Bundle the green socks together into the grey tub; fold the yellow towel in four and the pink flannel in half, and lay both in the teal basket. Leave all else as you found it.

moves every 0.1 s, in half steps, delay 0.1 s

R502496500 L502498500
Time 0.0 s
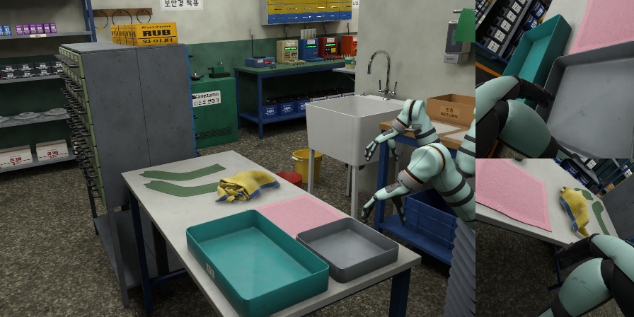C519 R627626594500600500402500517080t513490603i518589604m503590605e688640574 L593631490500600500598500483080t513510603i518411604m503410605e667638479

R496494496500498502500
R472486481500490504500e486496520 L502496498
R439470461502474508500e463486541
R409456436504460512500e442472567
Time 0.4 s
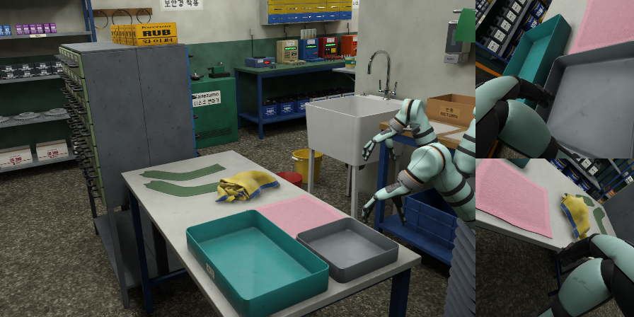C519 R620623590497600501400497508080t513490603i518589604m503590605e684639578 L593631490500600500598500483080t513510603i518411604m503410605e667638479

R392450413504452512500e426454588
R388452405506450506500e412430606
R396462420508454496500e407402614
R405474454508468488500e413374616
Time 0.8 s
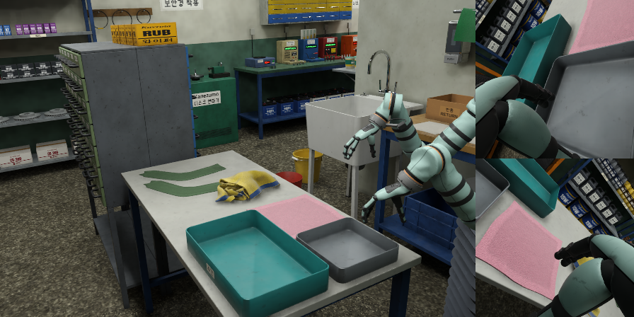C519 R598615573493600504403495476080t513490603i518589604m503590605e670630593 L593631490500600500598500483080t513510603i518411604m503410605e667638479

R410478504506488484500e431354612
R413470562504512486500e454342601
R417452612498530492500e478342588
R429432644494540500500e500354574
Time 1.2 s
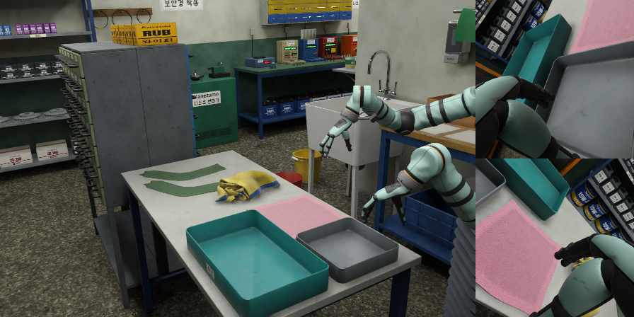C519 R576608583507599509403508477080t513490603i518589604m503590605e653590621 L593631490500600500598500483080t513510603i518411604m503410605e667638479

R444418653490544508500e515376558
R463418637490542514500e521404542
R480434604494532512500e519434526
R493460558496518508500e510464512
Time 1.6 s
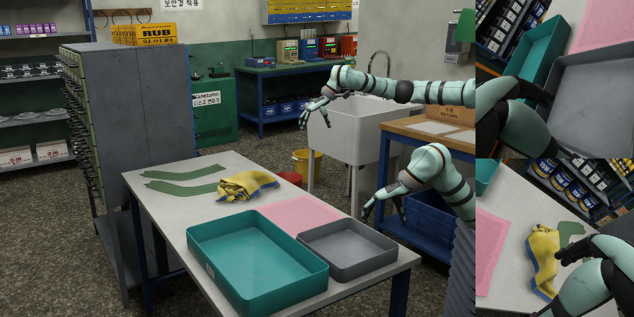C519 R567594609503600501400502504080t513490603i518589604m503590605e656571630 L593631490500600500598500483080t513510603i518411604m503410605e667638479

R500482520
hold
hold
hold
hold
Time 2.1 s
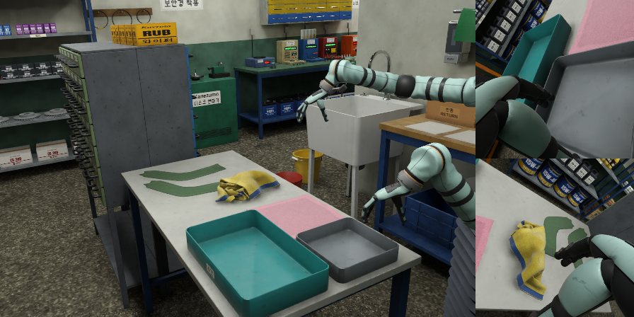C519 R566591614500600500400500509080t513490603i518589604m503590605e658566632 L593631490500600500598500483080t513510603i518411604m503410605e667638479

hold
R504494496
R504492494
hold
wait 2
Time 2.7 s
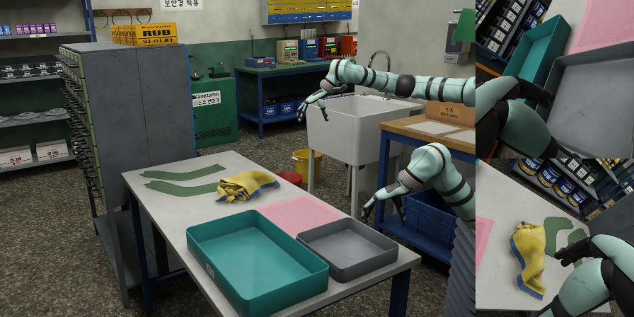C519 R566591614500600500400500509080t513490603i518589604m503590605e658566632 L593631490500600500598500483080t513510603i518411604m503410605e667638479

L500496502
L491482522504506504500e486496498
L481458560508516512500e466488495
L474430603514524518500e442478493
L477408642518534520500e420464492
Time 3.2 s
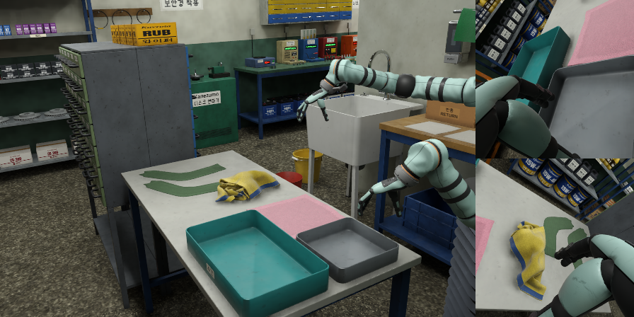C519 R566590614500600500400500509080t513490603i518589604m503590605e658566632 L590627497496600503597504477080t513510603i518411604m503410605e664636479

L492396668518542518500e402446492
L516396682514548516500e392426492
L540410677508548510500e388406491
L554434653500540500500e390386489
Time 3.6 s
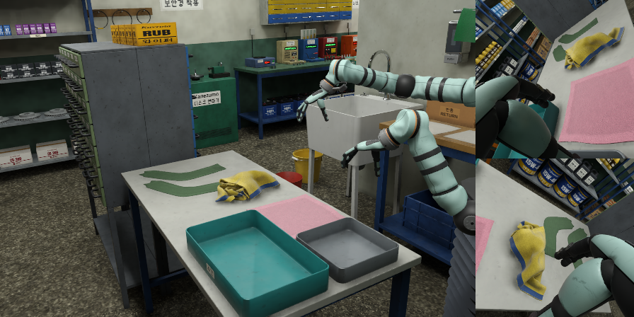C519 R566591614500600500400500509080t513490603i518589604m503590605e658566632 L589604538485598516582521447080t513510603i518411604m503410605e638619478

L551460617492528494500e400370490
L534480579486512490500e414360490
L509490542482496486500e434356488
L484488512484482486500e452358489
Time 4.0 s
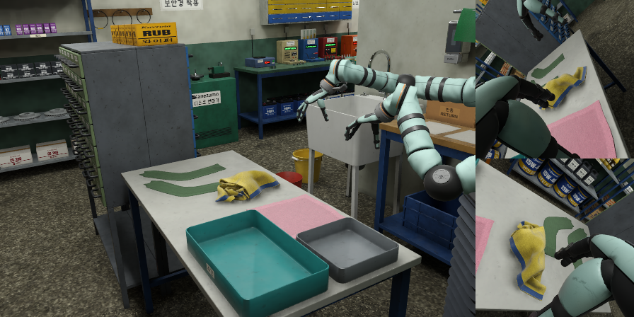C519 R566591614500600500400500509080t513490603i518589604m503590605e658566632 L597597560491599511573514433080t513510603i518411604m503410605e622597477

L466480489488472490500e470370485
L459474477494468492500e484390486
L459468473498470494500e494412488
L469472477500478496500e498442492
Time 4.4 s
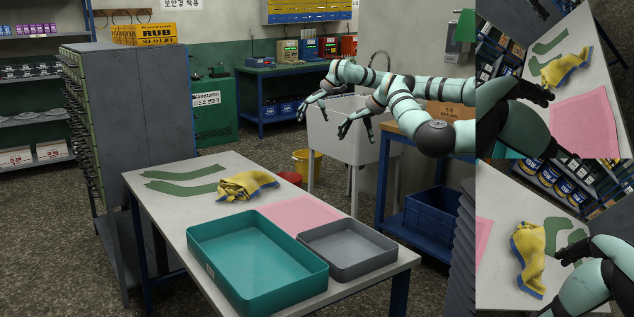C519 R566591614500600500400500509080t513490603i518589604m503590605e658566632 L591594560498600500585501448080t513510603i518411604m503410605e615568474

L482482486500488498500e500470498
L494492494500496500500e500490500
hold
hold
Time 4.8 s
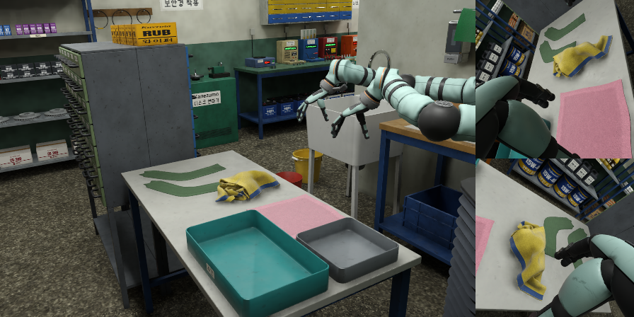C519 R566591614500600500400500509080t513490603i518589604m503590605e658566632 L586591557500600500590500457080t513510603i518411604m503410605e615559473

hold
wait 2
L504496496
L506494494
hold
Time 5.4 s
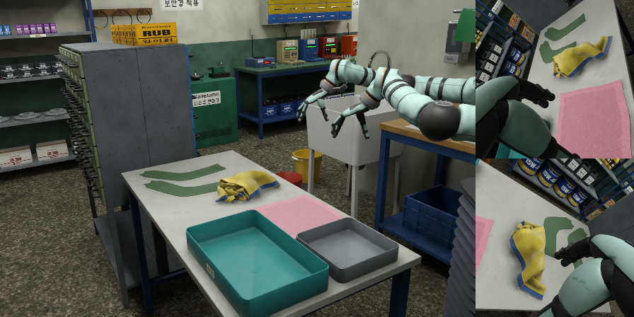C519 R566591614500600500400500509080t513490603i518589604m503590605e658566632 L586591557500600500590500457080t513510603i518411604m503410605e615559473

hold
hold
R502500498 L500500498
R502510498e494516498 L500510498e496512502
R500526498e490534500 L500526498e492524502
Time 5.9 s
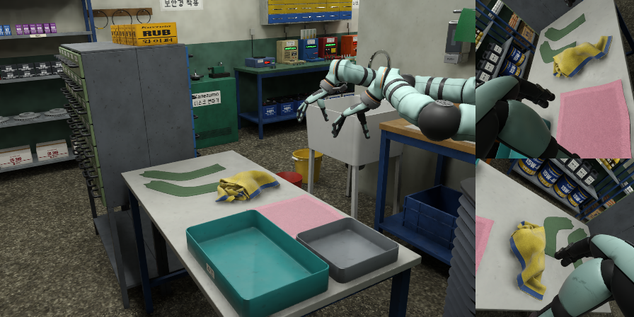C519 R566591614500600500400500509080t513490603i518589604m503590605e658566632 L586591557500600500590500457080t513510603i518411604m503410605e614559473

R500540498e490548504 L500538498e488536500
R498546498e490552506 L500546498e486542500
R500548498500500498500e490552506 L500548498500500498500e484544500
R502542496e490550508 L502544498e484544502
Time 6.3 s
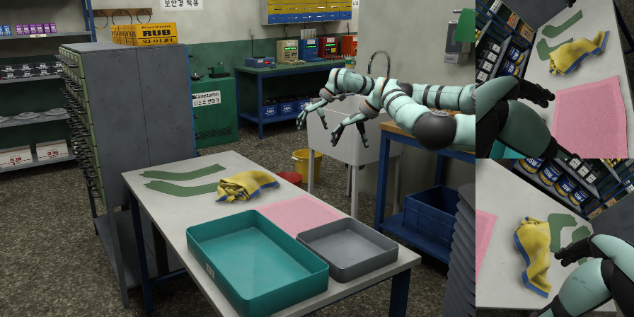C519 R566600614500600500400500509080t513490603i518589604m503590605e657576633 L586600557500600500590500457080t513510603i518411604m503410605e612566472

R502540496e490552508 L502542496e484544500
R504536498e490548508 L502536496e484540500
R504534498e490544508 L502532498e484536502
R502534496e490544508 L504534498e484538502
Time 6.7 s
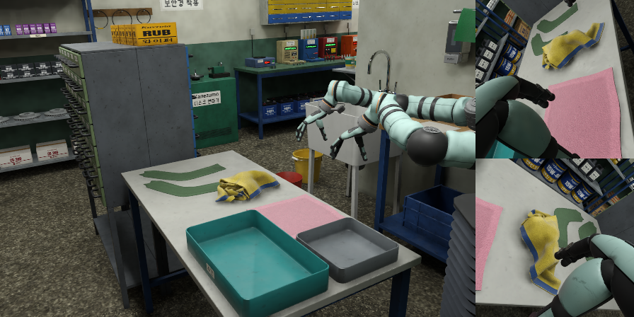C519 R566611614501600500400501509080t513490603i518589604m503590605e656587636 L586610557501600500590499457080t513510603i518411604m503410605e609575472

R502534498e490544508 L502536498e484538502
R502532498e490544508 L500534496e484534502
R502532498e490544508 L502534496e484534502
R502530496e490542508 L504532498e484532502
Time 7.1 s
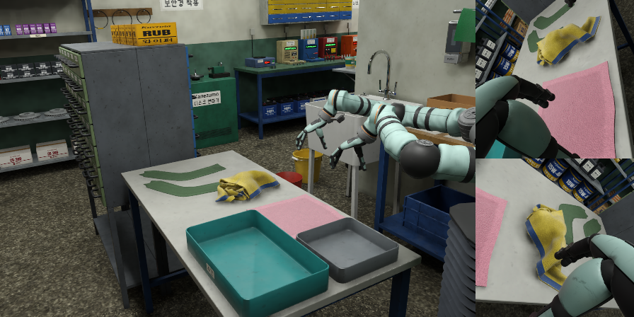C519 R566619614501600500400501509080t513490603i518589604m503590605e655596638 L586619557501600500590499457080t513510603i518411604m503410605e605583472

R504530496e490540510 L504530498e484528502
R504526498e490540510 L504526496e484526502
R504514498500500502500e490536510 L506516496500500502500e486520502
R506500496 Le494502502
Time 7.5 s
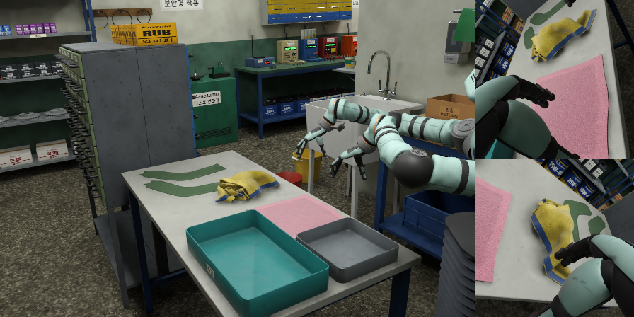C519 R566627614501600500400501509080t513490603i518589604m503590605e653605641 L586627557501600500590499457080t513510603i518411604m503410605e601589472

R506492496 L506494498
hold
hold
hold
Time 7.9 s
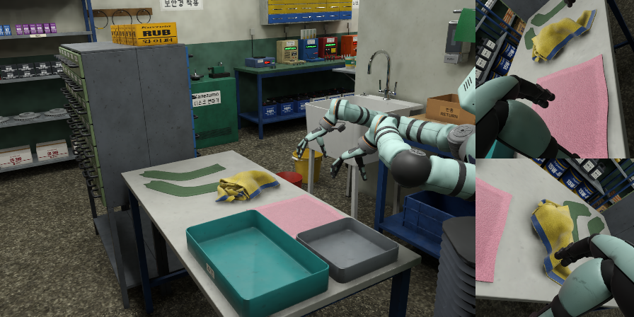C519 R566627614500600500400500509080t513490603i518589604m503590605e653606642 L587627557500600500590500457080t513510603i518411604m503410605e601588472

hold
B501499501
B502495502
L502498498 B504490505
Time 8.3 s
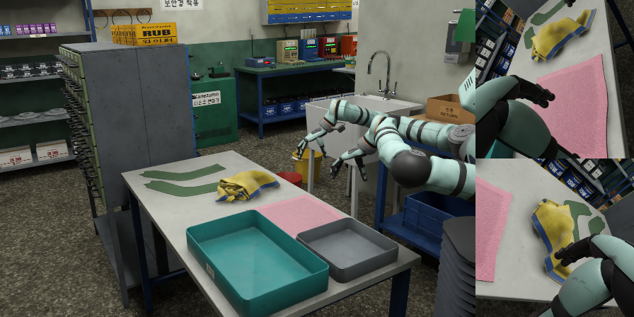C519 R566627614500600500400500509080t513490603i518589604m503590605e653607642 L586627557500600500590500457080t513510603i518411604m503410605e601588472

B507485507
B509480509
B511476512
B513471514
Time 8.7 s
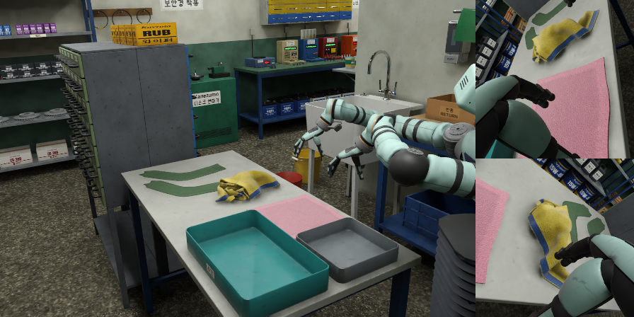C519 R563627617500600500400500507080t513490603i518589604m503590605e649607648 L584627560500600500591500459080t513510603i518411604m503410605e600588476

B515467516
B517463518
B519459520
B521455522
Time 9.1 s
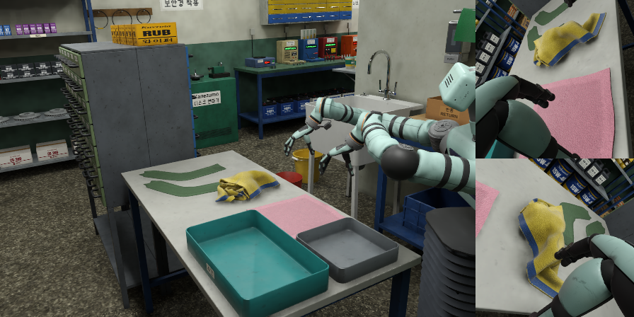C519 R552627626500600500400500501080t513490603i518589604m503590605e635607663 L577627571500600500593500464080t513510603i518411604m503410605e597588489

B523451523
B524448525
B525446527
B527443528
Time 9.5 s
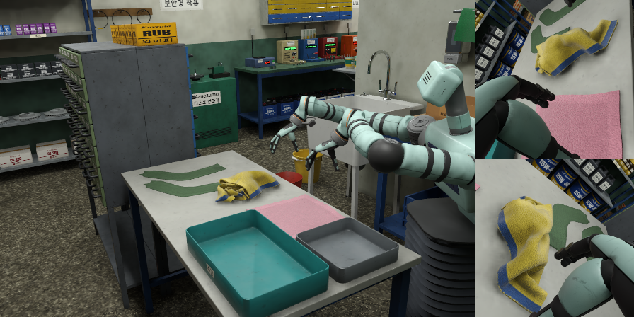C519 R540627636500600500400500495080t513490603i518589604m503590605e622607676 L568627582500600500596500471080t513510603i518411604m503410605e594588500

R502496498 B528440529
B529439530
B529437530
B530436531
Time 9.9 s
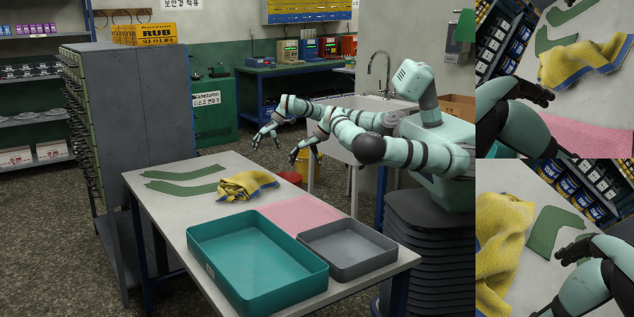C519 R522627647500600500401500486080t513490603i518589604m503590605e600607695 L555627597500600500598500479080t513510603i518411604m503410605e588588517

B531435532
B531434532
B531434532
B531435532
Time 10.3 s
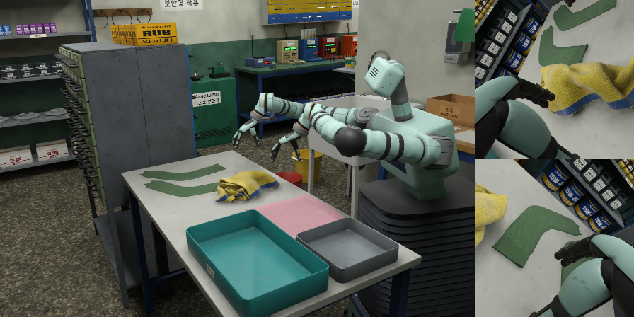C519 R501627659500600500403500476080t513490603i518589604m503590605e574607714 L538627611500600500599500489080t513510603i518411604m503410605e579588536

B531435531
B531436531
B530437531
B529438530
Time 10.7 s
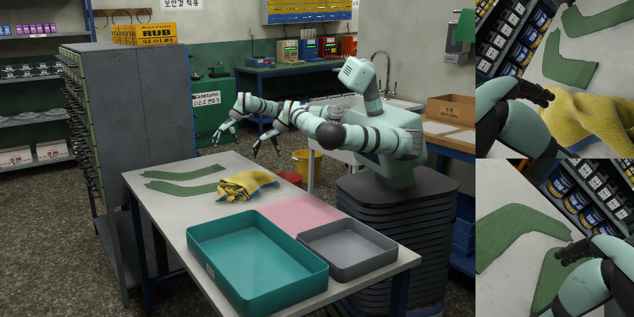C519 R478627668500600500406500467080t513490603i518589604m503590605e545607730 L521627624500600500600500499080t513510603i518411604m503410605e569588553

B528440529
B527443528
B525446527
B524448525
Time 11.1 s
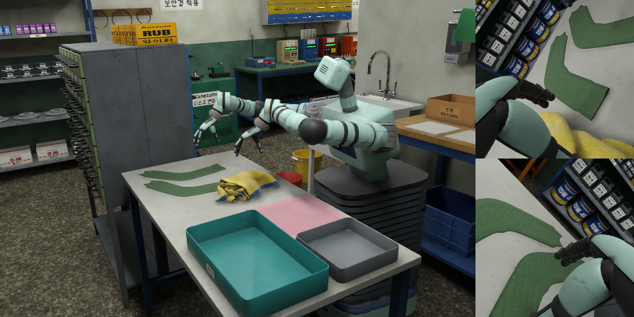C519 R457627674501600500409500458080t513490603i518589604m503590605e518607742 L503627635500600500600500508080t513510603i518411604m503410605e558588568

B523451523
B521455522
B519458521
B517462518
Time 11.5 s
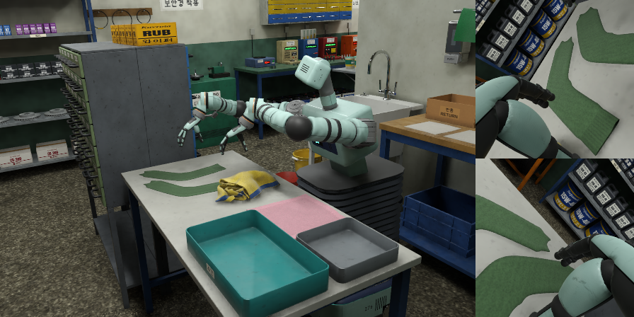C519 R437628678501600500413500451080t513490603i518589604m503590605e491607751 L487627643500600500599500516080t513510603i518411604m503410605e546588582

B516466516
B514471514
B511475512
B509480510
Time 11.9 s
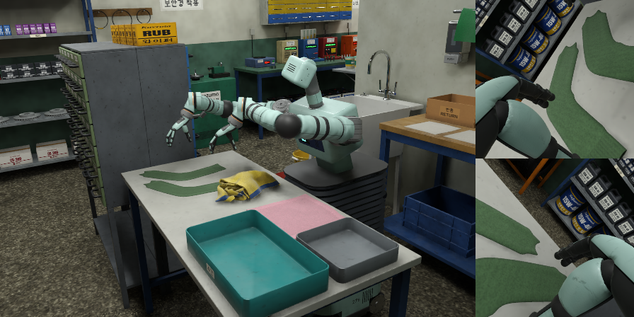C519 R426627680501600500415500447080t513490603i518589604m503590605e477607755 L476627647500600500598500521080t513510603i518411604m503410605e539588588

B507484508
B505489505
B502494503
hold
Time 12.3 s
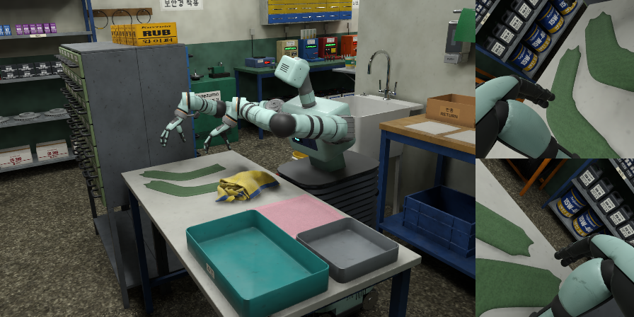C519 R421627680501600500417500445080t513490603i518589604m503590605e471607757 L472627648500600500597500523080t513510603i518411604m503410605e537588590

hold
hold
hold
hold
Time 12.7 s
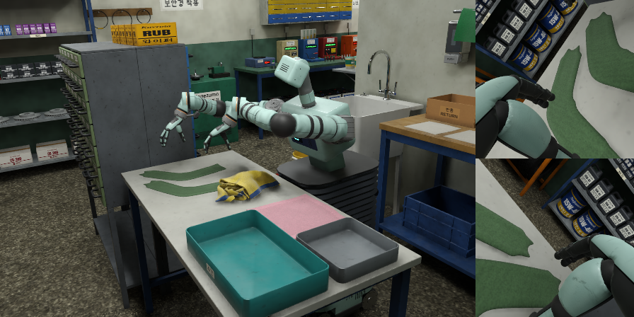C519 R421627680500600500417500445080t513490603i518589604m503590605e471607757 L473627648500600500597500523080t513510603i518411604m503410605e536588591

R486508500t500505501i500495501m500495500 L497506524500502500500t500495501i500505501m500505500
R470518499t500510501i500490501m500489500 L493516552500506500500t500490501i500510501m500511500
R454526501t500511501i500488501m500488500 L488520574500510500500t500489501i500512501m500512500
R442530503t500513500i500488500m500488500 L486522588500512502500t500487500i500512500m500512500
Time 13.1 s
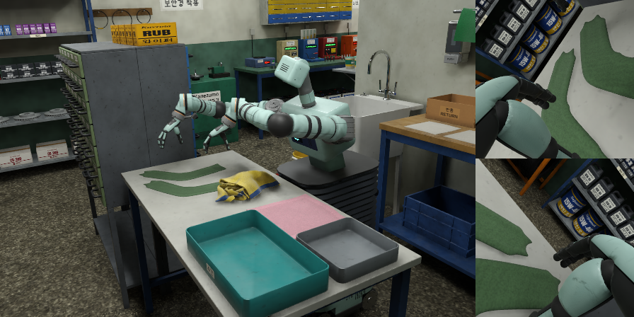C519 R417630680501600500417501445078t513494604i518584605m503585605e471608755 L471629654501600500598499521078t513506604i518416605m503415605e534589595

R440534501t500512500i500489500m500488500 L486524594500512502500t500488500i500511500m500512500
R440534499500502502500t500512500i500489500m500488500 L486528594502512502500t500488500i500511500m500512500
R444536499t500513500i500489500m500488500 L486536588502512502500t500498500i500503500m500505500
R448540499t500502500i500498500m500498500 L488546580502512500500t500490499i500505499m500502499
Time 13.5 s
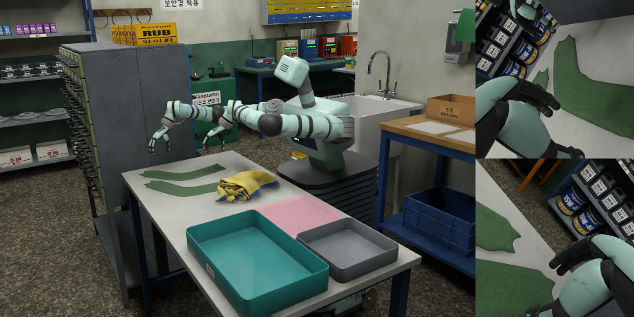C519 R403638681501600500416501445049t513508605i518570606m504570605e469613748 L467635674500600500599500512049t513492605i518430606m504430605e526593611

R460536501t500510499i500495499m500498499 L491548564502508500500t500499500i500502500m500502500
R474528499t500500499i500497500m500498500 L493542544500506502500t500496500i500505500m500505500
R488514498t500503500i500495500m500495500 L499522522t500498500
Rt500502500 L504504506t501488498i500508499m500503499
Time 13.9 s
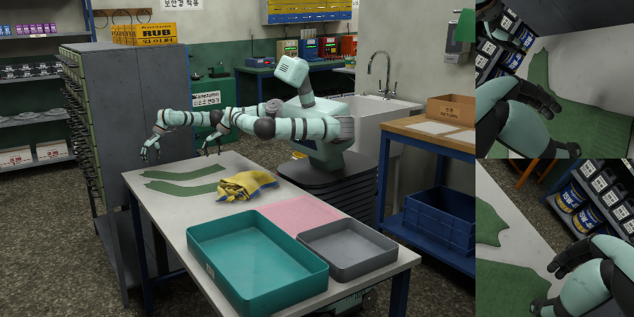C519 R394646681501600500416501445034t513517604i518563605m504565605e468616741 L464646689501600499600499505040t513487604i518434605m504434605e523600624

Rt500504500i500497500m500499500 Lt500499500i500501500m500501500
Rt501518496i500488497m500495498 Lt500492499i500506499m500504499
R504502500t500501500i500498500m500499500 L502502498t499504501i500497501m500500501
R504526502t501510498i500493498m500495499 L500528498i500498500
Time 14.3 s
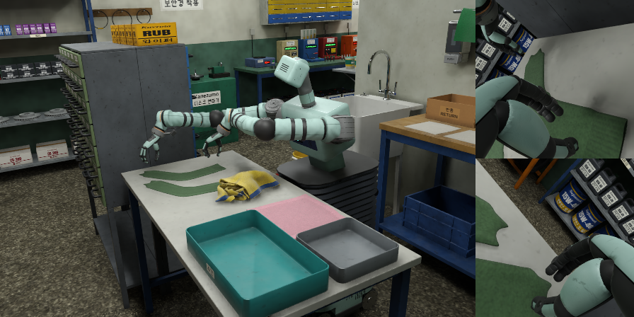C519 R393647681500600500416500445026t513521604i518558605m504561605e468616740 L464647689500600500600500505030t513481604i518439605m504437605e523601624

R504550502500500502500t499492502i500506501m500500501 L500552498
R502550502 L502552498m500499500
R502540500m500502501 L502542498i500499500
R504532500 L504534500
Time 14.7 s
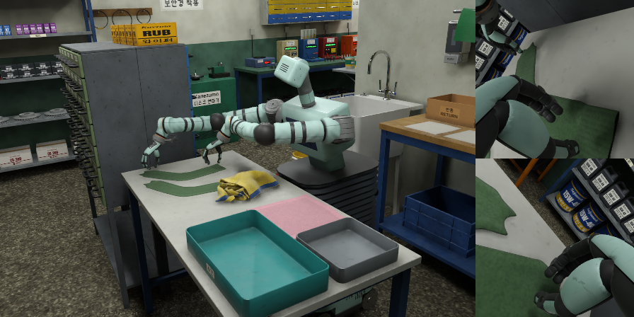C519 R393656681500600500416500445023t513522604i518557605m504559605e469621741 L464656689500600500600500505034t512484605i518437605m504437605e523607624

R504524500 L504526500
R504512500 L504514498
L504504498
Rt501499500
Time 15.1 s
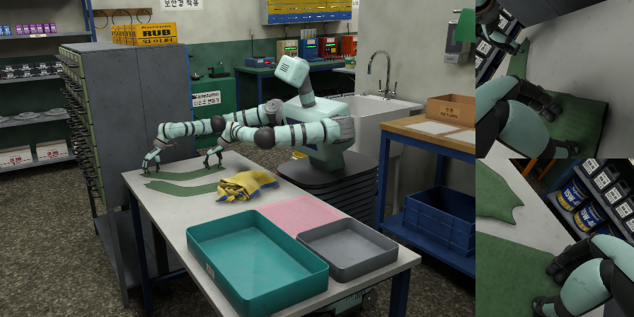C519 R393662681500600500416499446027t512519605i518559605m504560605e469623741 L464662689500600500600500505034t512484604i518437605m504437605e523610625

Lt500502500
hold
R502502500t501503500i500498500m500497500 Lt500497500i500503500m500503500
Rt501504500i500496500m500495500 Lt500496500i500505500m500505500
hold
Rt500504500i500496500m500495500 Lt500496500i500504500m500504500
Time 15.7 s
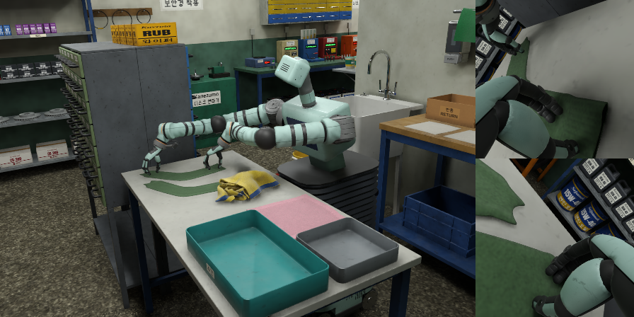C519 R393662681500600500416499446025t512520604i518558605m504558605e469624741 L464662689500600500600500505032t512483604i518438605m504439605e523610625

Rt500504500i500496500m500495500 Lt500496500i500504500m500504500
Rt500504500i500496500 Li500504500m500504500
Rt500504500i500496500m500495500 Lt501496500i500504500m500504500
Rt500504500i500496500m500496500 Lt501495500i500504500m500504500
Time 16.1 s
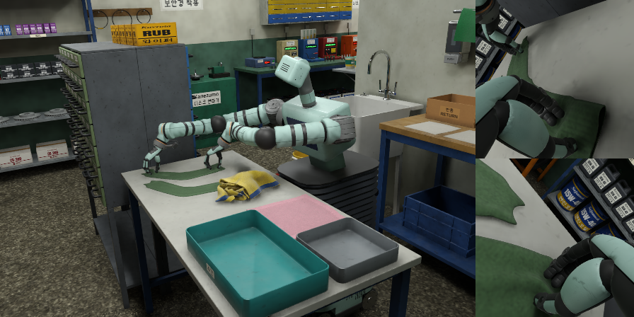C519 R393662681500600500416500446015t512524604i518553605m504551605e469624741 L464662689500600500600500505024t512480604i518444605m504444605e523610625

Rt500505500i500496500m500496500 Li500504500m500504500
Rt500505500i500496500m500495500 Lt500495500i500504500m500504500
Rt500505500i500496500 Lt500495500i500504500m500504500
Rt500505500i500496500m500495500 Lt500495500i500504500m500504500
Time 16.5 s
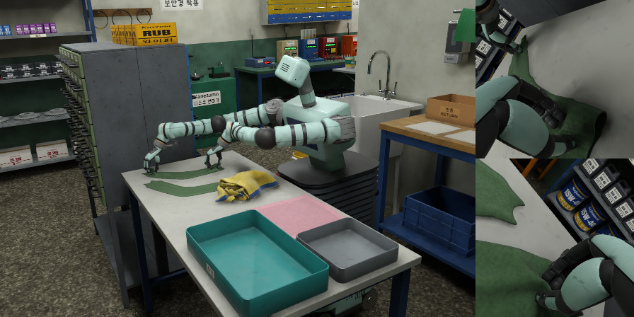C519 R393662681500600500416500446008t512527605i518549605m504547605e469624741 L464662689500600500600500505017t512477605i518447605m504447605e523610625

Rt500506500i500496500m500495500 Lt500495500i500504500m500504500
Rt500506500i500495500m500495500 Lt500494500i500504500m500505500
Rt500502500i500495500m500494500 Lt500494500i500504500m500505500
Rt500502499i500494499 Lt501494500i500505500m500505500
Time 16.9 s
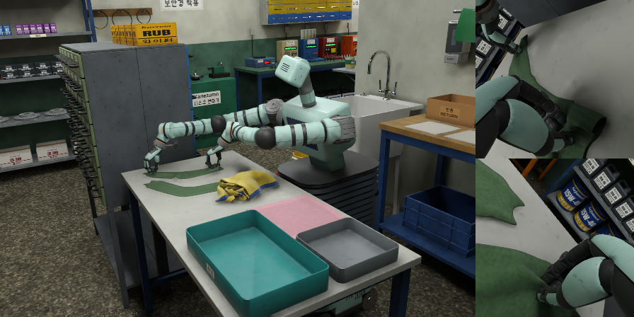C519 R393661681500600500416500446002t512529606i518546606m503543606e469624741 L464662689500600500600500505008t512473605i518452605m504451605e523610625

Ri500493498m500498499 Lt501494500i500505500m500505500
Rt501515496i499494498m500497498 Lt501493500i500505500m500505500
Rt502523493i499491496m501495496 Lt500498499i500506499m500506500
Rt503528490i498488494m501493496 Li500506498m500506499
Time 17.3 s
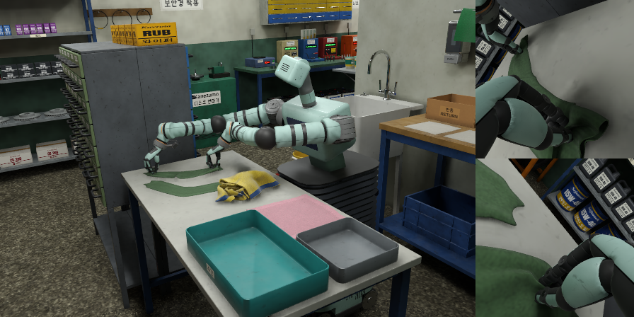C519 R393661681500600500416499445001t512528606i518542605m503541606e469624741 L464662689500600500600500505001t512469606i518456606m503456606e523610625

Lt501490497m500503498
Lt502482494i499508496m500504497
Lt503475491i498512494m501505496
Lt503475490i498514494m501507496
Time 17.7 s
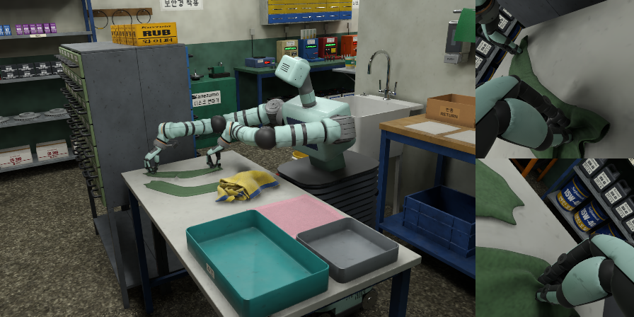C519 R393661681500600500416500446000t513529606i520542605m504542606e469624741 L464662689500600500600500505000t512469605i518457606m503458605e523610625

hold
Li496513495
hold
hold
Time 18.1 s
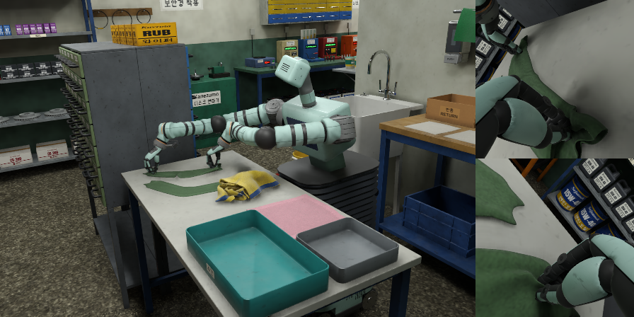C519 R393661681500600500416499446000t513529606i520542605m504543606e469624741 L464662689500600500600500505000t511467605i517458606m504458605e523610625

hold
hold
R502474496 L502474492
R504442492 L502442486
R508418482 L506420480
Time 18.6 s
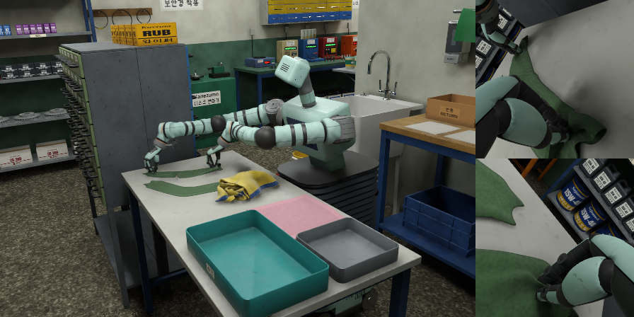C519 R393660681500600500416500446000t513529606i520542605m505543607e469623741 L464660689500600500600500505000t510468605i515458605m504458605e523609624

R515410476 L513414468
R519412466500506500500 L519416446500504500500
R521420454500510500500 L520420430500508500500
R519436452500508500500 L518434428500510500500
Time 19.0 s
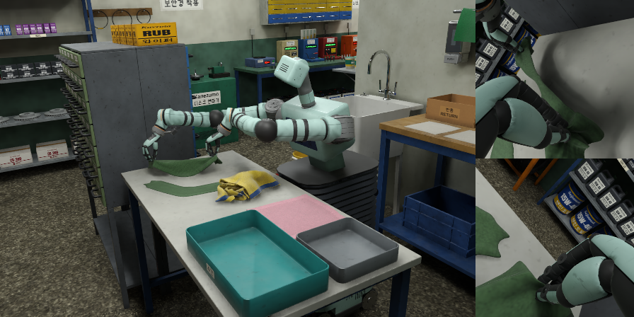C519 R395642676500600500415500447000t513529606i520542605m505543607e468614737 L466643681500600500600500504000t510468605i515458605m504458605e525599615

R517454460500506500500 L515452438500508498500
R511474478 L509474464500504498500
R506490494500502502500 L504490490
hold
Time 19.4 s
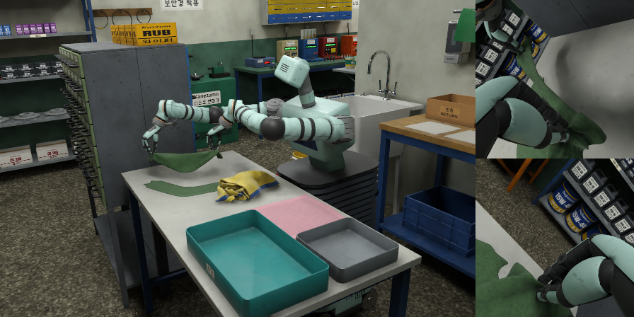C519 R398632667500600500413500451000t513529606i520542605m505543607e467609731 L468632669500600500600500498000t510468605i515458605m504458605e529595603

hold
hold
R504496498
hold
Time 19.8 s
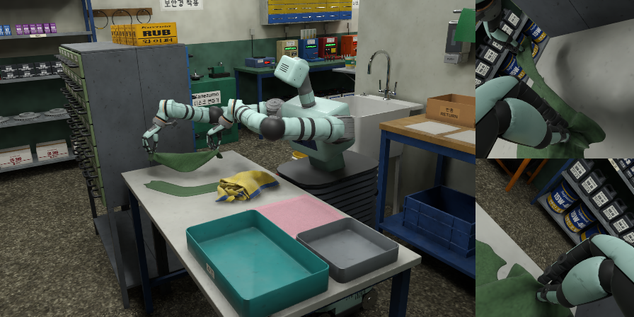C519 R398632668499600500412499452000t513529606i520542605m505543607e467609731 L468632669500600500600500498000t510468605i515458605m504458605e529594603

L502498498
hold
hold
hold
R507498472496504506500 L507498468500502500500
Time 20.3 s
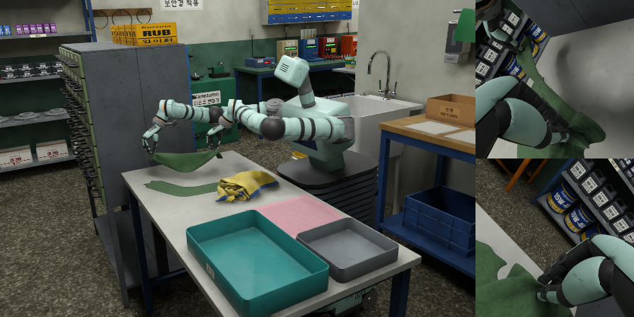C519 R398632668499600500412499452000t513529606i520542605m505543607e467609731 L468632669500600500600500498000t510468605i515458605m504458605e529595603

R511500440492508512500 L510500434500504500500
R516500414490512518500 L514500404500504500500
R518500398485516522500e505506444 L517500386500506500500
R518500394483516522500 L517500380500508500500
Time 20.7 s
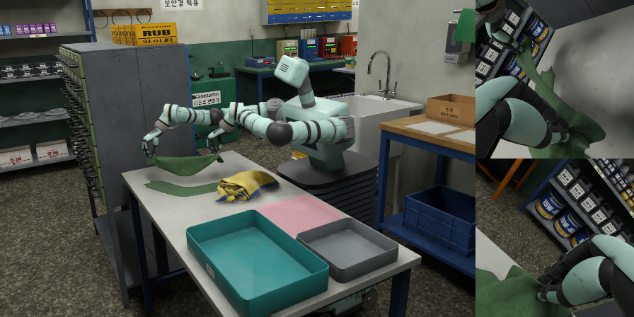C519 R399633653489599494410487459000t513530606i520542605m505544607e468611726 L470633653500600500600500495000t510468605i515458605m504458605e534597592

R518502396483516522500 L515502382500506500500
R516512408485514522500 L514514396500506500500
R514526430490512518500 L512528416
R511548472 L507548458500502498500
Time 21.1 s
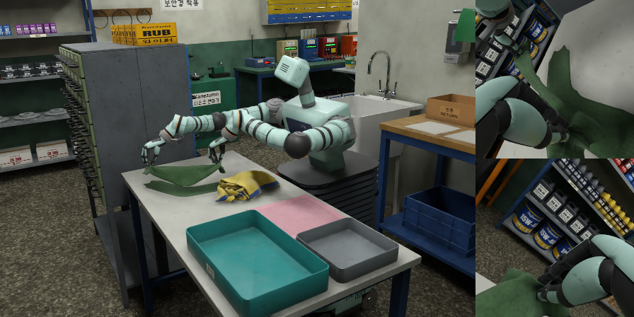C519 R402635631473595485409469472000t512530606i520542605m505544607e470612711 L473635628499600500599501490000t510468605i515458605m504458605e547602575

R506564512500502496500 L504562498
R503562542506500484500 L503562526498500500500
R505552554513500476500 L505554538
R507542552515500476500 L507544538
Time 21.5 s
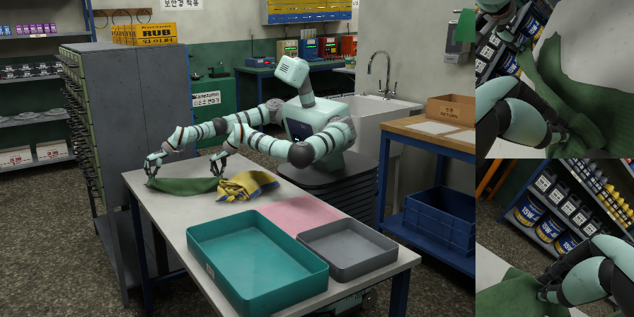C519 R403649634478597488407476473000t512530606i520542605m505544607e471619711 L474649628500600500599500489000t510468605i515458605m504458605e550610572

R507536546513500476500 L507536534
R507534540513500476500 L507534532
R505528536513500478500t503525490i496489495 L507530530i502513494m500506497
R503516522t502517493i497495497m499496496 L506518518t504485494i502507497m500501498
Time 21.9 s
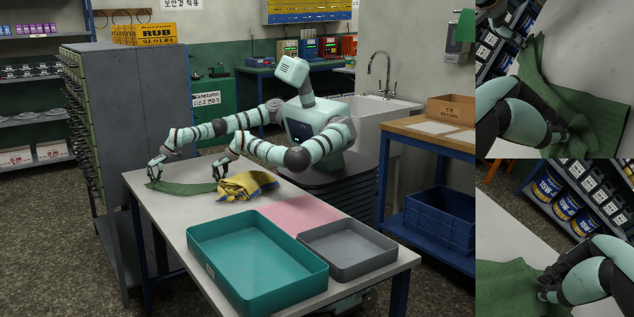C519 R404657644496600498404495471000t512530606i520541605m505544607e471621714 L475658635500600500599500489000t510468605i515458605m504458605e547616576

R504502508502500496500t501502497i499508500m499508499 Lt503500499i502495500m500491500
Rt502491499i502514501m499514500 Lt502511499i502485500m500488499
Rt502488499i502516500m500513499 Lt502514499i502482500m500486500
Ri501513500m500511499 Lt501514500i502485500m500489501
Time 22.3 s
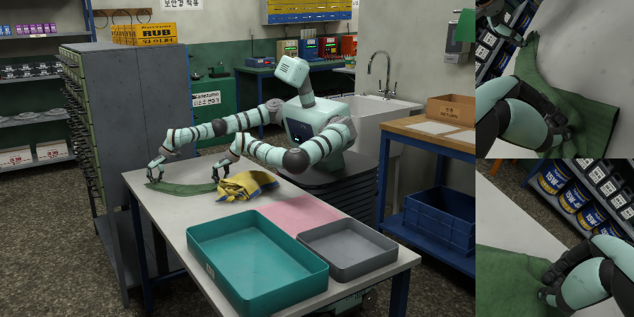C519 R404659646500600500404500471011t512528604i517551606m503552606e471621714 L475659637500600500599500489008t512471604i517450605m504449604e546618577

Rt500494500i501506499m500505499 Lt500507500i501494500m500494501
Ri500501500m500502500
Li500502500
Rt500501500
Rt500501500
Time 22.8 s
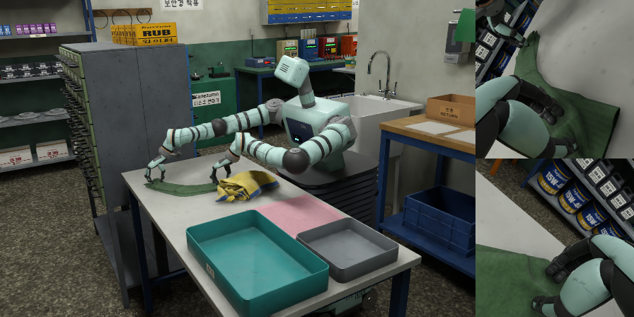C519 R404659646500600500404500471027t513519604i518559605m504559605e471621714 L475659637500600500599500489027t512481604i518441605m504441605e546618577

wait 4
R502496504 L502496502
L500496504
hold
hold
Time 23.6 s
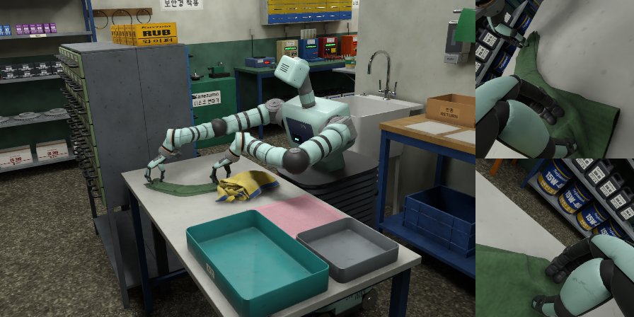C519 R404659646500600500404500471026t513520604i518559605m504559605e471621714 L475659637500600500599500489027t512481604i518441605m504441605e546618577

hold
R504466500e498478494 L504470500
R504434502 L500446500t500503500i500497500m500497500
R506420512500498500500 L486440496t500508500i500491500m500491500
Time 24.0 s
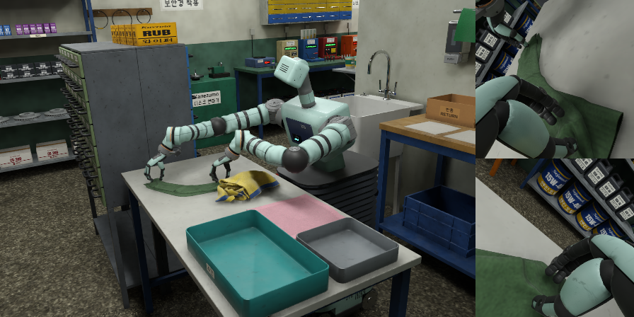C519 R404654646500600500404500471026t513520604i518559605m504559605e470619714 L475655637500600500599500489027t512481604i518441605m504441605e545616577

R507424522500496500500 L466446491t500514500i500486500m500486500
R507436536500490500500 L430466482500502500500t500516500i500484500m500484500
R507446548500484500500 L397486474
R505452556500482500500 L383494469
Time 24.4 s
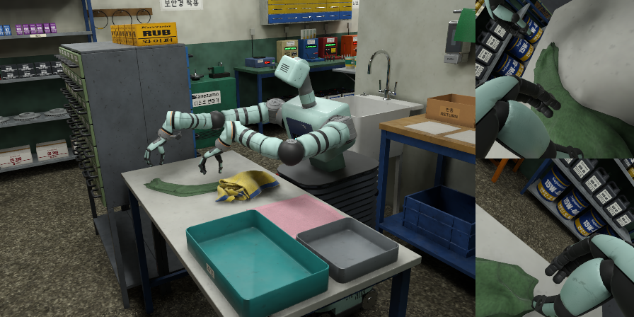C519 R405640652499600500406499466026t513520604i518559605m504559605e469613719 L463646634501600500599499488055t512494604i518426606m503426606e542610580

R507454558500484500500 L385494469500502502500
R509460550500486498500 L403496474
R507466538500488498500 L426496480
R506478520 L460498487
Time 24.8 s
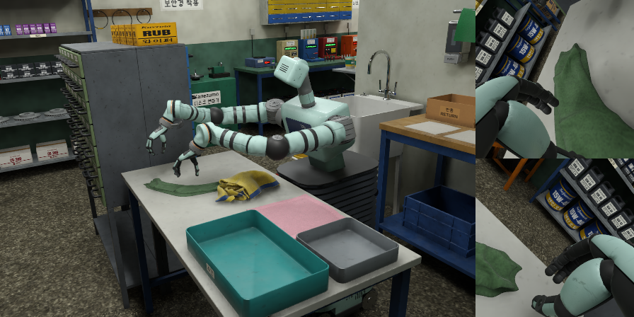C519 R406631663499600500411499455026t513520604i518559605m504559605e467610732 L439646628502600501599499487063t512499604i518423606m503423605e531611595

hold
hold
hold
hold
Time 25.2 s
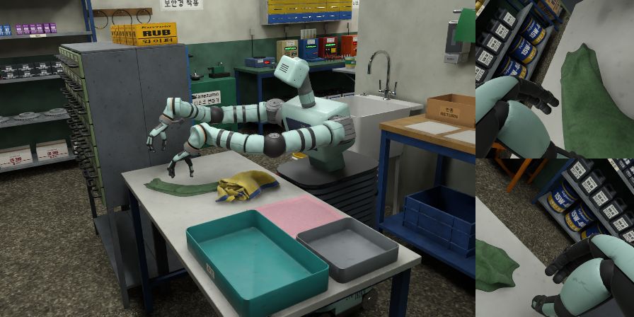C519 R406629665500600500412500453026t513520604i518559605m504559605e467610734 L436646627500600500599500487064t512499604i518423606m503423605e529610601

hold
hold
L506496498
hold
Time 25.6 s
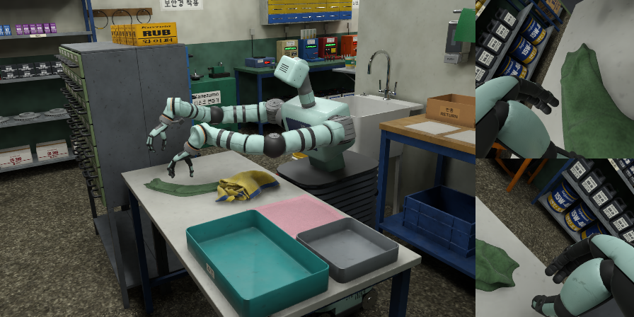C519 R406630665500600500412500453026t513520604i518559605m504559605e467610734 L436646627500600500599500487064t512499604i518423606m503423605e529610601

hold
hold
L508528500
L512556500
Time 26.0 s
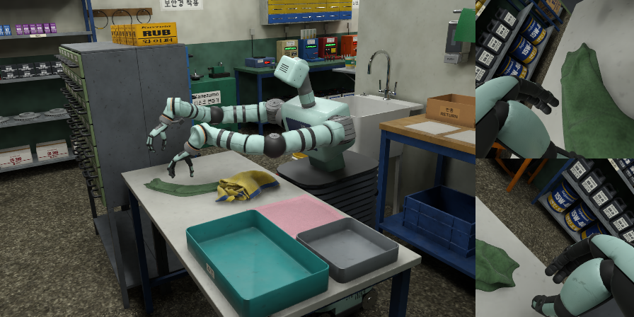C519 R406629665500600500412500453026t513520604i518559605m504559605e467610734 L436647627500600500599500488064t512499604i518423606m503423605e529610600

L512554500
L508540500
L506532500
L506526500
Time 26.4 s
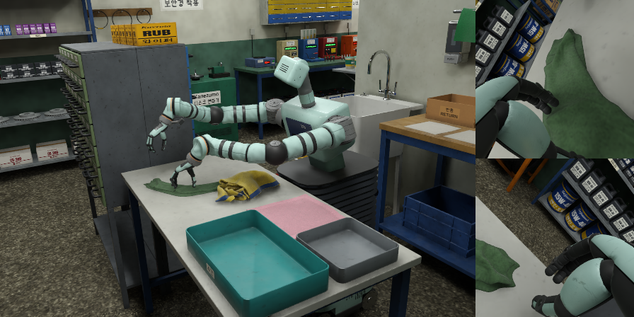C519 R406630665500600500412500453026t513520604i518559605m504559605e467610734 L437659627500600500599500488064t512499604i518423606m503423605e530618599

L506516500
hold
hold
R502498500 Lt501496500i500502500m500503500
Lt501490500i500508500m500509500
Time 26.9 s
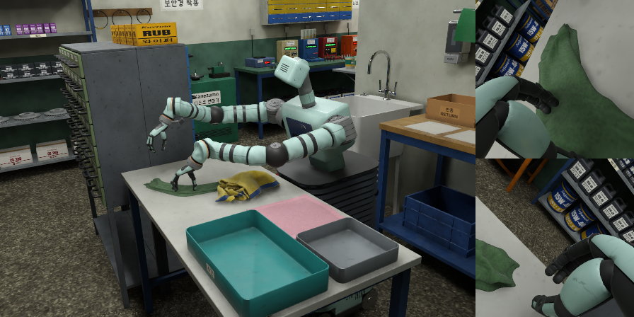C519 R406630665500600500412500453026t513520604i518559605m504559605e467610734 L437661627500600500599500488063t512499604i518423605m503423605e531619599

Lt500486500i500511500m500512500
Lt500487500i500511500m500512500
Lt500488500i500512500m500512500
Lt500493500m500508500
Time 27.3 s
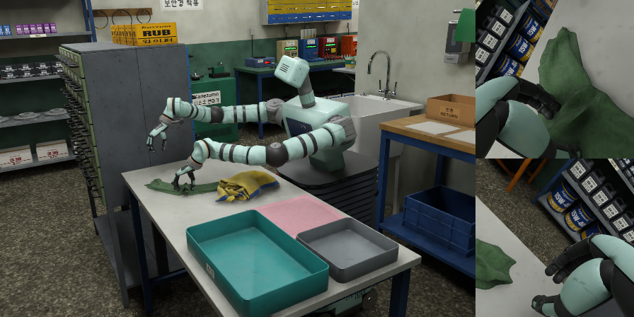C519 R406630665500600500412500453026t513520604i518559605m504559605e467610734 L437661627500600500599500488039t512486604i518434606m503435605e531619599

Lt501494500i500505500m500502500
Lt501487497i499509498m500504499
Lt502481495i499512497m500506498
Lt501483495i499512497
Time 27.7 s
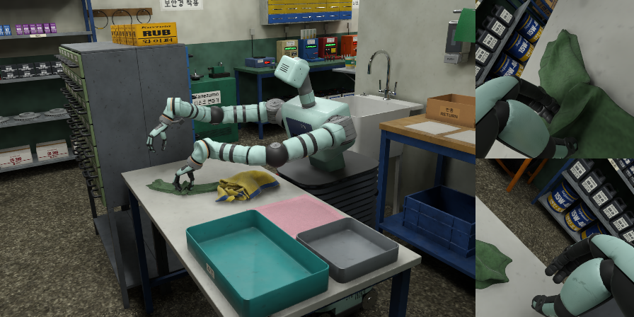C519 R406630665500600500412500453026t513520604i518559605m504559605e467610734 L437662627500600500599500488019t513474603i517443604m503441604e531619599

Lt501488497i500509498m500506499
Li500506499m500504500
Lt501494499i500506499m500504500
Lt501492498i500507498m500504500
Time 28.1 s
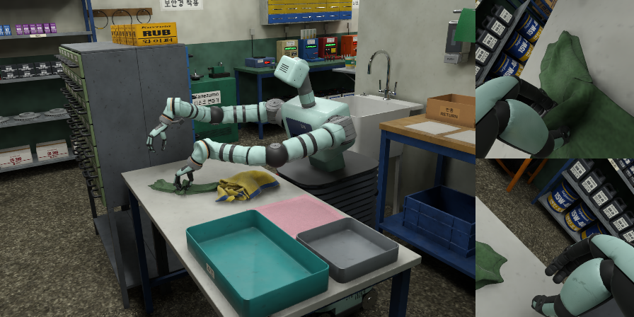C519 R406630665500600500412500453026t513520604i518559605m504559605e467610734 L437662627500600500599500488006t514467602i517449604m503447604e531619599

Li500508498m500504499
Lt501491497m500505499
Lt501491497i500509498
L504488498
L504462498t501490496i499509497m501505499
L504434500t501489496i499510497
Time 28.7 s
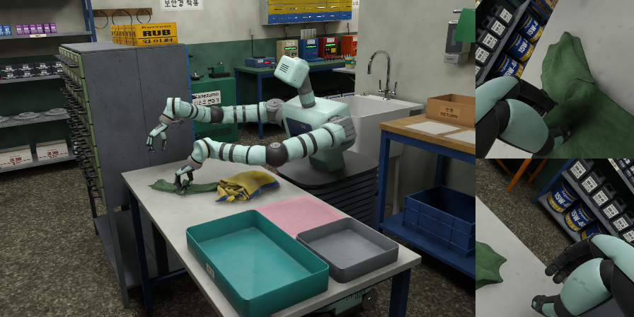C519 R406630665500600500412500453026t513520604i518559605m504559605e467610734 L437660627500600500599500488005t514467602i518450604m503449604e531619599

L504416500m500505499e494452506
L504406500t501488496
L504402500i500510496m500505498
L504404500t501487495m500506498
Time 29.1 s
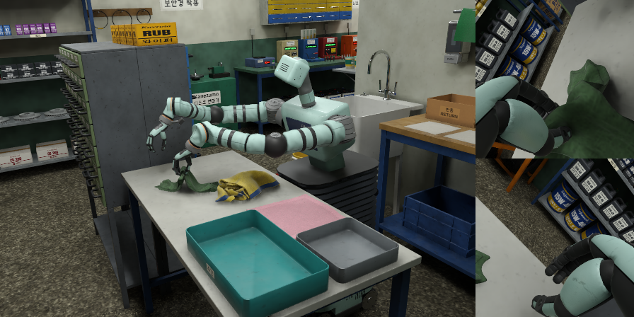C519 R406629665500600500412500453026t513520604i518559605m504559605e467609734 L437642627500600500599500487005t514468603i517450605m503450605e530609599

L504404500i499511496
L506404498
L514404494t501486495
L528408487500496500500
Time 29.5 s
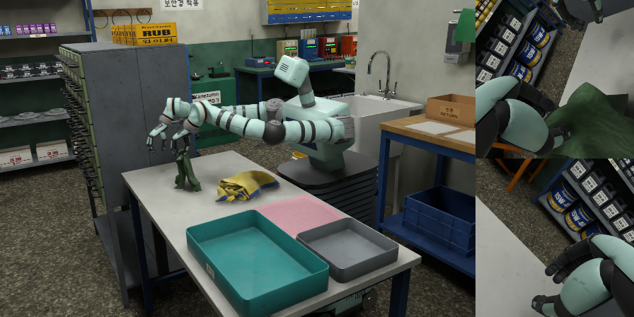C519 R406630665500600500412500453026t513520604i518559605m504559605e467610734 L438619627500600500599500487004t513468603i517450605m503451605e529595602

L547416471500486500500i500511496
L563426459500478500500m501506498
L579436448500476500500e546462433
L589446444500474500500
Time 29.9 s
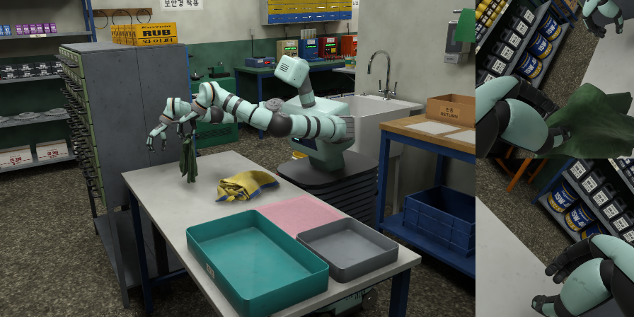C519 R406630665500600500412500453026t513520604i518559605m504559605e467610734 L448604620500600500600500499004t513468603i517451605m503451605e534589595

L591452442500474498500t501485494i500511496
L583456446500476498500
L569464456500480498500
L551474469500486498500i499511496
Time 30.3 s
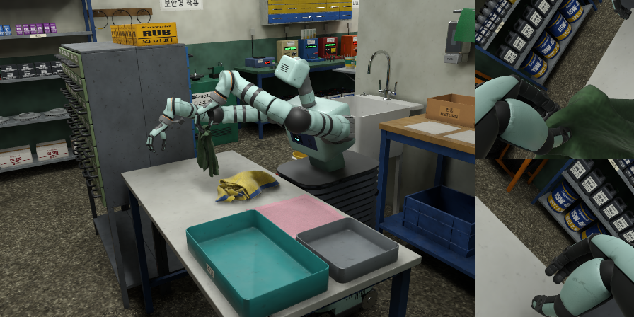C519 R406629665500600500412500453026t513520604i518559605m504559605e467610734 L466594608499600500598501518004t513468603i518451605m504451605e548581580

L526486485
L508496496500498498500
hold
hold
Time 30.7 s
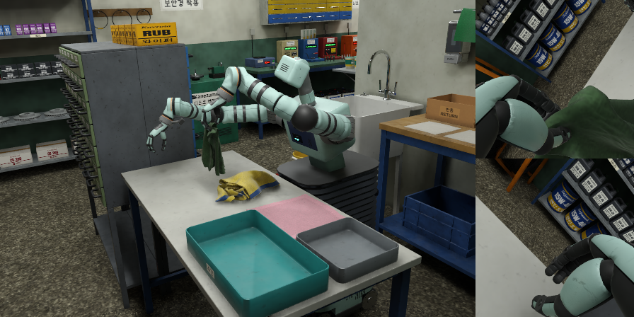C519 R406630665500600500412500453026t513520604i518559605m504559605e467610734 L471592605500600500597500522004t513468603i517451605m504451605e553579576

hold
Lm500507497
hold
hold
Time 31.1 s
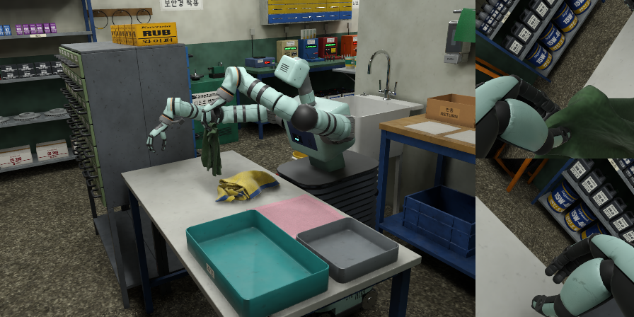C519 R406630665500600500412500453026t513520604i518559605m504559605e467610734 L471592605500600500597500522004t513468603i517451605m503451605e553579576

hold
hold
hold
hold
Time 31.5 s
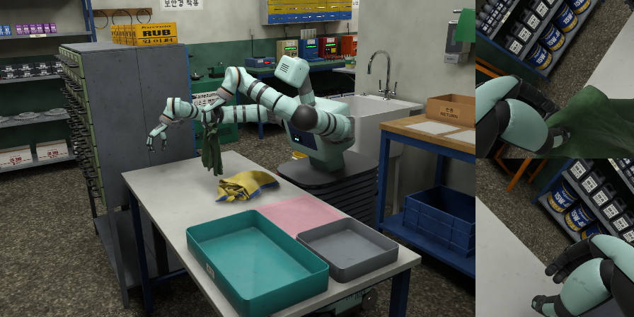C519 R406630665500600500412500453026t513520604i518559605m504559605e467610734 L471592605500600500597500522004t513468603i517451605m503451605e553579576

hold
B494503500
B483509499
B470516499
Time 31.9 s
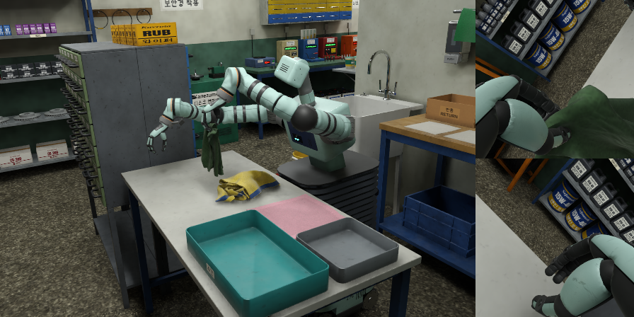C519 R407631665500600500412500453026t513520604i518559605m504559605e468610734 L472593605501600500597499522004t513468603i517451605m503451605e554579576

B459522499
B452526498
B452526498
B456523498
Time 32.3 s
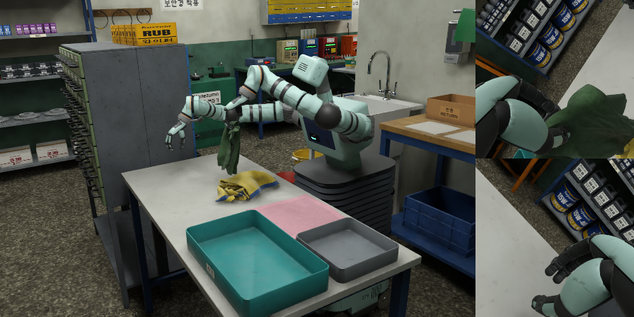C519 R430629666499600500411499454026t513520604i518559605m504559605e487609735 L495591606500600500598500522004t513468603i517451605m503451605e573578576

B465519499
B477512499
B491505500
hold
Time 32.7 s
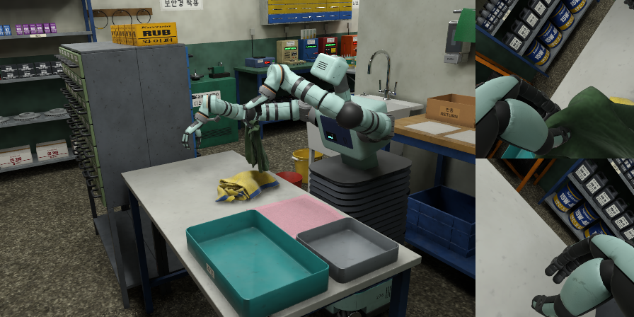C519 R445629667499600500411499454026t513520604i518559605m504559605e505610735 L510592606500600500598500521004t513468603i517451605m503451605e589579577

hold
hold
hold
hold
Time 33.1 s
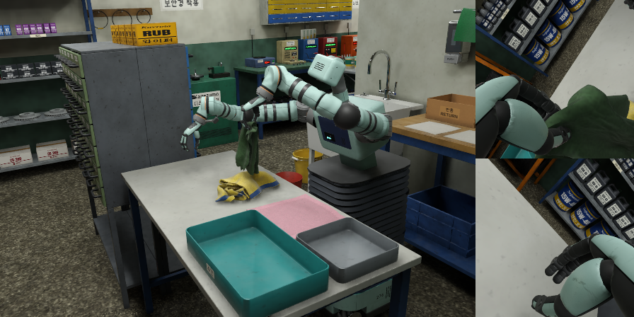C519 R443630667500600500411500454026t513520604i518559605m504559605e506610735 L508592606500600500598500521004t513468603i517451605m503451605e590579577

hold
hold
hold
hold
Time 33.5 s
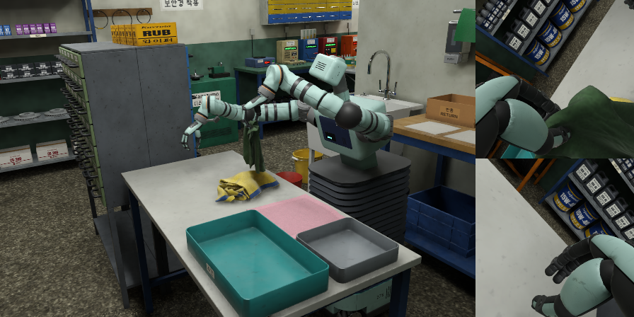C519 R443630667500600500411500454026t513520604i518559605m504559605e506610735 L508592606500600500598500521004t513468603i517451605m503451605e590579577

hold
hold
hold
hold
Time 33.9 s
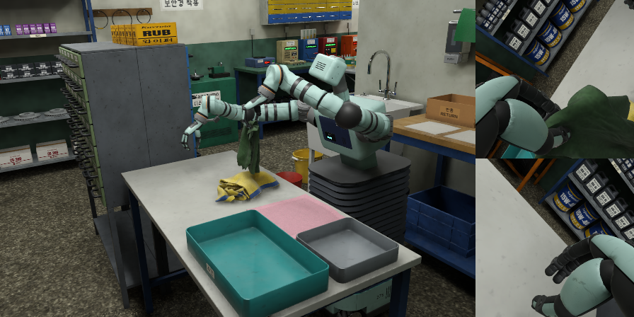C519 R444629667500600500411500454026t513520604i518559605m504559605e506610735 L508592606500600500598500521004t513468603i517451605m503451605e590579577

hold
hold
hold
hold
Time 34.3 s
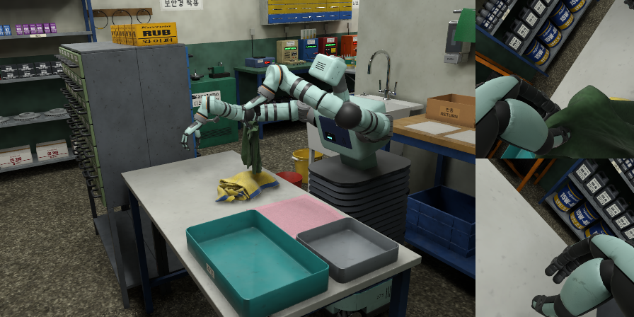C519 R444630667500600500411500454026t513520604i518559605m504559605e506610735 L508592606500600500598500521004t513468603i517451605m503451605e590579577

hold
hold
hold
hold
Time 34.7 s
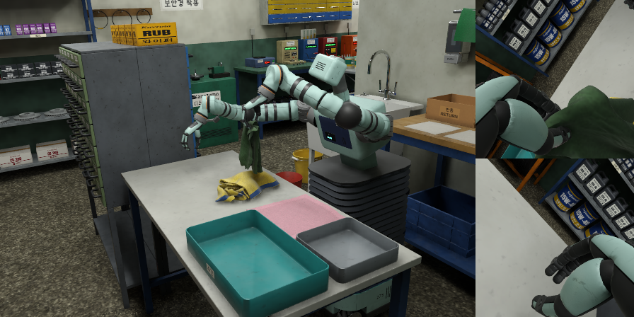C519 R444630667500600500411500454026t513520604i518559605m504559605e506610735 L508592606500600500598500521004t513468603i517451605m503451605e590579577

hold
hold
hold
hold
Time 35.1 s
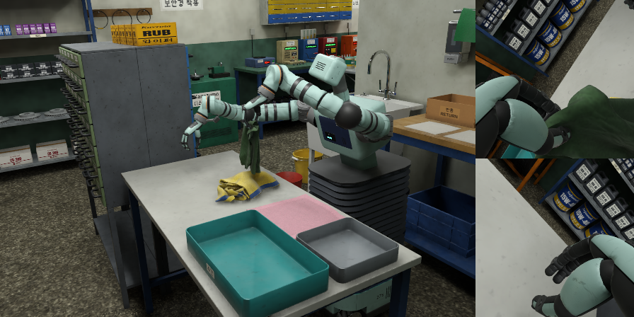C519 R444630667500600500411500454026t513520604i518559605m504559605e506610735 L508592606500600500598500521004t513468603i517451605m503451605e590579577

hold
hold
hold
hold
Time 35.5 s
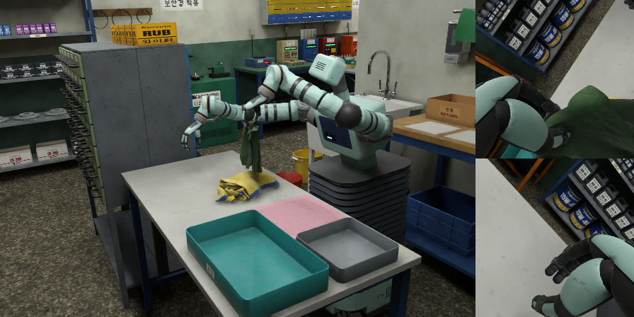C519 R444630667500600500411500454026t513520604i518559605m504559605e506610735 L508592606500600500598500521004t513468603i517451605m503451605e590579577

hold
L517498476500496502500
L531498451500492502500
L548498425498490504500
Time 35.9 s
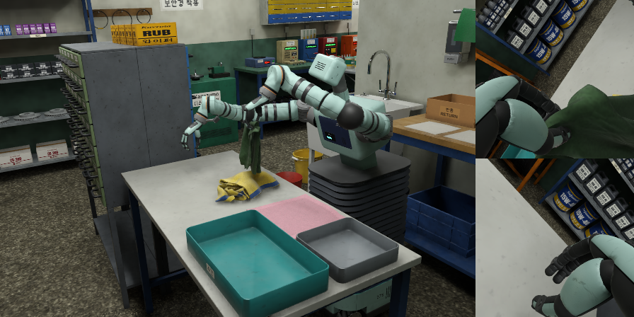C519 R443630667500600500411500454026t513520604i518559605m504559605e506610735 L510592603500600500597501524004t513468603i517451605m503451605e591579575

L558498407498488504500
L562500397498486504500
L562500395498484504500
L562500397498484504500
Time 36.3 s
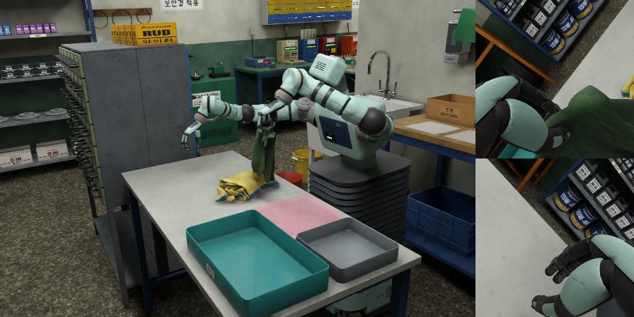C519 R444630666500600500411500454026t513520604i518559605m504559605e506610735 L522593582496600498594504533004t512468603i517451605m503451605e606581565

L562500397498484504500
L562498397496484504500
L562498397496484504500
L562500397498484504500i500512495
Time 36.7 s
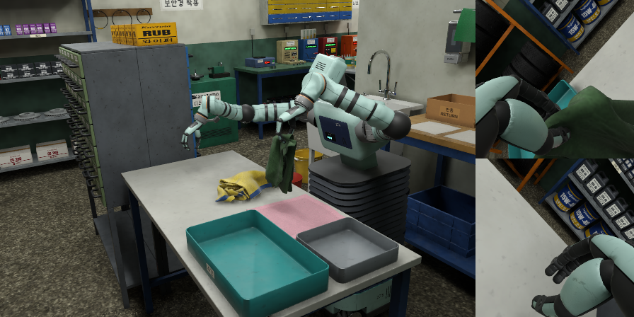C519 R444630666500600500411500454026t513520604i518559605m504559605e506610735 L536593558493600495590508544004t512468603i517451605m503451605e624584559

L562500397498486504500
L562498397496486506500
L562500397496484506500i499511496
L560502397498484504500
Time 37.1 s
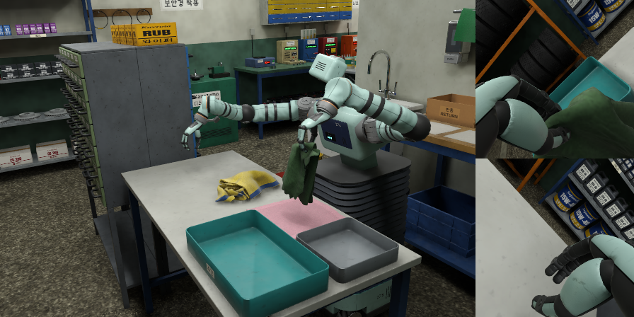C519 R444629666500600500411500454026t513520604i518559605m504559605e506610735 L551594532489599493583513555004t512468603i518451605m503451605e641586557

L556504397498484504500
L548510395496486506500t503484494
L540516393494486506500
L534528397494486504500
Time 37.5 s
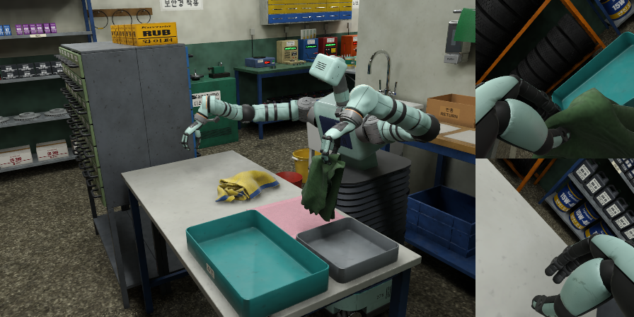C519 R444629666500600500411500454026t513520604i518559605m504559605e506610735 L561596511486599490577517562004t512468603i517451605m503451605e646587558

L526540407494490504500
L515554436498498502500i500512495
L509566468500506496500
L508572490502510494500
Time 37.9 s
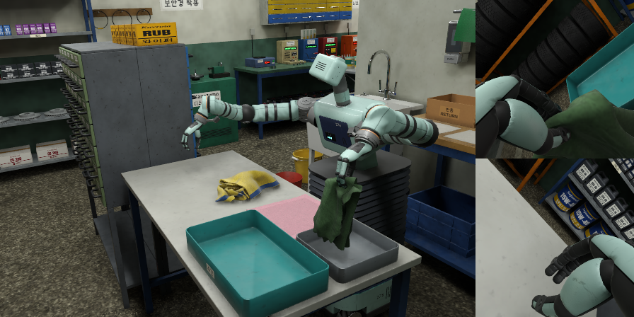C519 R444630666500600500411500454026t513520604i518559605m504559605e506610735 L566607493486598488574519565004t512468603i518451605m503451605e645591557

L512572502504510496500
L532562507504510494500
L552550511506512490500
L562544513508512490500
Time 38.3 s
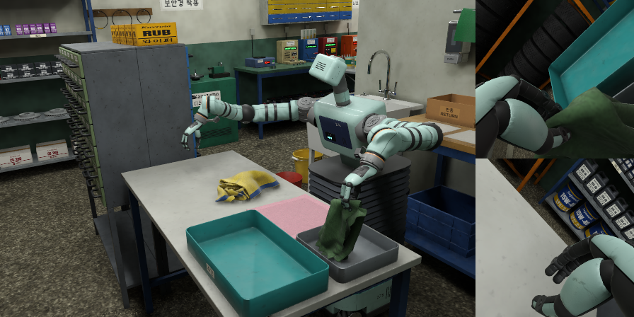C519 R444630666500600500411500454026t513520604i518559605m504559605e506610735 L571623493490599492580513559004t512468603i519452605m503451605e649594557

L564544515506512492500
L562544519506512492500
L558544521506512490500
L544546521504510492500
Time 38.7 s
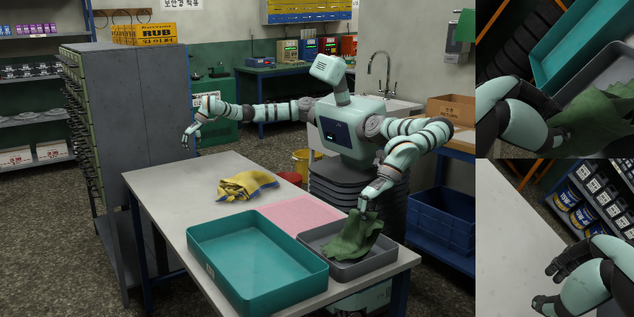C519 R444629666500600500411500454026t513520604i518559605m504559605e506610735 L586635497497600498586504551004t513468604i519452605m503451605e660589561

L524544517504510494500
L484534504504506496500
L446522491e449548473
L432520490
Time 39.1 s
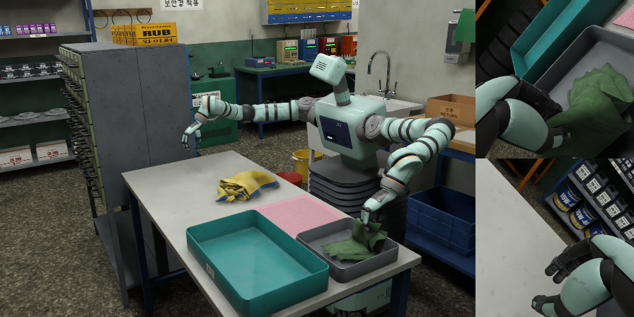C519 R444629666500600500411500454026t513520604i518559605m504559605e506610735 L586643498499600500588500547004t513468604i519452605m503451605e659591560

L434518494
L442520503
L446520511498500500500
L454520519
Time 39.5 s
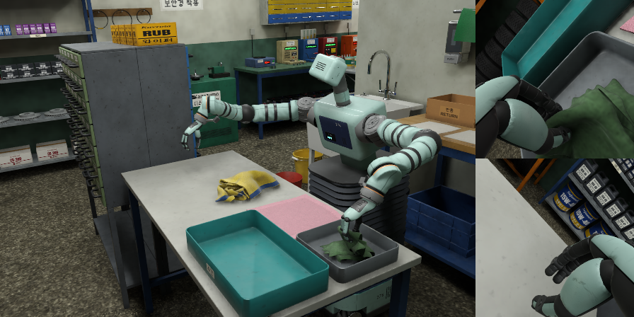C519 R444630666500600500411500454026t513520604i518559605m504559605e506610735 L571648496500600501588500547004t513468604i519452605m503451605e648600556

L463518525i498511496
L478508519t501491497i499505498m500502499
L494498510t500506500i499493500m500492500
Lt500516501i500485500m500486500
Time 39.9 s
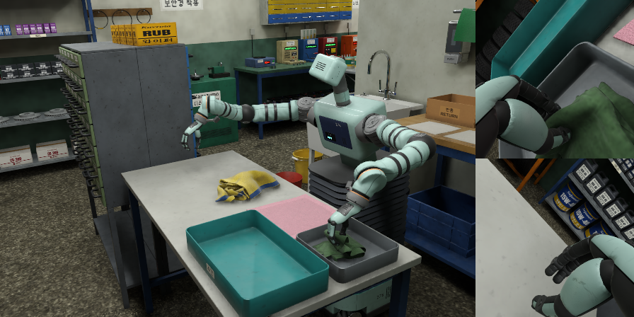C519 R444630666500600500411500454026t513520604i518559605m504559605e506610735 L564652500500600500588500547007t512469604i518450605m503449605e644603555

Lt500518501i500484500m500486500
Lt500515501i500488500
Lt500507500i500496500m500496500
Lt500501500
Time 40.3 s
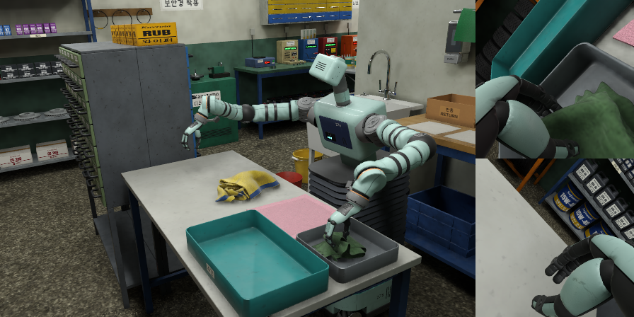C519 R444630666500600500411500454026t513520604i518559605m504559605e506610735 L564652500500600500588500547038t512486605i518435605m503436605e644603555

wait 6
L500496504
hold
hold
hold
R520498498t500494500i500506500m500506500 L500464502
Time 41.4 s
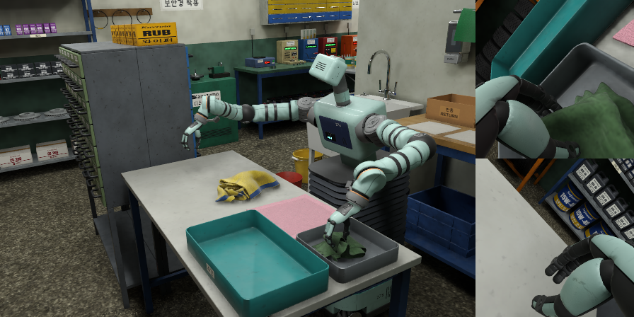C519 R444629666500600500411500454026t513520604i518559605m504559605e506610735 L564652500500600500588500547037t512485605i518436605m503436605e644603555

R540498495t500491500i500509500m500509500 L500432504
R554496493498500502500 L502416508
R564498491 L502414514
R582500486498500502500 L499424532
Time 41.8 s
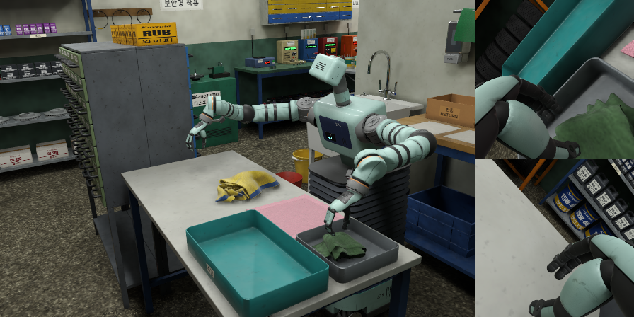C519 R451629665499600499411498454040t513513604i518566605m503566605e506611738 L564641500500600500588500547037t512485605i518436605m503436605e644599555

R598502480498500504500 L495442554
R611502479 L492464572
R619504479498500502500 L492478584
R621504477498500502500 L492484588
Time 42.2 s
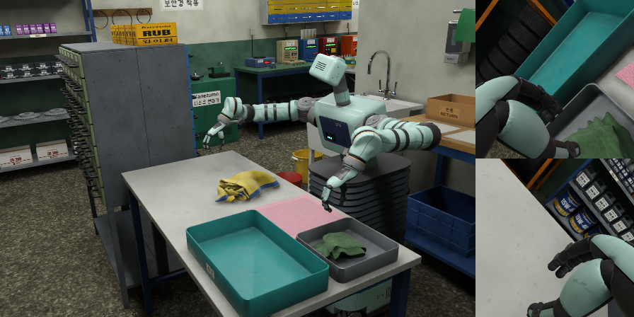C519 R471631660496600498411495454044t513511604i518567605m503568605e506611743 L563628511500600499588500547037t512485605i518436605m503436605e648593557

R621506477498500502500 L490488588
R619510477498500502500 L490492588
R617514477498500502500 L490494590502502500500t500503500i500498500m500498500
R605518478498500502500 L490496596502510500500t500504500i500497500m500497500
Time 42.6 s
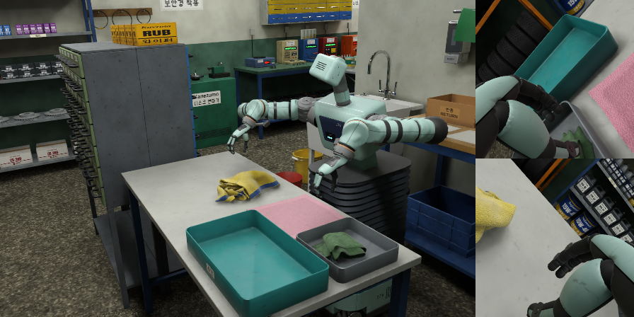C519 R498633655492600496411492455044t513511604i518567605m503568605e506608739 L561626530500600499588500547037t512485605i518436605m503436605e653589559

R590522484498500502500 L490500604502522500500i500497500
R572524488 L487506612500534500500
R558526489500500500500 L485510618502542500500
R554528491500500502500 L485514620502544500500
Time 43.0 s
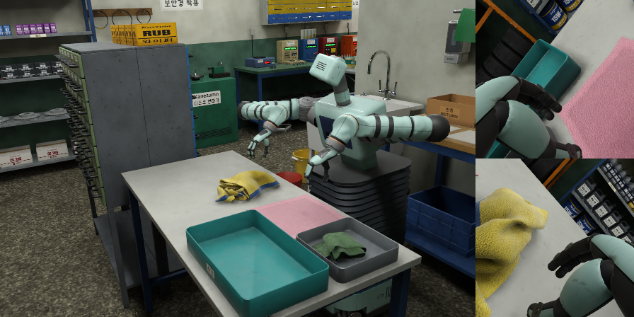C519 R517638651490599495411489455044t513511604i518567605m503568605e506604729 L558627552500600499594500533043t512489605i518433605m503433605e654588559

R552528491e505512458 L487518618502544500500e472510491
R544524493e505514464 L490516600502540500500
R534520497498500500500 L492510578502530500500
R518510498 L495504546502516500500
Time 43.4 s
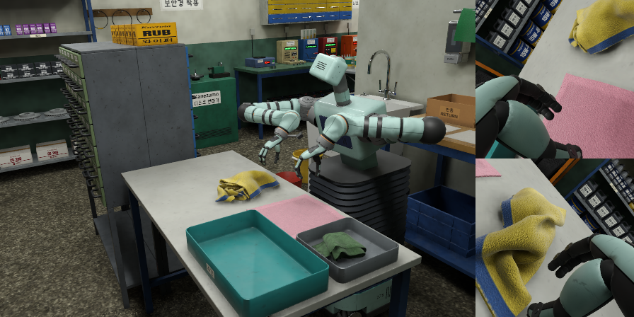C519 R529645648489599495411488455044t513511604i518567605m503568605e507605718 L555631578500600499600500500043t512489605i518433605m503433605e649591557

hold
L500498504500502500500
hold
hold
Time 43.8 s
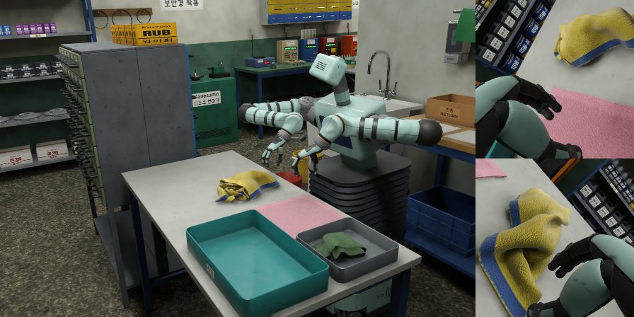C519 R530647648489599494411487455044t513511604i518567605m503568605e507605718 L554632582500600500600500495043t512489605i518433605m503433605e648591557

L502496502
hold
R500498504
hold
hold
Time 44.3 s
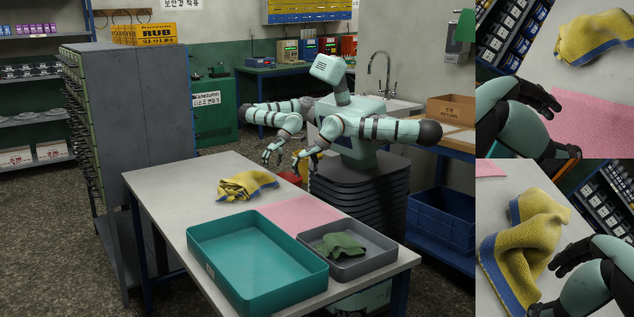C519 R530647648489599494411488455044t513511604i518567605m503568605e507605718 L555632581500600500600500495043t512489605i518433605m503433605e648591557

hold
R506528500500506500500
R508556498500512500500
R506552500500510500500
R504540502500506500500
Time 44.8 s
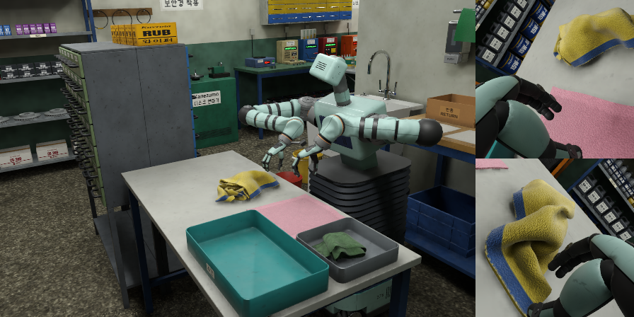C519 R531653648489599495409488459044t513511604i518567605m503568605e508608716 L555632581500600500600500495043t512489605i518433605m503433605e648591557

R504534502
R502528502
R502516502
R502506504
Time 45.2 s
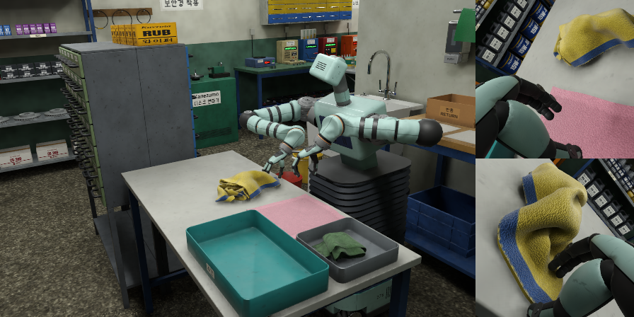C519 R531661648489599495408488462044t512511604i518568605m503568605e508613714 L555632581500600500600500495043t512489605i518433605m503433605e648591557

Rt500505500i500495500m500495500
hold
hold
Ri500495500m500495500
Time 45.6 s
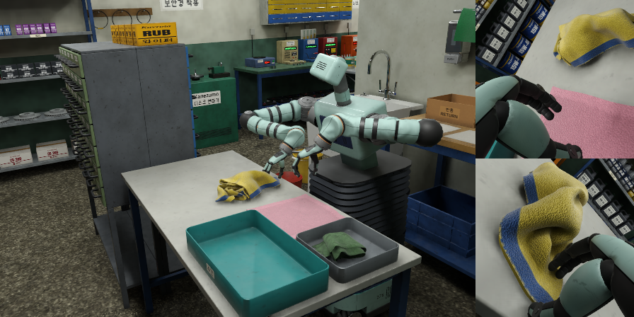C519 R531661648489599495408488462041t513512604i518566605m503566605e508614714 L555632581500600500600500495043t512489605i518433605m503433605e648591557

Rt500504500i500495500
Rt500504500i500495500m500496500
Ri500495500m500496500
Rt500504501i500494500m500496501
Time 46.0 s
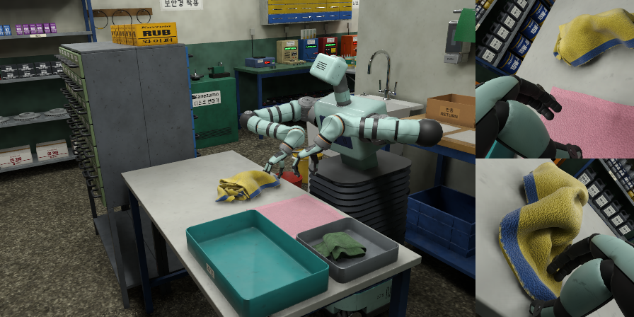C519 R531661648489599495408488462034t513515604i518562605m504561605e508614714 L555632581500600500600500495043t512489605i518433605m503433605e648591557

Rm500496501
Rt500504500i500494500m500495500
Rt500505500i500494500m500494500
Rt500506500i500494500m500494500
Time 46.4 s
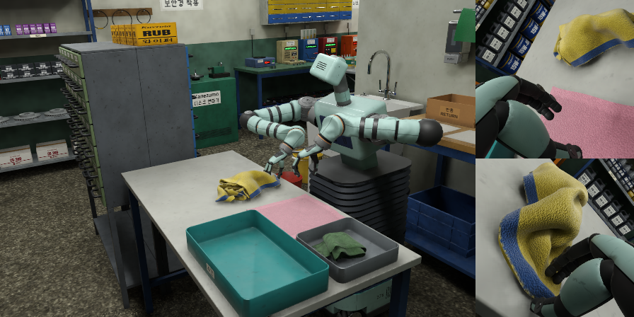C519 R531661648489599495408488462027t513517605i518557606m504557606e508614714 L555632582500600500600500495043t512489605i518433605m503433605e648591557

Ri500493500m500494500
Rt500506500i500493500m500494500
Rt500506499i500492499m500494499
Rt500506500i500496499m500494500
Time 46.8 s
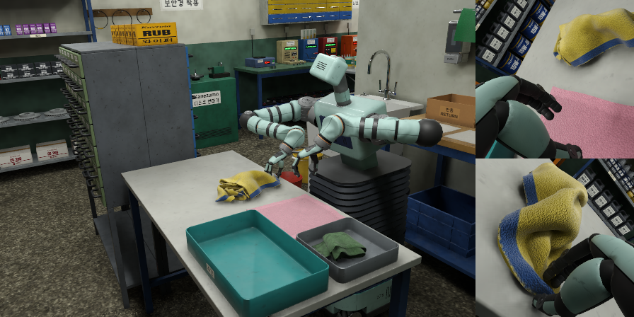C519 R531661648489599495408487462017t513522605i518551606m504552606e508614714 L555632581500600500600500495043t512489605i518433605m503433605e648591557

Rt500505500m500494500
Rt500505500m500495500
Rt500507499m500497499
Rt500508500m500498499
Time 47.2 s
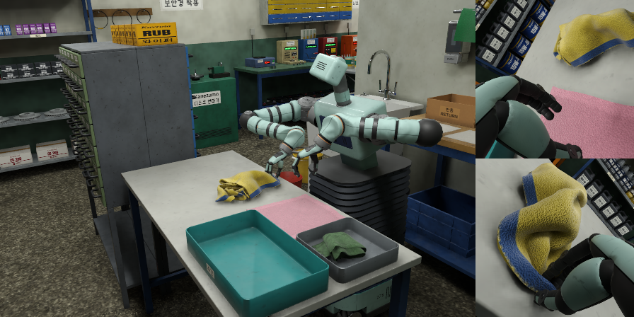C519 R531661648488599495409487462009t513526605i518549606m503547606e508614714 L555632581500600500600500495043t512489605i518433605m503433605e648591557

hold
Rt500506498i500496499m500496498
Rt501514495i499490497m500491497
Rt502521491i499486495m501489496
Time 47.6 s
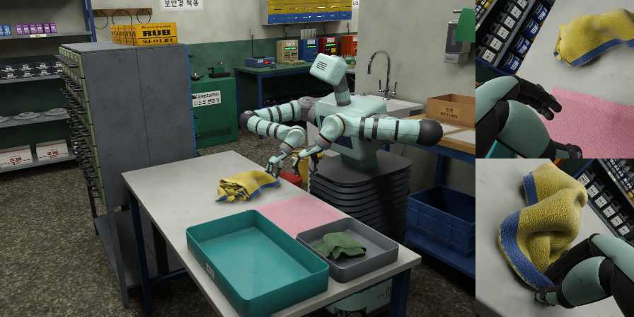C519 R531661648488599495409487462007t513529606i518548606m503548606e508614714 L555632582500600500600500495043t512489605i518433605m503433605e648591557

Rt502522491i499486494m501490496
hold
Ri498488495
hold
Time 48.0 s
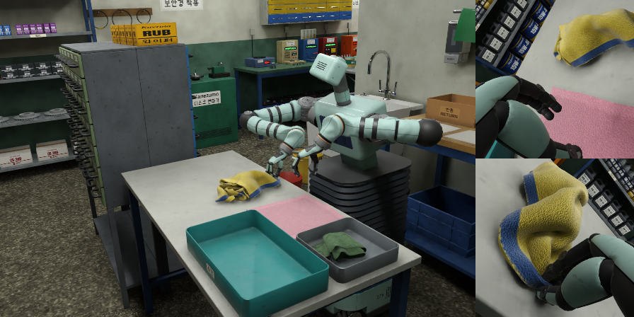C519 R531662648489599495408488462001t514530605i519544605m504543605e508614714 L555632582500600500600500495043t512489605i518433605m503433605e648591557

hold
Ri500488495
hold
R502482502502498498500
R504452502504492494500e494480512
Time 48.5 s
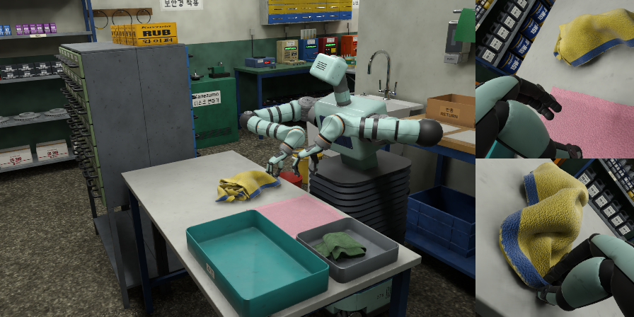C519 R531662648489599495408488462000t513530605i516544605m504543605e508614714 L555632581500600500600500495043t512489605i518433605m503433605e648591557

R506426502504486490500
R508414500504486488500
R510408496504486490500
R512406492504484492500e502452504
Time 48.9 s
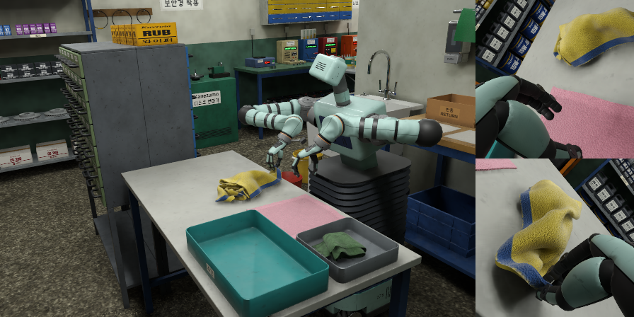C519 R532648648496600498411495454000t514530605i517544605m504543605e507605717 L554632581500600500600500495043t512489605i518433605m503433605e648591557

R514404486504482494500e506456494
R514400482502482498500e508452490
R519398478500484500500e510450486
R521400476498484500500e517454478
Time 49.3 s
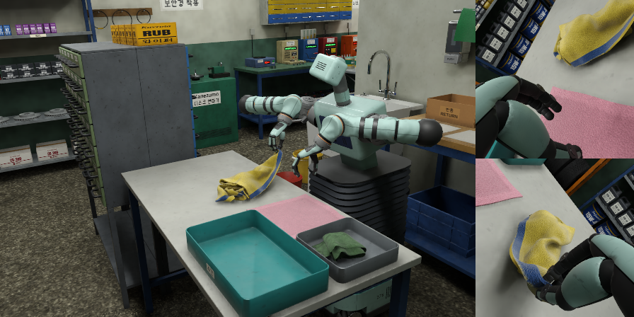C519 R535627644500600500418500443000t514530605i517544605m504542604e509593716 L555632581500600500600500495043t512489605i518433605m503433605e648591557

R521404470500482500500e519458472
R523410465500482500500e521468462
R525420459498480500500
R527428455498476500500
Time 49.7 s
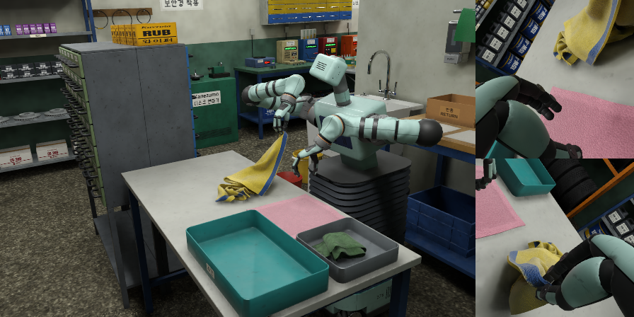C519 R540606637500600501426500432000t514530605i517544605m504542604e513582710 L555632582500600500600500495043t512489605i518433605m503433605e648591557

R529436453500476500500
R529438451498476500500 Lt500498500i500501500m500501500
R523460461498482500500 L492500506500508500500t501496500i500502500
R515490478498488502500 L478504509500520500500t500499500i500501500
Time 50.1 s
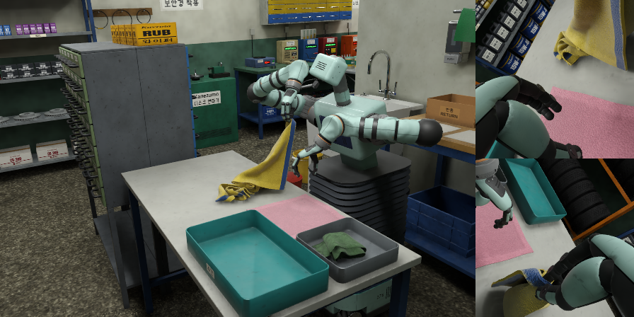C519 R546591626500600501440501420000t514530605i517544605m504542604e519578699 L555632581500600500600500495043t512489605i518433605m503433605e648591557

R502522498498496502500e492534490 L466506515500532500500t500495500i500503500m500502500
R492550518498506500500e480544506 L456508519500540500500t500500499i500501500
R487564528498510500500 L453512527500544502500t500500499
R485564532500508500500 L457516533500544502500t500501500
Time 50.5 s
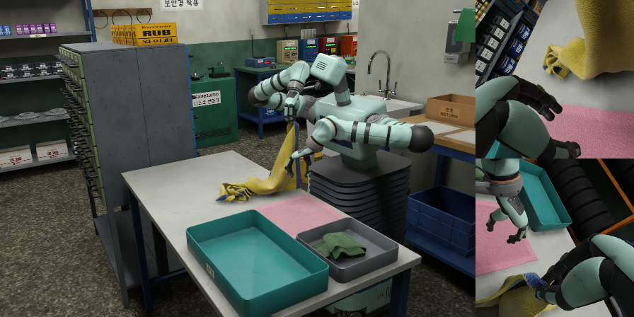C519 R546598625500600500442499419000t514530605i517544605m504542604e517585699 L546634584500600500595500468037t513485604i518435605m503435605e636598555

R485560536500508500500 L465516535502542504500
R485560540500510498500 L473514535506538508500
R483558540502512498500e477542533 L477514537508536510500
R481556540502512500500e479544532 L479518542508538510500
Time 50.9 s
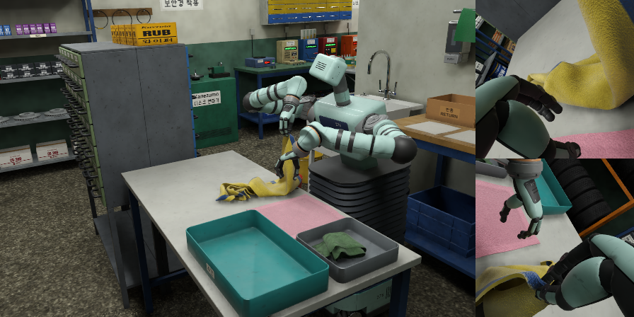C519 R543612632500600499436500423000t514530605i517544605m504542604e512592706 L538638592497600504580505441038t513486605i518435605m503435605e626606555

R481554540500510500500 L479518544508536510500
R481550538500510500500 L479518542508532508500
R489532528 L487510530504522506500
R498510514
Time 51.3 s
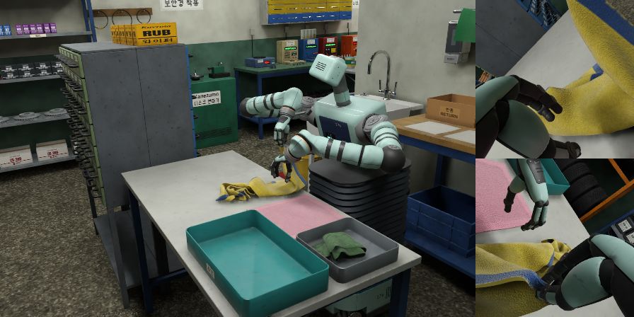C519 R539623639500600499431499428000t514530605i517544605m504542604e509598712 L534643600492599510564513424038t513486605i518435605m503435605e619613556

R502498504 L502496504
L502496502500500500500
hold
L500498502
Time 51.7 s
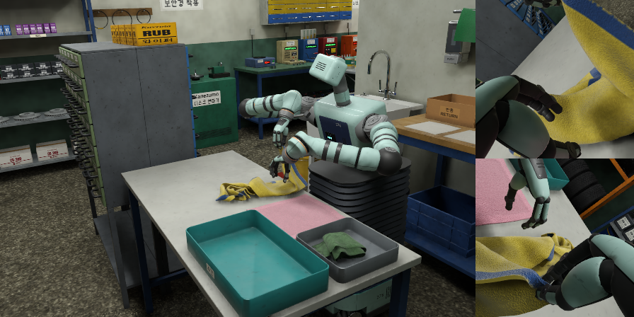C519 R538625641500600500430500428000t514530605i517544605m504542604e508599714 L533643601491599511560514421038t513486605i518435605m503435605e618614557

hold
hold
L502498502
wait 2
R504468500 L512490488500490500500t500501500i500499500m500499500e518488494
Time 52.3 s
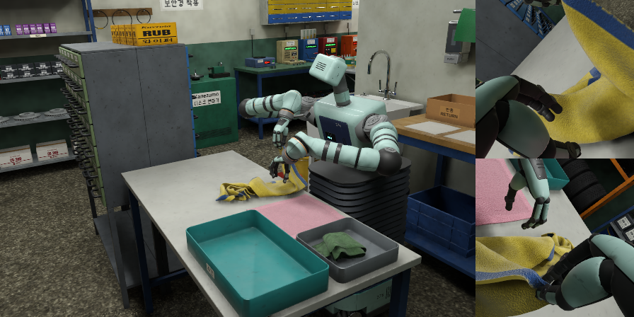C519 R538625641500600500430500428000t514530605i517544605m504542604e508599714 L533643601491599511560514421038t513486605i518435605m503435605e618614557

R504436496500498500500 L525482475502478502500t500503500i500497500m500497500e544478489
R506416492500496500500 L533474469504472504500
R506410490500494500500e514452488 L535474467504470504500
R502410490500494500500e514460486 L529478473502476502500
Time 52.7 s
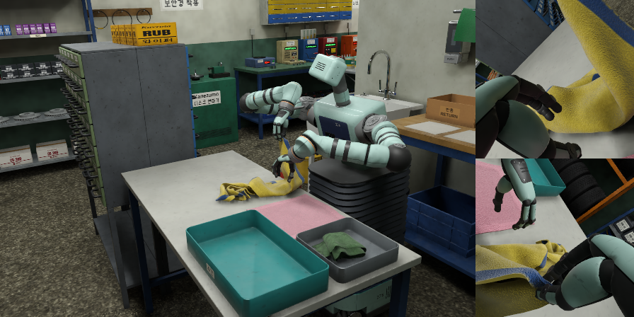C519 R539613639500600500431500427000t514530605i517544605m504542604e510590713 L537640596488599511570516431042t512488605i518433605m503433605e627610555

R500412490500494500500e516462484 L520482480502484502500
R496414488500494500500 L514484486502488502500
R496416486498494502500 L514484490500488502500
R496416486498494502500 L514486492500490502500
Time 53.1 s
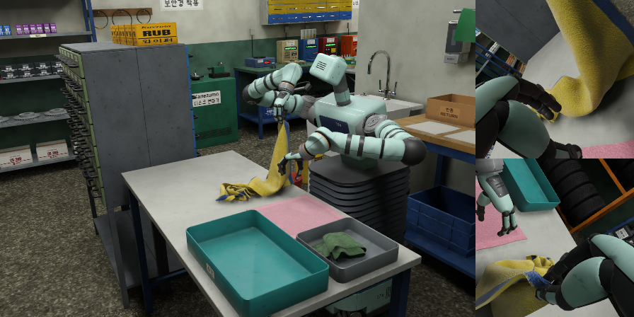C519 R539594636500600501435501424000t514530605i517544605m504542604e514580710 L542637591485598511579519442044t512489605i518432605m503432605e637605554

R496416488500494500500e522466483 L514486492502490502500
R496424488500496500500e523474477 L514486492502492502500
R498436490498496500500 L512486494502494500500
R500460496 L506490498500496500500
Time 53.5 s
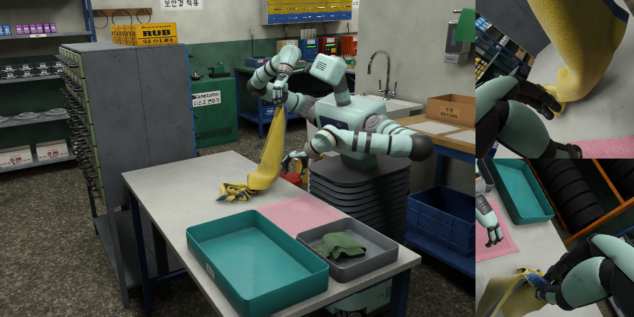C519 R537577633500600501438501422000t514530605i517544605m504542604e520571706 L545634589482598511583521449044t512489605i518432605m503432605e642602555

L502496502
hold
R500498504
hold
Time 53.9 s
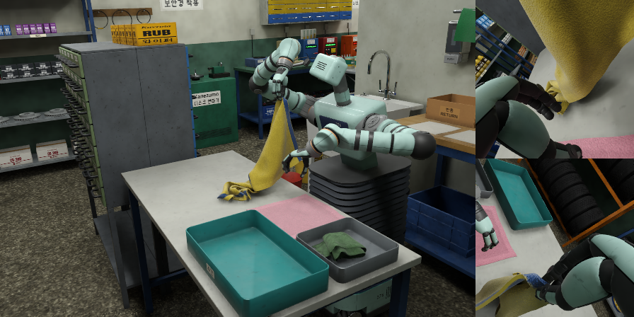C519 R537572632500600500439500421000t514530605i517544605m504542604e521568705 L546633588482598511584521450044t512489605i518432605m503432605e643601555

L502496502
hold
hold
hold
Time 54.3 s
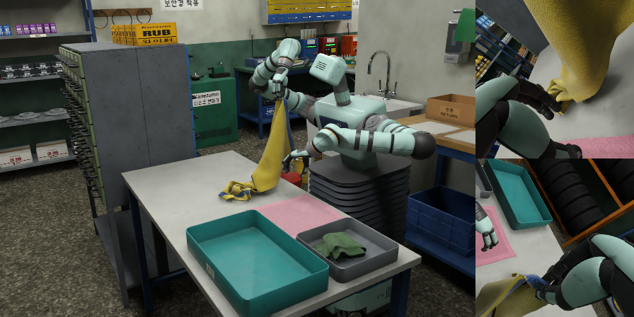C519 R537572632500600500439500421000t514530605i517544605m504542604e521568705 L546633588482598511584521450044t512489605i518432605m503432605e643601555

hold
hold
hold
hold
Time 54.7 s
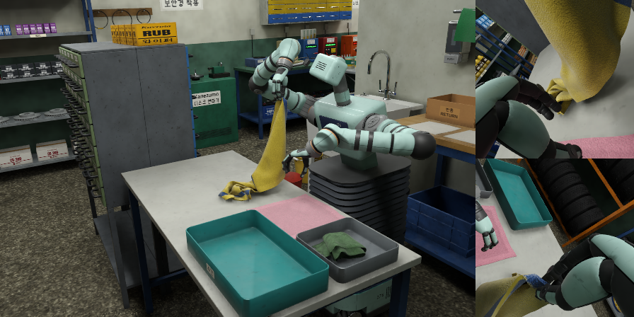C519 R537572632500600500439500421000t514530605i517544605m504542604e521568705 L546633588482598511584521450044t512489605i518432605m503432605e643601555

hold
hold
hold
hold
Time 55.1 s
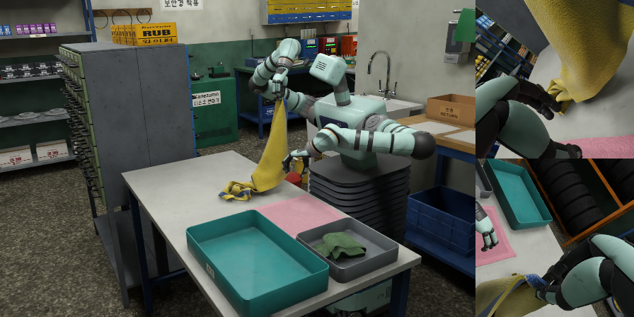C519 R537572632500600500439500421000t514530605i517544605m504542604e521568705 L546633588482598511584521450044t512489605i518432605m503432605e643601555

hold
hold
hold
hold
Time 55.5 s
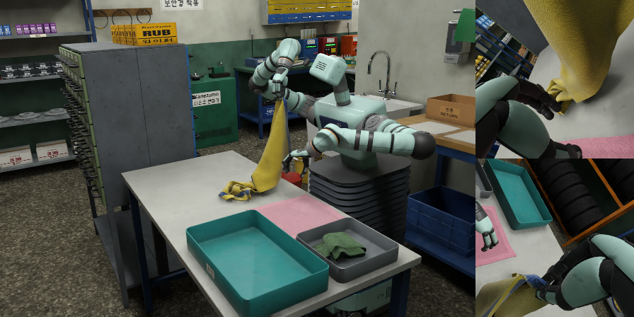C519 R537572632500600500439500421000t514530605i517544605m504542604e521568705 L546633588482598511584521450044t512489605i518432605m503432605e643601555

hold
hold
hold
hold
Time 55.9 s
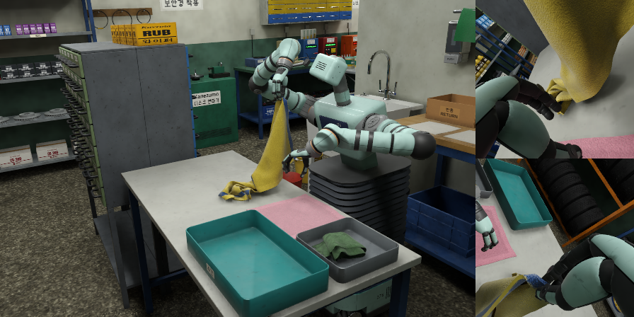C519 R537572632500600500439500421000t514530605i517544605m504542604e521568705 L546633588482598511584521450044t512489605i518432605m503432605e643601555

hold
hold
hold
hold
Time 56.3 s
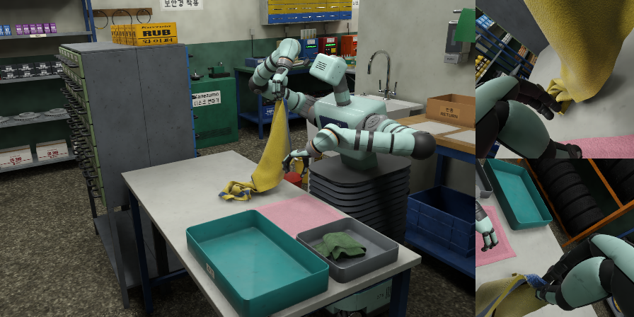C519 R537572632500600500439500421000t514530605i517544605m504542604e521568705 L546633588482598511584521450044t512489605i518432605m503432605e643601555

hold
hold
hold
hold
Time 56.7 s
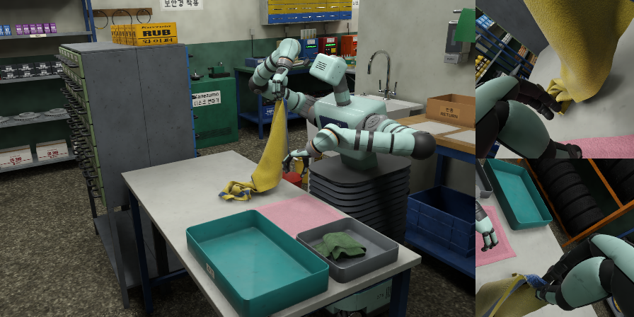C519 R537572632500600500439500421000t514530605i517544605m504542604e521568705 L546633588482598511584521450044t512489605i518432605m503432605e643601555

hold
hold
hold
hold
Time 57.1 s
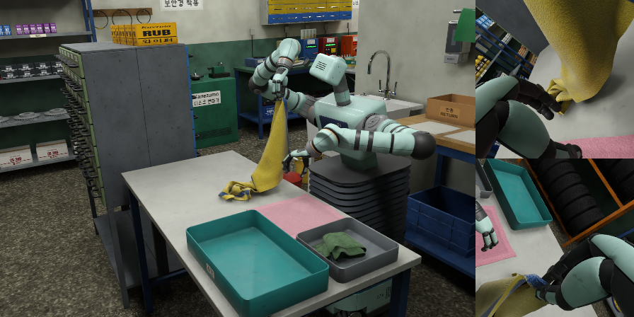C519 R537572632500600500439500421000t514530605i517544605m504542604e521568705 L546633588482598511584521450044t512489605i518432605m503432605e643601555

hold
hold
hold
hold
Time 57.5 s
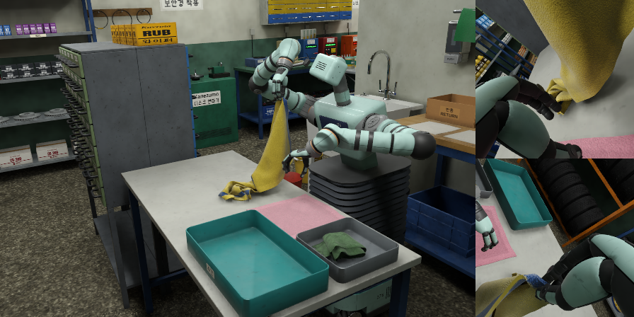C519 R537572632500600500439500421000t514530605i517544605m504542604e521568705 L546633588482598511584521450044t512489605i518432605m503432605e643601555

hold
hold
hold
hold
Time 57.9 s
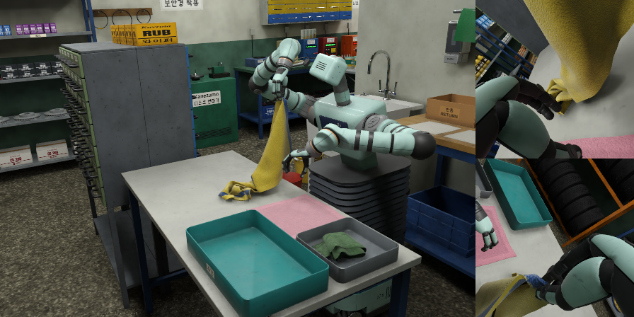C519 R537572632500600500439500421000t514530605i517544605m504542604e521568705 L546633588482598511584521450044t512489605i518432605m503432605e643601555

hold
hold
hold
hold
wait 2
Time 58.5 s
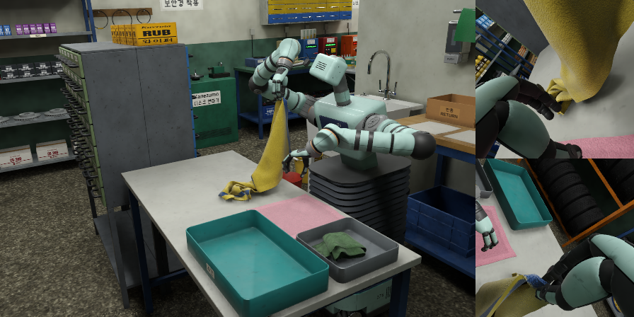C519 R537572632500600500439500421000t514530605i517544605m504542604e521568705 L546633588482598511584521450044t512489605i518432605m503432605e643601555

hold
hold
hold
R480506484
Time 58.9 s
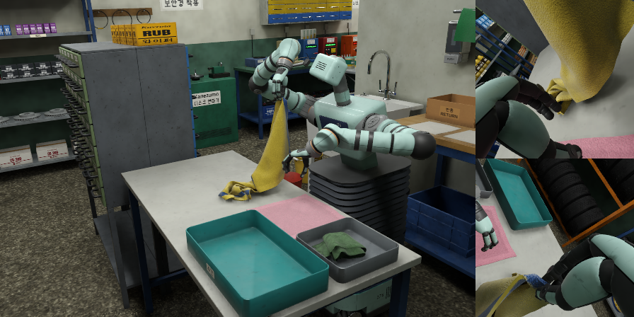C519 R537572632500600500439500421000t514530605i517544605m504542604e521568705 L546633588482598511584521450044t512489605i518432605m503432605e643601555

R461514463
R449520453
R443524449500500502500e503548454
R441530459e499554462 L502496504500498500500
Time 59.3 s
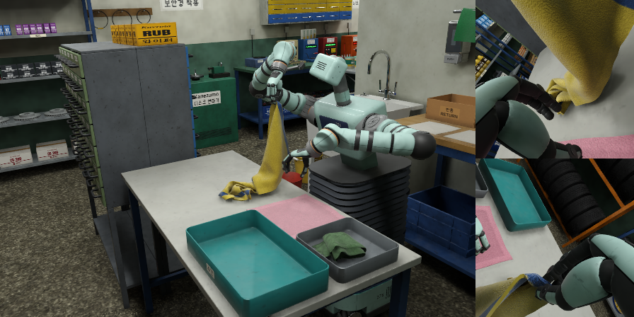C519 R530575624501600500439501421000t514530605i517544605m504542604e521574700 L546633588482598511584521450044t512489605i518432605m503432605e643601555

R439536477e490556480 L504494506
R440542505e478556503 L506492510498496498500
R445544531498502502500 L506490514498492496500
R451542553 L503490522498490496500
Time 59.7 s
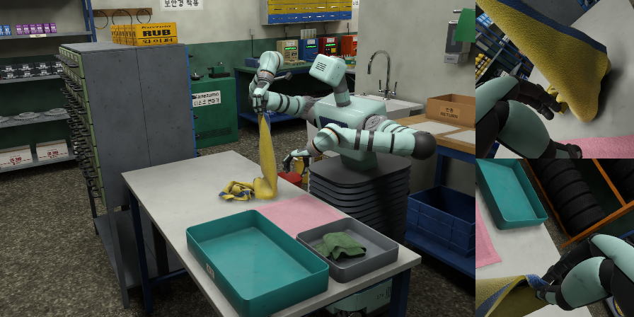C519 R516584618500600501439501421000t514530605i517544605m504542604e519584695 L546633589483598510585520452044t512489605i518432605m503432605e643600555

R459540563500502500500 L501494530498490496500
R464536567500502500500 L499494532498488498500
R468534571500502500500e473542559 L497496534498486498500
R474530575500502500500e477540563 L495496536498484498500
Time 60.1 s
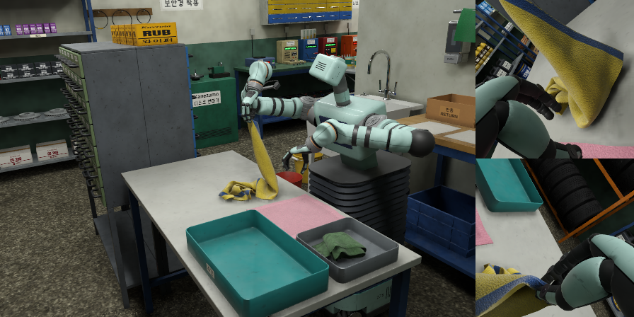C519 R506593631499600500438499422000t514530605i517544605m504542604e511594708 L546632594485599507590517459044t512489605i518432605m503432605e642599555

R476526579e480534570 L493496540500484498500
R478526580502504498500e484532570 L491496544500486498500
R478526580 L489498544500486498500t500498500m500501500
R480528578 L489500546500484498500t500499500i500501500
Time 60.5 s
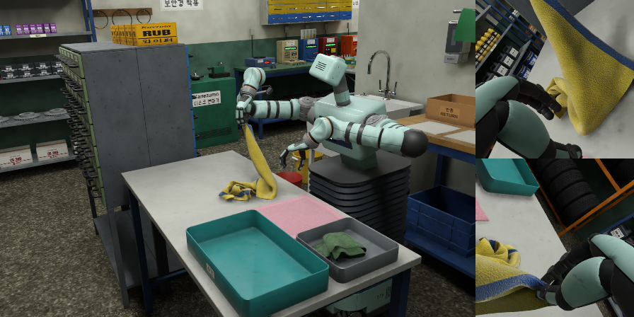C519 R500601647499600499436499423000t514530605i517544605m504542604e506602724 L545632602486599505594515470044t512489605i518432605m503432605e636599555

R486530578500502500500 L489500548498484498500
R490532578500506500500e504536572 L485500554498482500500m500501500
R492534578502508500500e510534570 L481502560500478500500
R496536576502508498500e514532572 L477506559500478500500
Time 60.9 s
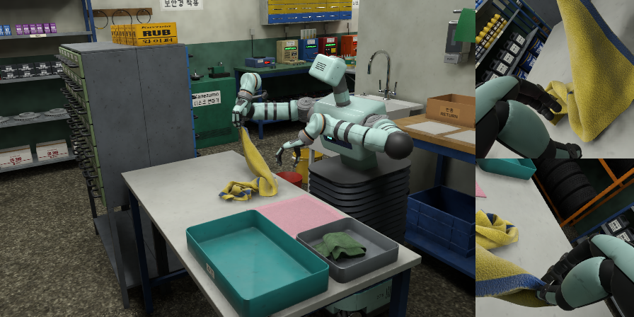C519 R497608664499600499434499425000t514530605i517544605m504542604e506609742 L541633612486599502597514482042t512488605i518433605m503433605e623600556

R500538574500508498500e520532572 L477506561500478500500
R502540574502508500500e524534573 L475508561502478500500
R502540570502508500500e528532569 L473510561500478502500
R507546558502508498500e529536557 L473516559500476500500
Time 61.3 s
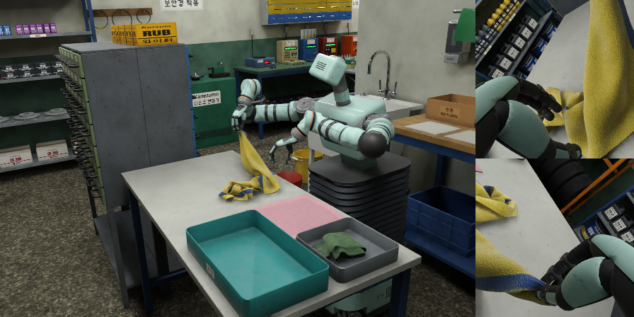C519 R496617681499600499430499429000t514530605i517544605m504542604e511616759 L535635625486599500599514499042t512488605i518433605m503434605e604600562

R509548544500508500500 L471516557500476500500
R511548534500506500500 L471518555500478500500
R511544526502504500500 L473518547500480502500
R508524514 L485510528502488502500
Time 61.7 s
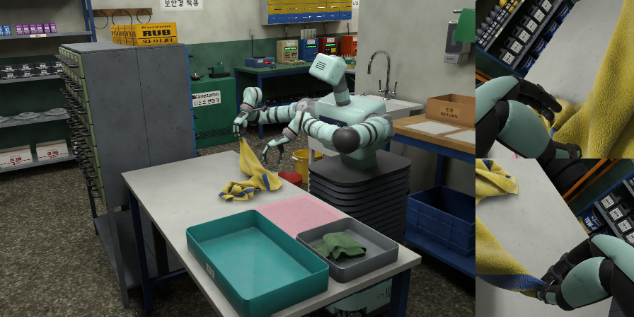C519 R498630693499600499426499433000t514530605i517544605m504542604e519625773 L527640640487599497597513518042t512488605i518433605m503434605e583599577

R504506502
hold
L504496498500500500500
hold
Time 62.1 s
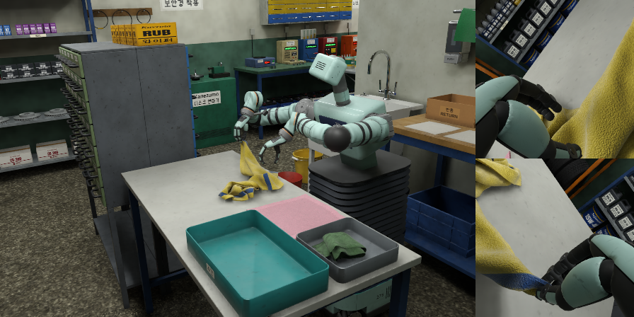C519 R498632694499600500425499433000t514530605i517544605m504542604e519626773 L526641642486599497597514521042t512488605i518433605m503434605e582599578

hold
hold
hold
R504496498 L504496496
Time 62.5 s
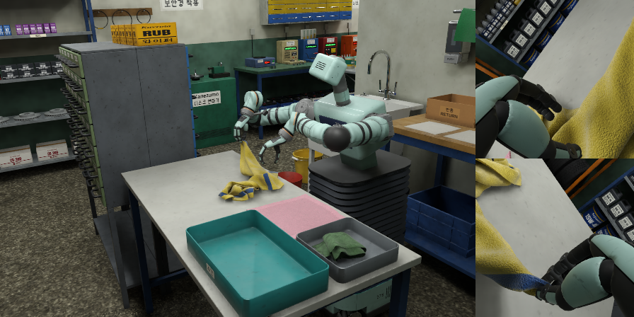C519 R498632694499600500425499433000t514530605i517544605m504542604e519626773 L526641642487599497597514521042t512488605i518433605m503434605e582599578

R506496496 L506496496
hold
hold
R502496500
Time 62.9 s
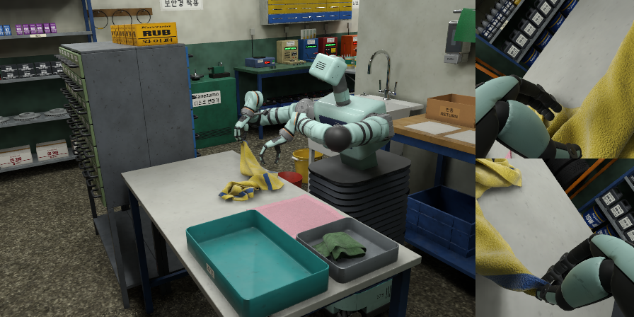C519 R498632693499600500425499433000t514530605i517544605m504542604e519626773 L526641641487599497597514521042t512488605i518433605m503434605e582599578

hold
R490498496500498500500e494518484 L500496502500502500500
R462502487500492498500 L498492512500504500500
R436506479500486498500 L496492520500508500500
R421508474500480500500e485542442 L493492526500510500500
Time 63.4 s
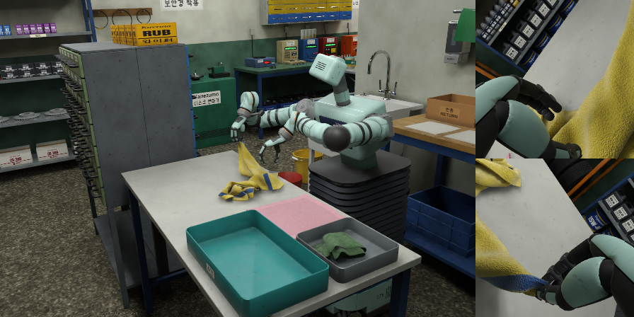C519 R492633691501600500428500430000t514530605i517544605m504542604e518629770 L526640643487599497597514519042t512488605i518433605m503434605e581599578

R417508476500480502500e485540436 L493492530500510502500
R422506480500484502500e487528440 L493492530500512502500
R428504482500486502500e487516444 L491496534500512502500
R428502484500488502500e487508446 L489500536502512502500
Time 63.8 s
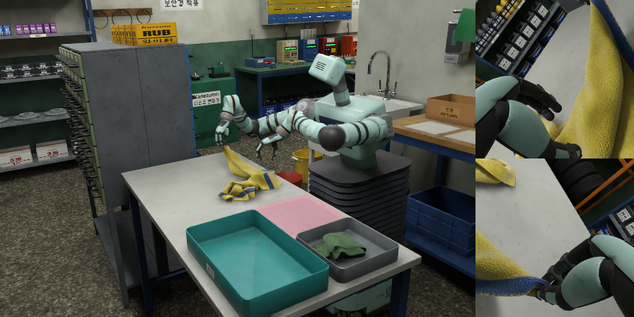C519 R474635687502600500439501421000t514530605i517544605m504542604e515635758 L523639650486599498598514511042t512488605i518433605m503434605e578599582

R430502486500488502500e487500446 L487504538502514502500
R430500488500488504500e485494448 L487506540500514502500
R434504490500490504500e487490450 L487508540500512502500
R442512489500490502500 L485512540500514502500
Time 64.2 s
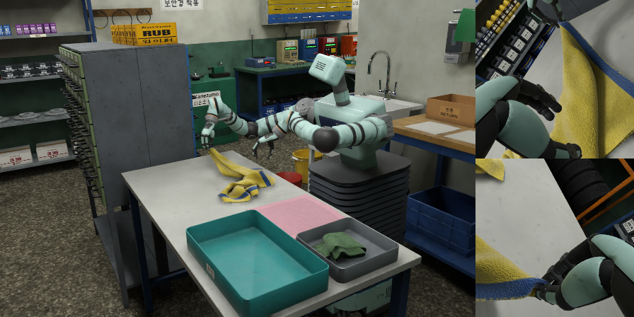C519 R458637684501600500447501416000t515530605i517544605m504542604e512635747 L520641659485599499599515501042t512488605i518433605m503434605e574602587

R462520489500492502500 L485516536500514502500
R494534492 L489520530502512500500
R514532496m500495498 L493514522502508500500
L498504510500504502500
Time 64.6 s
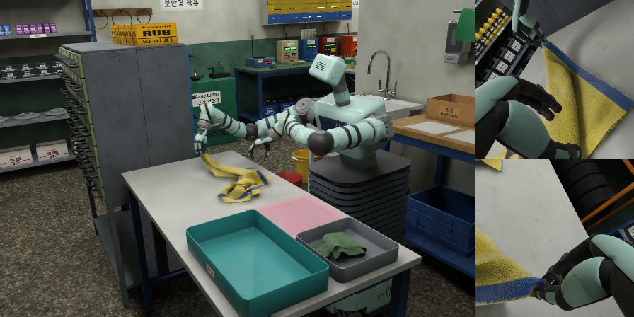C519 R452643682501600500450501413000t515530605i517544605m504542604e511635741 L516645666485599501598515492042t512488605i518433605m503434605e571607592

R506500500 L502498502
hold
hold
L502498504500498500500
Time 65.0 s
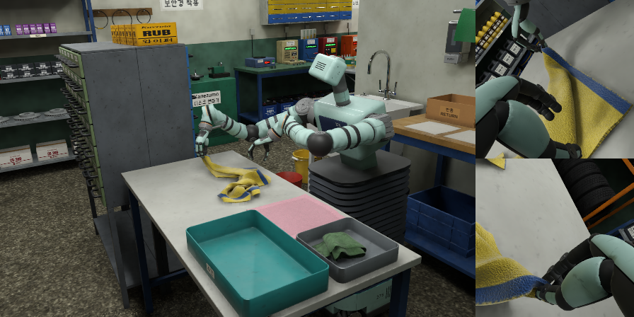C519 R453645682501600500450500413000t515530605i517544605m503541604e512637742 L516646667484599501598516490042t512488605i518433605m503434605e570608593

L493504530500486500500
L483512556500474500500
L481530558500472500500
L487546546500478500500
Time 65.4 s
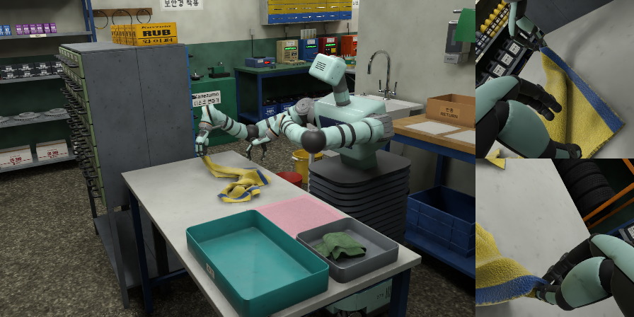C519 R453645682501600500450500413000t515530605i517544605m503541604e512637742 L513649675485599499599515503042t512488605i518433605m503434605e566608602

L495546524500488502500
L502538506
L504532498
L504526500t500497500i500503500m500503500
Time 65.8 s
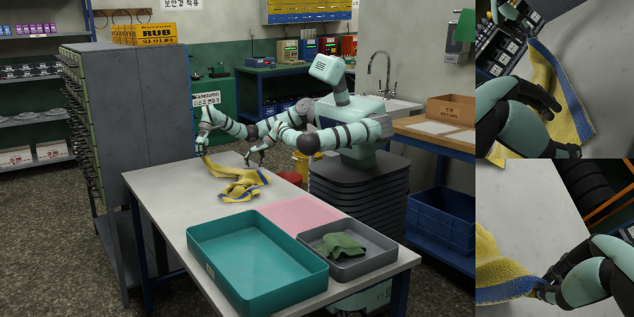C519 R453645682501600500450500413000t515530605i517544605m503541604e512637742 L511659679484599498598516511042t512488605i518433605m503434605e563613611

R506498500 L502514502t500495500i500505500m500505500
R508502500 Lm500505500
R508504500 Lt501495500i500505500m500505500
R508504500 Lt501495500i500505500m500505500
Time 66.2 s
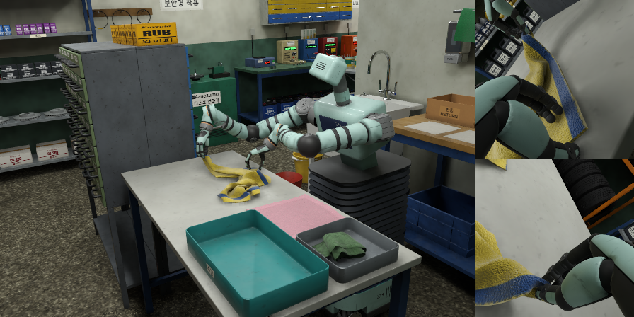C519 R454645682501600500450500413000t515530605i517544605m503541604e512638742 L512661680485599498598516511035t511486604i518438605m503438605e563615612

R508504500 Li500505500m500505500
R508504500 Lt501496500i500505500m500505500
R510504500 Lt501495500i500505500m500505500
R510502498 Li500505500m500505500
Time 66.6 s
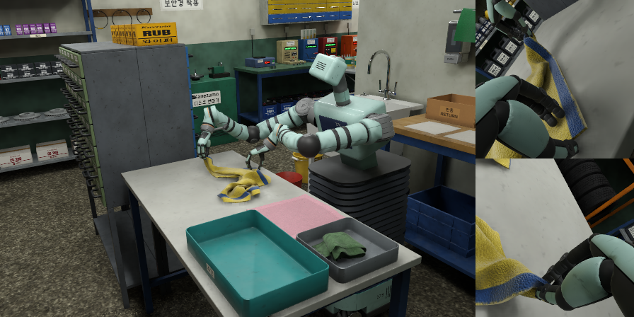C519 R455647682501600500450500413000t515530605i517544605m503541604e513639743 L511661680485599498598515511026t512482604i518443605m503444605e563615612

L502502498t501495500i500505500m500506500
Lt501495500i500505500m500506500
R502498500 Lt500495500i500505500m500506500
Lt500495500i500505500m500506500
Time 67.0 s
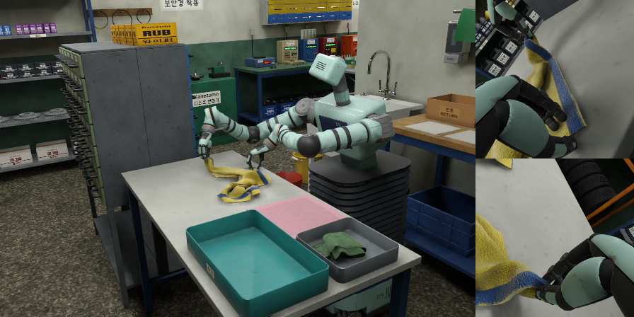C519 R456647682501600500450500413000t515530605i517544605m503541604e513640743 L512661680485599498598516511016t513479604i518449605m503450606e563616611

R502496500 L502502498t500495500i500505500m500506500
Lt500494500i500506500m500506499
Lt500494500i500507500m500507499
Lt500493500i500508499m500507499
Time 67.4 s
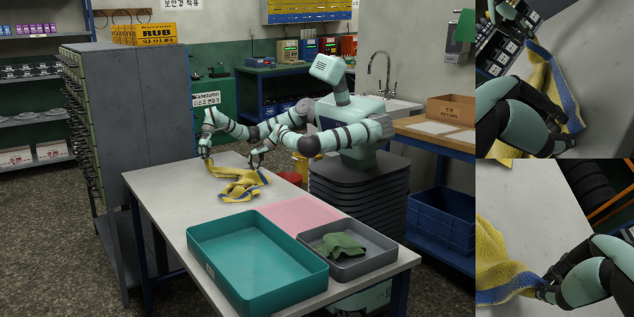C519 R456648682501600500450500413000t515530605i517544605m503541604e513640744 L512661680484599498598516511009t513476605i518452607m503456606e563616611

L500504498t500497499i500509497
Lt501489497i499509497m501504498
Lt502480494i498513495m501506496
Lt503474491i497516493m501508495
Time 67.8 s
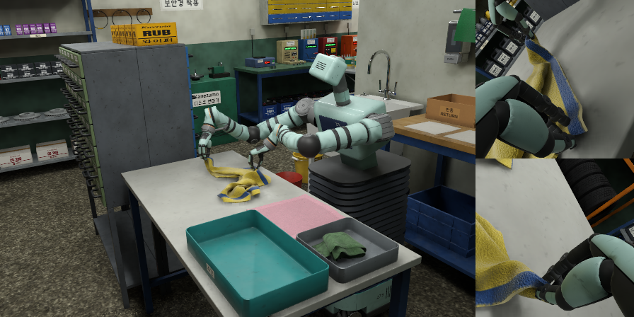C519 R456648682501600500450500413000t515530605i517544605m503541604e513640744 L511661680484599498598516511006t512476605i519456606m503459606e563615611

L502500498500500498500t503476492m501508496
L500484496500506490500t503488496i499503498m501499499
L500470492502510484500t502504499i500484502m500485501
L500474494502508488500t500518501i502471504m500475501
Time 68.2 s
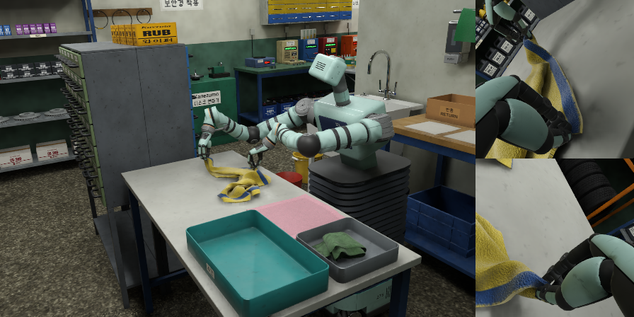C519 R456648682501600500450500413000t515530605i517544605m503541604e513640744 L511660679489599499599511508000t513469604i518463603m504458606e563615611

Lt500521501i501473502m500479500
Lt500516501i499481500m500486499
Li499492499m500494499
Lm500497499
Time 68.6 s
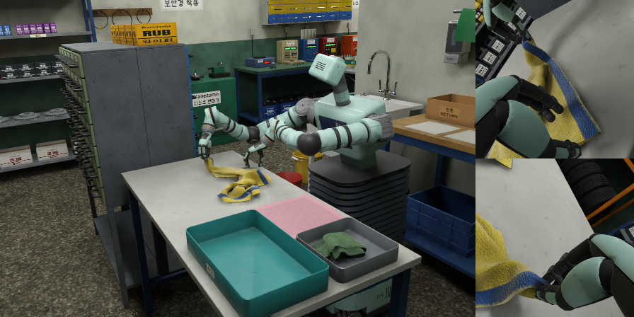C519 R456648682501600500450500413000t515530605i517544605m503541604e513640744 L511658679493600499600507506040t513487605i518434606m503435606e563613610

hold
hold
L506506498500502498500
L508516498500504498500
L506518498
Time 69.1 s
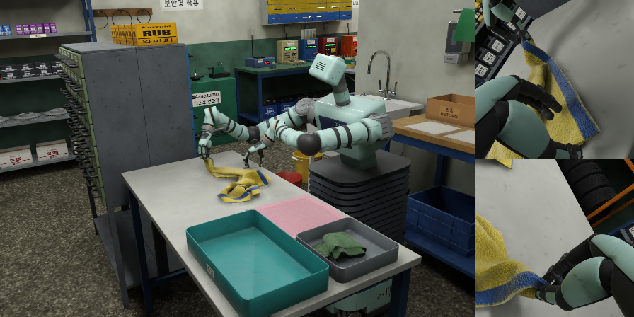C519 R456648682501600500450500413000t515530605i517544605m503541604e513640744 L511658679494600499600506505043t513489605i518433606m503433605e564613609

L504516498500502500500
L502508498
hold
Lt500499500
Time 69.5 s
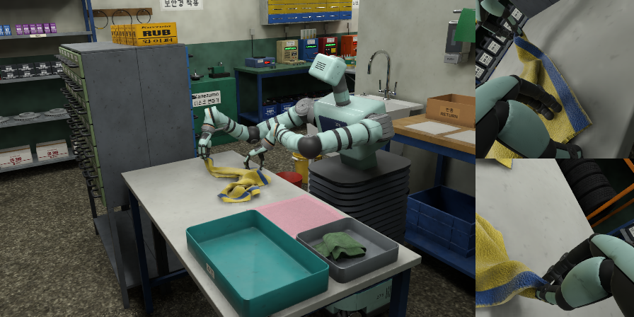C519 R456647682501600500450500413000t515530605i517544605m503541604e513640744 L512662678494600500600506503043t513489605i518433606m503433605e564615609

Lt500496500i500503500m500502501
Lt500494500i500505500m500505501
Li500505500m500505500
L502500500i500506500m500506500
Lt500495500i500506500m500506500
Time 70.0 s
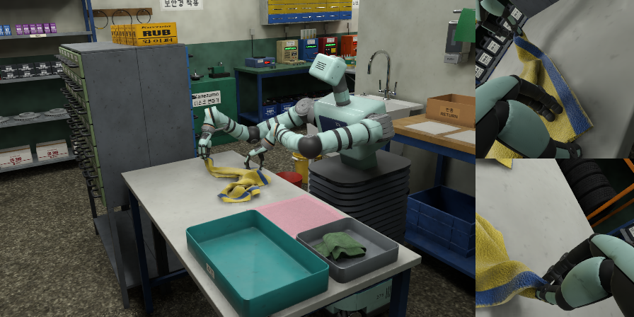C519 R456648682501600500450500413000t515530605i517544605m503541604e513640744 L512662678494600500600506503038t513487605i518436606m503436606e564615609

Lt500495500i500506500m500505500
Lt500495500i500507500m500506500
Lt500494500i500507500m500506500
Lt500494500i500507500m500506500
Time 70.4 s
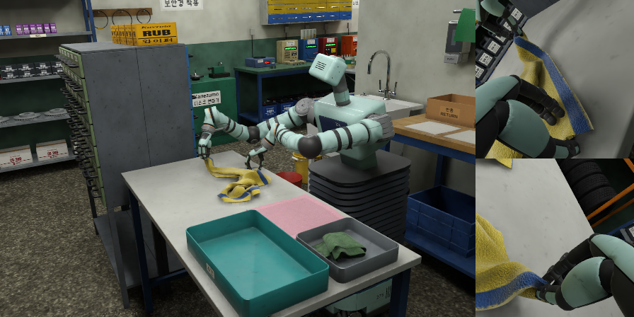C519 R456648682501600500450500413000t515530605i517544605m503541604e513640744 L512662678494600500600506503028t513483605i518442606m503442606e564615609

Lt500493499i500507499m500506499
Lt500493499i500508499m500506499
Li500507500m500506500
Lt500495500i500506500
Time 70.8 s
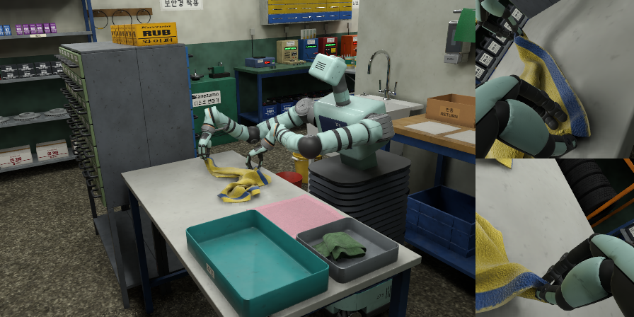C519 R456648682501600500450500413000t515530605i517544605m503541604e513640744 L511662678494600500600506503015t513477605i518450606m503449605e564616609

Li500507500m500505500
Lt499495500i500508498m500506499
Lt499494499m500506499
Lt499494500i499506499m500506500
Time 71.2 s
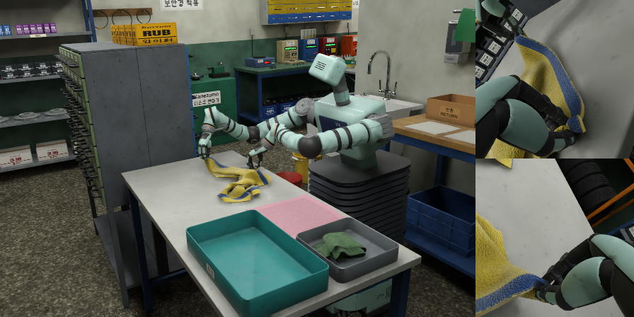C519 R456648682501600500450500413000t515530605i517544605m503541604e513640744 L511662678493600500600507503006t513474605i518456606m503453606e564615609

Lt499493500m500505500
Lt500497500i499500500m500502500
Lt500487496i499507497m501505498
Lt502478492i498513494m501508496
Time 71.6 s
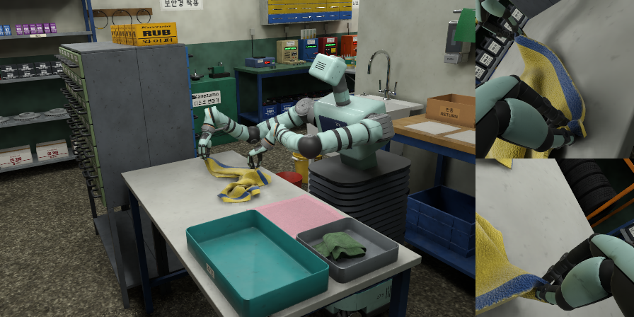C519 R456648682501600500450500413000t515530605i517544605m503541604e513640744 L511661678494600499600506503002t513473606i518458605m503457606e564615609

Lt502473489i498517492m501510495
hold
Lt502473489i497514493
Li497515493
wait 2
R508478500498502502500 L504478488500504500500t502473489
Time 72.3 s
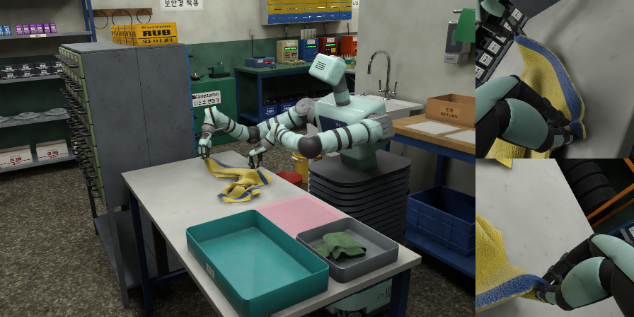C519 R456648682501600500450500413000t515530605i517544605m503541604e513640744 L512662678494600500600506503000t513472606i518460605m503460605e564615609

R516458500498504504500 L509450474498510500500
R522438501498506504500 L511422460496516502500
R526426503496508504500e490474504 L513406452494520504500
R528420503496508504500e490470504 L511398448494522504500
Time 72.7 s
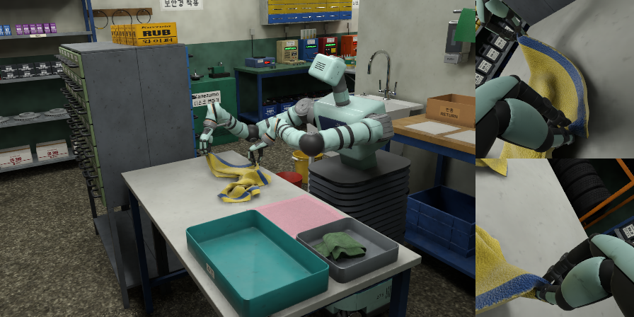C519 R458640682499600499448498415000t514530605i517544605m503541605e512637746 L512652673493600498600507496000t513471605i519460605m503461605e566610603

R528420503496508504500e488464504 L511396448494522502500
R526420503498510506500 L511396448494522500500
R528420503498510506500 L511396448496520502500
R528420501496508504500 L513396448496520502500
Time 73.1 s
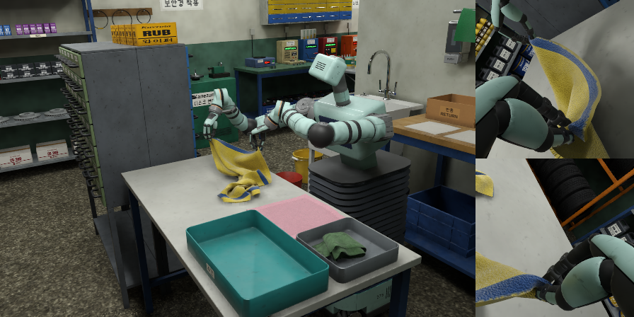C519 R463623683494600496442494419000t514530605i517544605m503542605e510629748 L515630662491599495597508479000t513471605i519460605m503461605e572598591

R530420501496508504500 L513396448494522502500
R532420503496510506500e492452500 L515396450494522502500
R534418503496510506500e494452498 L517396452494522504500
R540410503492508510500e496448502 L519396456490520508500
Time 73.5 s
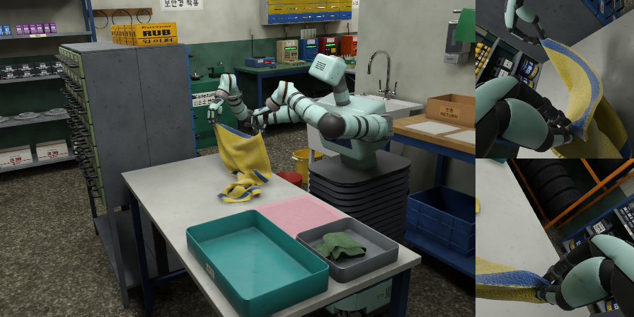C519 R469606683490599494437489423000t514530605i517544605m503542605e508618750 L517607651488599494592509463000t513471605i519460605m503461605e579588583

R550400503490506516500e498446506 L523398459486516514500
R556396503488506518500e500442504 L525400463486516516500
R558396503488506520500e504438504 L527398467486516516500
R558398503488506520500e506438500 L527398469486514518500
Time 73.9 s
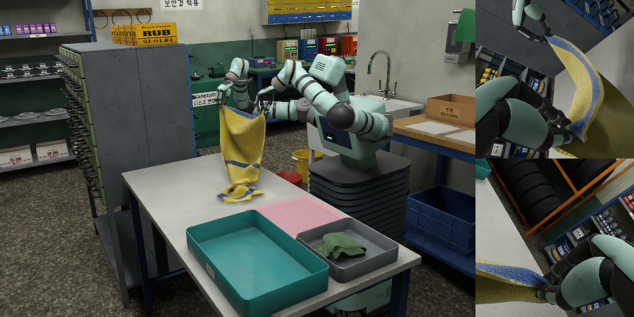C519 R479585684479597487434476428000t514531605i517545605m503542605e508605752 L521585641478597487585513449000t513471605i519460605m503461605e586579580

R560398503488506518500e508436496 L529400469486514518500
R558398503488506518500e508436486 L531400469486516516500
R556398501490506520500 L531398473486514516500
R552402501490504518500m501494497 L530402479488508516500
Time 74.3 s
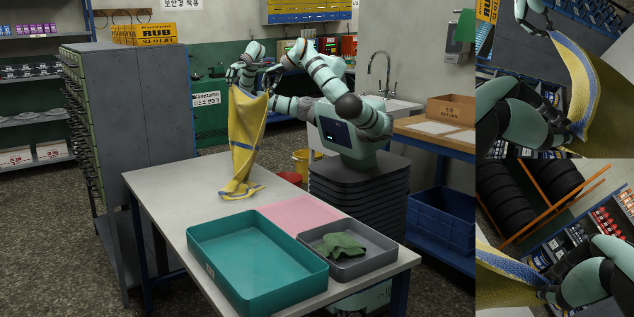C519 R492560684462590479436459435000t514531605i517545605m503542605e511585751 L527560633462590480575517436000t513471605i519460605m503461605e593568581

R548402501490502516500 L532404483490504518500
R544404501492500516500e515444468 L534406487490502518500
R544406501492500516500e515448462 L536406489492500516500
R542406499492500518500 L536406491492498516500
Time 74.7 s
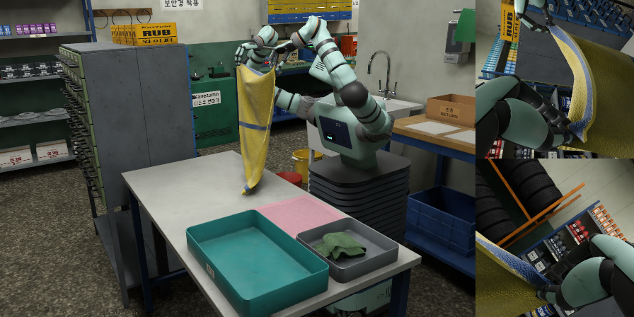C519 R501541684453584475440448439000t514531605i517545605m504542605e514574748 L533541630452584475571520433000t513471605i519460605m503460605e596561583

R540408499492500518500 L536408493492498516500
R536420499492500514500 L532418495492500514500
R530434501494500512500 L524436497494500512500
R516462500 L514464498
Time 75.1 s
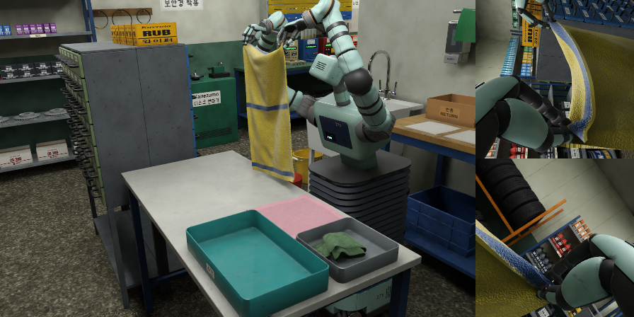C519 R509521684443577470446438443000t514531605i517545605m504542605e519562742 L540522628443577470569524431000t513471605i519460605m503460605e601551589

R506488500498500502500 L506486498
L500496500498500502500
hold
hold
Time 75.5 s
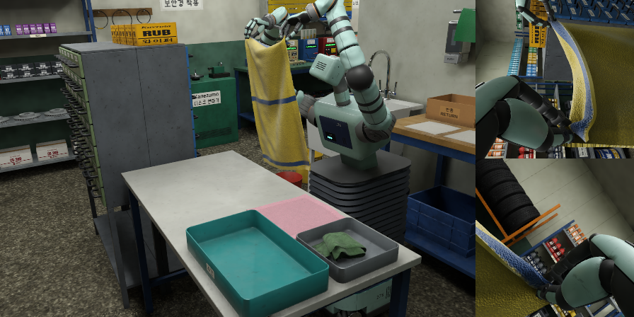C519 R510517684441575469448436444000t514531605i517545606m504542605e521560740 L541517627441574469568525431000t513471605i519460605m503460605e602549591

hold
hold
L504498500
R502498502
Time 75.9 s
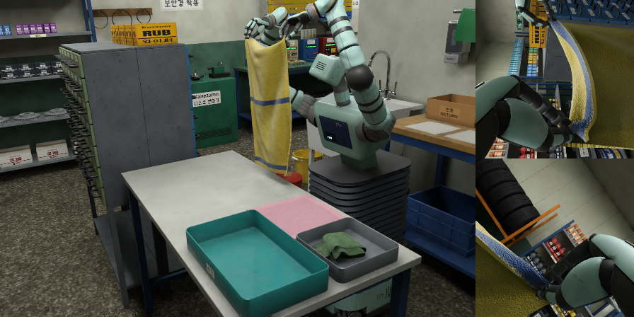C519 R511517684441575469448436444000t514531605i517545606m504542605e521560740 L541517628441574468568525431000t513471605i519460605m503460605e602550591

L504498502
hold
hold
hold
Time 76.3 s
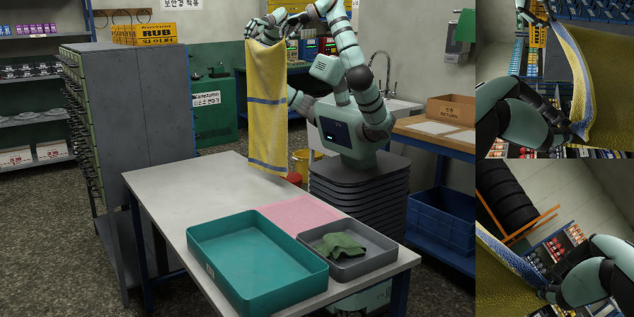C519 R510517684441575469448436444000t514531605i517545606m504542605e521560740 L541517628441574468568525431000t513471605i519460605m503460605e602549591

hold
hold
hold
hold
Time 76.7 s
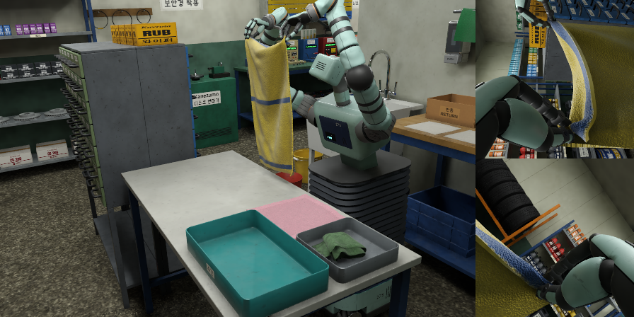C519 R510517684441575469448436444000t514531605i517545606m504542605e521560740 L541517628441574468568525431000t513471605i519460605m503460605e602549591

hold
hold
hold
hold
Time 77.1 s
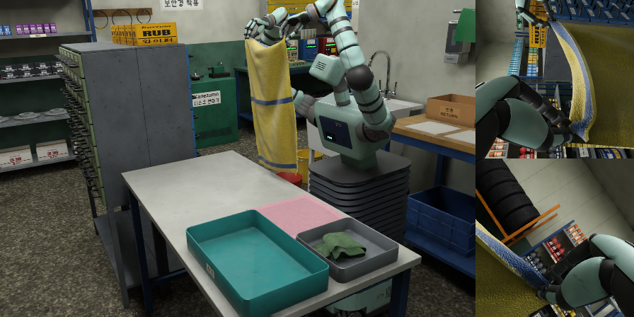C519 R510517684441575469448436444000t514531605i517545606m504542605e521560740 L541517628441574468568525431000t513471605i519460605m503460605e602549591

hold
hold
hold
hold
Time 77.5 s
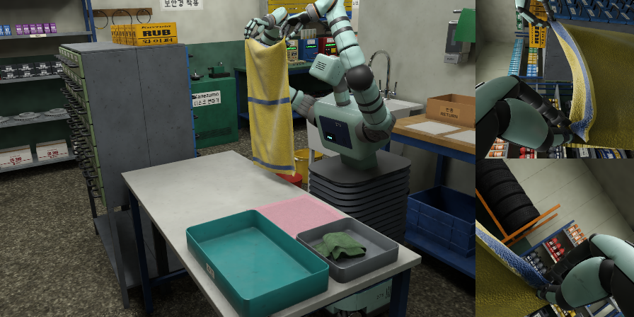C519 R510517684441575469448436444000t514531605i517545606m504542605e521560740 L541517628441574468568525431000t513471605i519460605m503460605e602549591

hold
hold
hold
hold
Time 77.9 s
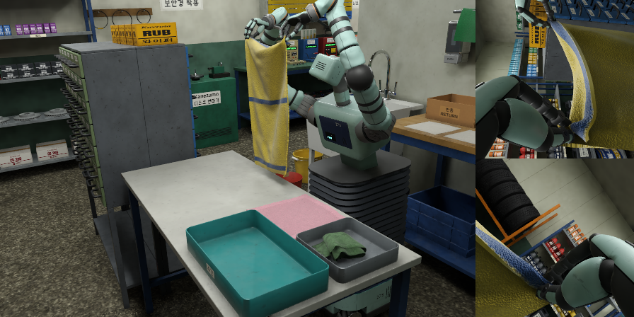C519 R510517684441575469448436444000t514531605i517545606m504542605e521560740 L541517628441574468568525431000t513471605i519460605m503460605e602549591

hold
hold
hold
hold
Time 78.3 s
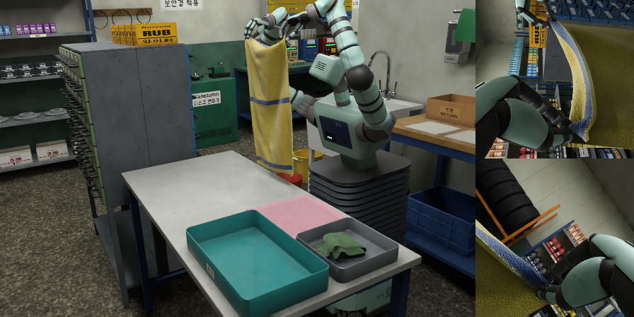C519 R510517684441575469448436444000t514531605i517545606m504542605e521560740 L541517628441574468568525431000t513471605i519460605m503460605e602549591

hold
hold
hold
hold
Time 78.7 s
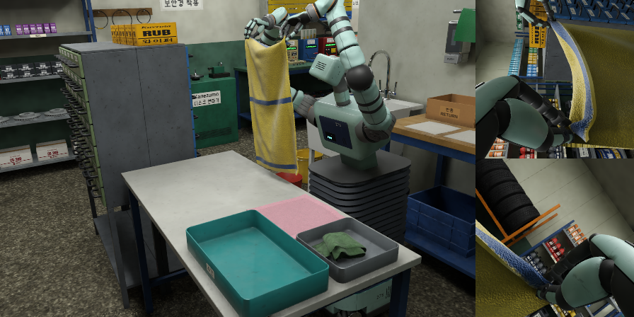C519 R510517684441575469448436444000t514531605i517545606m504542605e521560740 L541517628441574468568525431000t513471605i519460605m503460605e602549591

hold
hold
hold
hold
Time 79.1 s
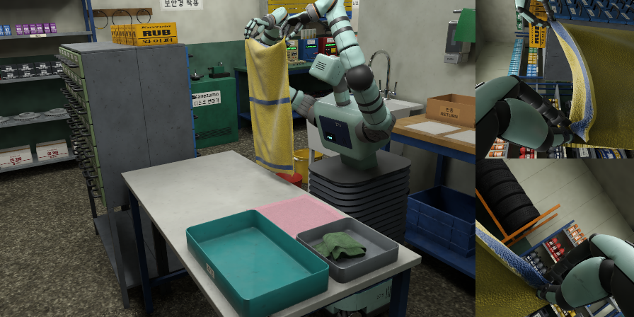C519 R510517684441575469448436444000t514531605i517545606m504542605e521560740 L541517628441574468568525431000t513471605i519460605m503460605e602549591

hold
hold
hold
hold
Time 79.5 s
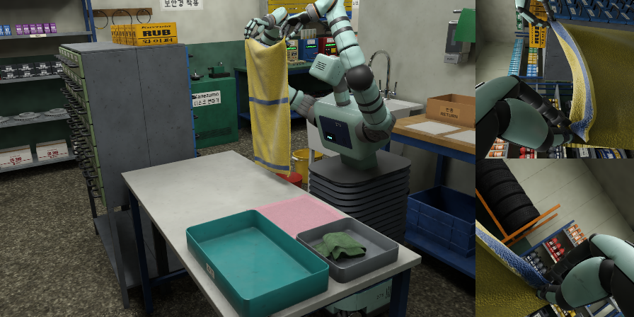C519 R510517684441575469448436444000t514531605i517545606m504542605e521560740 L541517628441574468568525431000t513471605i519460605m503460605e602549591

hold
hold
hold
hold
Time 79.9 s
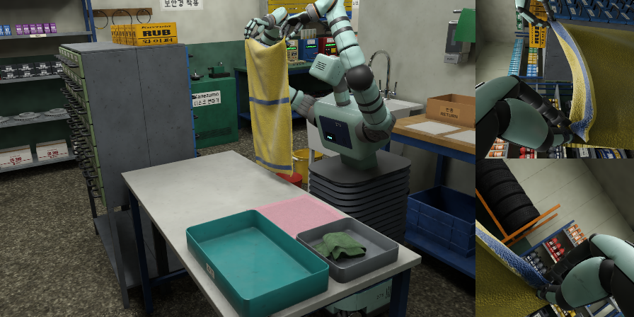C519 R510517684441575469448436444000t514531605i517545606m504542605e521560740 L541517628441574468568525431000t513471605i519460605m503460605e602549591

hold
hold
hold
R488510496e484520488 L488524490502500498500
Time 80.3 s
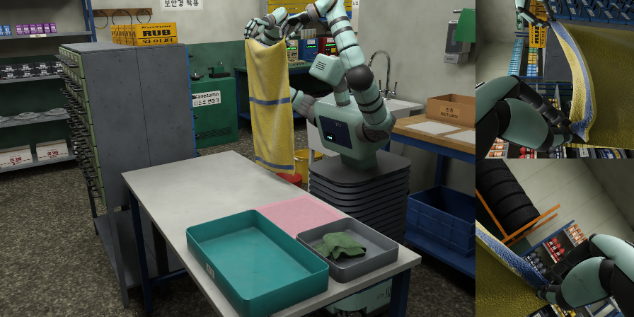C519 R510517684441575469448436444000t514531605i517545606m504542605e521560740 L541517628441574468568525431000t513471605i519460605m503460605e602549591

R470526489e474536485 L474552479
R454542479502500498500e470546487 L461566469502500498500
R451550475502500496500e470552489 L453570467502500496500
R449558475502500496500e470556487 L451568469
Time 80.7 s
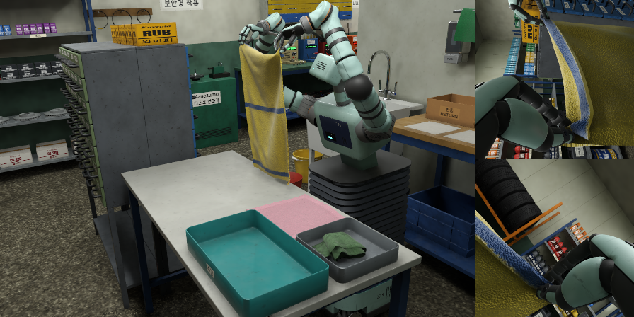C519 R501526680443576469447437443000t514531605i517545606m504542605e515569738 L532531622442576470569525432000t513471605i519460605m503460605e598560583

R449564475502500496500e468566485 L449566473500500496500
R447564473502500496500 L447564473502500496500
R447566471 L447564471502500496500
R445568469502500498500i500487494 L445566469
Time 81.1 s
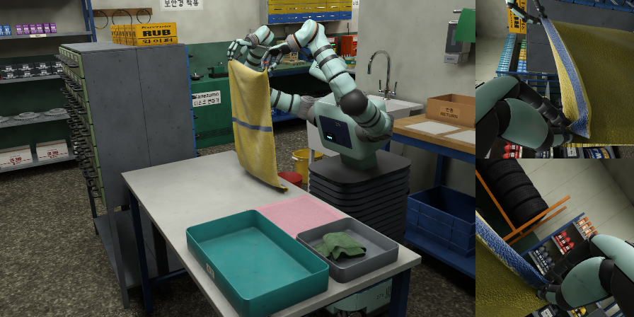C519 R490539675445578470446439442000t514531605i517545605m504542605e510579736 L522545616444578470569524432000t513471605i519460605m503460605e595568579

R445566471502500496500 L445566469502500498500
R445566471502500496500 L445566471502500496500
R447566471502500496500e488564480 L447566471502500496500
R447566471 L447566471
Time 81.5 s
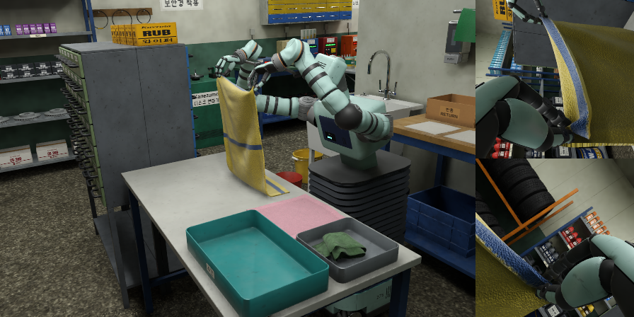C519 R475557667447580472444442441000t515531605i519545605m504542605e506597733 L507562608447580472570523432000t513471605i519460605m503460605e589582576

R447566471502502498500 L445566469500500498500
R447564471502500498500 L445564471502500496500
R447564471502500496500 L447564471
R447566471 L447564471500500498500
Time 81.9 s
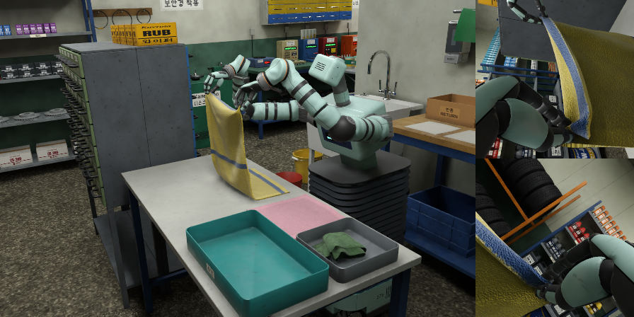C519 R464571661449582473442444440000t515531605i519545605m504542605e505605731 L496576602449582473570522432000t513471605i519460605m503460605e585590576

R447566469502500498500 L447566471500500496500
R445566471502500498500 L445566471502500496500
R447564473500500498500 L447562471
R457554477500500498500 L457554475500498498500
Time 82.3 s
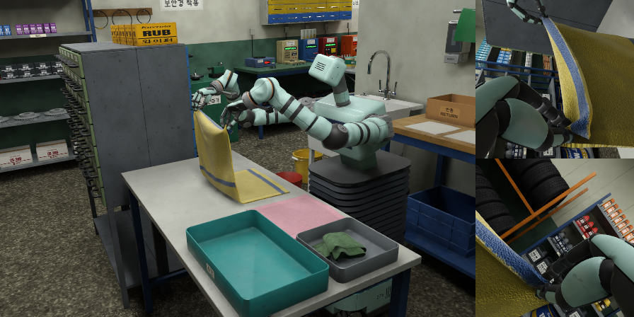C519 R451586654451583474441447440000t515531605i519545605m504542605e506613728 L483591595451583474571521432000t513471605i519460605m503460605e580598580

R466542481500500498500 L468540481
R484520490 L484520492500500500500
hold
hold
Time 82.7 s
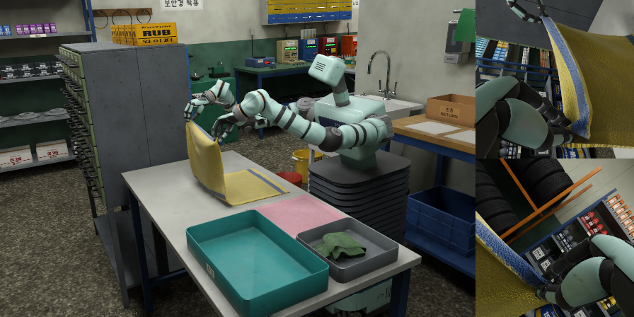C519 R445595651452584474440447440000t515531605i519545605m504542605e506617726 L476600592452584474571520433000t513471605i519460605m503460605e577601584

hold
hold
hold
hold
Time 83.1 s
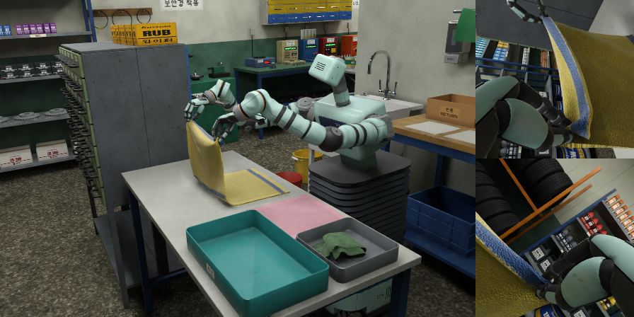C519 R445594651452584474440447440000t515531605i519545605m504542605e506617726 L476599592452584474571520433000t513471605i519460605m503460605e577601584

hold
hold
hold
hold
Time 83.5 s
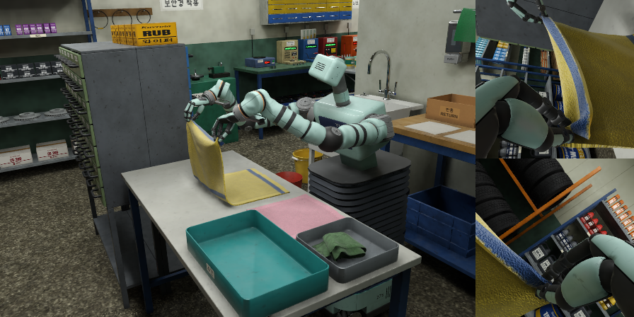C519 R445594651452584474440447440000t515531605i519545605m504542605e506617726 L476599592452584474571520433000t513471605i519460605m503460605e577601584

hold
R526512509502500496500 L526510507502500498500
R554528519504500492500 L548526515504500494500
R569536524506500490500 L562534519506500490500
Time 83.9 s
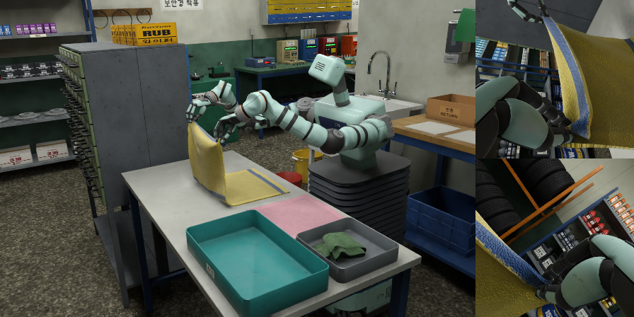C519 R448597652454585475439449439000t515531605i519545605m504542605e506618727 L480602593453585475572520433000t513471605i519460605m503460605e578602582

R577542526506500490500 L570538522506500488500
R581546526506500488500 L574542522506500488500
R581548526506498486500 L571544524506500488500
R579548528506498486500 L569546524506500486500
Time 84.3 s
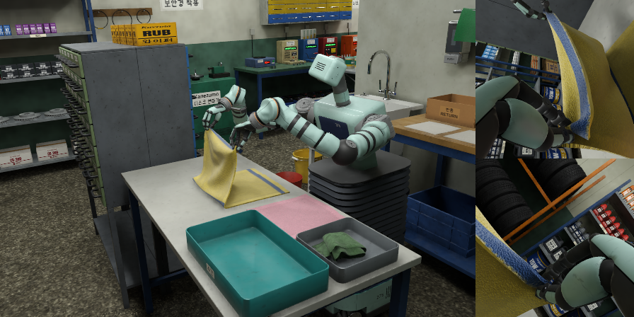C519 R467609658461590479435457437000t515531605i519545605m504542605e508628737 L496612599461589479573517434000t513471605i519460605m503461605e589612571

R577550528506500488500 L567548524506500486500
R571554528506500488500 L565550524506502488500
R565558526506500488500 L561554523506502488500
R559560525506500488500e517532528 L557558523506500488500
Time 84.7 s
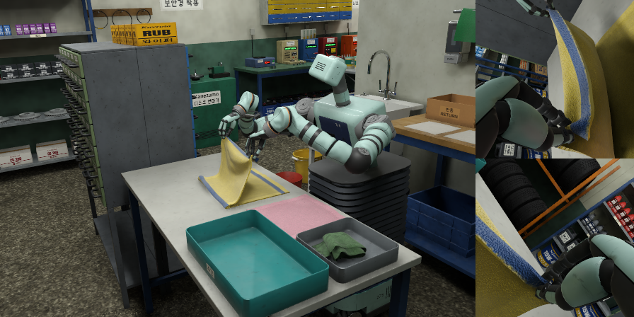C519 R483621664468593483432465435000t515531605i519545605m504542605e511634745 L510624604468593483574513434000t513471605i519460605m503461605e599617565

R555562525506500488500e519534526 L555560523506500488500e532538491
R555564525506500488500e521532529 L553562525506500488500
R555562525506500488500e521532530 L551562525506500490500
R553562523506500488500 L549560523506500490500
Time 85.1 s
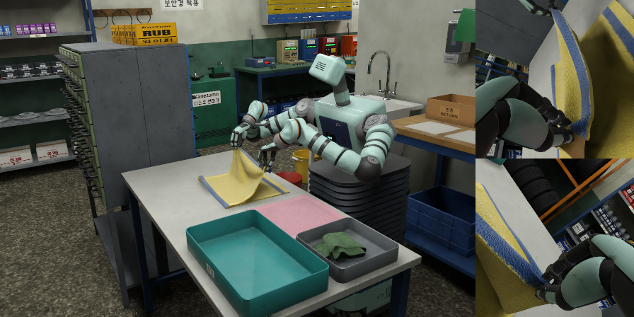C519 R493634669475596486430472434000t515531605i519545605m504542605e514640751 L521637609475596487575511435000t513471605i519460605m503461605e604623563

R549562523506500488500 L548558521504500488500
R542552519506498490500 L540550519504500490500
R532540515504498492500 L532540515504500492500
R526534513504500494500 L526532513504500492500
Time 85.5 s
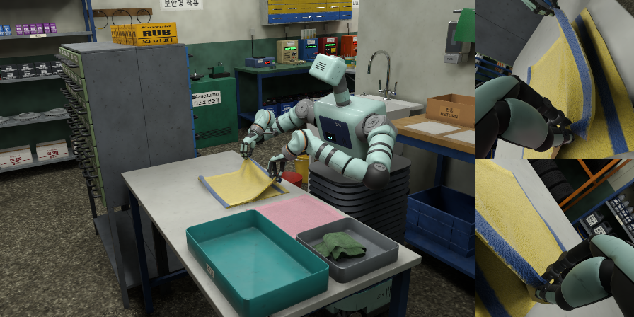C519 R503647674482598490429480433000t515531605i519545605m504542605e519646757 L530649613481598490576508436000t513471605i519460605m503461605e611629562

R522534511504500494500 L522530511504502492500
R520536508504500492500 L520530508504502494500
R520532508502500492500i498488495m500495497e520524504 L518528508502500494500
R514518506502500496500t499512495i499495497m500501499 L512516506t501483494i498507497m500500499
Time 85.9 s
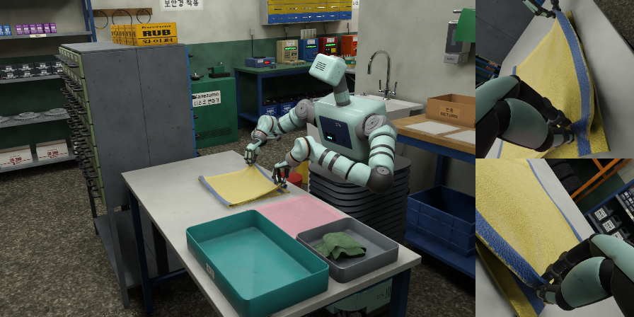C519 R508656676487599493428486433000t515531605i518545605m504541605e523650760 L535657615486599493576506435000t513471605i519460605m503461605e615633562

Rt498497499i499508500m500513501 Lt500500498i499490501m500488501
Rt498486500i500517500m500520501 Lt500512499i501479501m500479501
Rt498483500i500518500m500517500 Lt500515499i499479500m501481500
Rm500513500 Lt500515500i499482499m501486500
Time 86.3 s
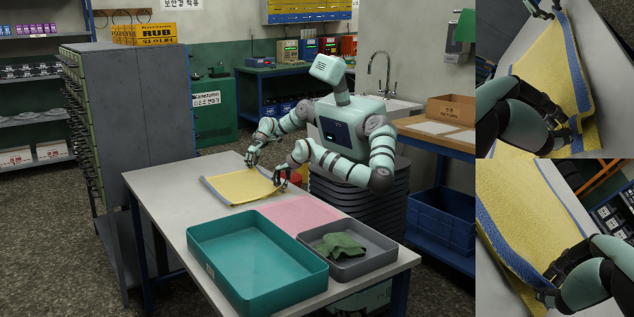C519 R509657677488599494428487432017t513525604i518555605m503555605e525652761 L536658616488599493576505436014t513475604i518448606m503447606e615634562

Rt500493500i500506500m500506500 Lt500507500i499492499m500493500
Rt500498500i500501500
hold
Li500501500
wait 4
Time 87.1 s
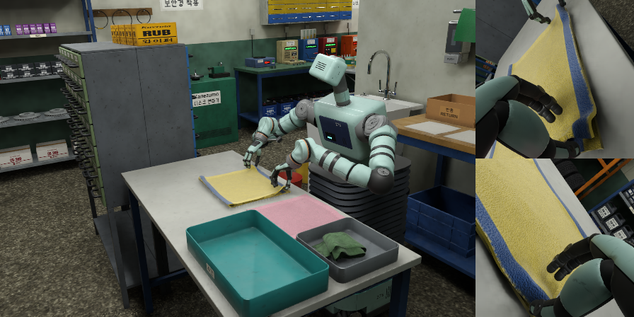C519 R509657677488599494427487432036t512515604i518563605m503564605e525652761 L536658616488599493576505435035t513485604i517437605m503437606e615634562

R500496500 L500498500
hold
R500498500 L500496502
hold
hold
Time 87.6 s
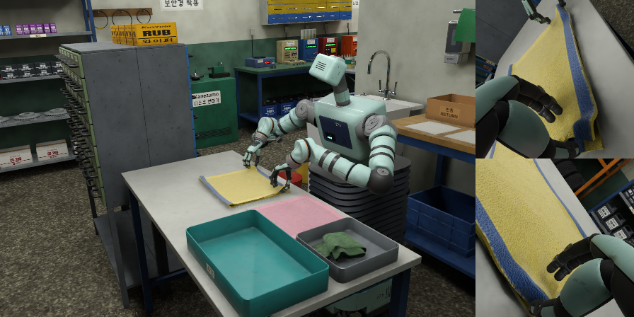C519 R509658677488599494427487432036t512515604i518563605m503564605e525652761 L535658616488599493576505435035t513485604i517437605m503437606e615634562

R496466508 L506468492
R488438510500498500500t500498500i500503500m500503500 L510438486502498500500t500502500i500497500m500497500
R476430487502488500500t500495500i500505500m500505500 L504428502502484500500t500508500i500491500m500491500
R465436455502476500500 L494432520504468500500t500513500i500486500m500486499
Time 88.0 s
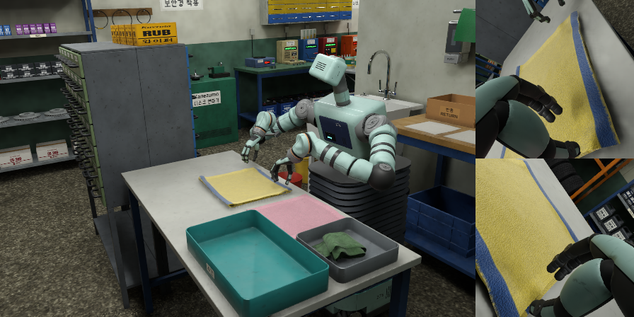C519 R506649677488599494429487431038t512514604i518565605m503565605e521647761 L536650614488599494578505437037t512486604i517436605m503436606e615629560

R454456429502464498500e472492425 L485454536506456500500t500514500i500487500m500487499e452472511
R448480415504458498500e482510410 L481480546506448500500m500491500e442484521
R446496405504452500500e488512402 L481494552506440500500t500505500e431484530
R444502399504448500500e492504396 L481500554508434502500
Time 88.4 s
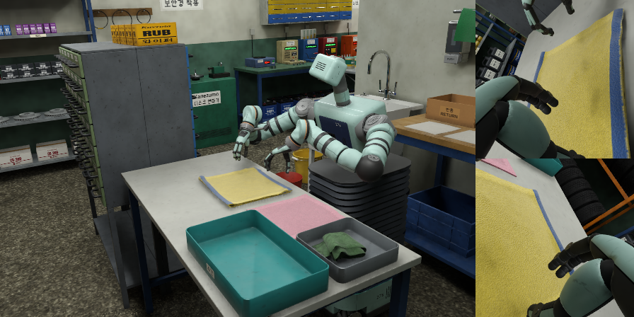C519 R496642661492599494451491414045t512510604i518568605m503568605e515642747 L532643622491599493595507469065t512500605i517422605m503422605e606622562

R442506395504446500500e495490388 L481502554508432502500
R440508395502446502500e499474384 L481504554508434502500
R442510395502450502500e503456378 L481508554508436502500
R444512399502454502500 L481508554508440500500
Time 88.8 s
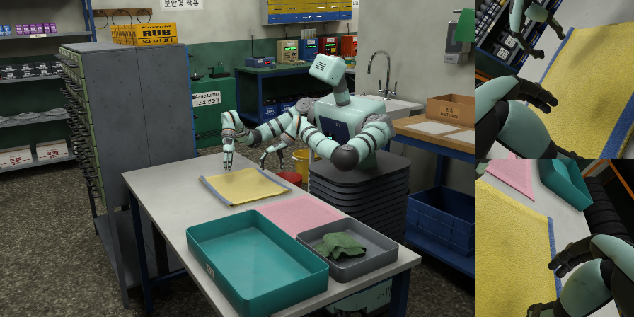C519 R482644638496600495489494401045t512510604i518568605m503568605e513639723 L528644634493600494598508519067t512501605i517421605m503421606e588615572

R456510417502462502500 L483506546506450500500
R466508433502470502500 L487504536504460502500
R481506458502480502500 L495502524504474502500
R498502484
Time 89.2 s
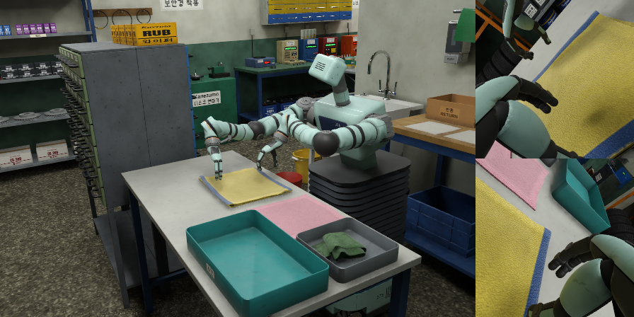C519 R472646620498600496517497402045t512510604i518568605m503568605e517617695 L524646643494600496584507553067t512501605i517421605m503421606e573604588

L502498502
hold
R504498504500500502500
hold
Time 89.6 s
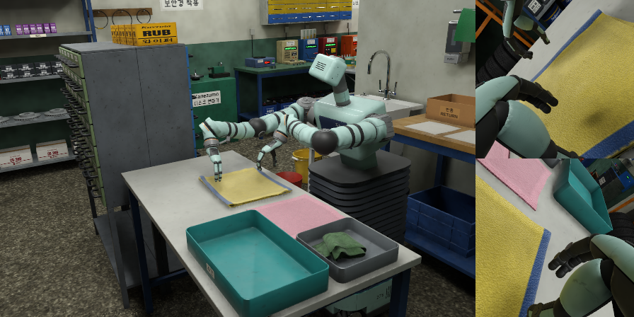C519 R472646619497600496518497402045t512510604i518568605m503568605e517617694 L524647643494600496584507554067t512501605i517421605m503421606e573605588

R506504502 L502502502
R508528500500498500500 L502528502500498500500
R508550498500496502500 L502552500500496500500
R506550498500496502500 L500552500
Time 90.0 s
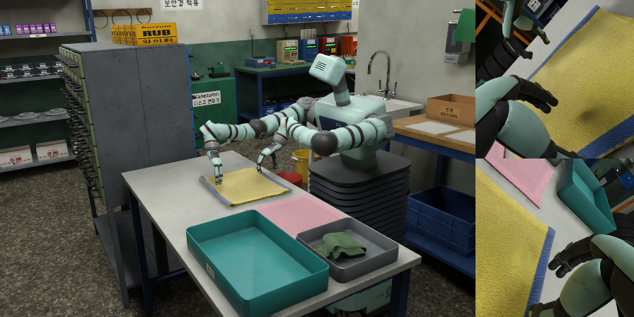C519 R473653619496600496519497402045t512510604i518568605m503568605e518620694 L524653644494600496583507555067t512501605i517421605m503421606e573609589

R506538498 L500542502500498500500e502544502
R506530500500498500500 L502532502e504540502
R508524504t500505500i500497500m500497500 L504526502t500497500i500504500m500503500
R508510504t500506500i500495500m500495500 L502512500t500496500i500506500m500504500
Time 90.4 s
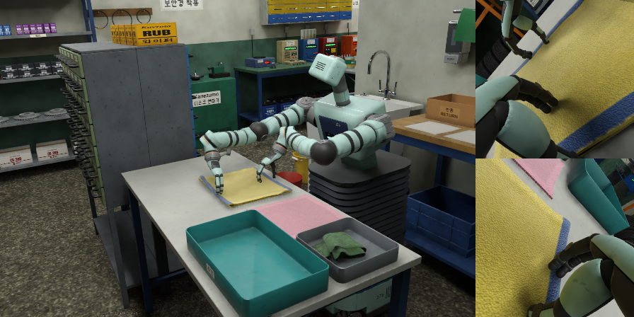C519 R473660618496600496521497402045t512510604i518568605m503568605e519621692 L523661644494600496583507556067t512501605i517421605m503421606e573615589

Rm500495500 L498502498t500496500m500505500
Rt501505500i500495500m500495500 L496502498t500495500i500506500m500505500
R504502504t501505500i500495500m500495500 L494502496i500506500m500505500
R506502504i500495500m500495500 L494502496t500495500i500506500m500505500
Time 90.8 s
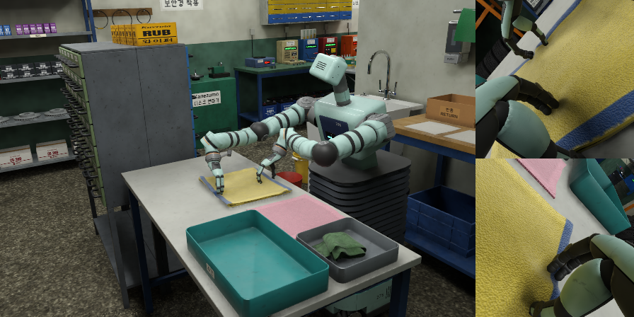C519 R473661618496600496521497402035t512514605i518563605m503562605e519622692 L522662643494600496583507556058t512497604i517427605m503426605e573617589

Ri500495500m500495500 L496502498t500495500i500506500m501505500
Rt501505500i500495500m500495500 L496502498t500495500i500506500m501505500
Ri500495500m500495500 L496502498t500495500m501505500
R504502504t501505500i500495500m500495500 L496502498t500495500i500505500m500505500
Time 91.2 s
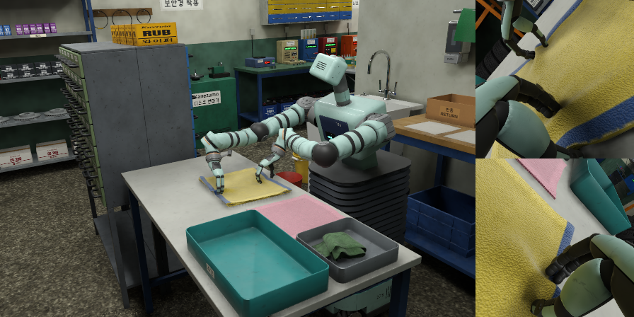C519 R473661618496600496521497402029t512517605i518558605m503557605e519623693 L521662642494600496583507556050t512494604i517432605m503430605e573617589

Rt501506500i500495500m500495500 L496502498t500495500i500505500
Ri500495500m500494500 L496502498t500495500m500504500
Rt501506500i500494500m500494500 L496502498t500495500i501504501m500504501
Rt501506500i500494500m500494500 L494502498t500495500i501504501m500504501
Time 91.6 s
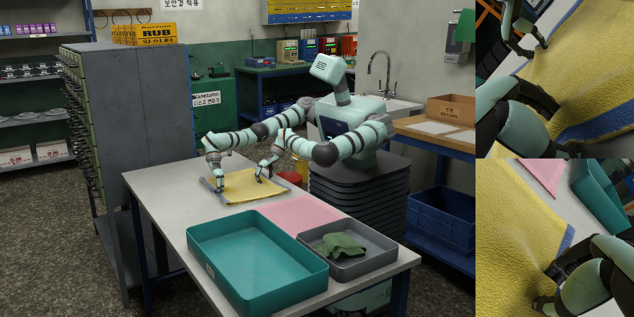C519 R473661618496600496521497402020t512520605i518553606m503552606e519623693 L520662642494600496583508556041t512490604i517436605m503435604e574617589

Rt501507500i500494500m500494500 L494502498t500495500i501504500m500504501
Rt501507499i500493499m500494499 L496502498t500495500i500505500m500504500
Rt501508499i500493499m500493499 L496504498t500496500i500505500m500504500
Rt501503499i500493499m500493499 L496504498t500495500m500504500
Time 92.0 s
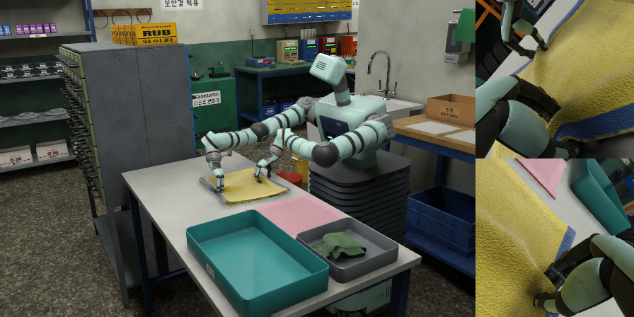C519 R473661618496600496521497402012t512523605i518548606m503547606e519623693 L519661641494600496583508556031t512485604i517441605m503440605e574618589

Ri500493499m500493499 L496502500t500495500i500505500m500504501
Ri500493499m500498499 L498504500t500495500i500505500
L498504500t500495500i500505500m500504501
Rt502512498i499494498m501496498 Lt500495500i500505500m500504500
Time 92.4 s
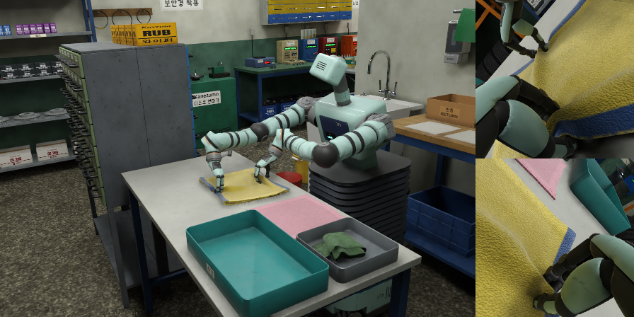C519 R474661618496600496521497402010t512521605i518544606m503544606e519623693 L518661641494600496583508556022t512480605i517446605m503445605e574618589

Rt502519495i498490496m501492497 L502504502t500495500i501505500m500505500
Rt503525492i498487494m501491496 Lt500494500i501506500m500505500
Rt503525492m501491496 Lt500494499i500501499
Rm501491496 Lt500493499m500505500
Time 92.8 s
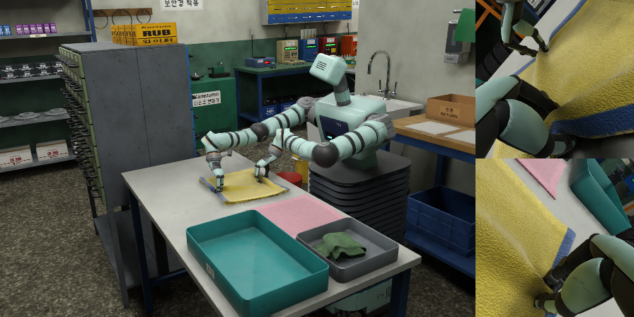C519 R474661618496600496521497402006t511522605i518540605m504542606e519623693 L518661641493600496583508556015t512476605i518449606m503448606e574618589

Ri498488495 Lt500492499i500500499m500501500
Rt503526492 Lt500497500i500501500
Rm499490495 Lt501491497i500506498m501504498
R504496504 L502498500t502483494i499512496m501507497
R504470506500504500500 L502470496500504498500t502479492i499514495m501508497
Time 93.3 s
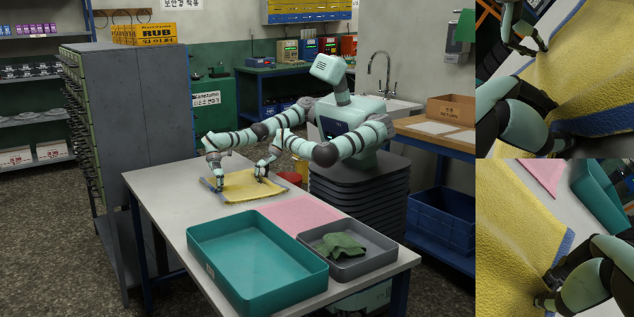C519 R473661618496600496521497402006t512523605i518541605m505542606e519623693 L518661641494600496583508555014t513475605i518448605m503448605e574618589

R502436508500508500500t503526491i498487494 L504436494500506500500
R502402510498510500500 L508402492500508500500
R504382512498510500500 L510382490500512500500
R506378512500512500500 L510374486500512500500
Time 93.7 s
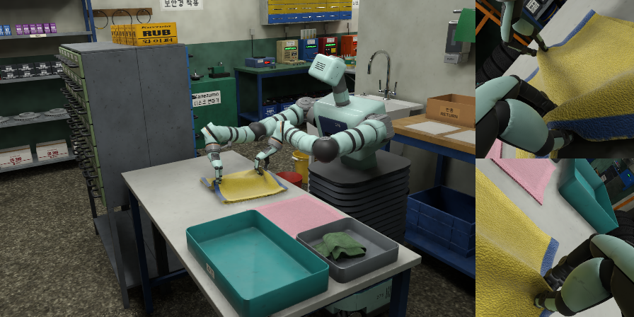C519 R473648619496600496516497401005t511524605i517541605m506542606e517621696 L518649639494600496585507552006t513471604i517452604m504452604e574609586

R504382514500516500500 L510378480500516500500e521448478
R499388522498530500500 L511386468500530498500i500511496e531478467
R501398530498546500500 L513398454498544498500m500505498e539502457
R505414538498558500500 L513416442496554498500e541526453
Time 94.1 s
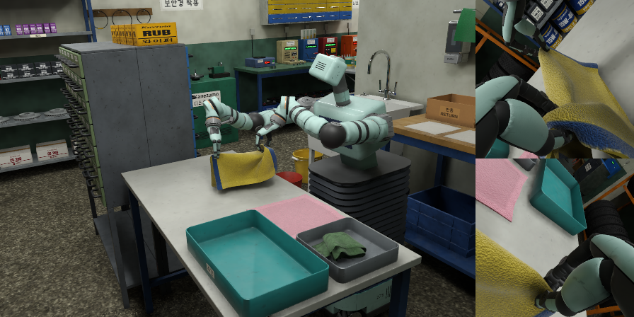C519 R473623623495600496501496400005t510524605i516541605m506542606e514611698 L520623635494600497592507538006t514471604i517452604m504452604e580597581

R511432544498566498500 L510432434496562496500e537540459
R515448544500568494500 L500446430498564494500e527544473
R521458544502568492500 L492458432500564492500
R531464545502568492500 L483466436500564492500
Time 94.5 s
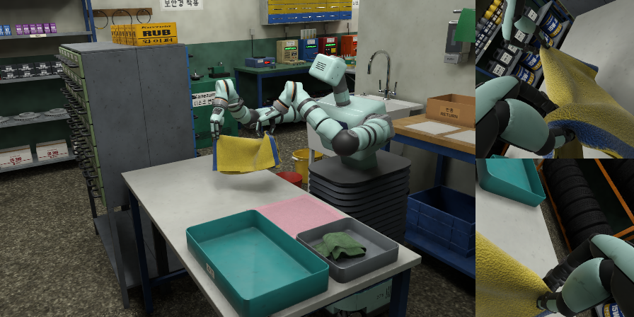C519 R474607631495600498454496411005t508524605i516540605m506542607e510608706 L521607620496600498600504494005t516471604i517452605m504453604e588603572

R539466545500568492500 L475468437500564494500
R541470541500568494500 L471470445498564496500
R541474535500564496500t508525492 L471474455498562500500e463490535
R537478529500556498500 L475480463498554502500
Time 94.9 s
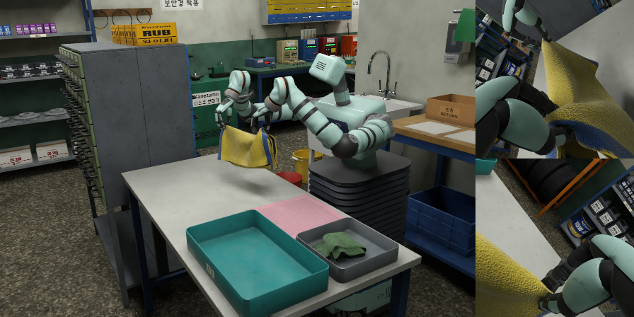C519 R483600642499600500413499451004t506524605i516539604m506542607e508598714 L515599605501600501582500442005t517470604i517452605m504453604e584603576

R531482523500544498500 L481486472498542502500
R518488512500524498500 L490490486498522502500
hold
R502498504 L502498498
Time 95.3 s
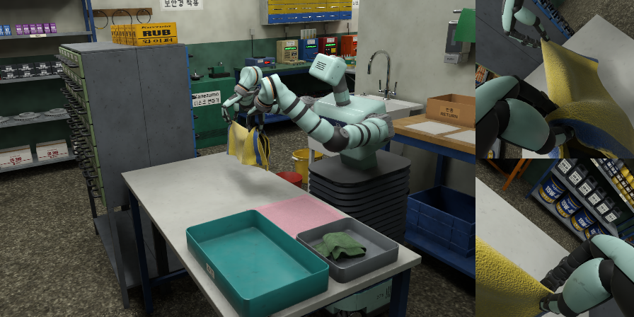C519 R488597645499600500403499475004t505524605i516539604m506542607e509590716 L512597600500600501564501424004t518469604i517451605m504452604e580600580

hold
hold
hold
hold
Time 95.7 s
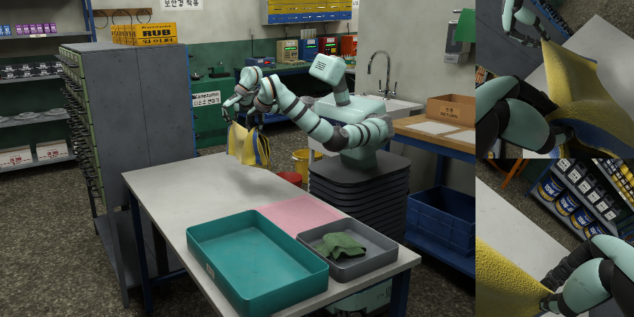C519 R488597645499600500403499475004t505524605i516539604m506542607e509589717 L511597600499600501564501423004t517469604i517451605m504452604e580600580

hold
hold
hold
hold
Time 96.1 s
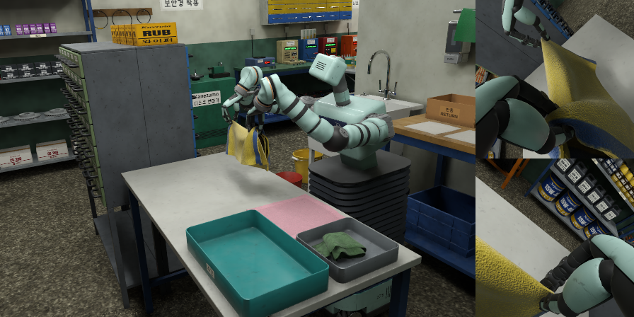C519 R488597645499600500403499475004t505524605i516539604m506542607e509589717 L511597600499600501564501423004t517469604i517451605m504452604e580600580

hold
hold
hold
B501504500
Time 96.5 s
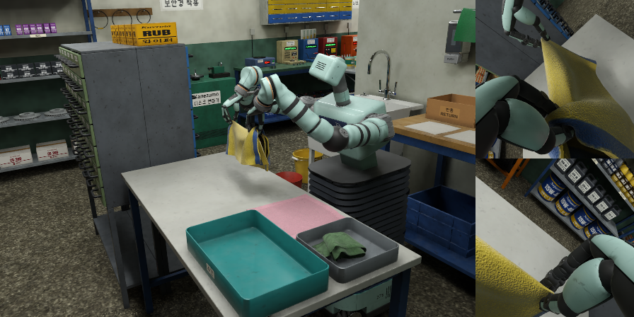C519 R488597645499600500403499475004t505524605i516539604m506542607e509589717 L511597600499600501564501423004t517469604i517451605m504452604e580600580

B503512500
B505520500
B507528500
B509536500
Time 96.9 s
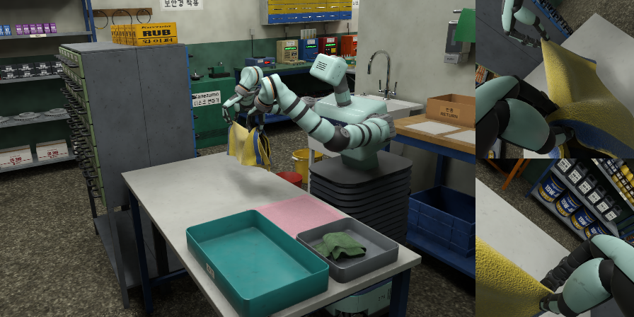C519 R489597642500600500403499475004t505524605i516539604m506542607e510589712 L512597597499600500564500423004t517469604i517451605m504452604e581600575

B511543500
B512549500
B513554500
B514559501
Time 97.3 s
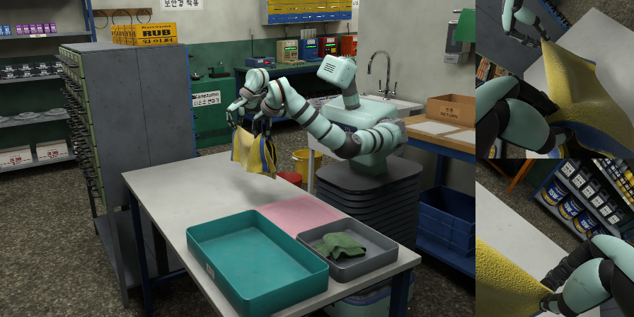C519 R493597622499600500403499475004t505524605i516539604m506542607e515589693 L517597577499600500564501423004t517469604i517451605m504452604e586600556

B516562501
B517564500
B517566500
B516567500
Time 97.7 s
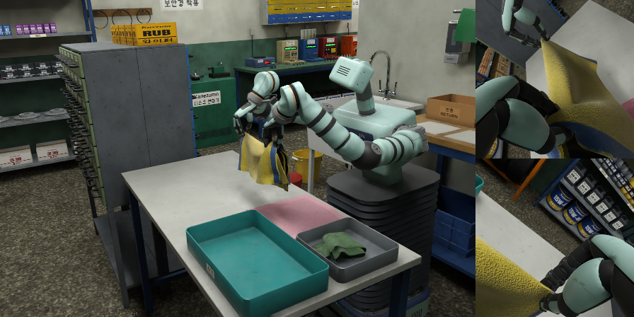C519 R501597595499600500403499475004t505524605i516539604m506542607e522589666 L524597550499600501564501423004t517469604i517451605m504452604e593600529

B516566500
B516565501
B516562501
B515558500
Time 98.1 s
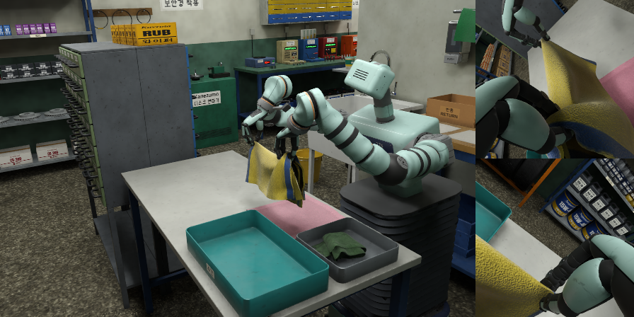C519 R508597565499600500403499475004t505524605i516539604m506542607e529589636 L532597520499600501564501423004t517469604i517451605m504452604e601600500

B513553500
B512548500
L504494506 B510541500
B508534500
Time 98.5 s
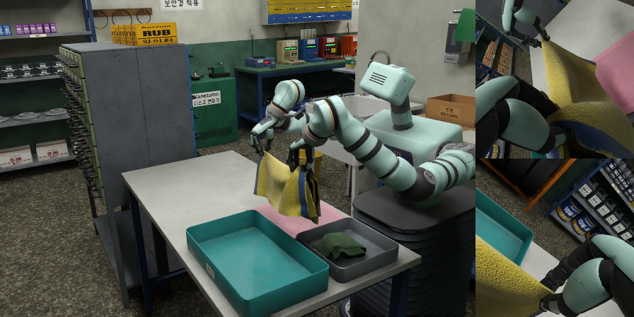C519 R514597540499600500403499475004t505524605i516539604m506542607e535589612 L538597495499600501564501424004t517469604i517451605m504452604e607600475

B507527500
B505519500
B503511500
hold
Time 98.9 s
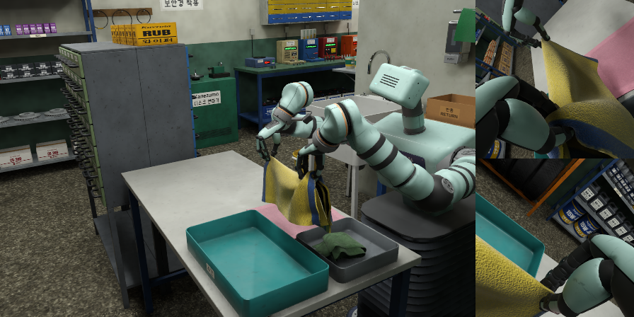C519 R517597528499600500403499475004t505524605i516539604m506542607e538589600 L541597483499600501564501424004t517469604i517451605m504452604e610600463

hold
hold
hold
hold
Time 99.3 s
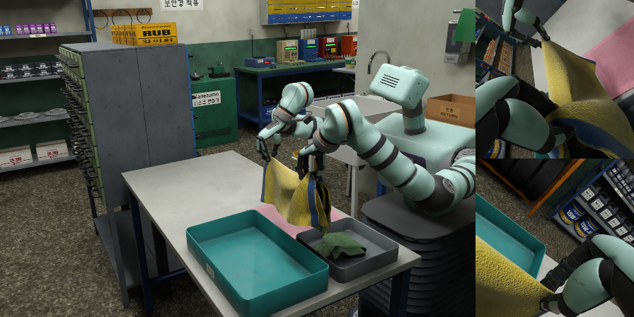C519 R517597528499600500403499475004t505524605i516539604m506542607e539589599 L541597483499600500564501423004t517469604i517451605m504452604e610600462

hold
hold
hold
R502496504500500500500 L504496502500500500500
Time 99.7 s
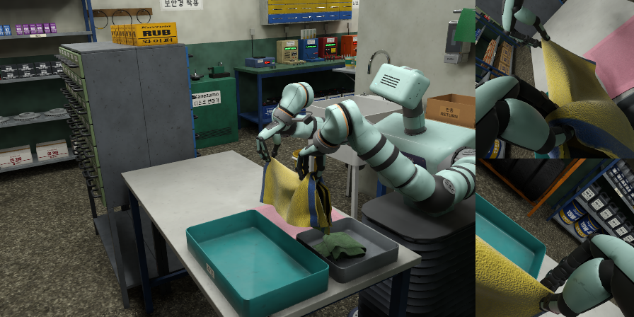C519 R517597527499600500403499475004t505524605i516539604m506542607e539589599 L541597482499600501564501424004t517469604i517451605m504452604e610600462

hold
hold
hold
hold
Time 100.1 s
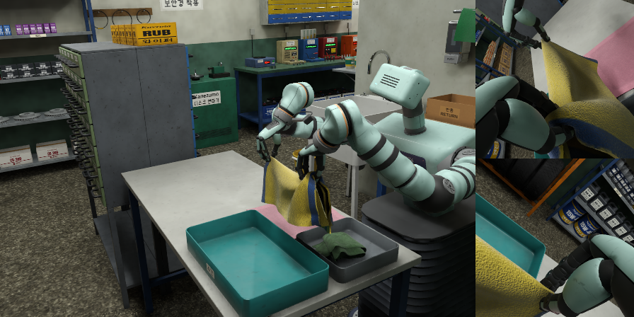C519 R517597528499600500403499475004t505524605i516539604m506542607e539589599 L541597483499600501564501423004t517469604i517451605m504452604e610600462

hold
hold
R476498493494500510500e496526492 L474500491494494510500
R448502483490498520500e496546484 L444502479489490522500
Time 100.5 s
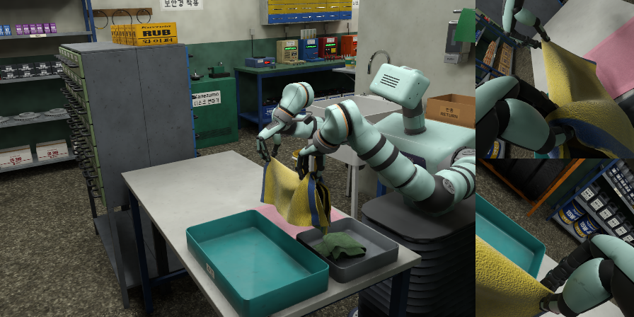C519 R517597528499600500403499475004t505524605i516539604m506542607e539589599 L541597483499600501564501423004t518469604i517451605m504452604e610600462

R423506474485498528500e496560480 L419504470485486530500
R409506470481498534500e496558484 L401504464481484536500
R403514468479496538500e496552494 L395512460481482540500t498484494
R403516466479496542500e498542502 L397514460481482544500
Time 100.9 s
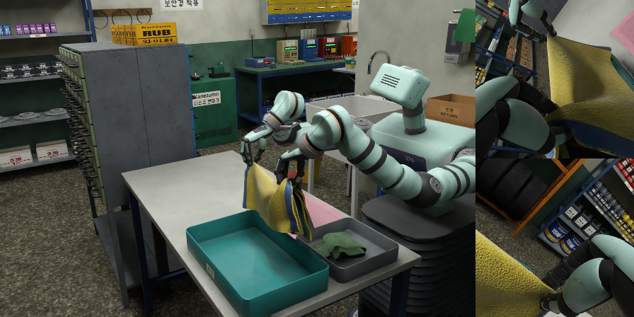C519 R501598521480598490405478476004t505525604i516540605m506543607e538599596 L523599476480598492569508428004t517469603i517451605m504452605e604600469

R405530464479496544500e498542504 L403526458481480546500i500513495
R409546462481494546500e498548502 L409544456483478550500m500507497
R417562462481492548500e500554500 L419560456487476552500
R431572466483492546500e504556496 L433570462489478550500
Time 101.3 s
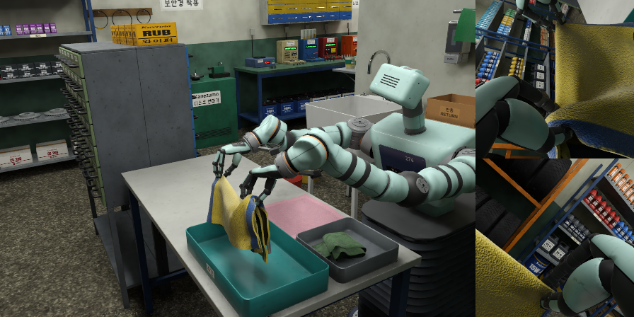C519 R479605513453585475418448478004t505526604i516541605m506544608e537608596 L500605467452585476573523436005t516468603i518450605m504451605e601604474

R456574479489492530500e506548492 L459568475491486532500
R484572492498496510500 L486566490496494512500
R512562510504500494500 L518556506500500494500
R535554523506502482500 L542548519502506482500
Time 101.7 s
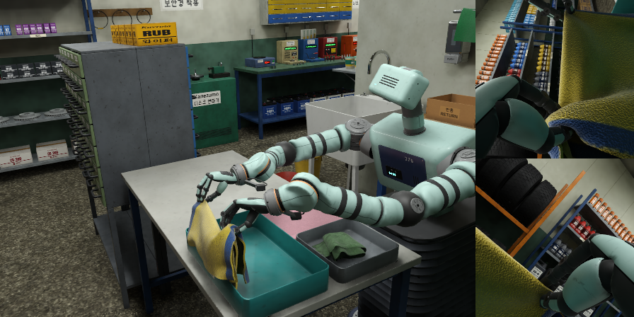C519 R468620507438571467431430480004t506526604i516541605m506544608e538617596 L488621461438571467573536442005t516468603i518450606m503450605e601616475

R551542529511504474500 L557538527505512474500
R559534533513504470500e498514520 L563530529507514468500
R563530535515504466500e498510518 L565526532507516464500
R561534535517504466500e502512510 L565528532507518462500
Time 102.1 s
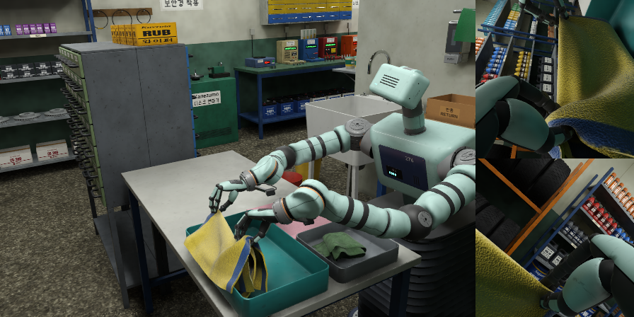C519 R479631512450583473420444478004t506526604i516541605m506544608e538622601 L499631466450583474574525437005t516468604i518451605m503451605e605624471

R553538529515504468500e504516504 L557536527507518464500
R547544525513506472500e504518500 L549542523507516470500
R539552523513504476500 L542548521507512476500
R532554519511504478500 L536550517507510478500
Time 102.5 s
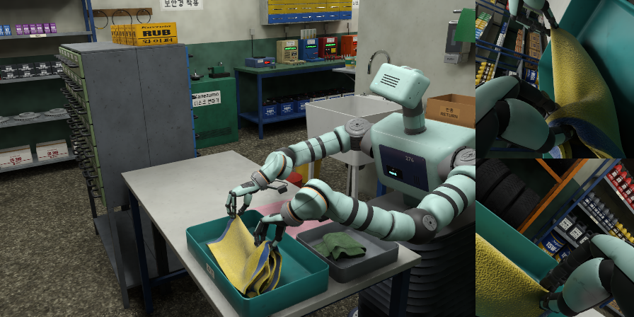C519 R491640519469594484409466476004t506525605i516540605m506543607e538626604 L512640473470594484569510428004t517468604i518451605m503452605e607626469

R530552517508504480500 L534550515506510480500
R528548517508502482500 L530546515506508482500
R518528510t508516495i501497498m498497497 L520528508504504488500t497492496i499506497m500500499
Rt507501499i502515503m498511500 Lt496507500i500493500m500490501
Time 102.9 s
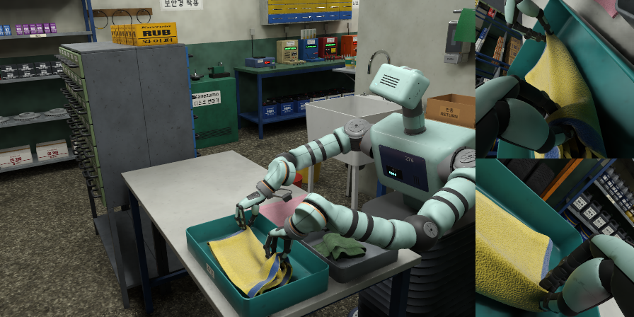C519 R498652523483598490405481477004t506524605i516539604m506542607e540631605 L518652476483598491564504424004t517469604i518451605m503452605e608630470

Rt507490499i501525501m499520499 Lt496517501i500485500m500486501
R502498502t506487500m499518499 Lt496518501i500484500m500484501
Rt503487500i500518498m499515498 Lt498516500i500487500
Rt501494500i500508499m499508499 Lt499507500i500495500
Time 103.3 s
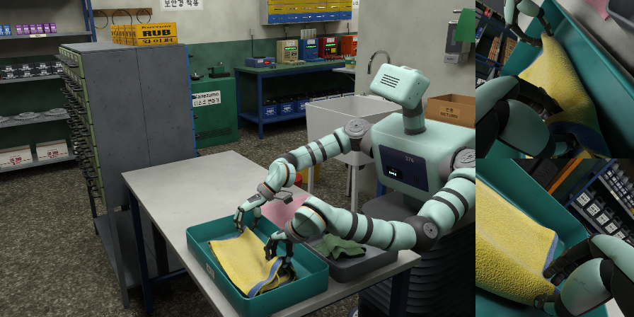C519 R499653523484598491404483476027t512519604i518559606m504558606e540632605 L519653477485599492564504423029t513481605i518439605m503440605e608631470

Ri500503500m500504500 Lt500502500m500498500
Ri500499500 L504496502
hold
Lt500499500
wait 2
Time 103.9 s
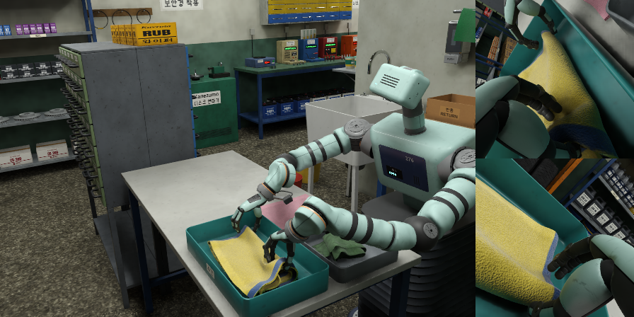C519 R499653523484598491404483476040t513512604i518565605m504566605e540632605 L519653477485599492564504423040t512487604i518434605m503434606e608631470

R504466502 L512474486
R506434506 L523448475
R513418522502498498500 L528426495502490500500
R521416540e487462522 L533416525502476500500
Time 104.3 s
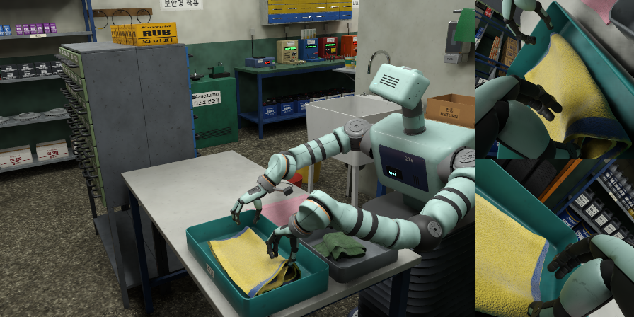C519 R499645524485598491404483476040t513512604i518565605m504566605e539629605 L522646473485599492565504424040t512487604i518434605m503434606e609629467

R531430563502496496500 L539422557504466498500
R540448581504494496500 L542440583506460498500
R546472593504490494500 L546464597508450498500
R548490599504490492500 L548486603510438498500
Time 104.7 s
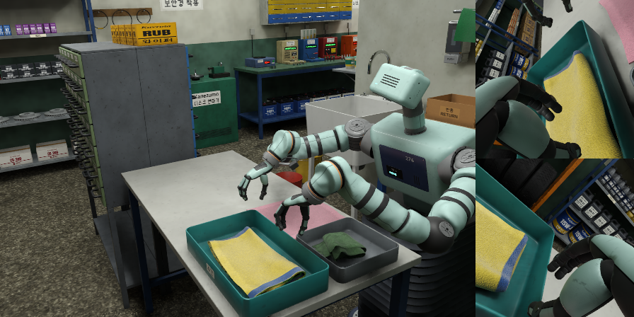C519 R507631539487599492405485472040t513513604i518565605m504566605e537622615 L530632487488599491584505445040t512487604i518434605m503434606e613627462

R552500603506490492500 L552500607510436496500
R554506605506490492500 L553506611510436496500
R554514605506490492500 L553512611510436498500
R552524605506488492500e547500613 L553522609512436498500
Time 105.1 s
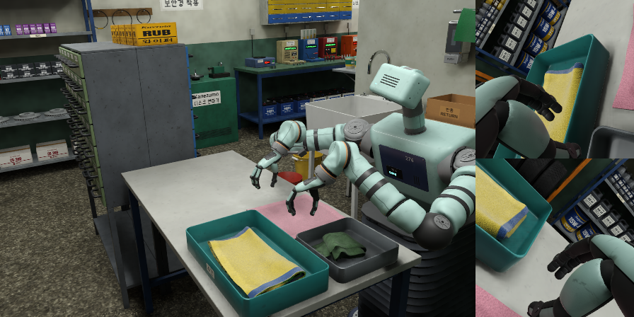C519 R519633564492600495408491463040t513513604i518565605m504566605e542619645 L543633514494600493600506497040t512487604i518434605m503434606e611623464

R552538601506490492500e559508611 L552534605512440496500
R548548595504492494500e570510602 L548544597510446496500
R540550577504492494500e568516586 L538548579508454498500
R533546557504494496500e557520559 L531544559506466498500
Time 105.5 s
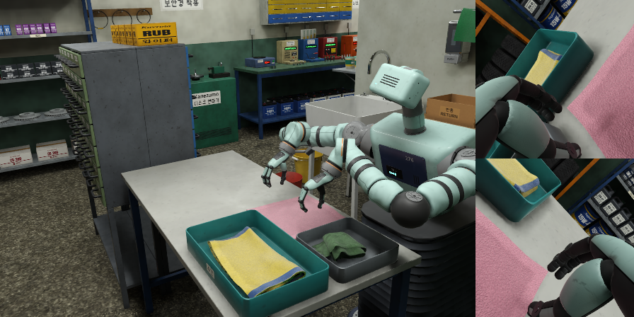C519 R528641583496600497410495457040t513513604i518565605m504566605e552621663 L552642533497600497594504534040t512487604i518434605m503434606e602615472

R519526530e533516531 L519524530504482500500
R508506510 L508504508502494500500
R502498500
hold
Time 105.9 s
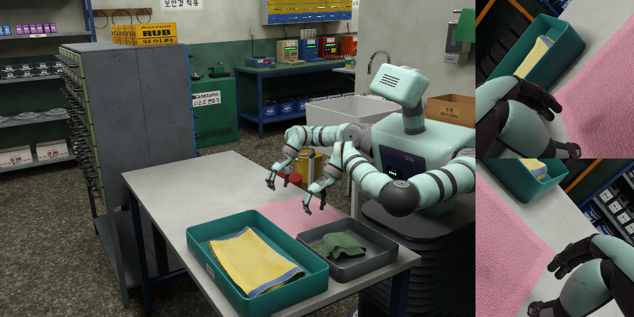C519 R531646589497600498411497455040t513513604i518565605m504566605e561623672 L555647539497600498589503545040t512487604i518434605m503434606e598611479

R502502500 L502502498
R502526496502500498500 L502526496
R502552492 L502550492502498500500
R502552492 L502552492
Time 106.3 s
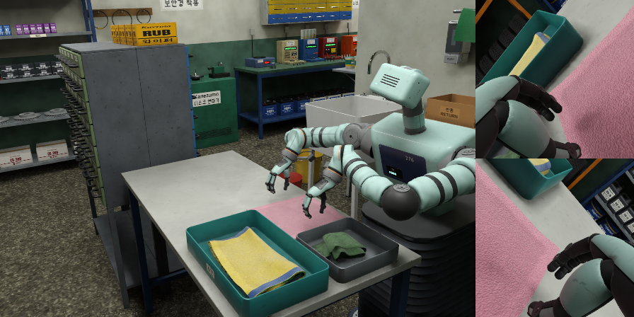C519 R531651588498600499411498455040t513513604i518565605m504566605e561625671 L555651539498600498589503545040t512487604i518434605m503434606e598613479

R504540496e512546494 L502540496e510548498
R504530500e512540494 L504532500
R504526500 L504526500
R502516500 L504514500
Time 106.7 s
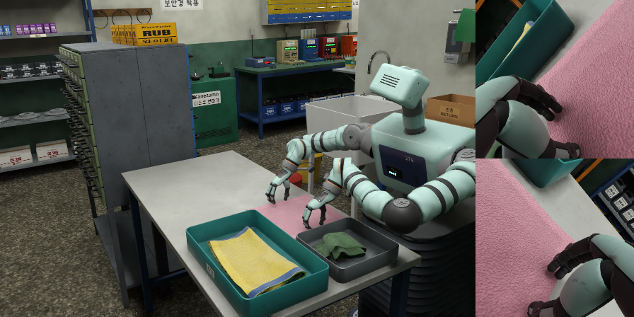C519 R531661588498600499411498455040t513513604i518565605m504566605e563634670 L555661538498600499589502546040t512487604i518434605m503434606e600623478

Rt500501500
L502502498m501501500
Rt500503500i500497500m500497500 Lt500498500i500503500m500503500
R502502498t500505500i500495500m500495500 Lt500496500i500505500m500505500
Lm500505500
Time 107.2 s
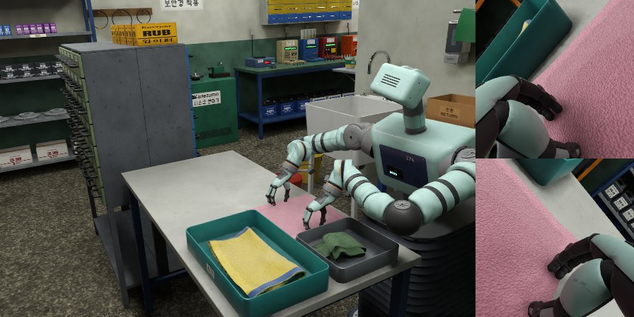C519 R531662587498600499411498455039t513513604i518565605m504565605e564636670 L555661538498600499589503546038t513486604i518435605m503435605e601625478

Ri500496500m500495500 Lt500495500i500505500m500505500
Rt500504500i500496500m500495500 Li500505500m500505500
Rt500504500i500496500 Lt500496500i500505500m500505500
Ri500496500m500495500 Lt500496500i500505500m500505500
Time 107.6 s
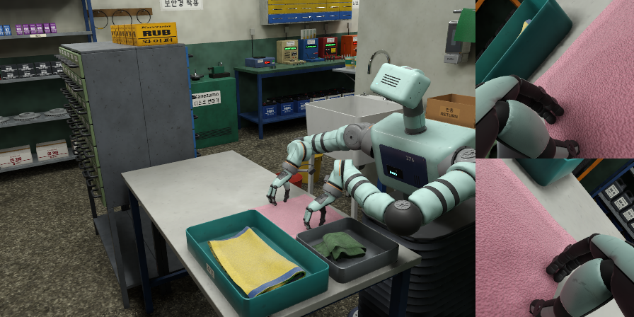C519 R531662587498600499411498455032t513515604i518561605m504560605e564636670 L555661538498600499589503546031t513484604i518440605m503440605e601625478

Rt500504500i500496500m500496500 Lt500495500i500505500m500505500
Rt500504500i500496500m500496500 Lt500495500i500505500m500505500
Rt500505500i500496500m500496500 Lt500495500i500505500m500505500
Ri500496500m500496500 Lt500495500i500505500m500505500
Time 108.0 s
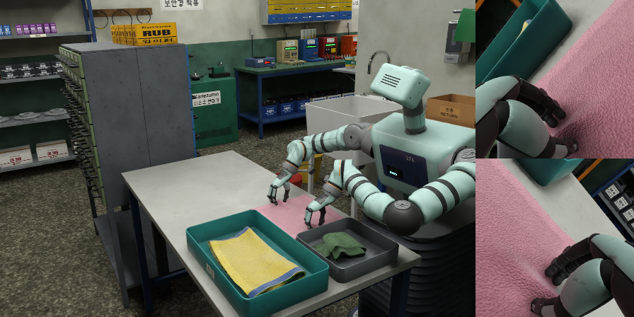C519 R531662587498600499411498455025t512518604i518556605m504555605e564636670 L555661538498600499589503546021t513480605i518446605m503447605e601625478

Rt500505500i500496500m500496500 Lt500494500i500506500m500505500
Rt500505500i500496500m500496500 Lt500494500i500506500m500505500
Rt500505500i500496500m500496500 Lt500494500i500506500m500505500
Rt500505500i500496500m500496500 Lt500494500i500506500m500505500
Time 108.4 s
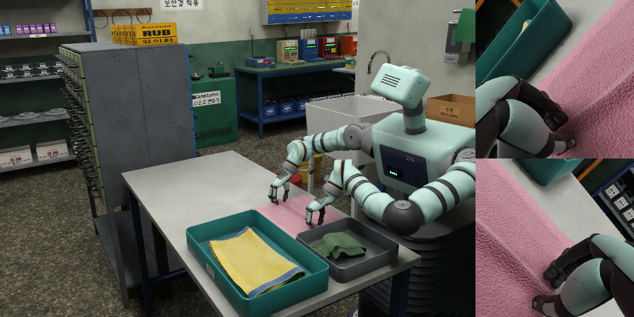C519 R531661587498600499411498455018t512521604i518552605m504551605e564636670 L555661538498600499589503546011t513476605i518451606m503452605e601625478

Rt500505500i500496500m500496500 Lt500493499i500507499m500505500
Rt500505500i500496500m500496500 Lt500493499i500507498m500505500
Rt500506500i500495500m500496500 Lt500497499i500507498m500506500
Rt500506500i500495500m500495500 Lm500506499
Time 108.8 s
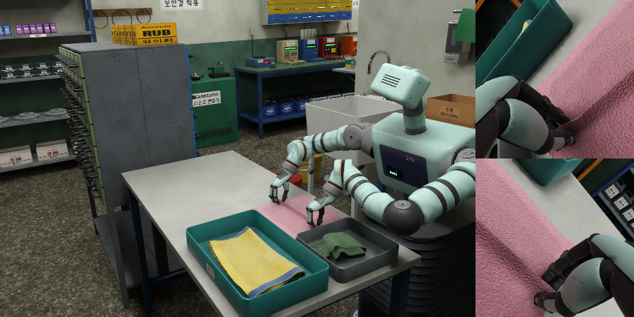C519 R531661587498600499411498455009t513525605i518547605m504546605e564636670 L555661538497600499589503546004t513473605i519457606m503456606e601625478

Rt500507500i500495500m500495500 Lt500491498i499504499m500503499
Rt500502499i500494499m500495500 Lt501482495i498509497m501505497
Ri500494498m500494499 Lt502475491i497513494m501507495
Rt501510497m500497498 Lt502475491m501507496
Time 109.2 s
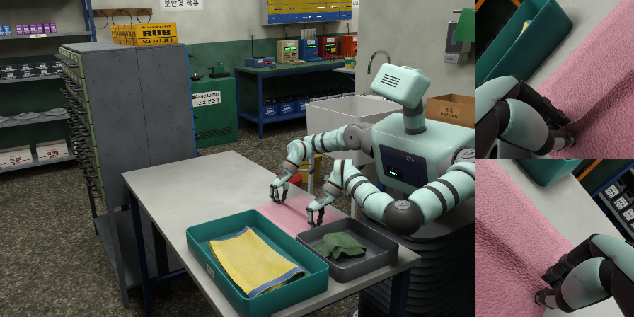C519 R531661587498600499411498455005t512526606i518544606m504544606e564636670 L555661538497600499589503546003t513474605i518458605m503458606e601625478

Rt501518495i499492497m500496497 Lt502475491
Rt502525492i498489495m500494496
Rt502525491i498487494 Lm500507496
Lm500508496
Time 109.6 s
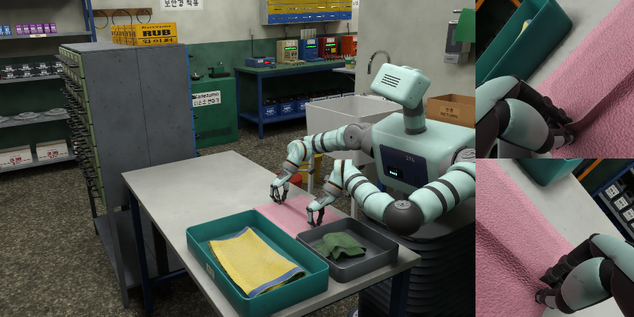C519 R531661587498600499411498455001t512528605i517542605m503542605e564636670 L555661538498600499589503546001t514472605i520459605m504458606e601625478

hold
hold
Li496513494
hold
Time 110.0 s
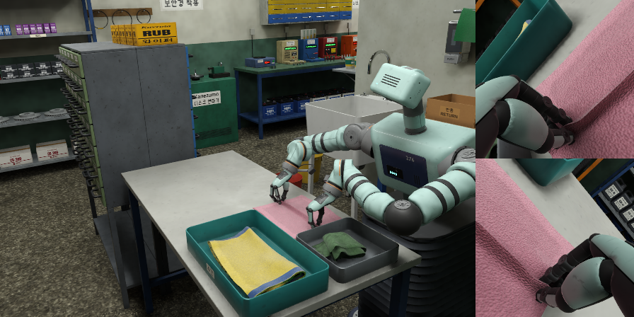C519 R531661587498600499411498455000t513528605i518541605m502541605e564636670 L555661538498600499589503546001t513472605i520459605m502458605e601625478

R500498500 L502498498t502475491
R500478500 L502478498i499514493
R500454500 L502454498
R502434500 L504434498
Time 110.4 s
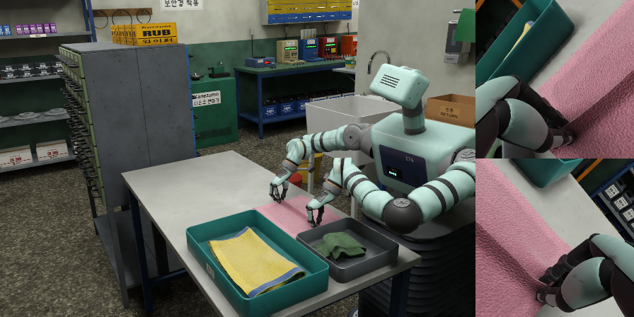C519 R530657587498600499411498455000t513529605i519542605m502541605e562632670 L555657538498600499589502546001t512472605i517458605m502458606e600620478

R504422500 L504424500
R504420500e480444496 L504420500e496446500
R502422500e484448494 L504422498
R502424498e486444494 L502424498
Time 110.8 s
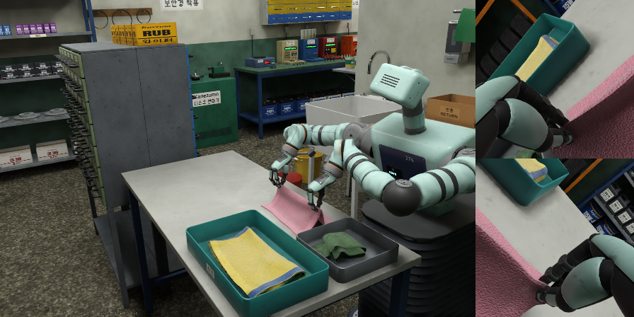C519 R531643587498600499411498455000t513529605i519542605m502541605e559621670 L555642538498600499589503546001t512471605i517458605m502458606e599610478

R500424498e488444494 L502424498e504424498
R500430500e492452494 L502430498e508426498
R502440500e494464494 L504442500e506454502
R502464500 L504466500e502482502
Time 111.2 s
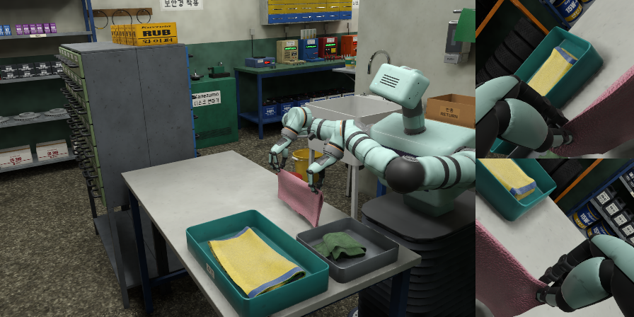C519 R530627587498600499411498455000t513529605i519542605m502541605e557608669 L555627538498600499589503546001t512471605i517458605m502458606e600594478

L502488498
R502498500
hold
hold
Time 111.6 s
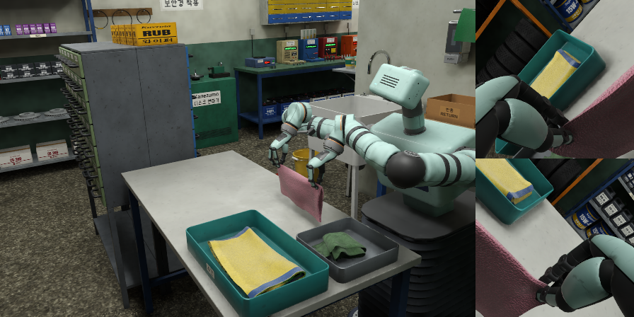C519 R530625587498600499411498455000t513529605i519542605m502541605e556605669 L555625538498600499589502546001t512471605i517458605m502458606e600591478

hold
L504498498
R504498498 L504498496
hold
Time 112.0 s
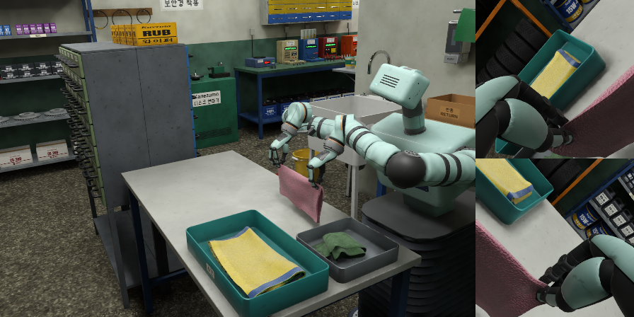C519 R531625587498600499411498455000t513529605i519542605m502541605e556605669 L555625538498600499589502546001t512471605i517458605m502458606e600591478

hold
hold
hold
hold
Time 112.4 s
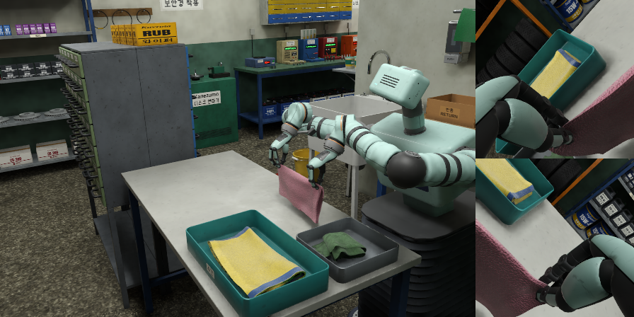C519 R531625587498600499411498455000t513529605i519542605m502541605e556605669 L555625537498600499589502546001t512471605i517458605m502458606e600591478

hold
hold
hold
hold
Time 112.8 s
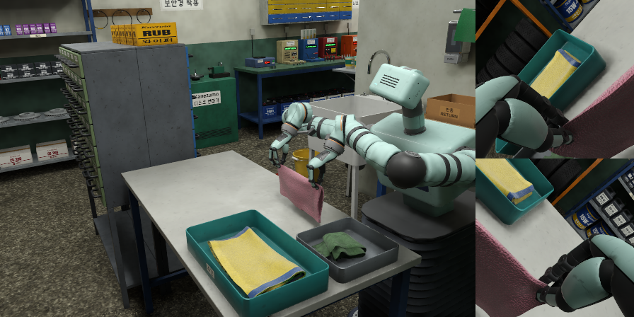C519 R531625587498600499411498455000t513529605i519542605m502541605e556605669 L555625537498600499589502546001t512471605i517458605m502458606e600591478

hold
hold
R490476480 L492476480
R475454457 L479454458
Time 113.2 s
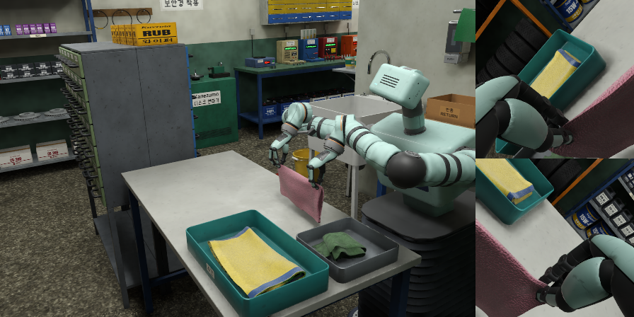C519 R530624587498600499411498455000t513529605i519542605m502541605e556605669 L555624537498600499589502546001t512471605i517458605m502458606e600591478

R463438437498500502500 L467440437500502502500
R456432425498500504500e436498405 L458434425498502504500e515512472
R450436415498500508500e440502393 L452440415496500506500e511524474
R448450409496500510500e451508391 L450454409496498510500e509534476
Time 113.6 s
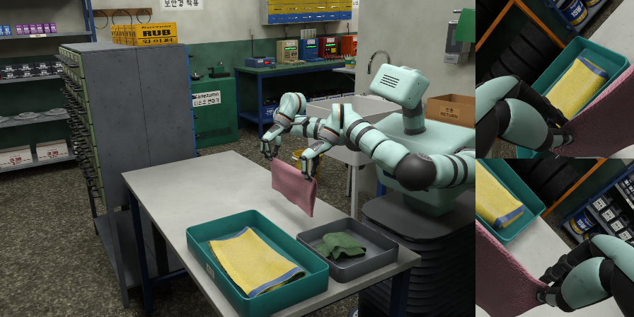C519 R521611572497600498411497455000t513529605i519542605m502541605e545602653 L546611523496600498589504545001t512471605i517458605m502458606e604590472

R444470405494498514500 L448470405494498514500e509548476
R442484401492498516500 L446486403492500514500
R442494399492500516500 L444496401492498516500
R442498399492500516500 L444498401492498516500
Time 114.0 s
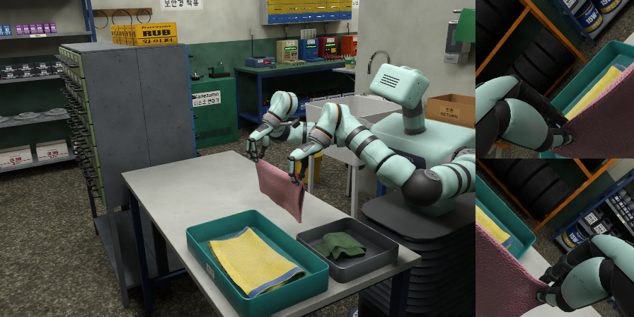C519 R508606551489599494412487455000t513529605i519542605m502541605e536605630 L533606502488599494588513545001t512471605i517458605m502458606e606598467

R442500399492498518500 L446498401492498516500
R442500401492498518500 L446500401490498518500
R442502403490498518500 L442504403490498518500
R438510407490498518500 L440510407492500518500
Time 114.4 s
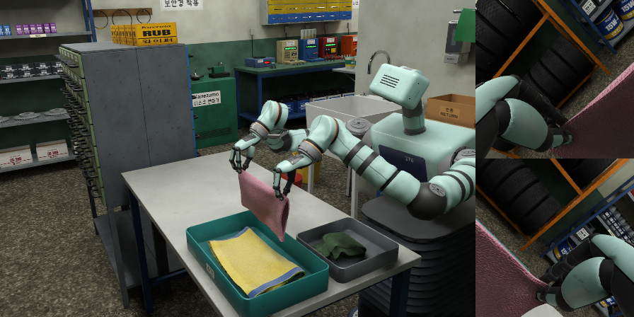C519 R494607528479597489414476455000t513529605i519542605m502541605e535609608 L520606479477597488585525545001t512471605i517458605m502457606e608606464

R434530418490500520500 L438530417490500518500
R434552430489500522500 L436550430490498520500
R437572451489500522500 L439570451489500522500
R451582473490500518500 L453580473490500518500
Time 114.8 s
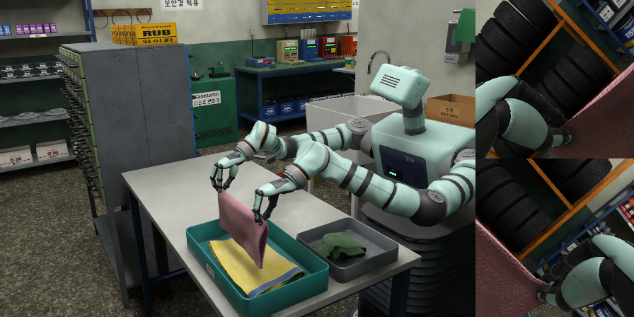C519 R479615510466592482418462457000t513529605i519542606m502541605e538611594 L505615461466592482581539544001t512471605i517457605m502457606e608610464

R492576498496500506500 L492574498496500506500
R534562521504500492500 L534562521504500492500e518534484
R559544533510500480500e497528530 L559546533510500480500
R567536538515500472500e497516524 L567536538515500474500
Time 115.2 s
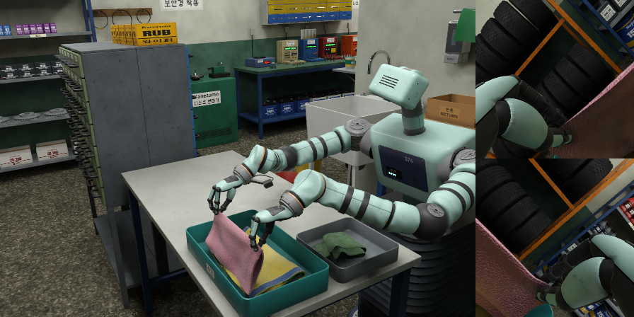C519 R482632512468593483418464456000t513529605i519542606m502541605e539622597 L508632462468593483582536544001t512471605i517458605m502457606e611620462

R563536535515500470500 L563536537517502472500
R553542531515500472500 L555542533515502472500
R545546527515500474500 L545544527513500474500
R539548523513500476500 L539546523513500476500
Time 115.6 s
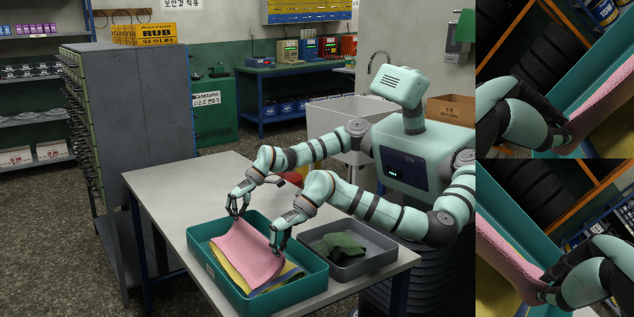C519 R494641518488599494413486453000t513529605i519542605m502541605e539626600 L520641469487599493587515547001t512471605i517458605m502457606e614623460

R536546521511500478500 L536548521513500478500
R530544519510500480500 L532544519510500480500t503477491i499515494
R518526510t501514495i498494497m501500499 L520526512506500488500t502484494i500507497m501502497
R508508504502500496500t500500498i499510501m500512500 Lt501499498i501492500m501490499
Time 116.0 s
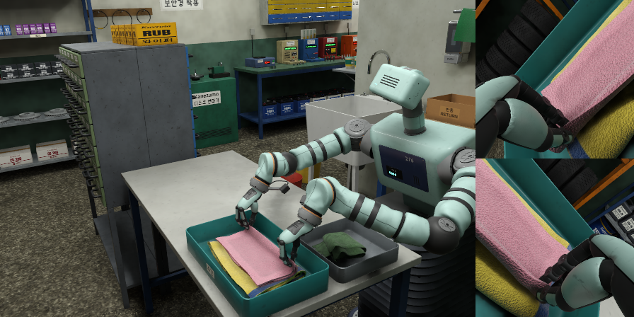C519 R500650522500600500412500453000t513529605i519542605m503541605e540630602 L526650473500600500588500547001t512472606i517459605m502458606e615627460

Rt500490500i500517501m500517501 Lt501509499i500483501m501487500
Rt500487500i500518500m501515500 Lt500512499i500481500m501483500
Rt500487500i500514499m501512500 Lt500512500i500483499m501487500
Rt500494500i500506499m501506500 Lt500506500i500493499m500493500
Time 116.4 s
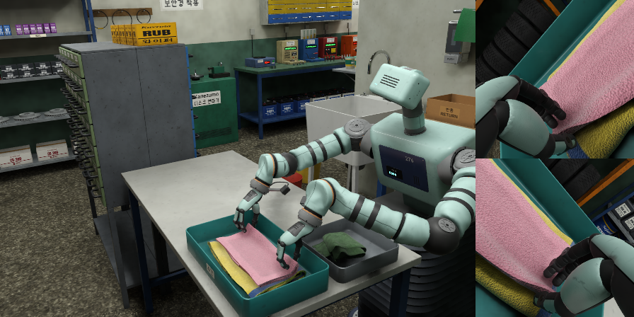C519 R500651522500600500412501453027t513519605i518560606m503558605e540630602 L526651473500600501588500547027t513481604i518440606m503441605e615627460

hold
Li500501500
Ri500499500
Lt500499500
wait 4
R502496504 L502496504
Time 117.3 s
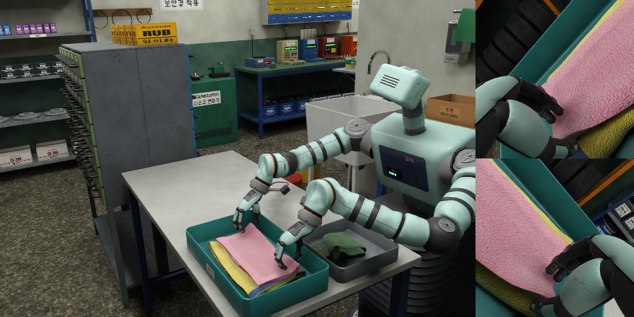C519 R500651522500600500412501453031t513517604i518561605m504561605e540630602 L526651473500600501588500547031t513482604i518439605m503439605e615627460

hold
hold
hold
R504466500 L504466502
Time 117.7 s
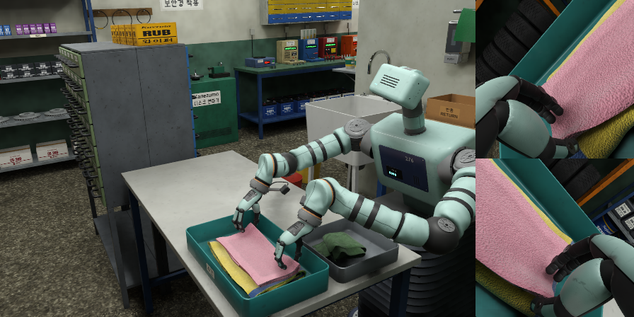C519 R500651522501600500412501453031t513517604i518561605m504561605e540630602 L526650473500600501588500547031t513482604i518439605m503439605e615627460

R506436502 L506436504
R518418510 L518418508
R532410517 L532410515
R543402523 L543402523
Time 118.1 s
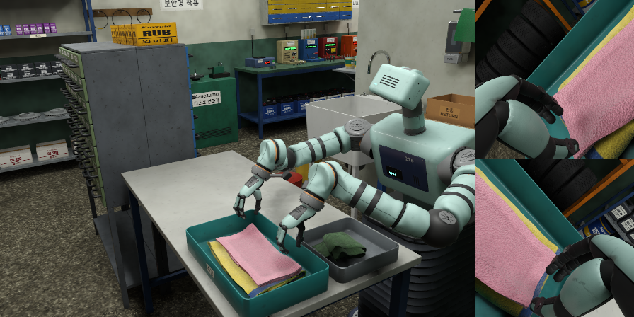C519 R504635524500600500412500453031t513517604i518561605m504561605e538622602 L529634475500600501588500547031t513482604i518439605m503439605e614619458

R551400527 L551402527
R547412525 L549412525500500498500
R538432521 L540430519
R520460510 L522462511
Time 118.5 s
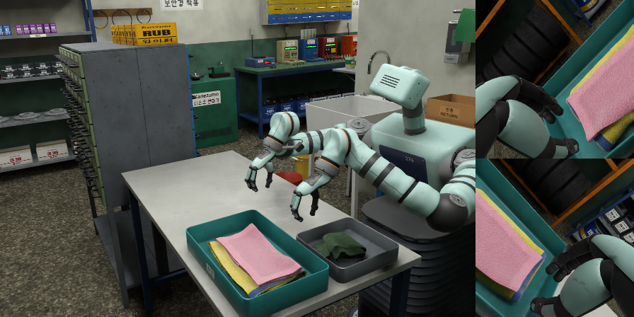C519 R512618528500600500412500453031t513517604i518561605m504561605e536613604 L538618480500600500588500547031t513482604i518439605m503439605e616609456

L506486504
hold
R502498502
hold
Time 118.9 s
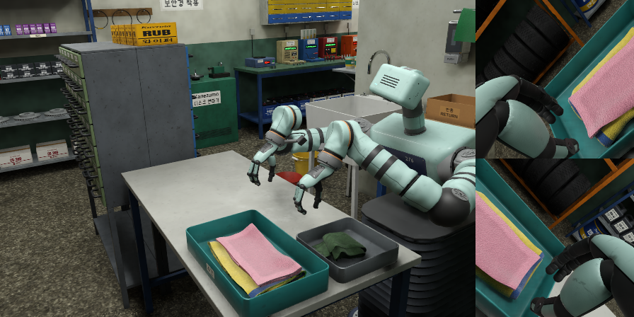C519 R513615529501600500412501453031t513517604i518561605m504561605e536609604 L539615480500600501588499547031t513482604i518439605m503439605e616606456

hold
hold
hold
hold
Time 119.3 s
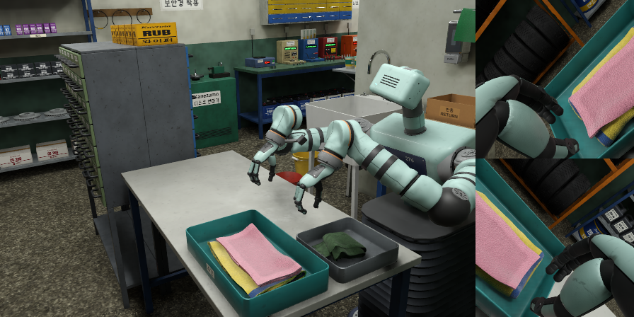C519 R514615529500600500412500453031t513517604i518561605m504561605e536609605 L540615480500600501588499547031t513482604i518439605m503439605e616605456

hold
hold
hold
hold
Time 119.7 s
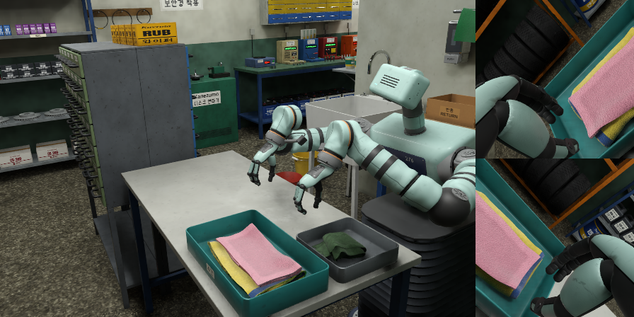C519 R514615529501600500412501453031t513517604i518561605m504561605e536609605 L540615480500600501588499547031t513482604i518439605m503439605e616605456

hold
hold
hold
hold
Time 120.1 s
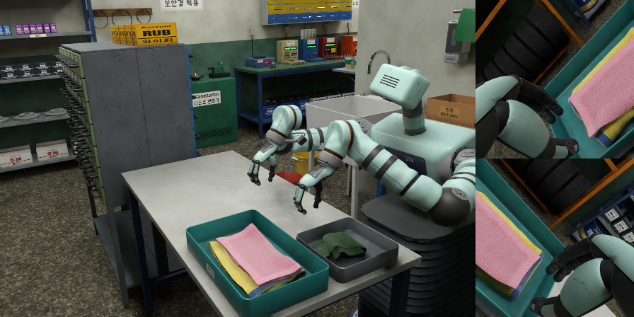C519 R514615529500600500412501453031t513517604i518561605m504561605e536609605 L540615480500600501588499547031t513482604i518439605m503439605e616605456

done
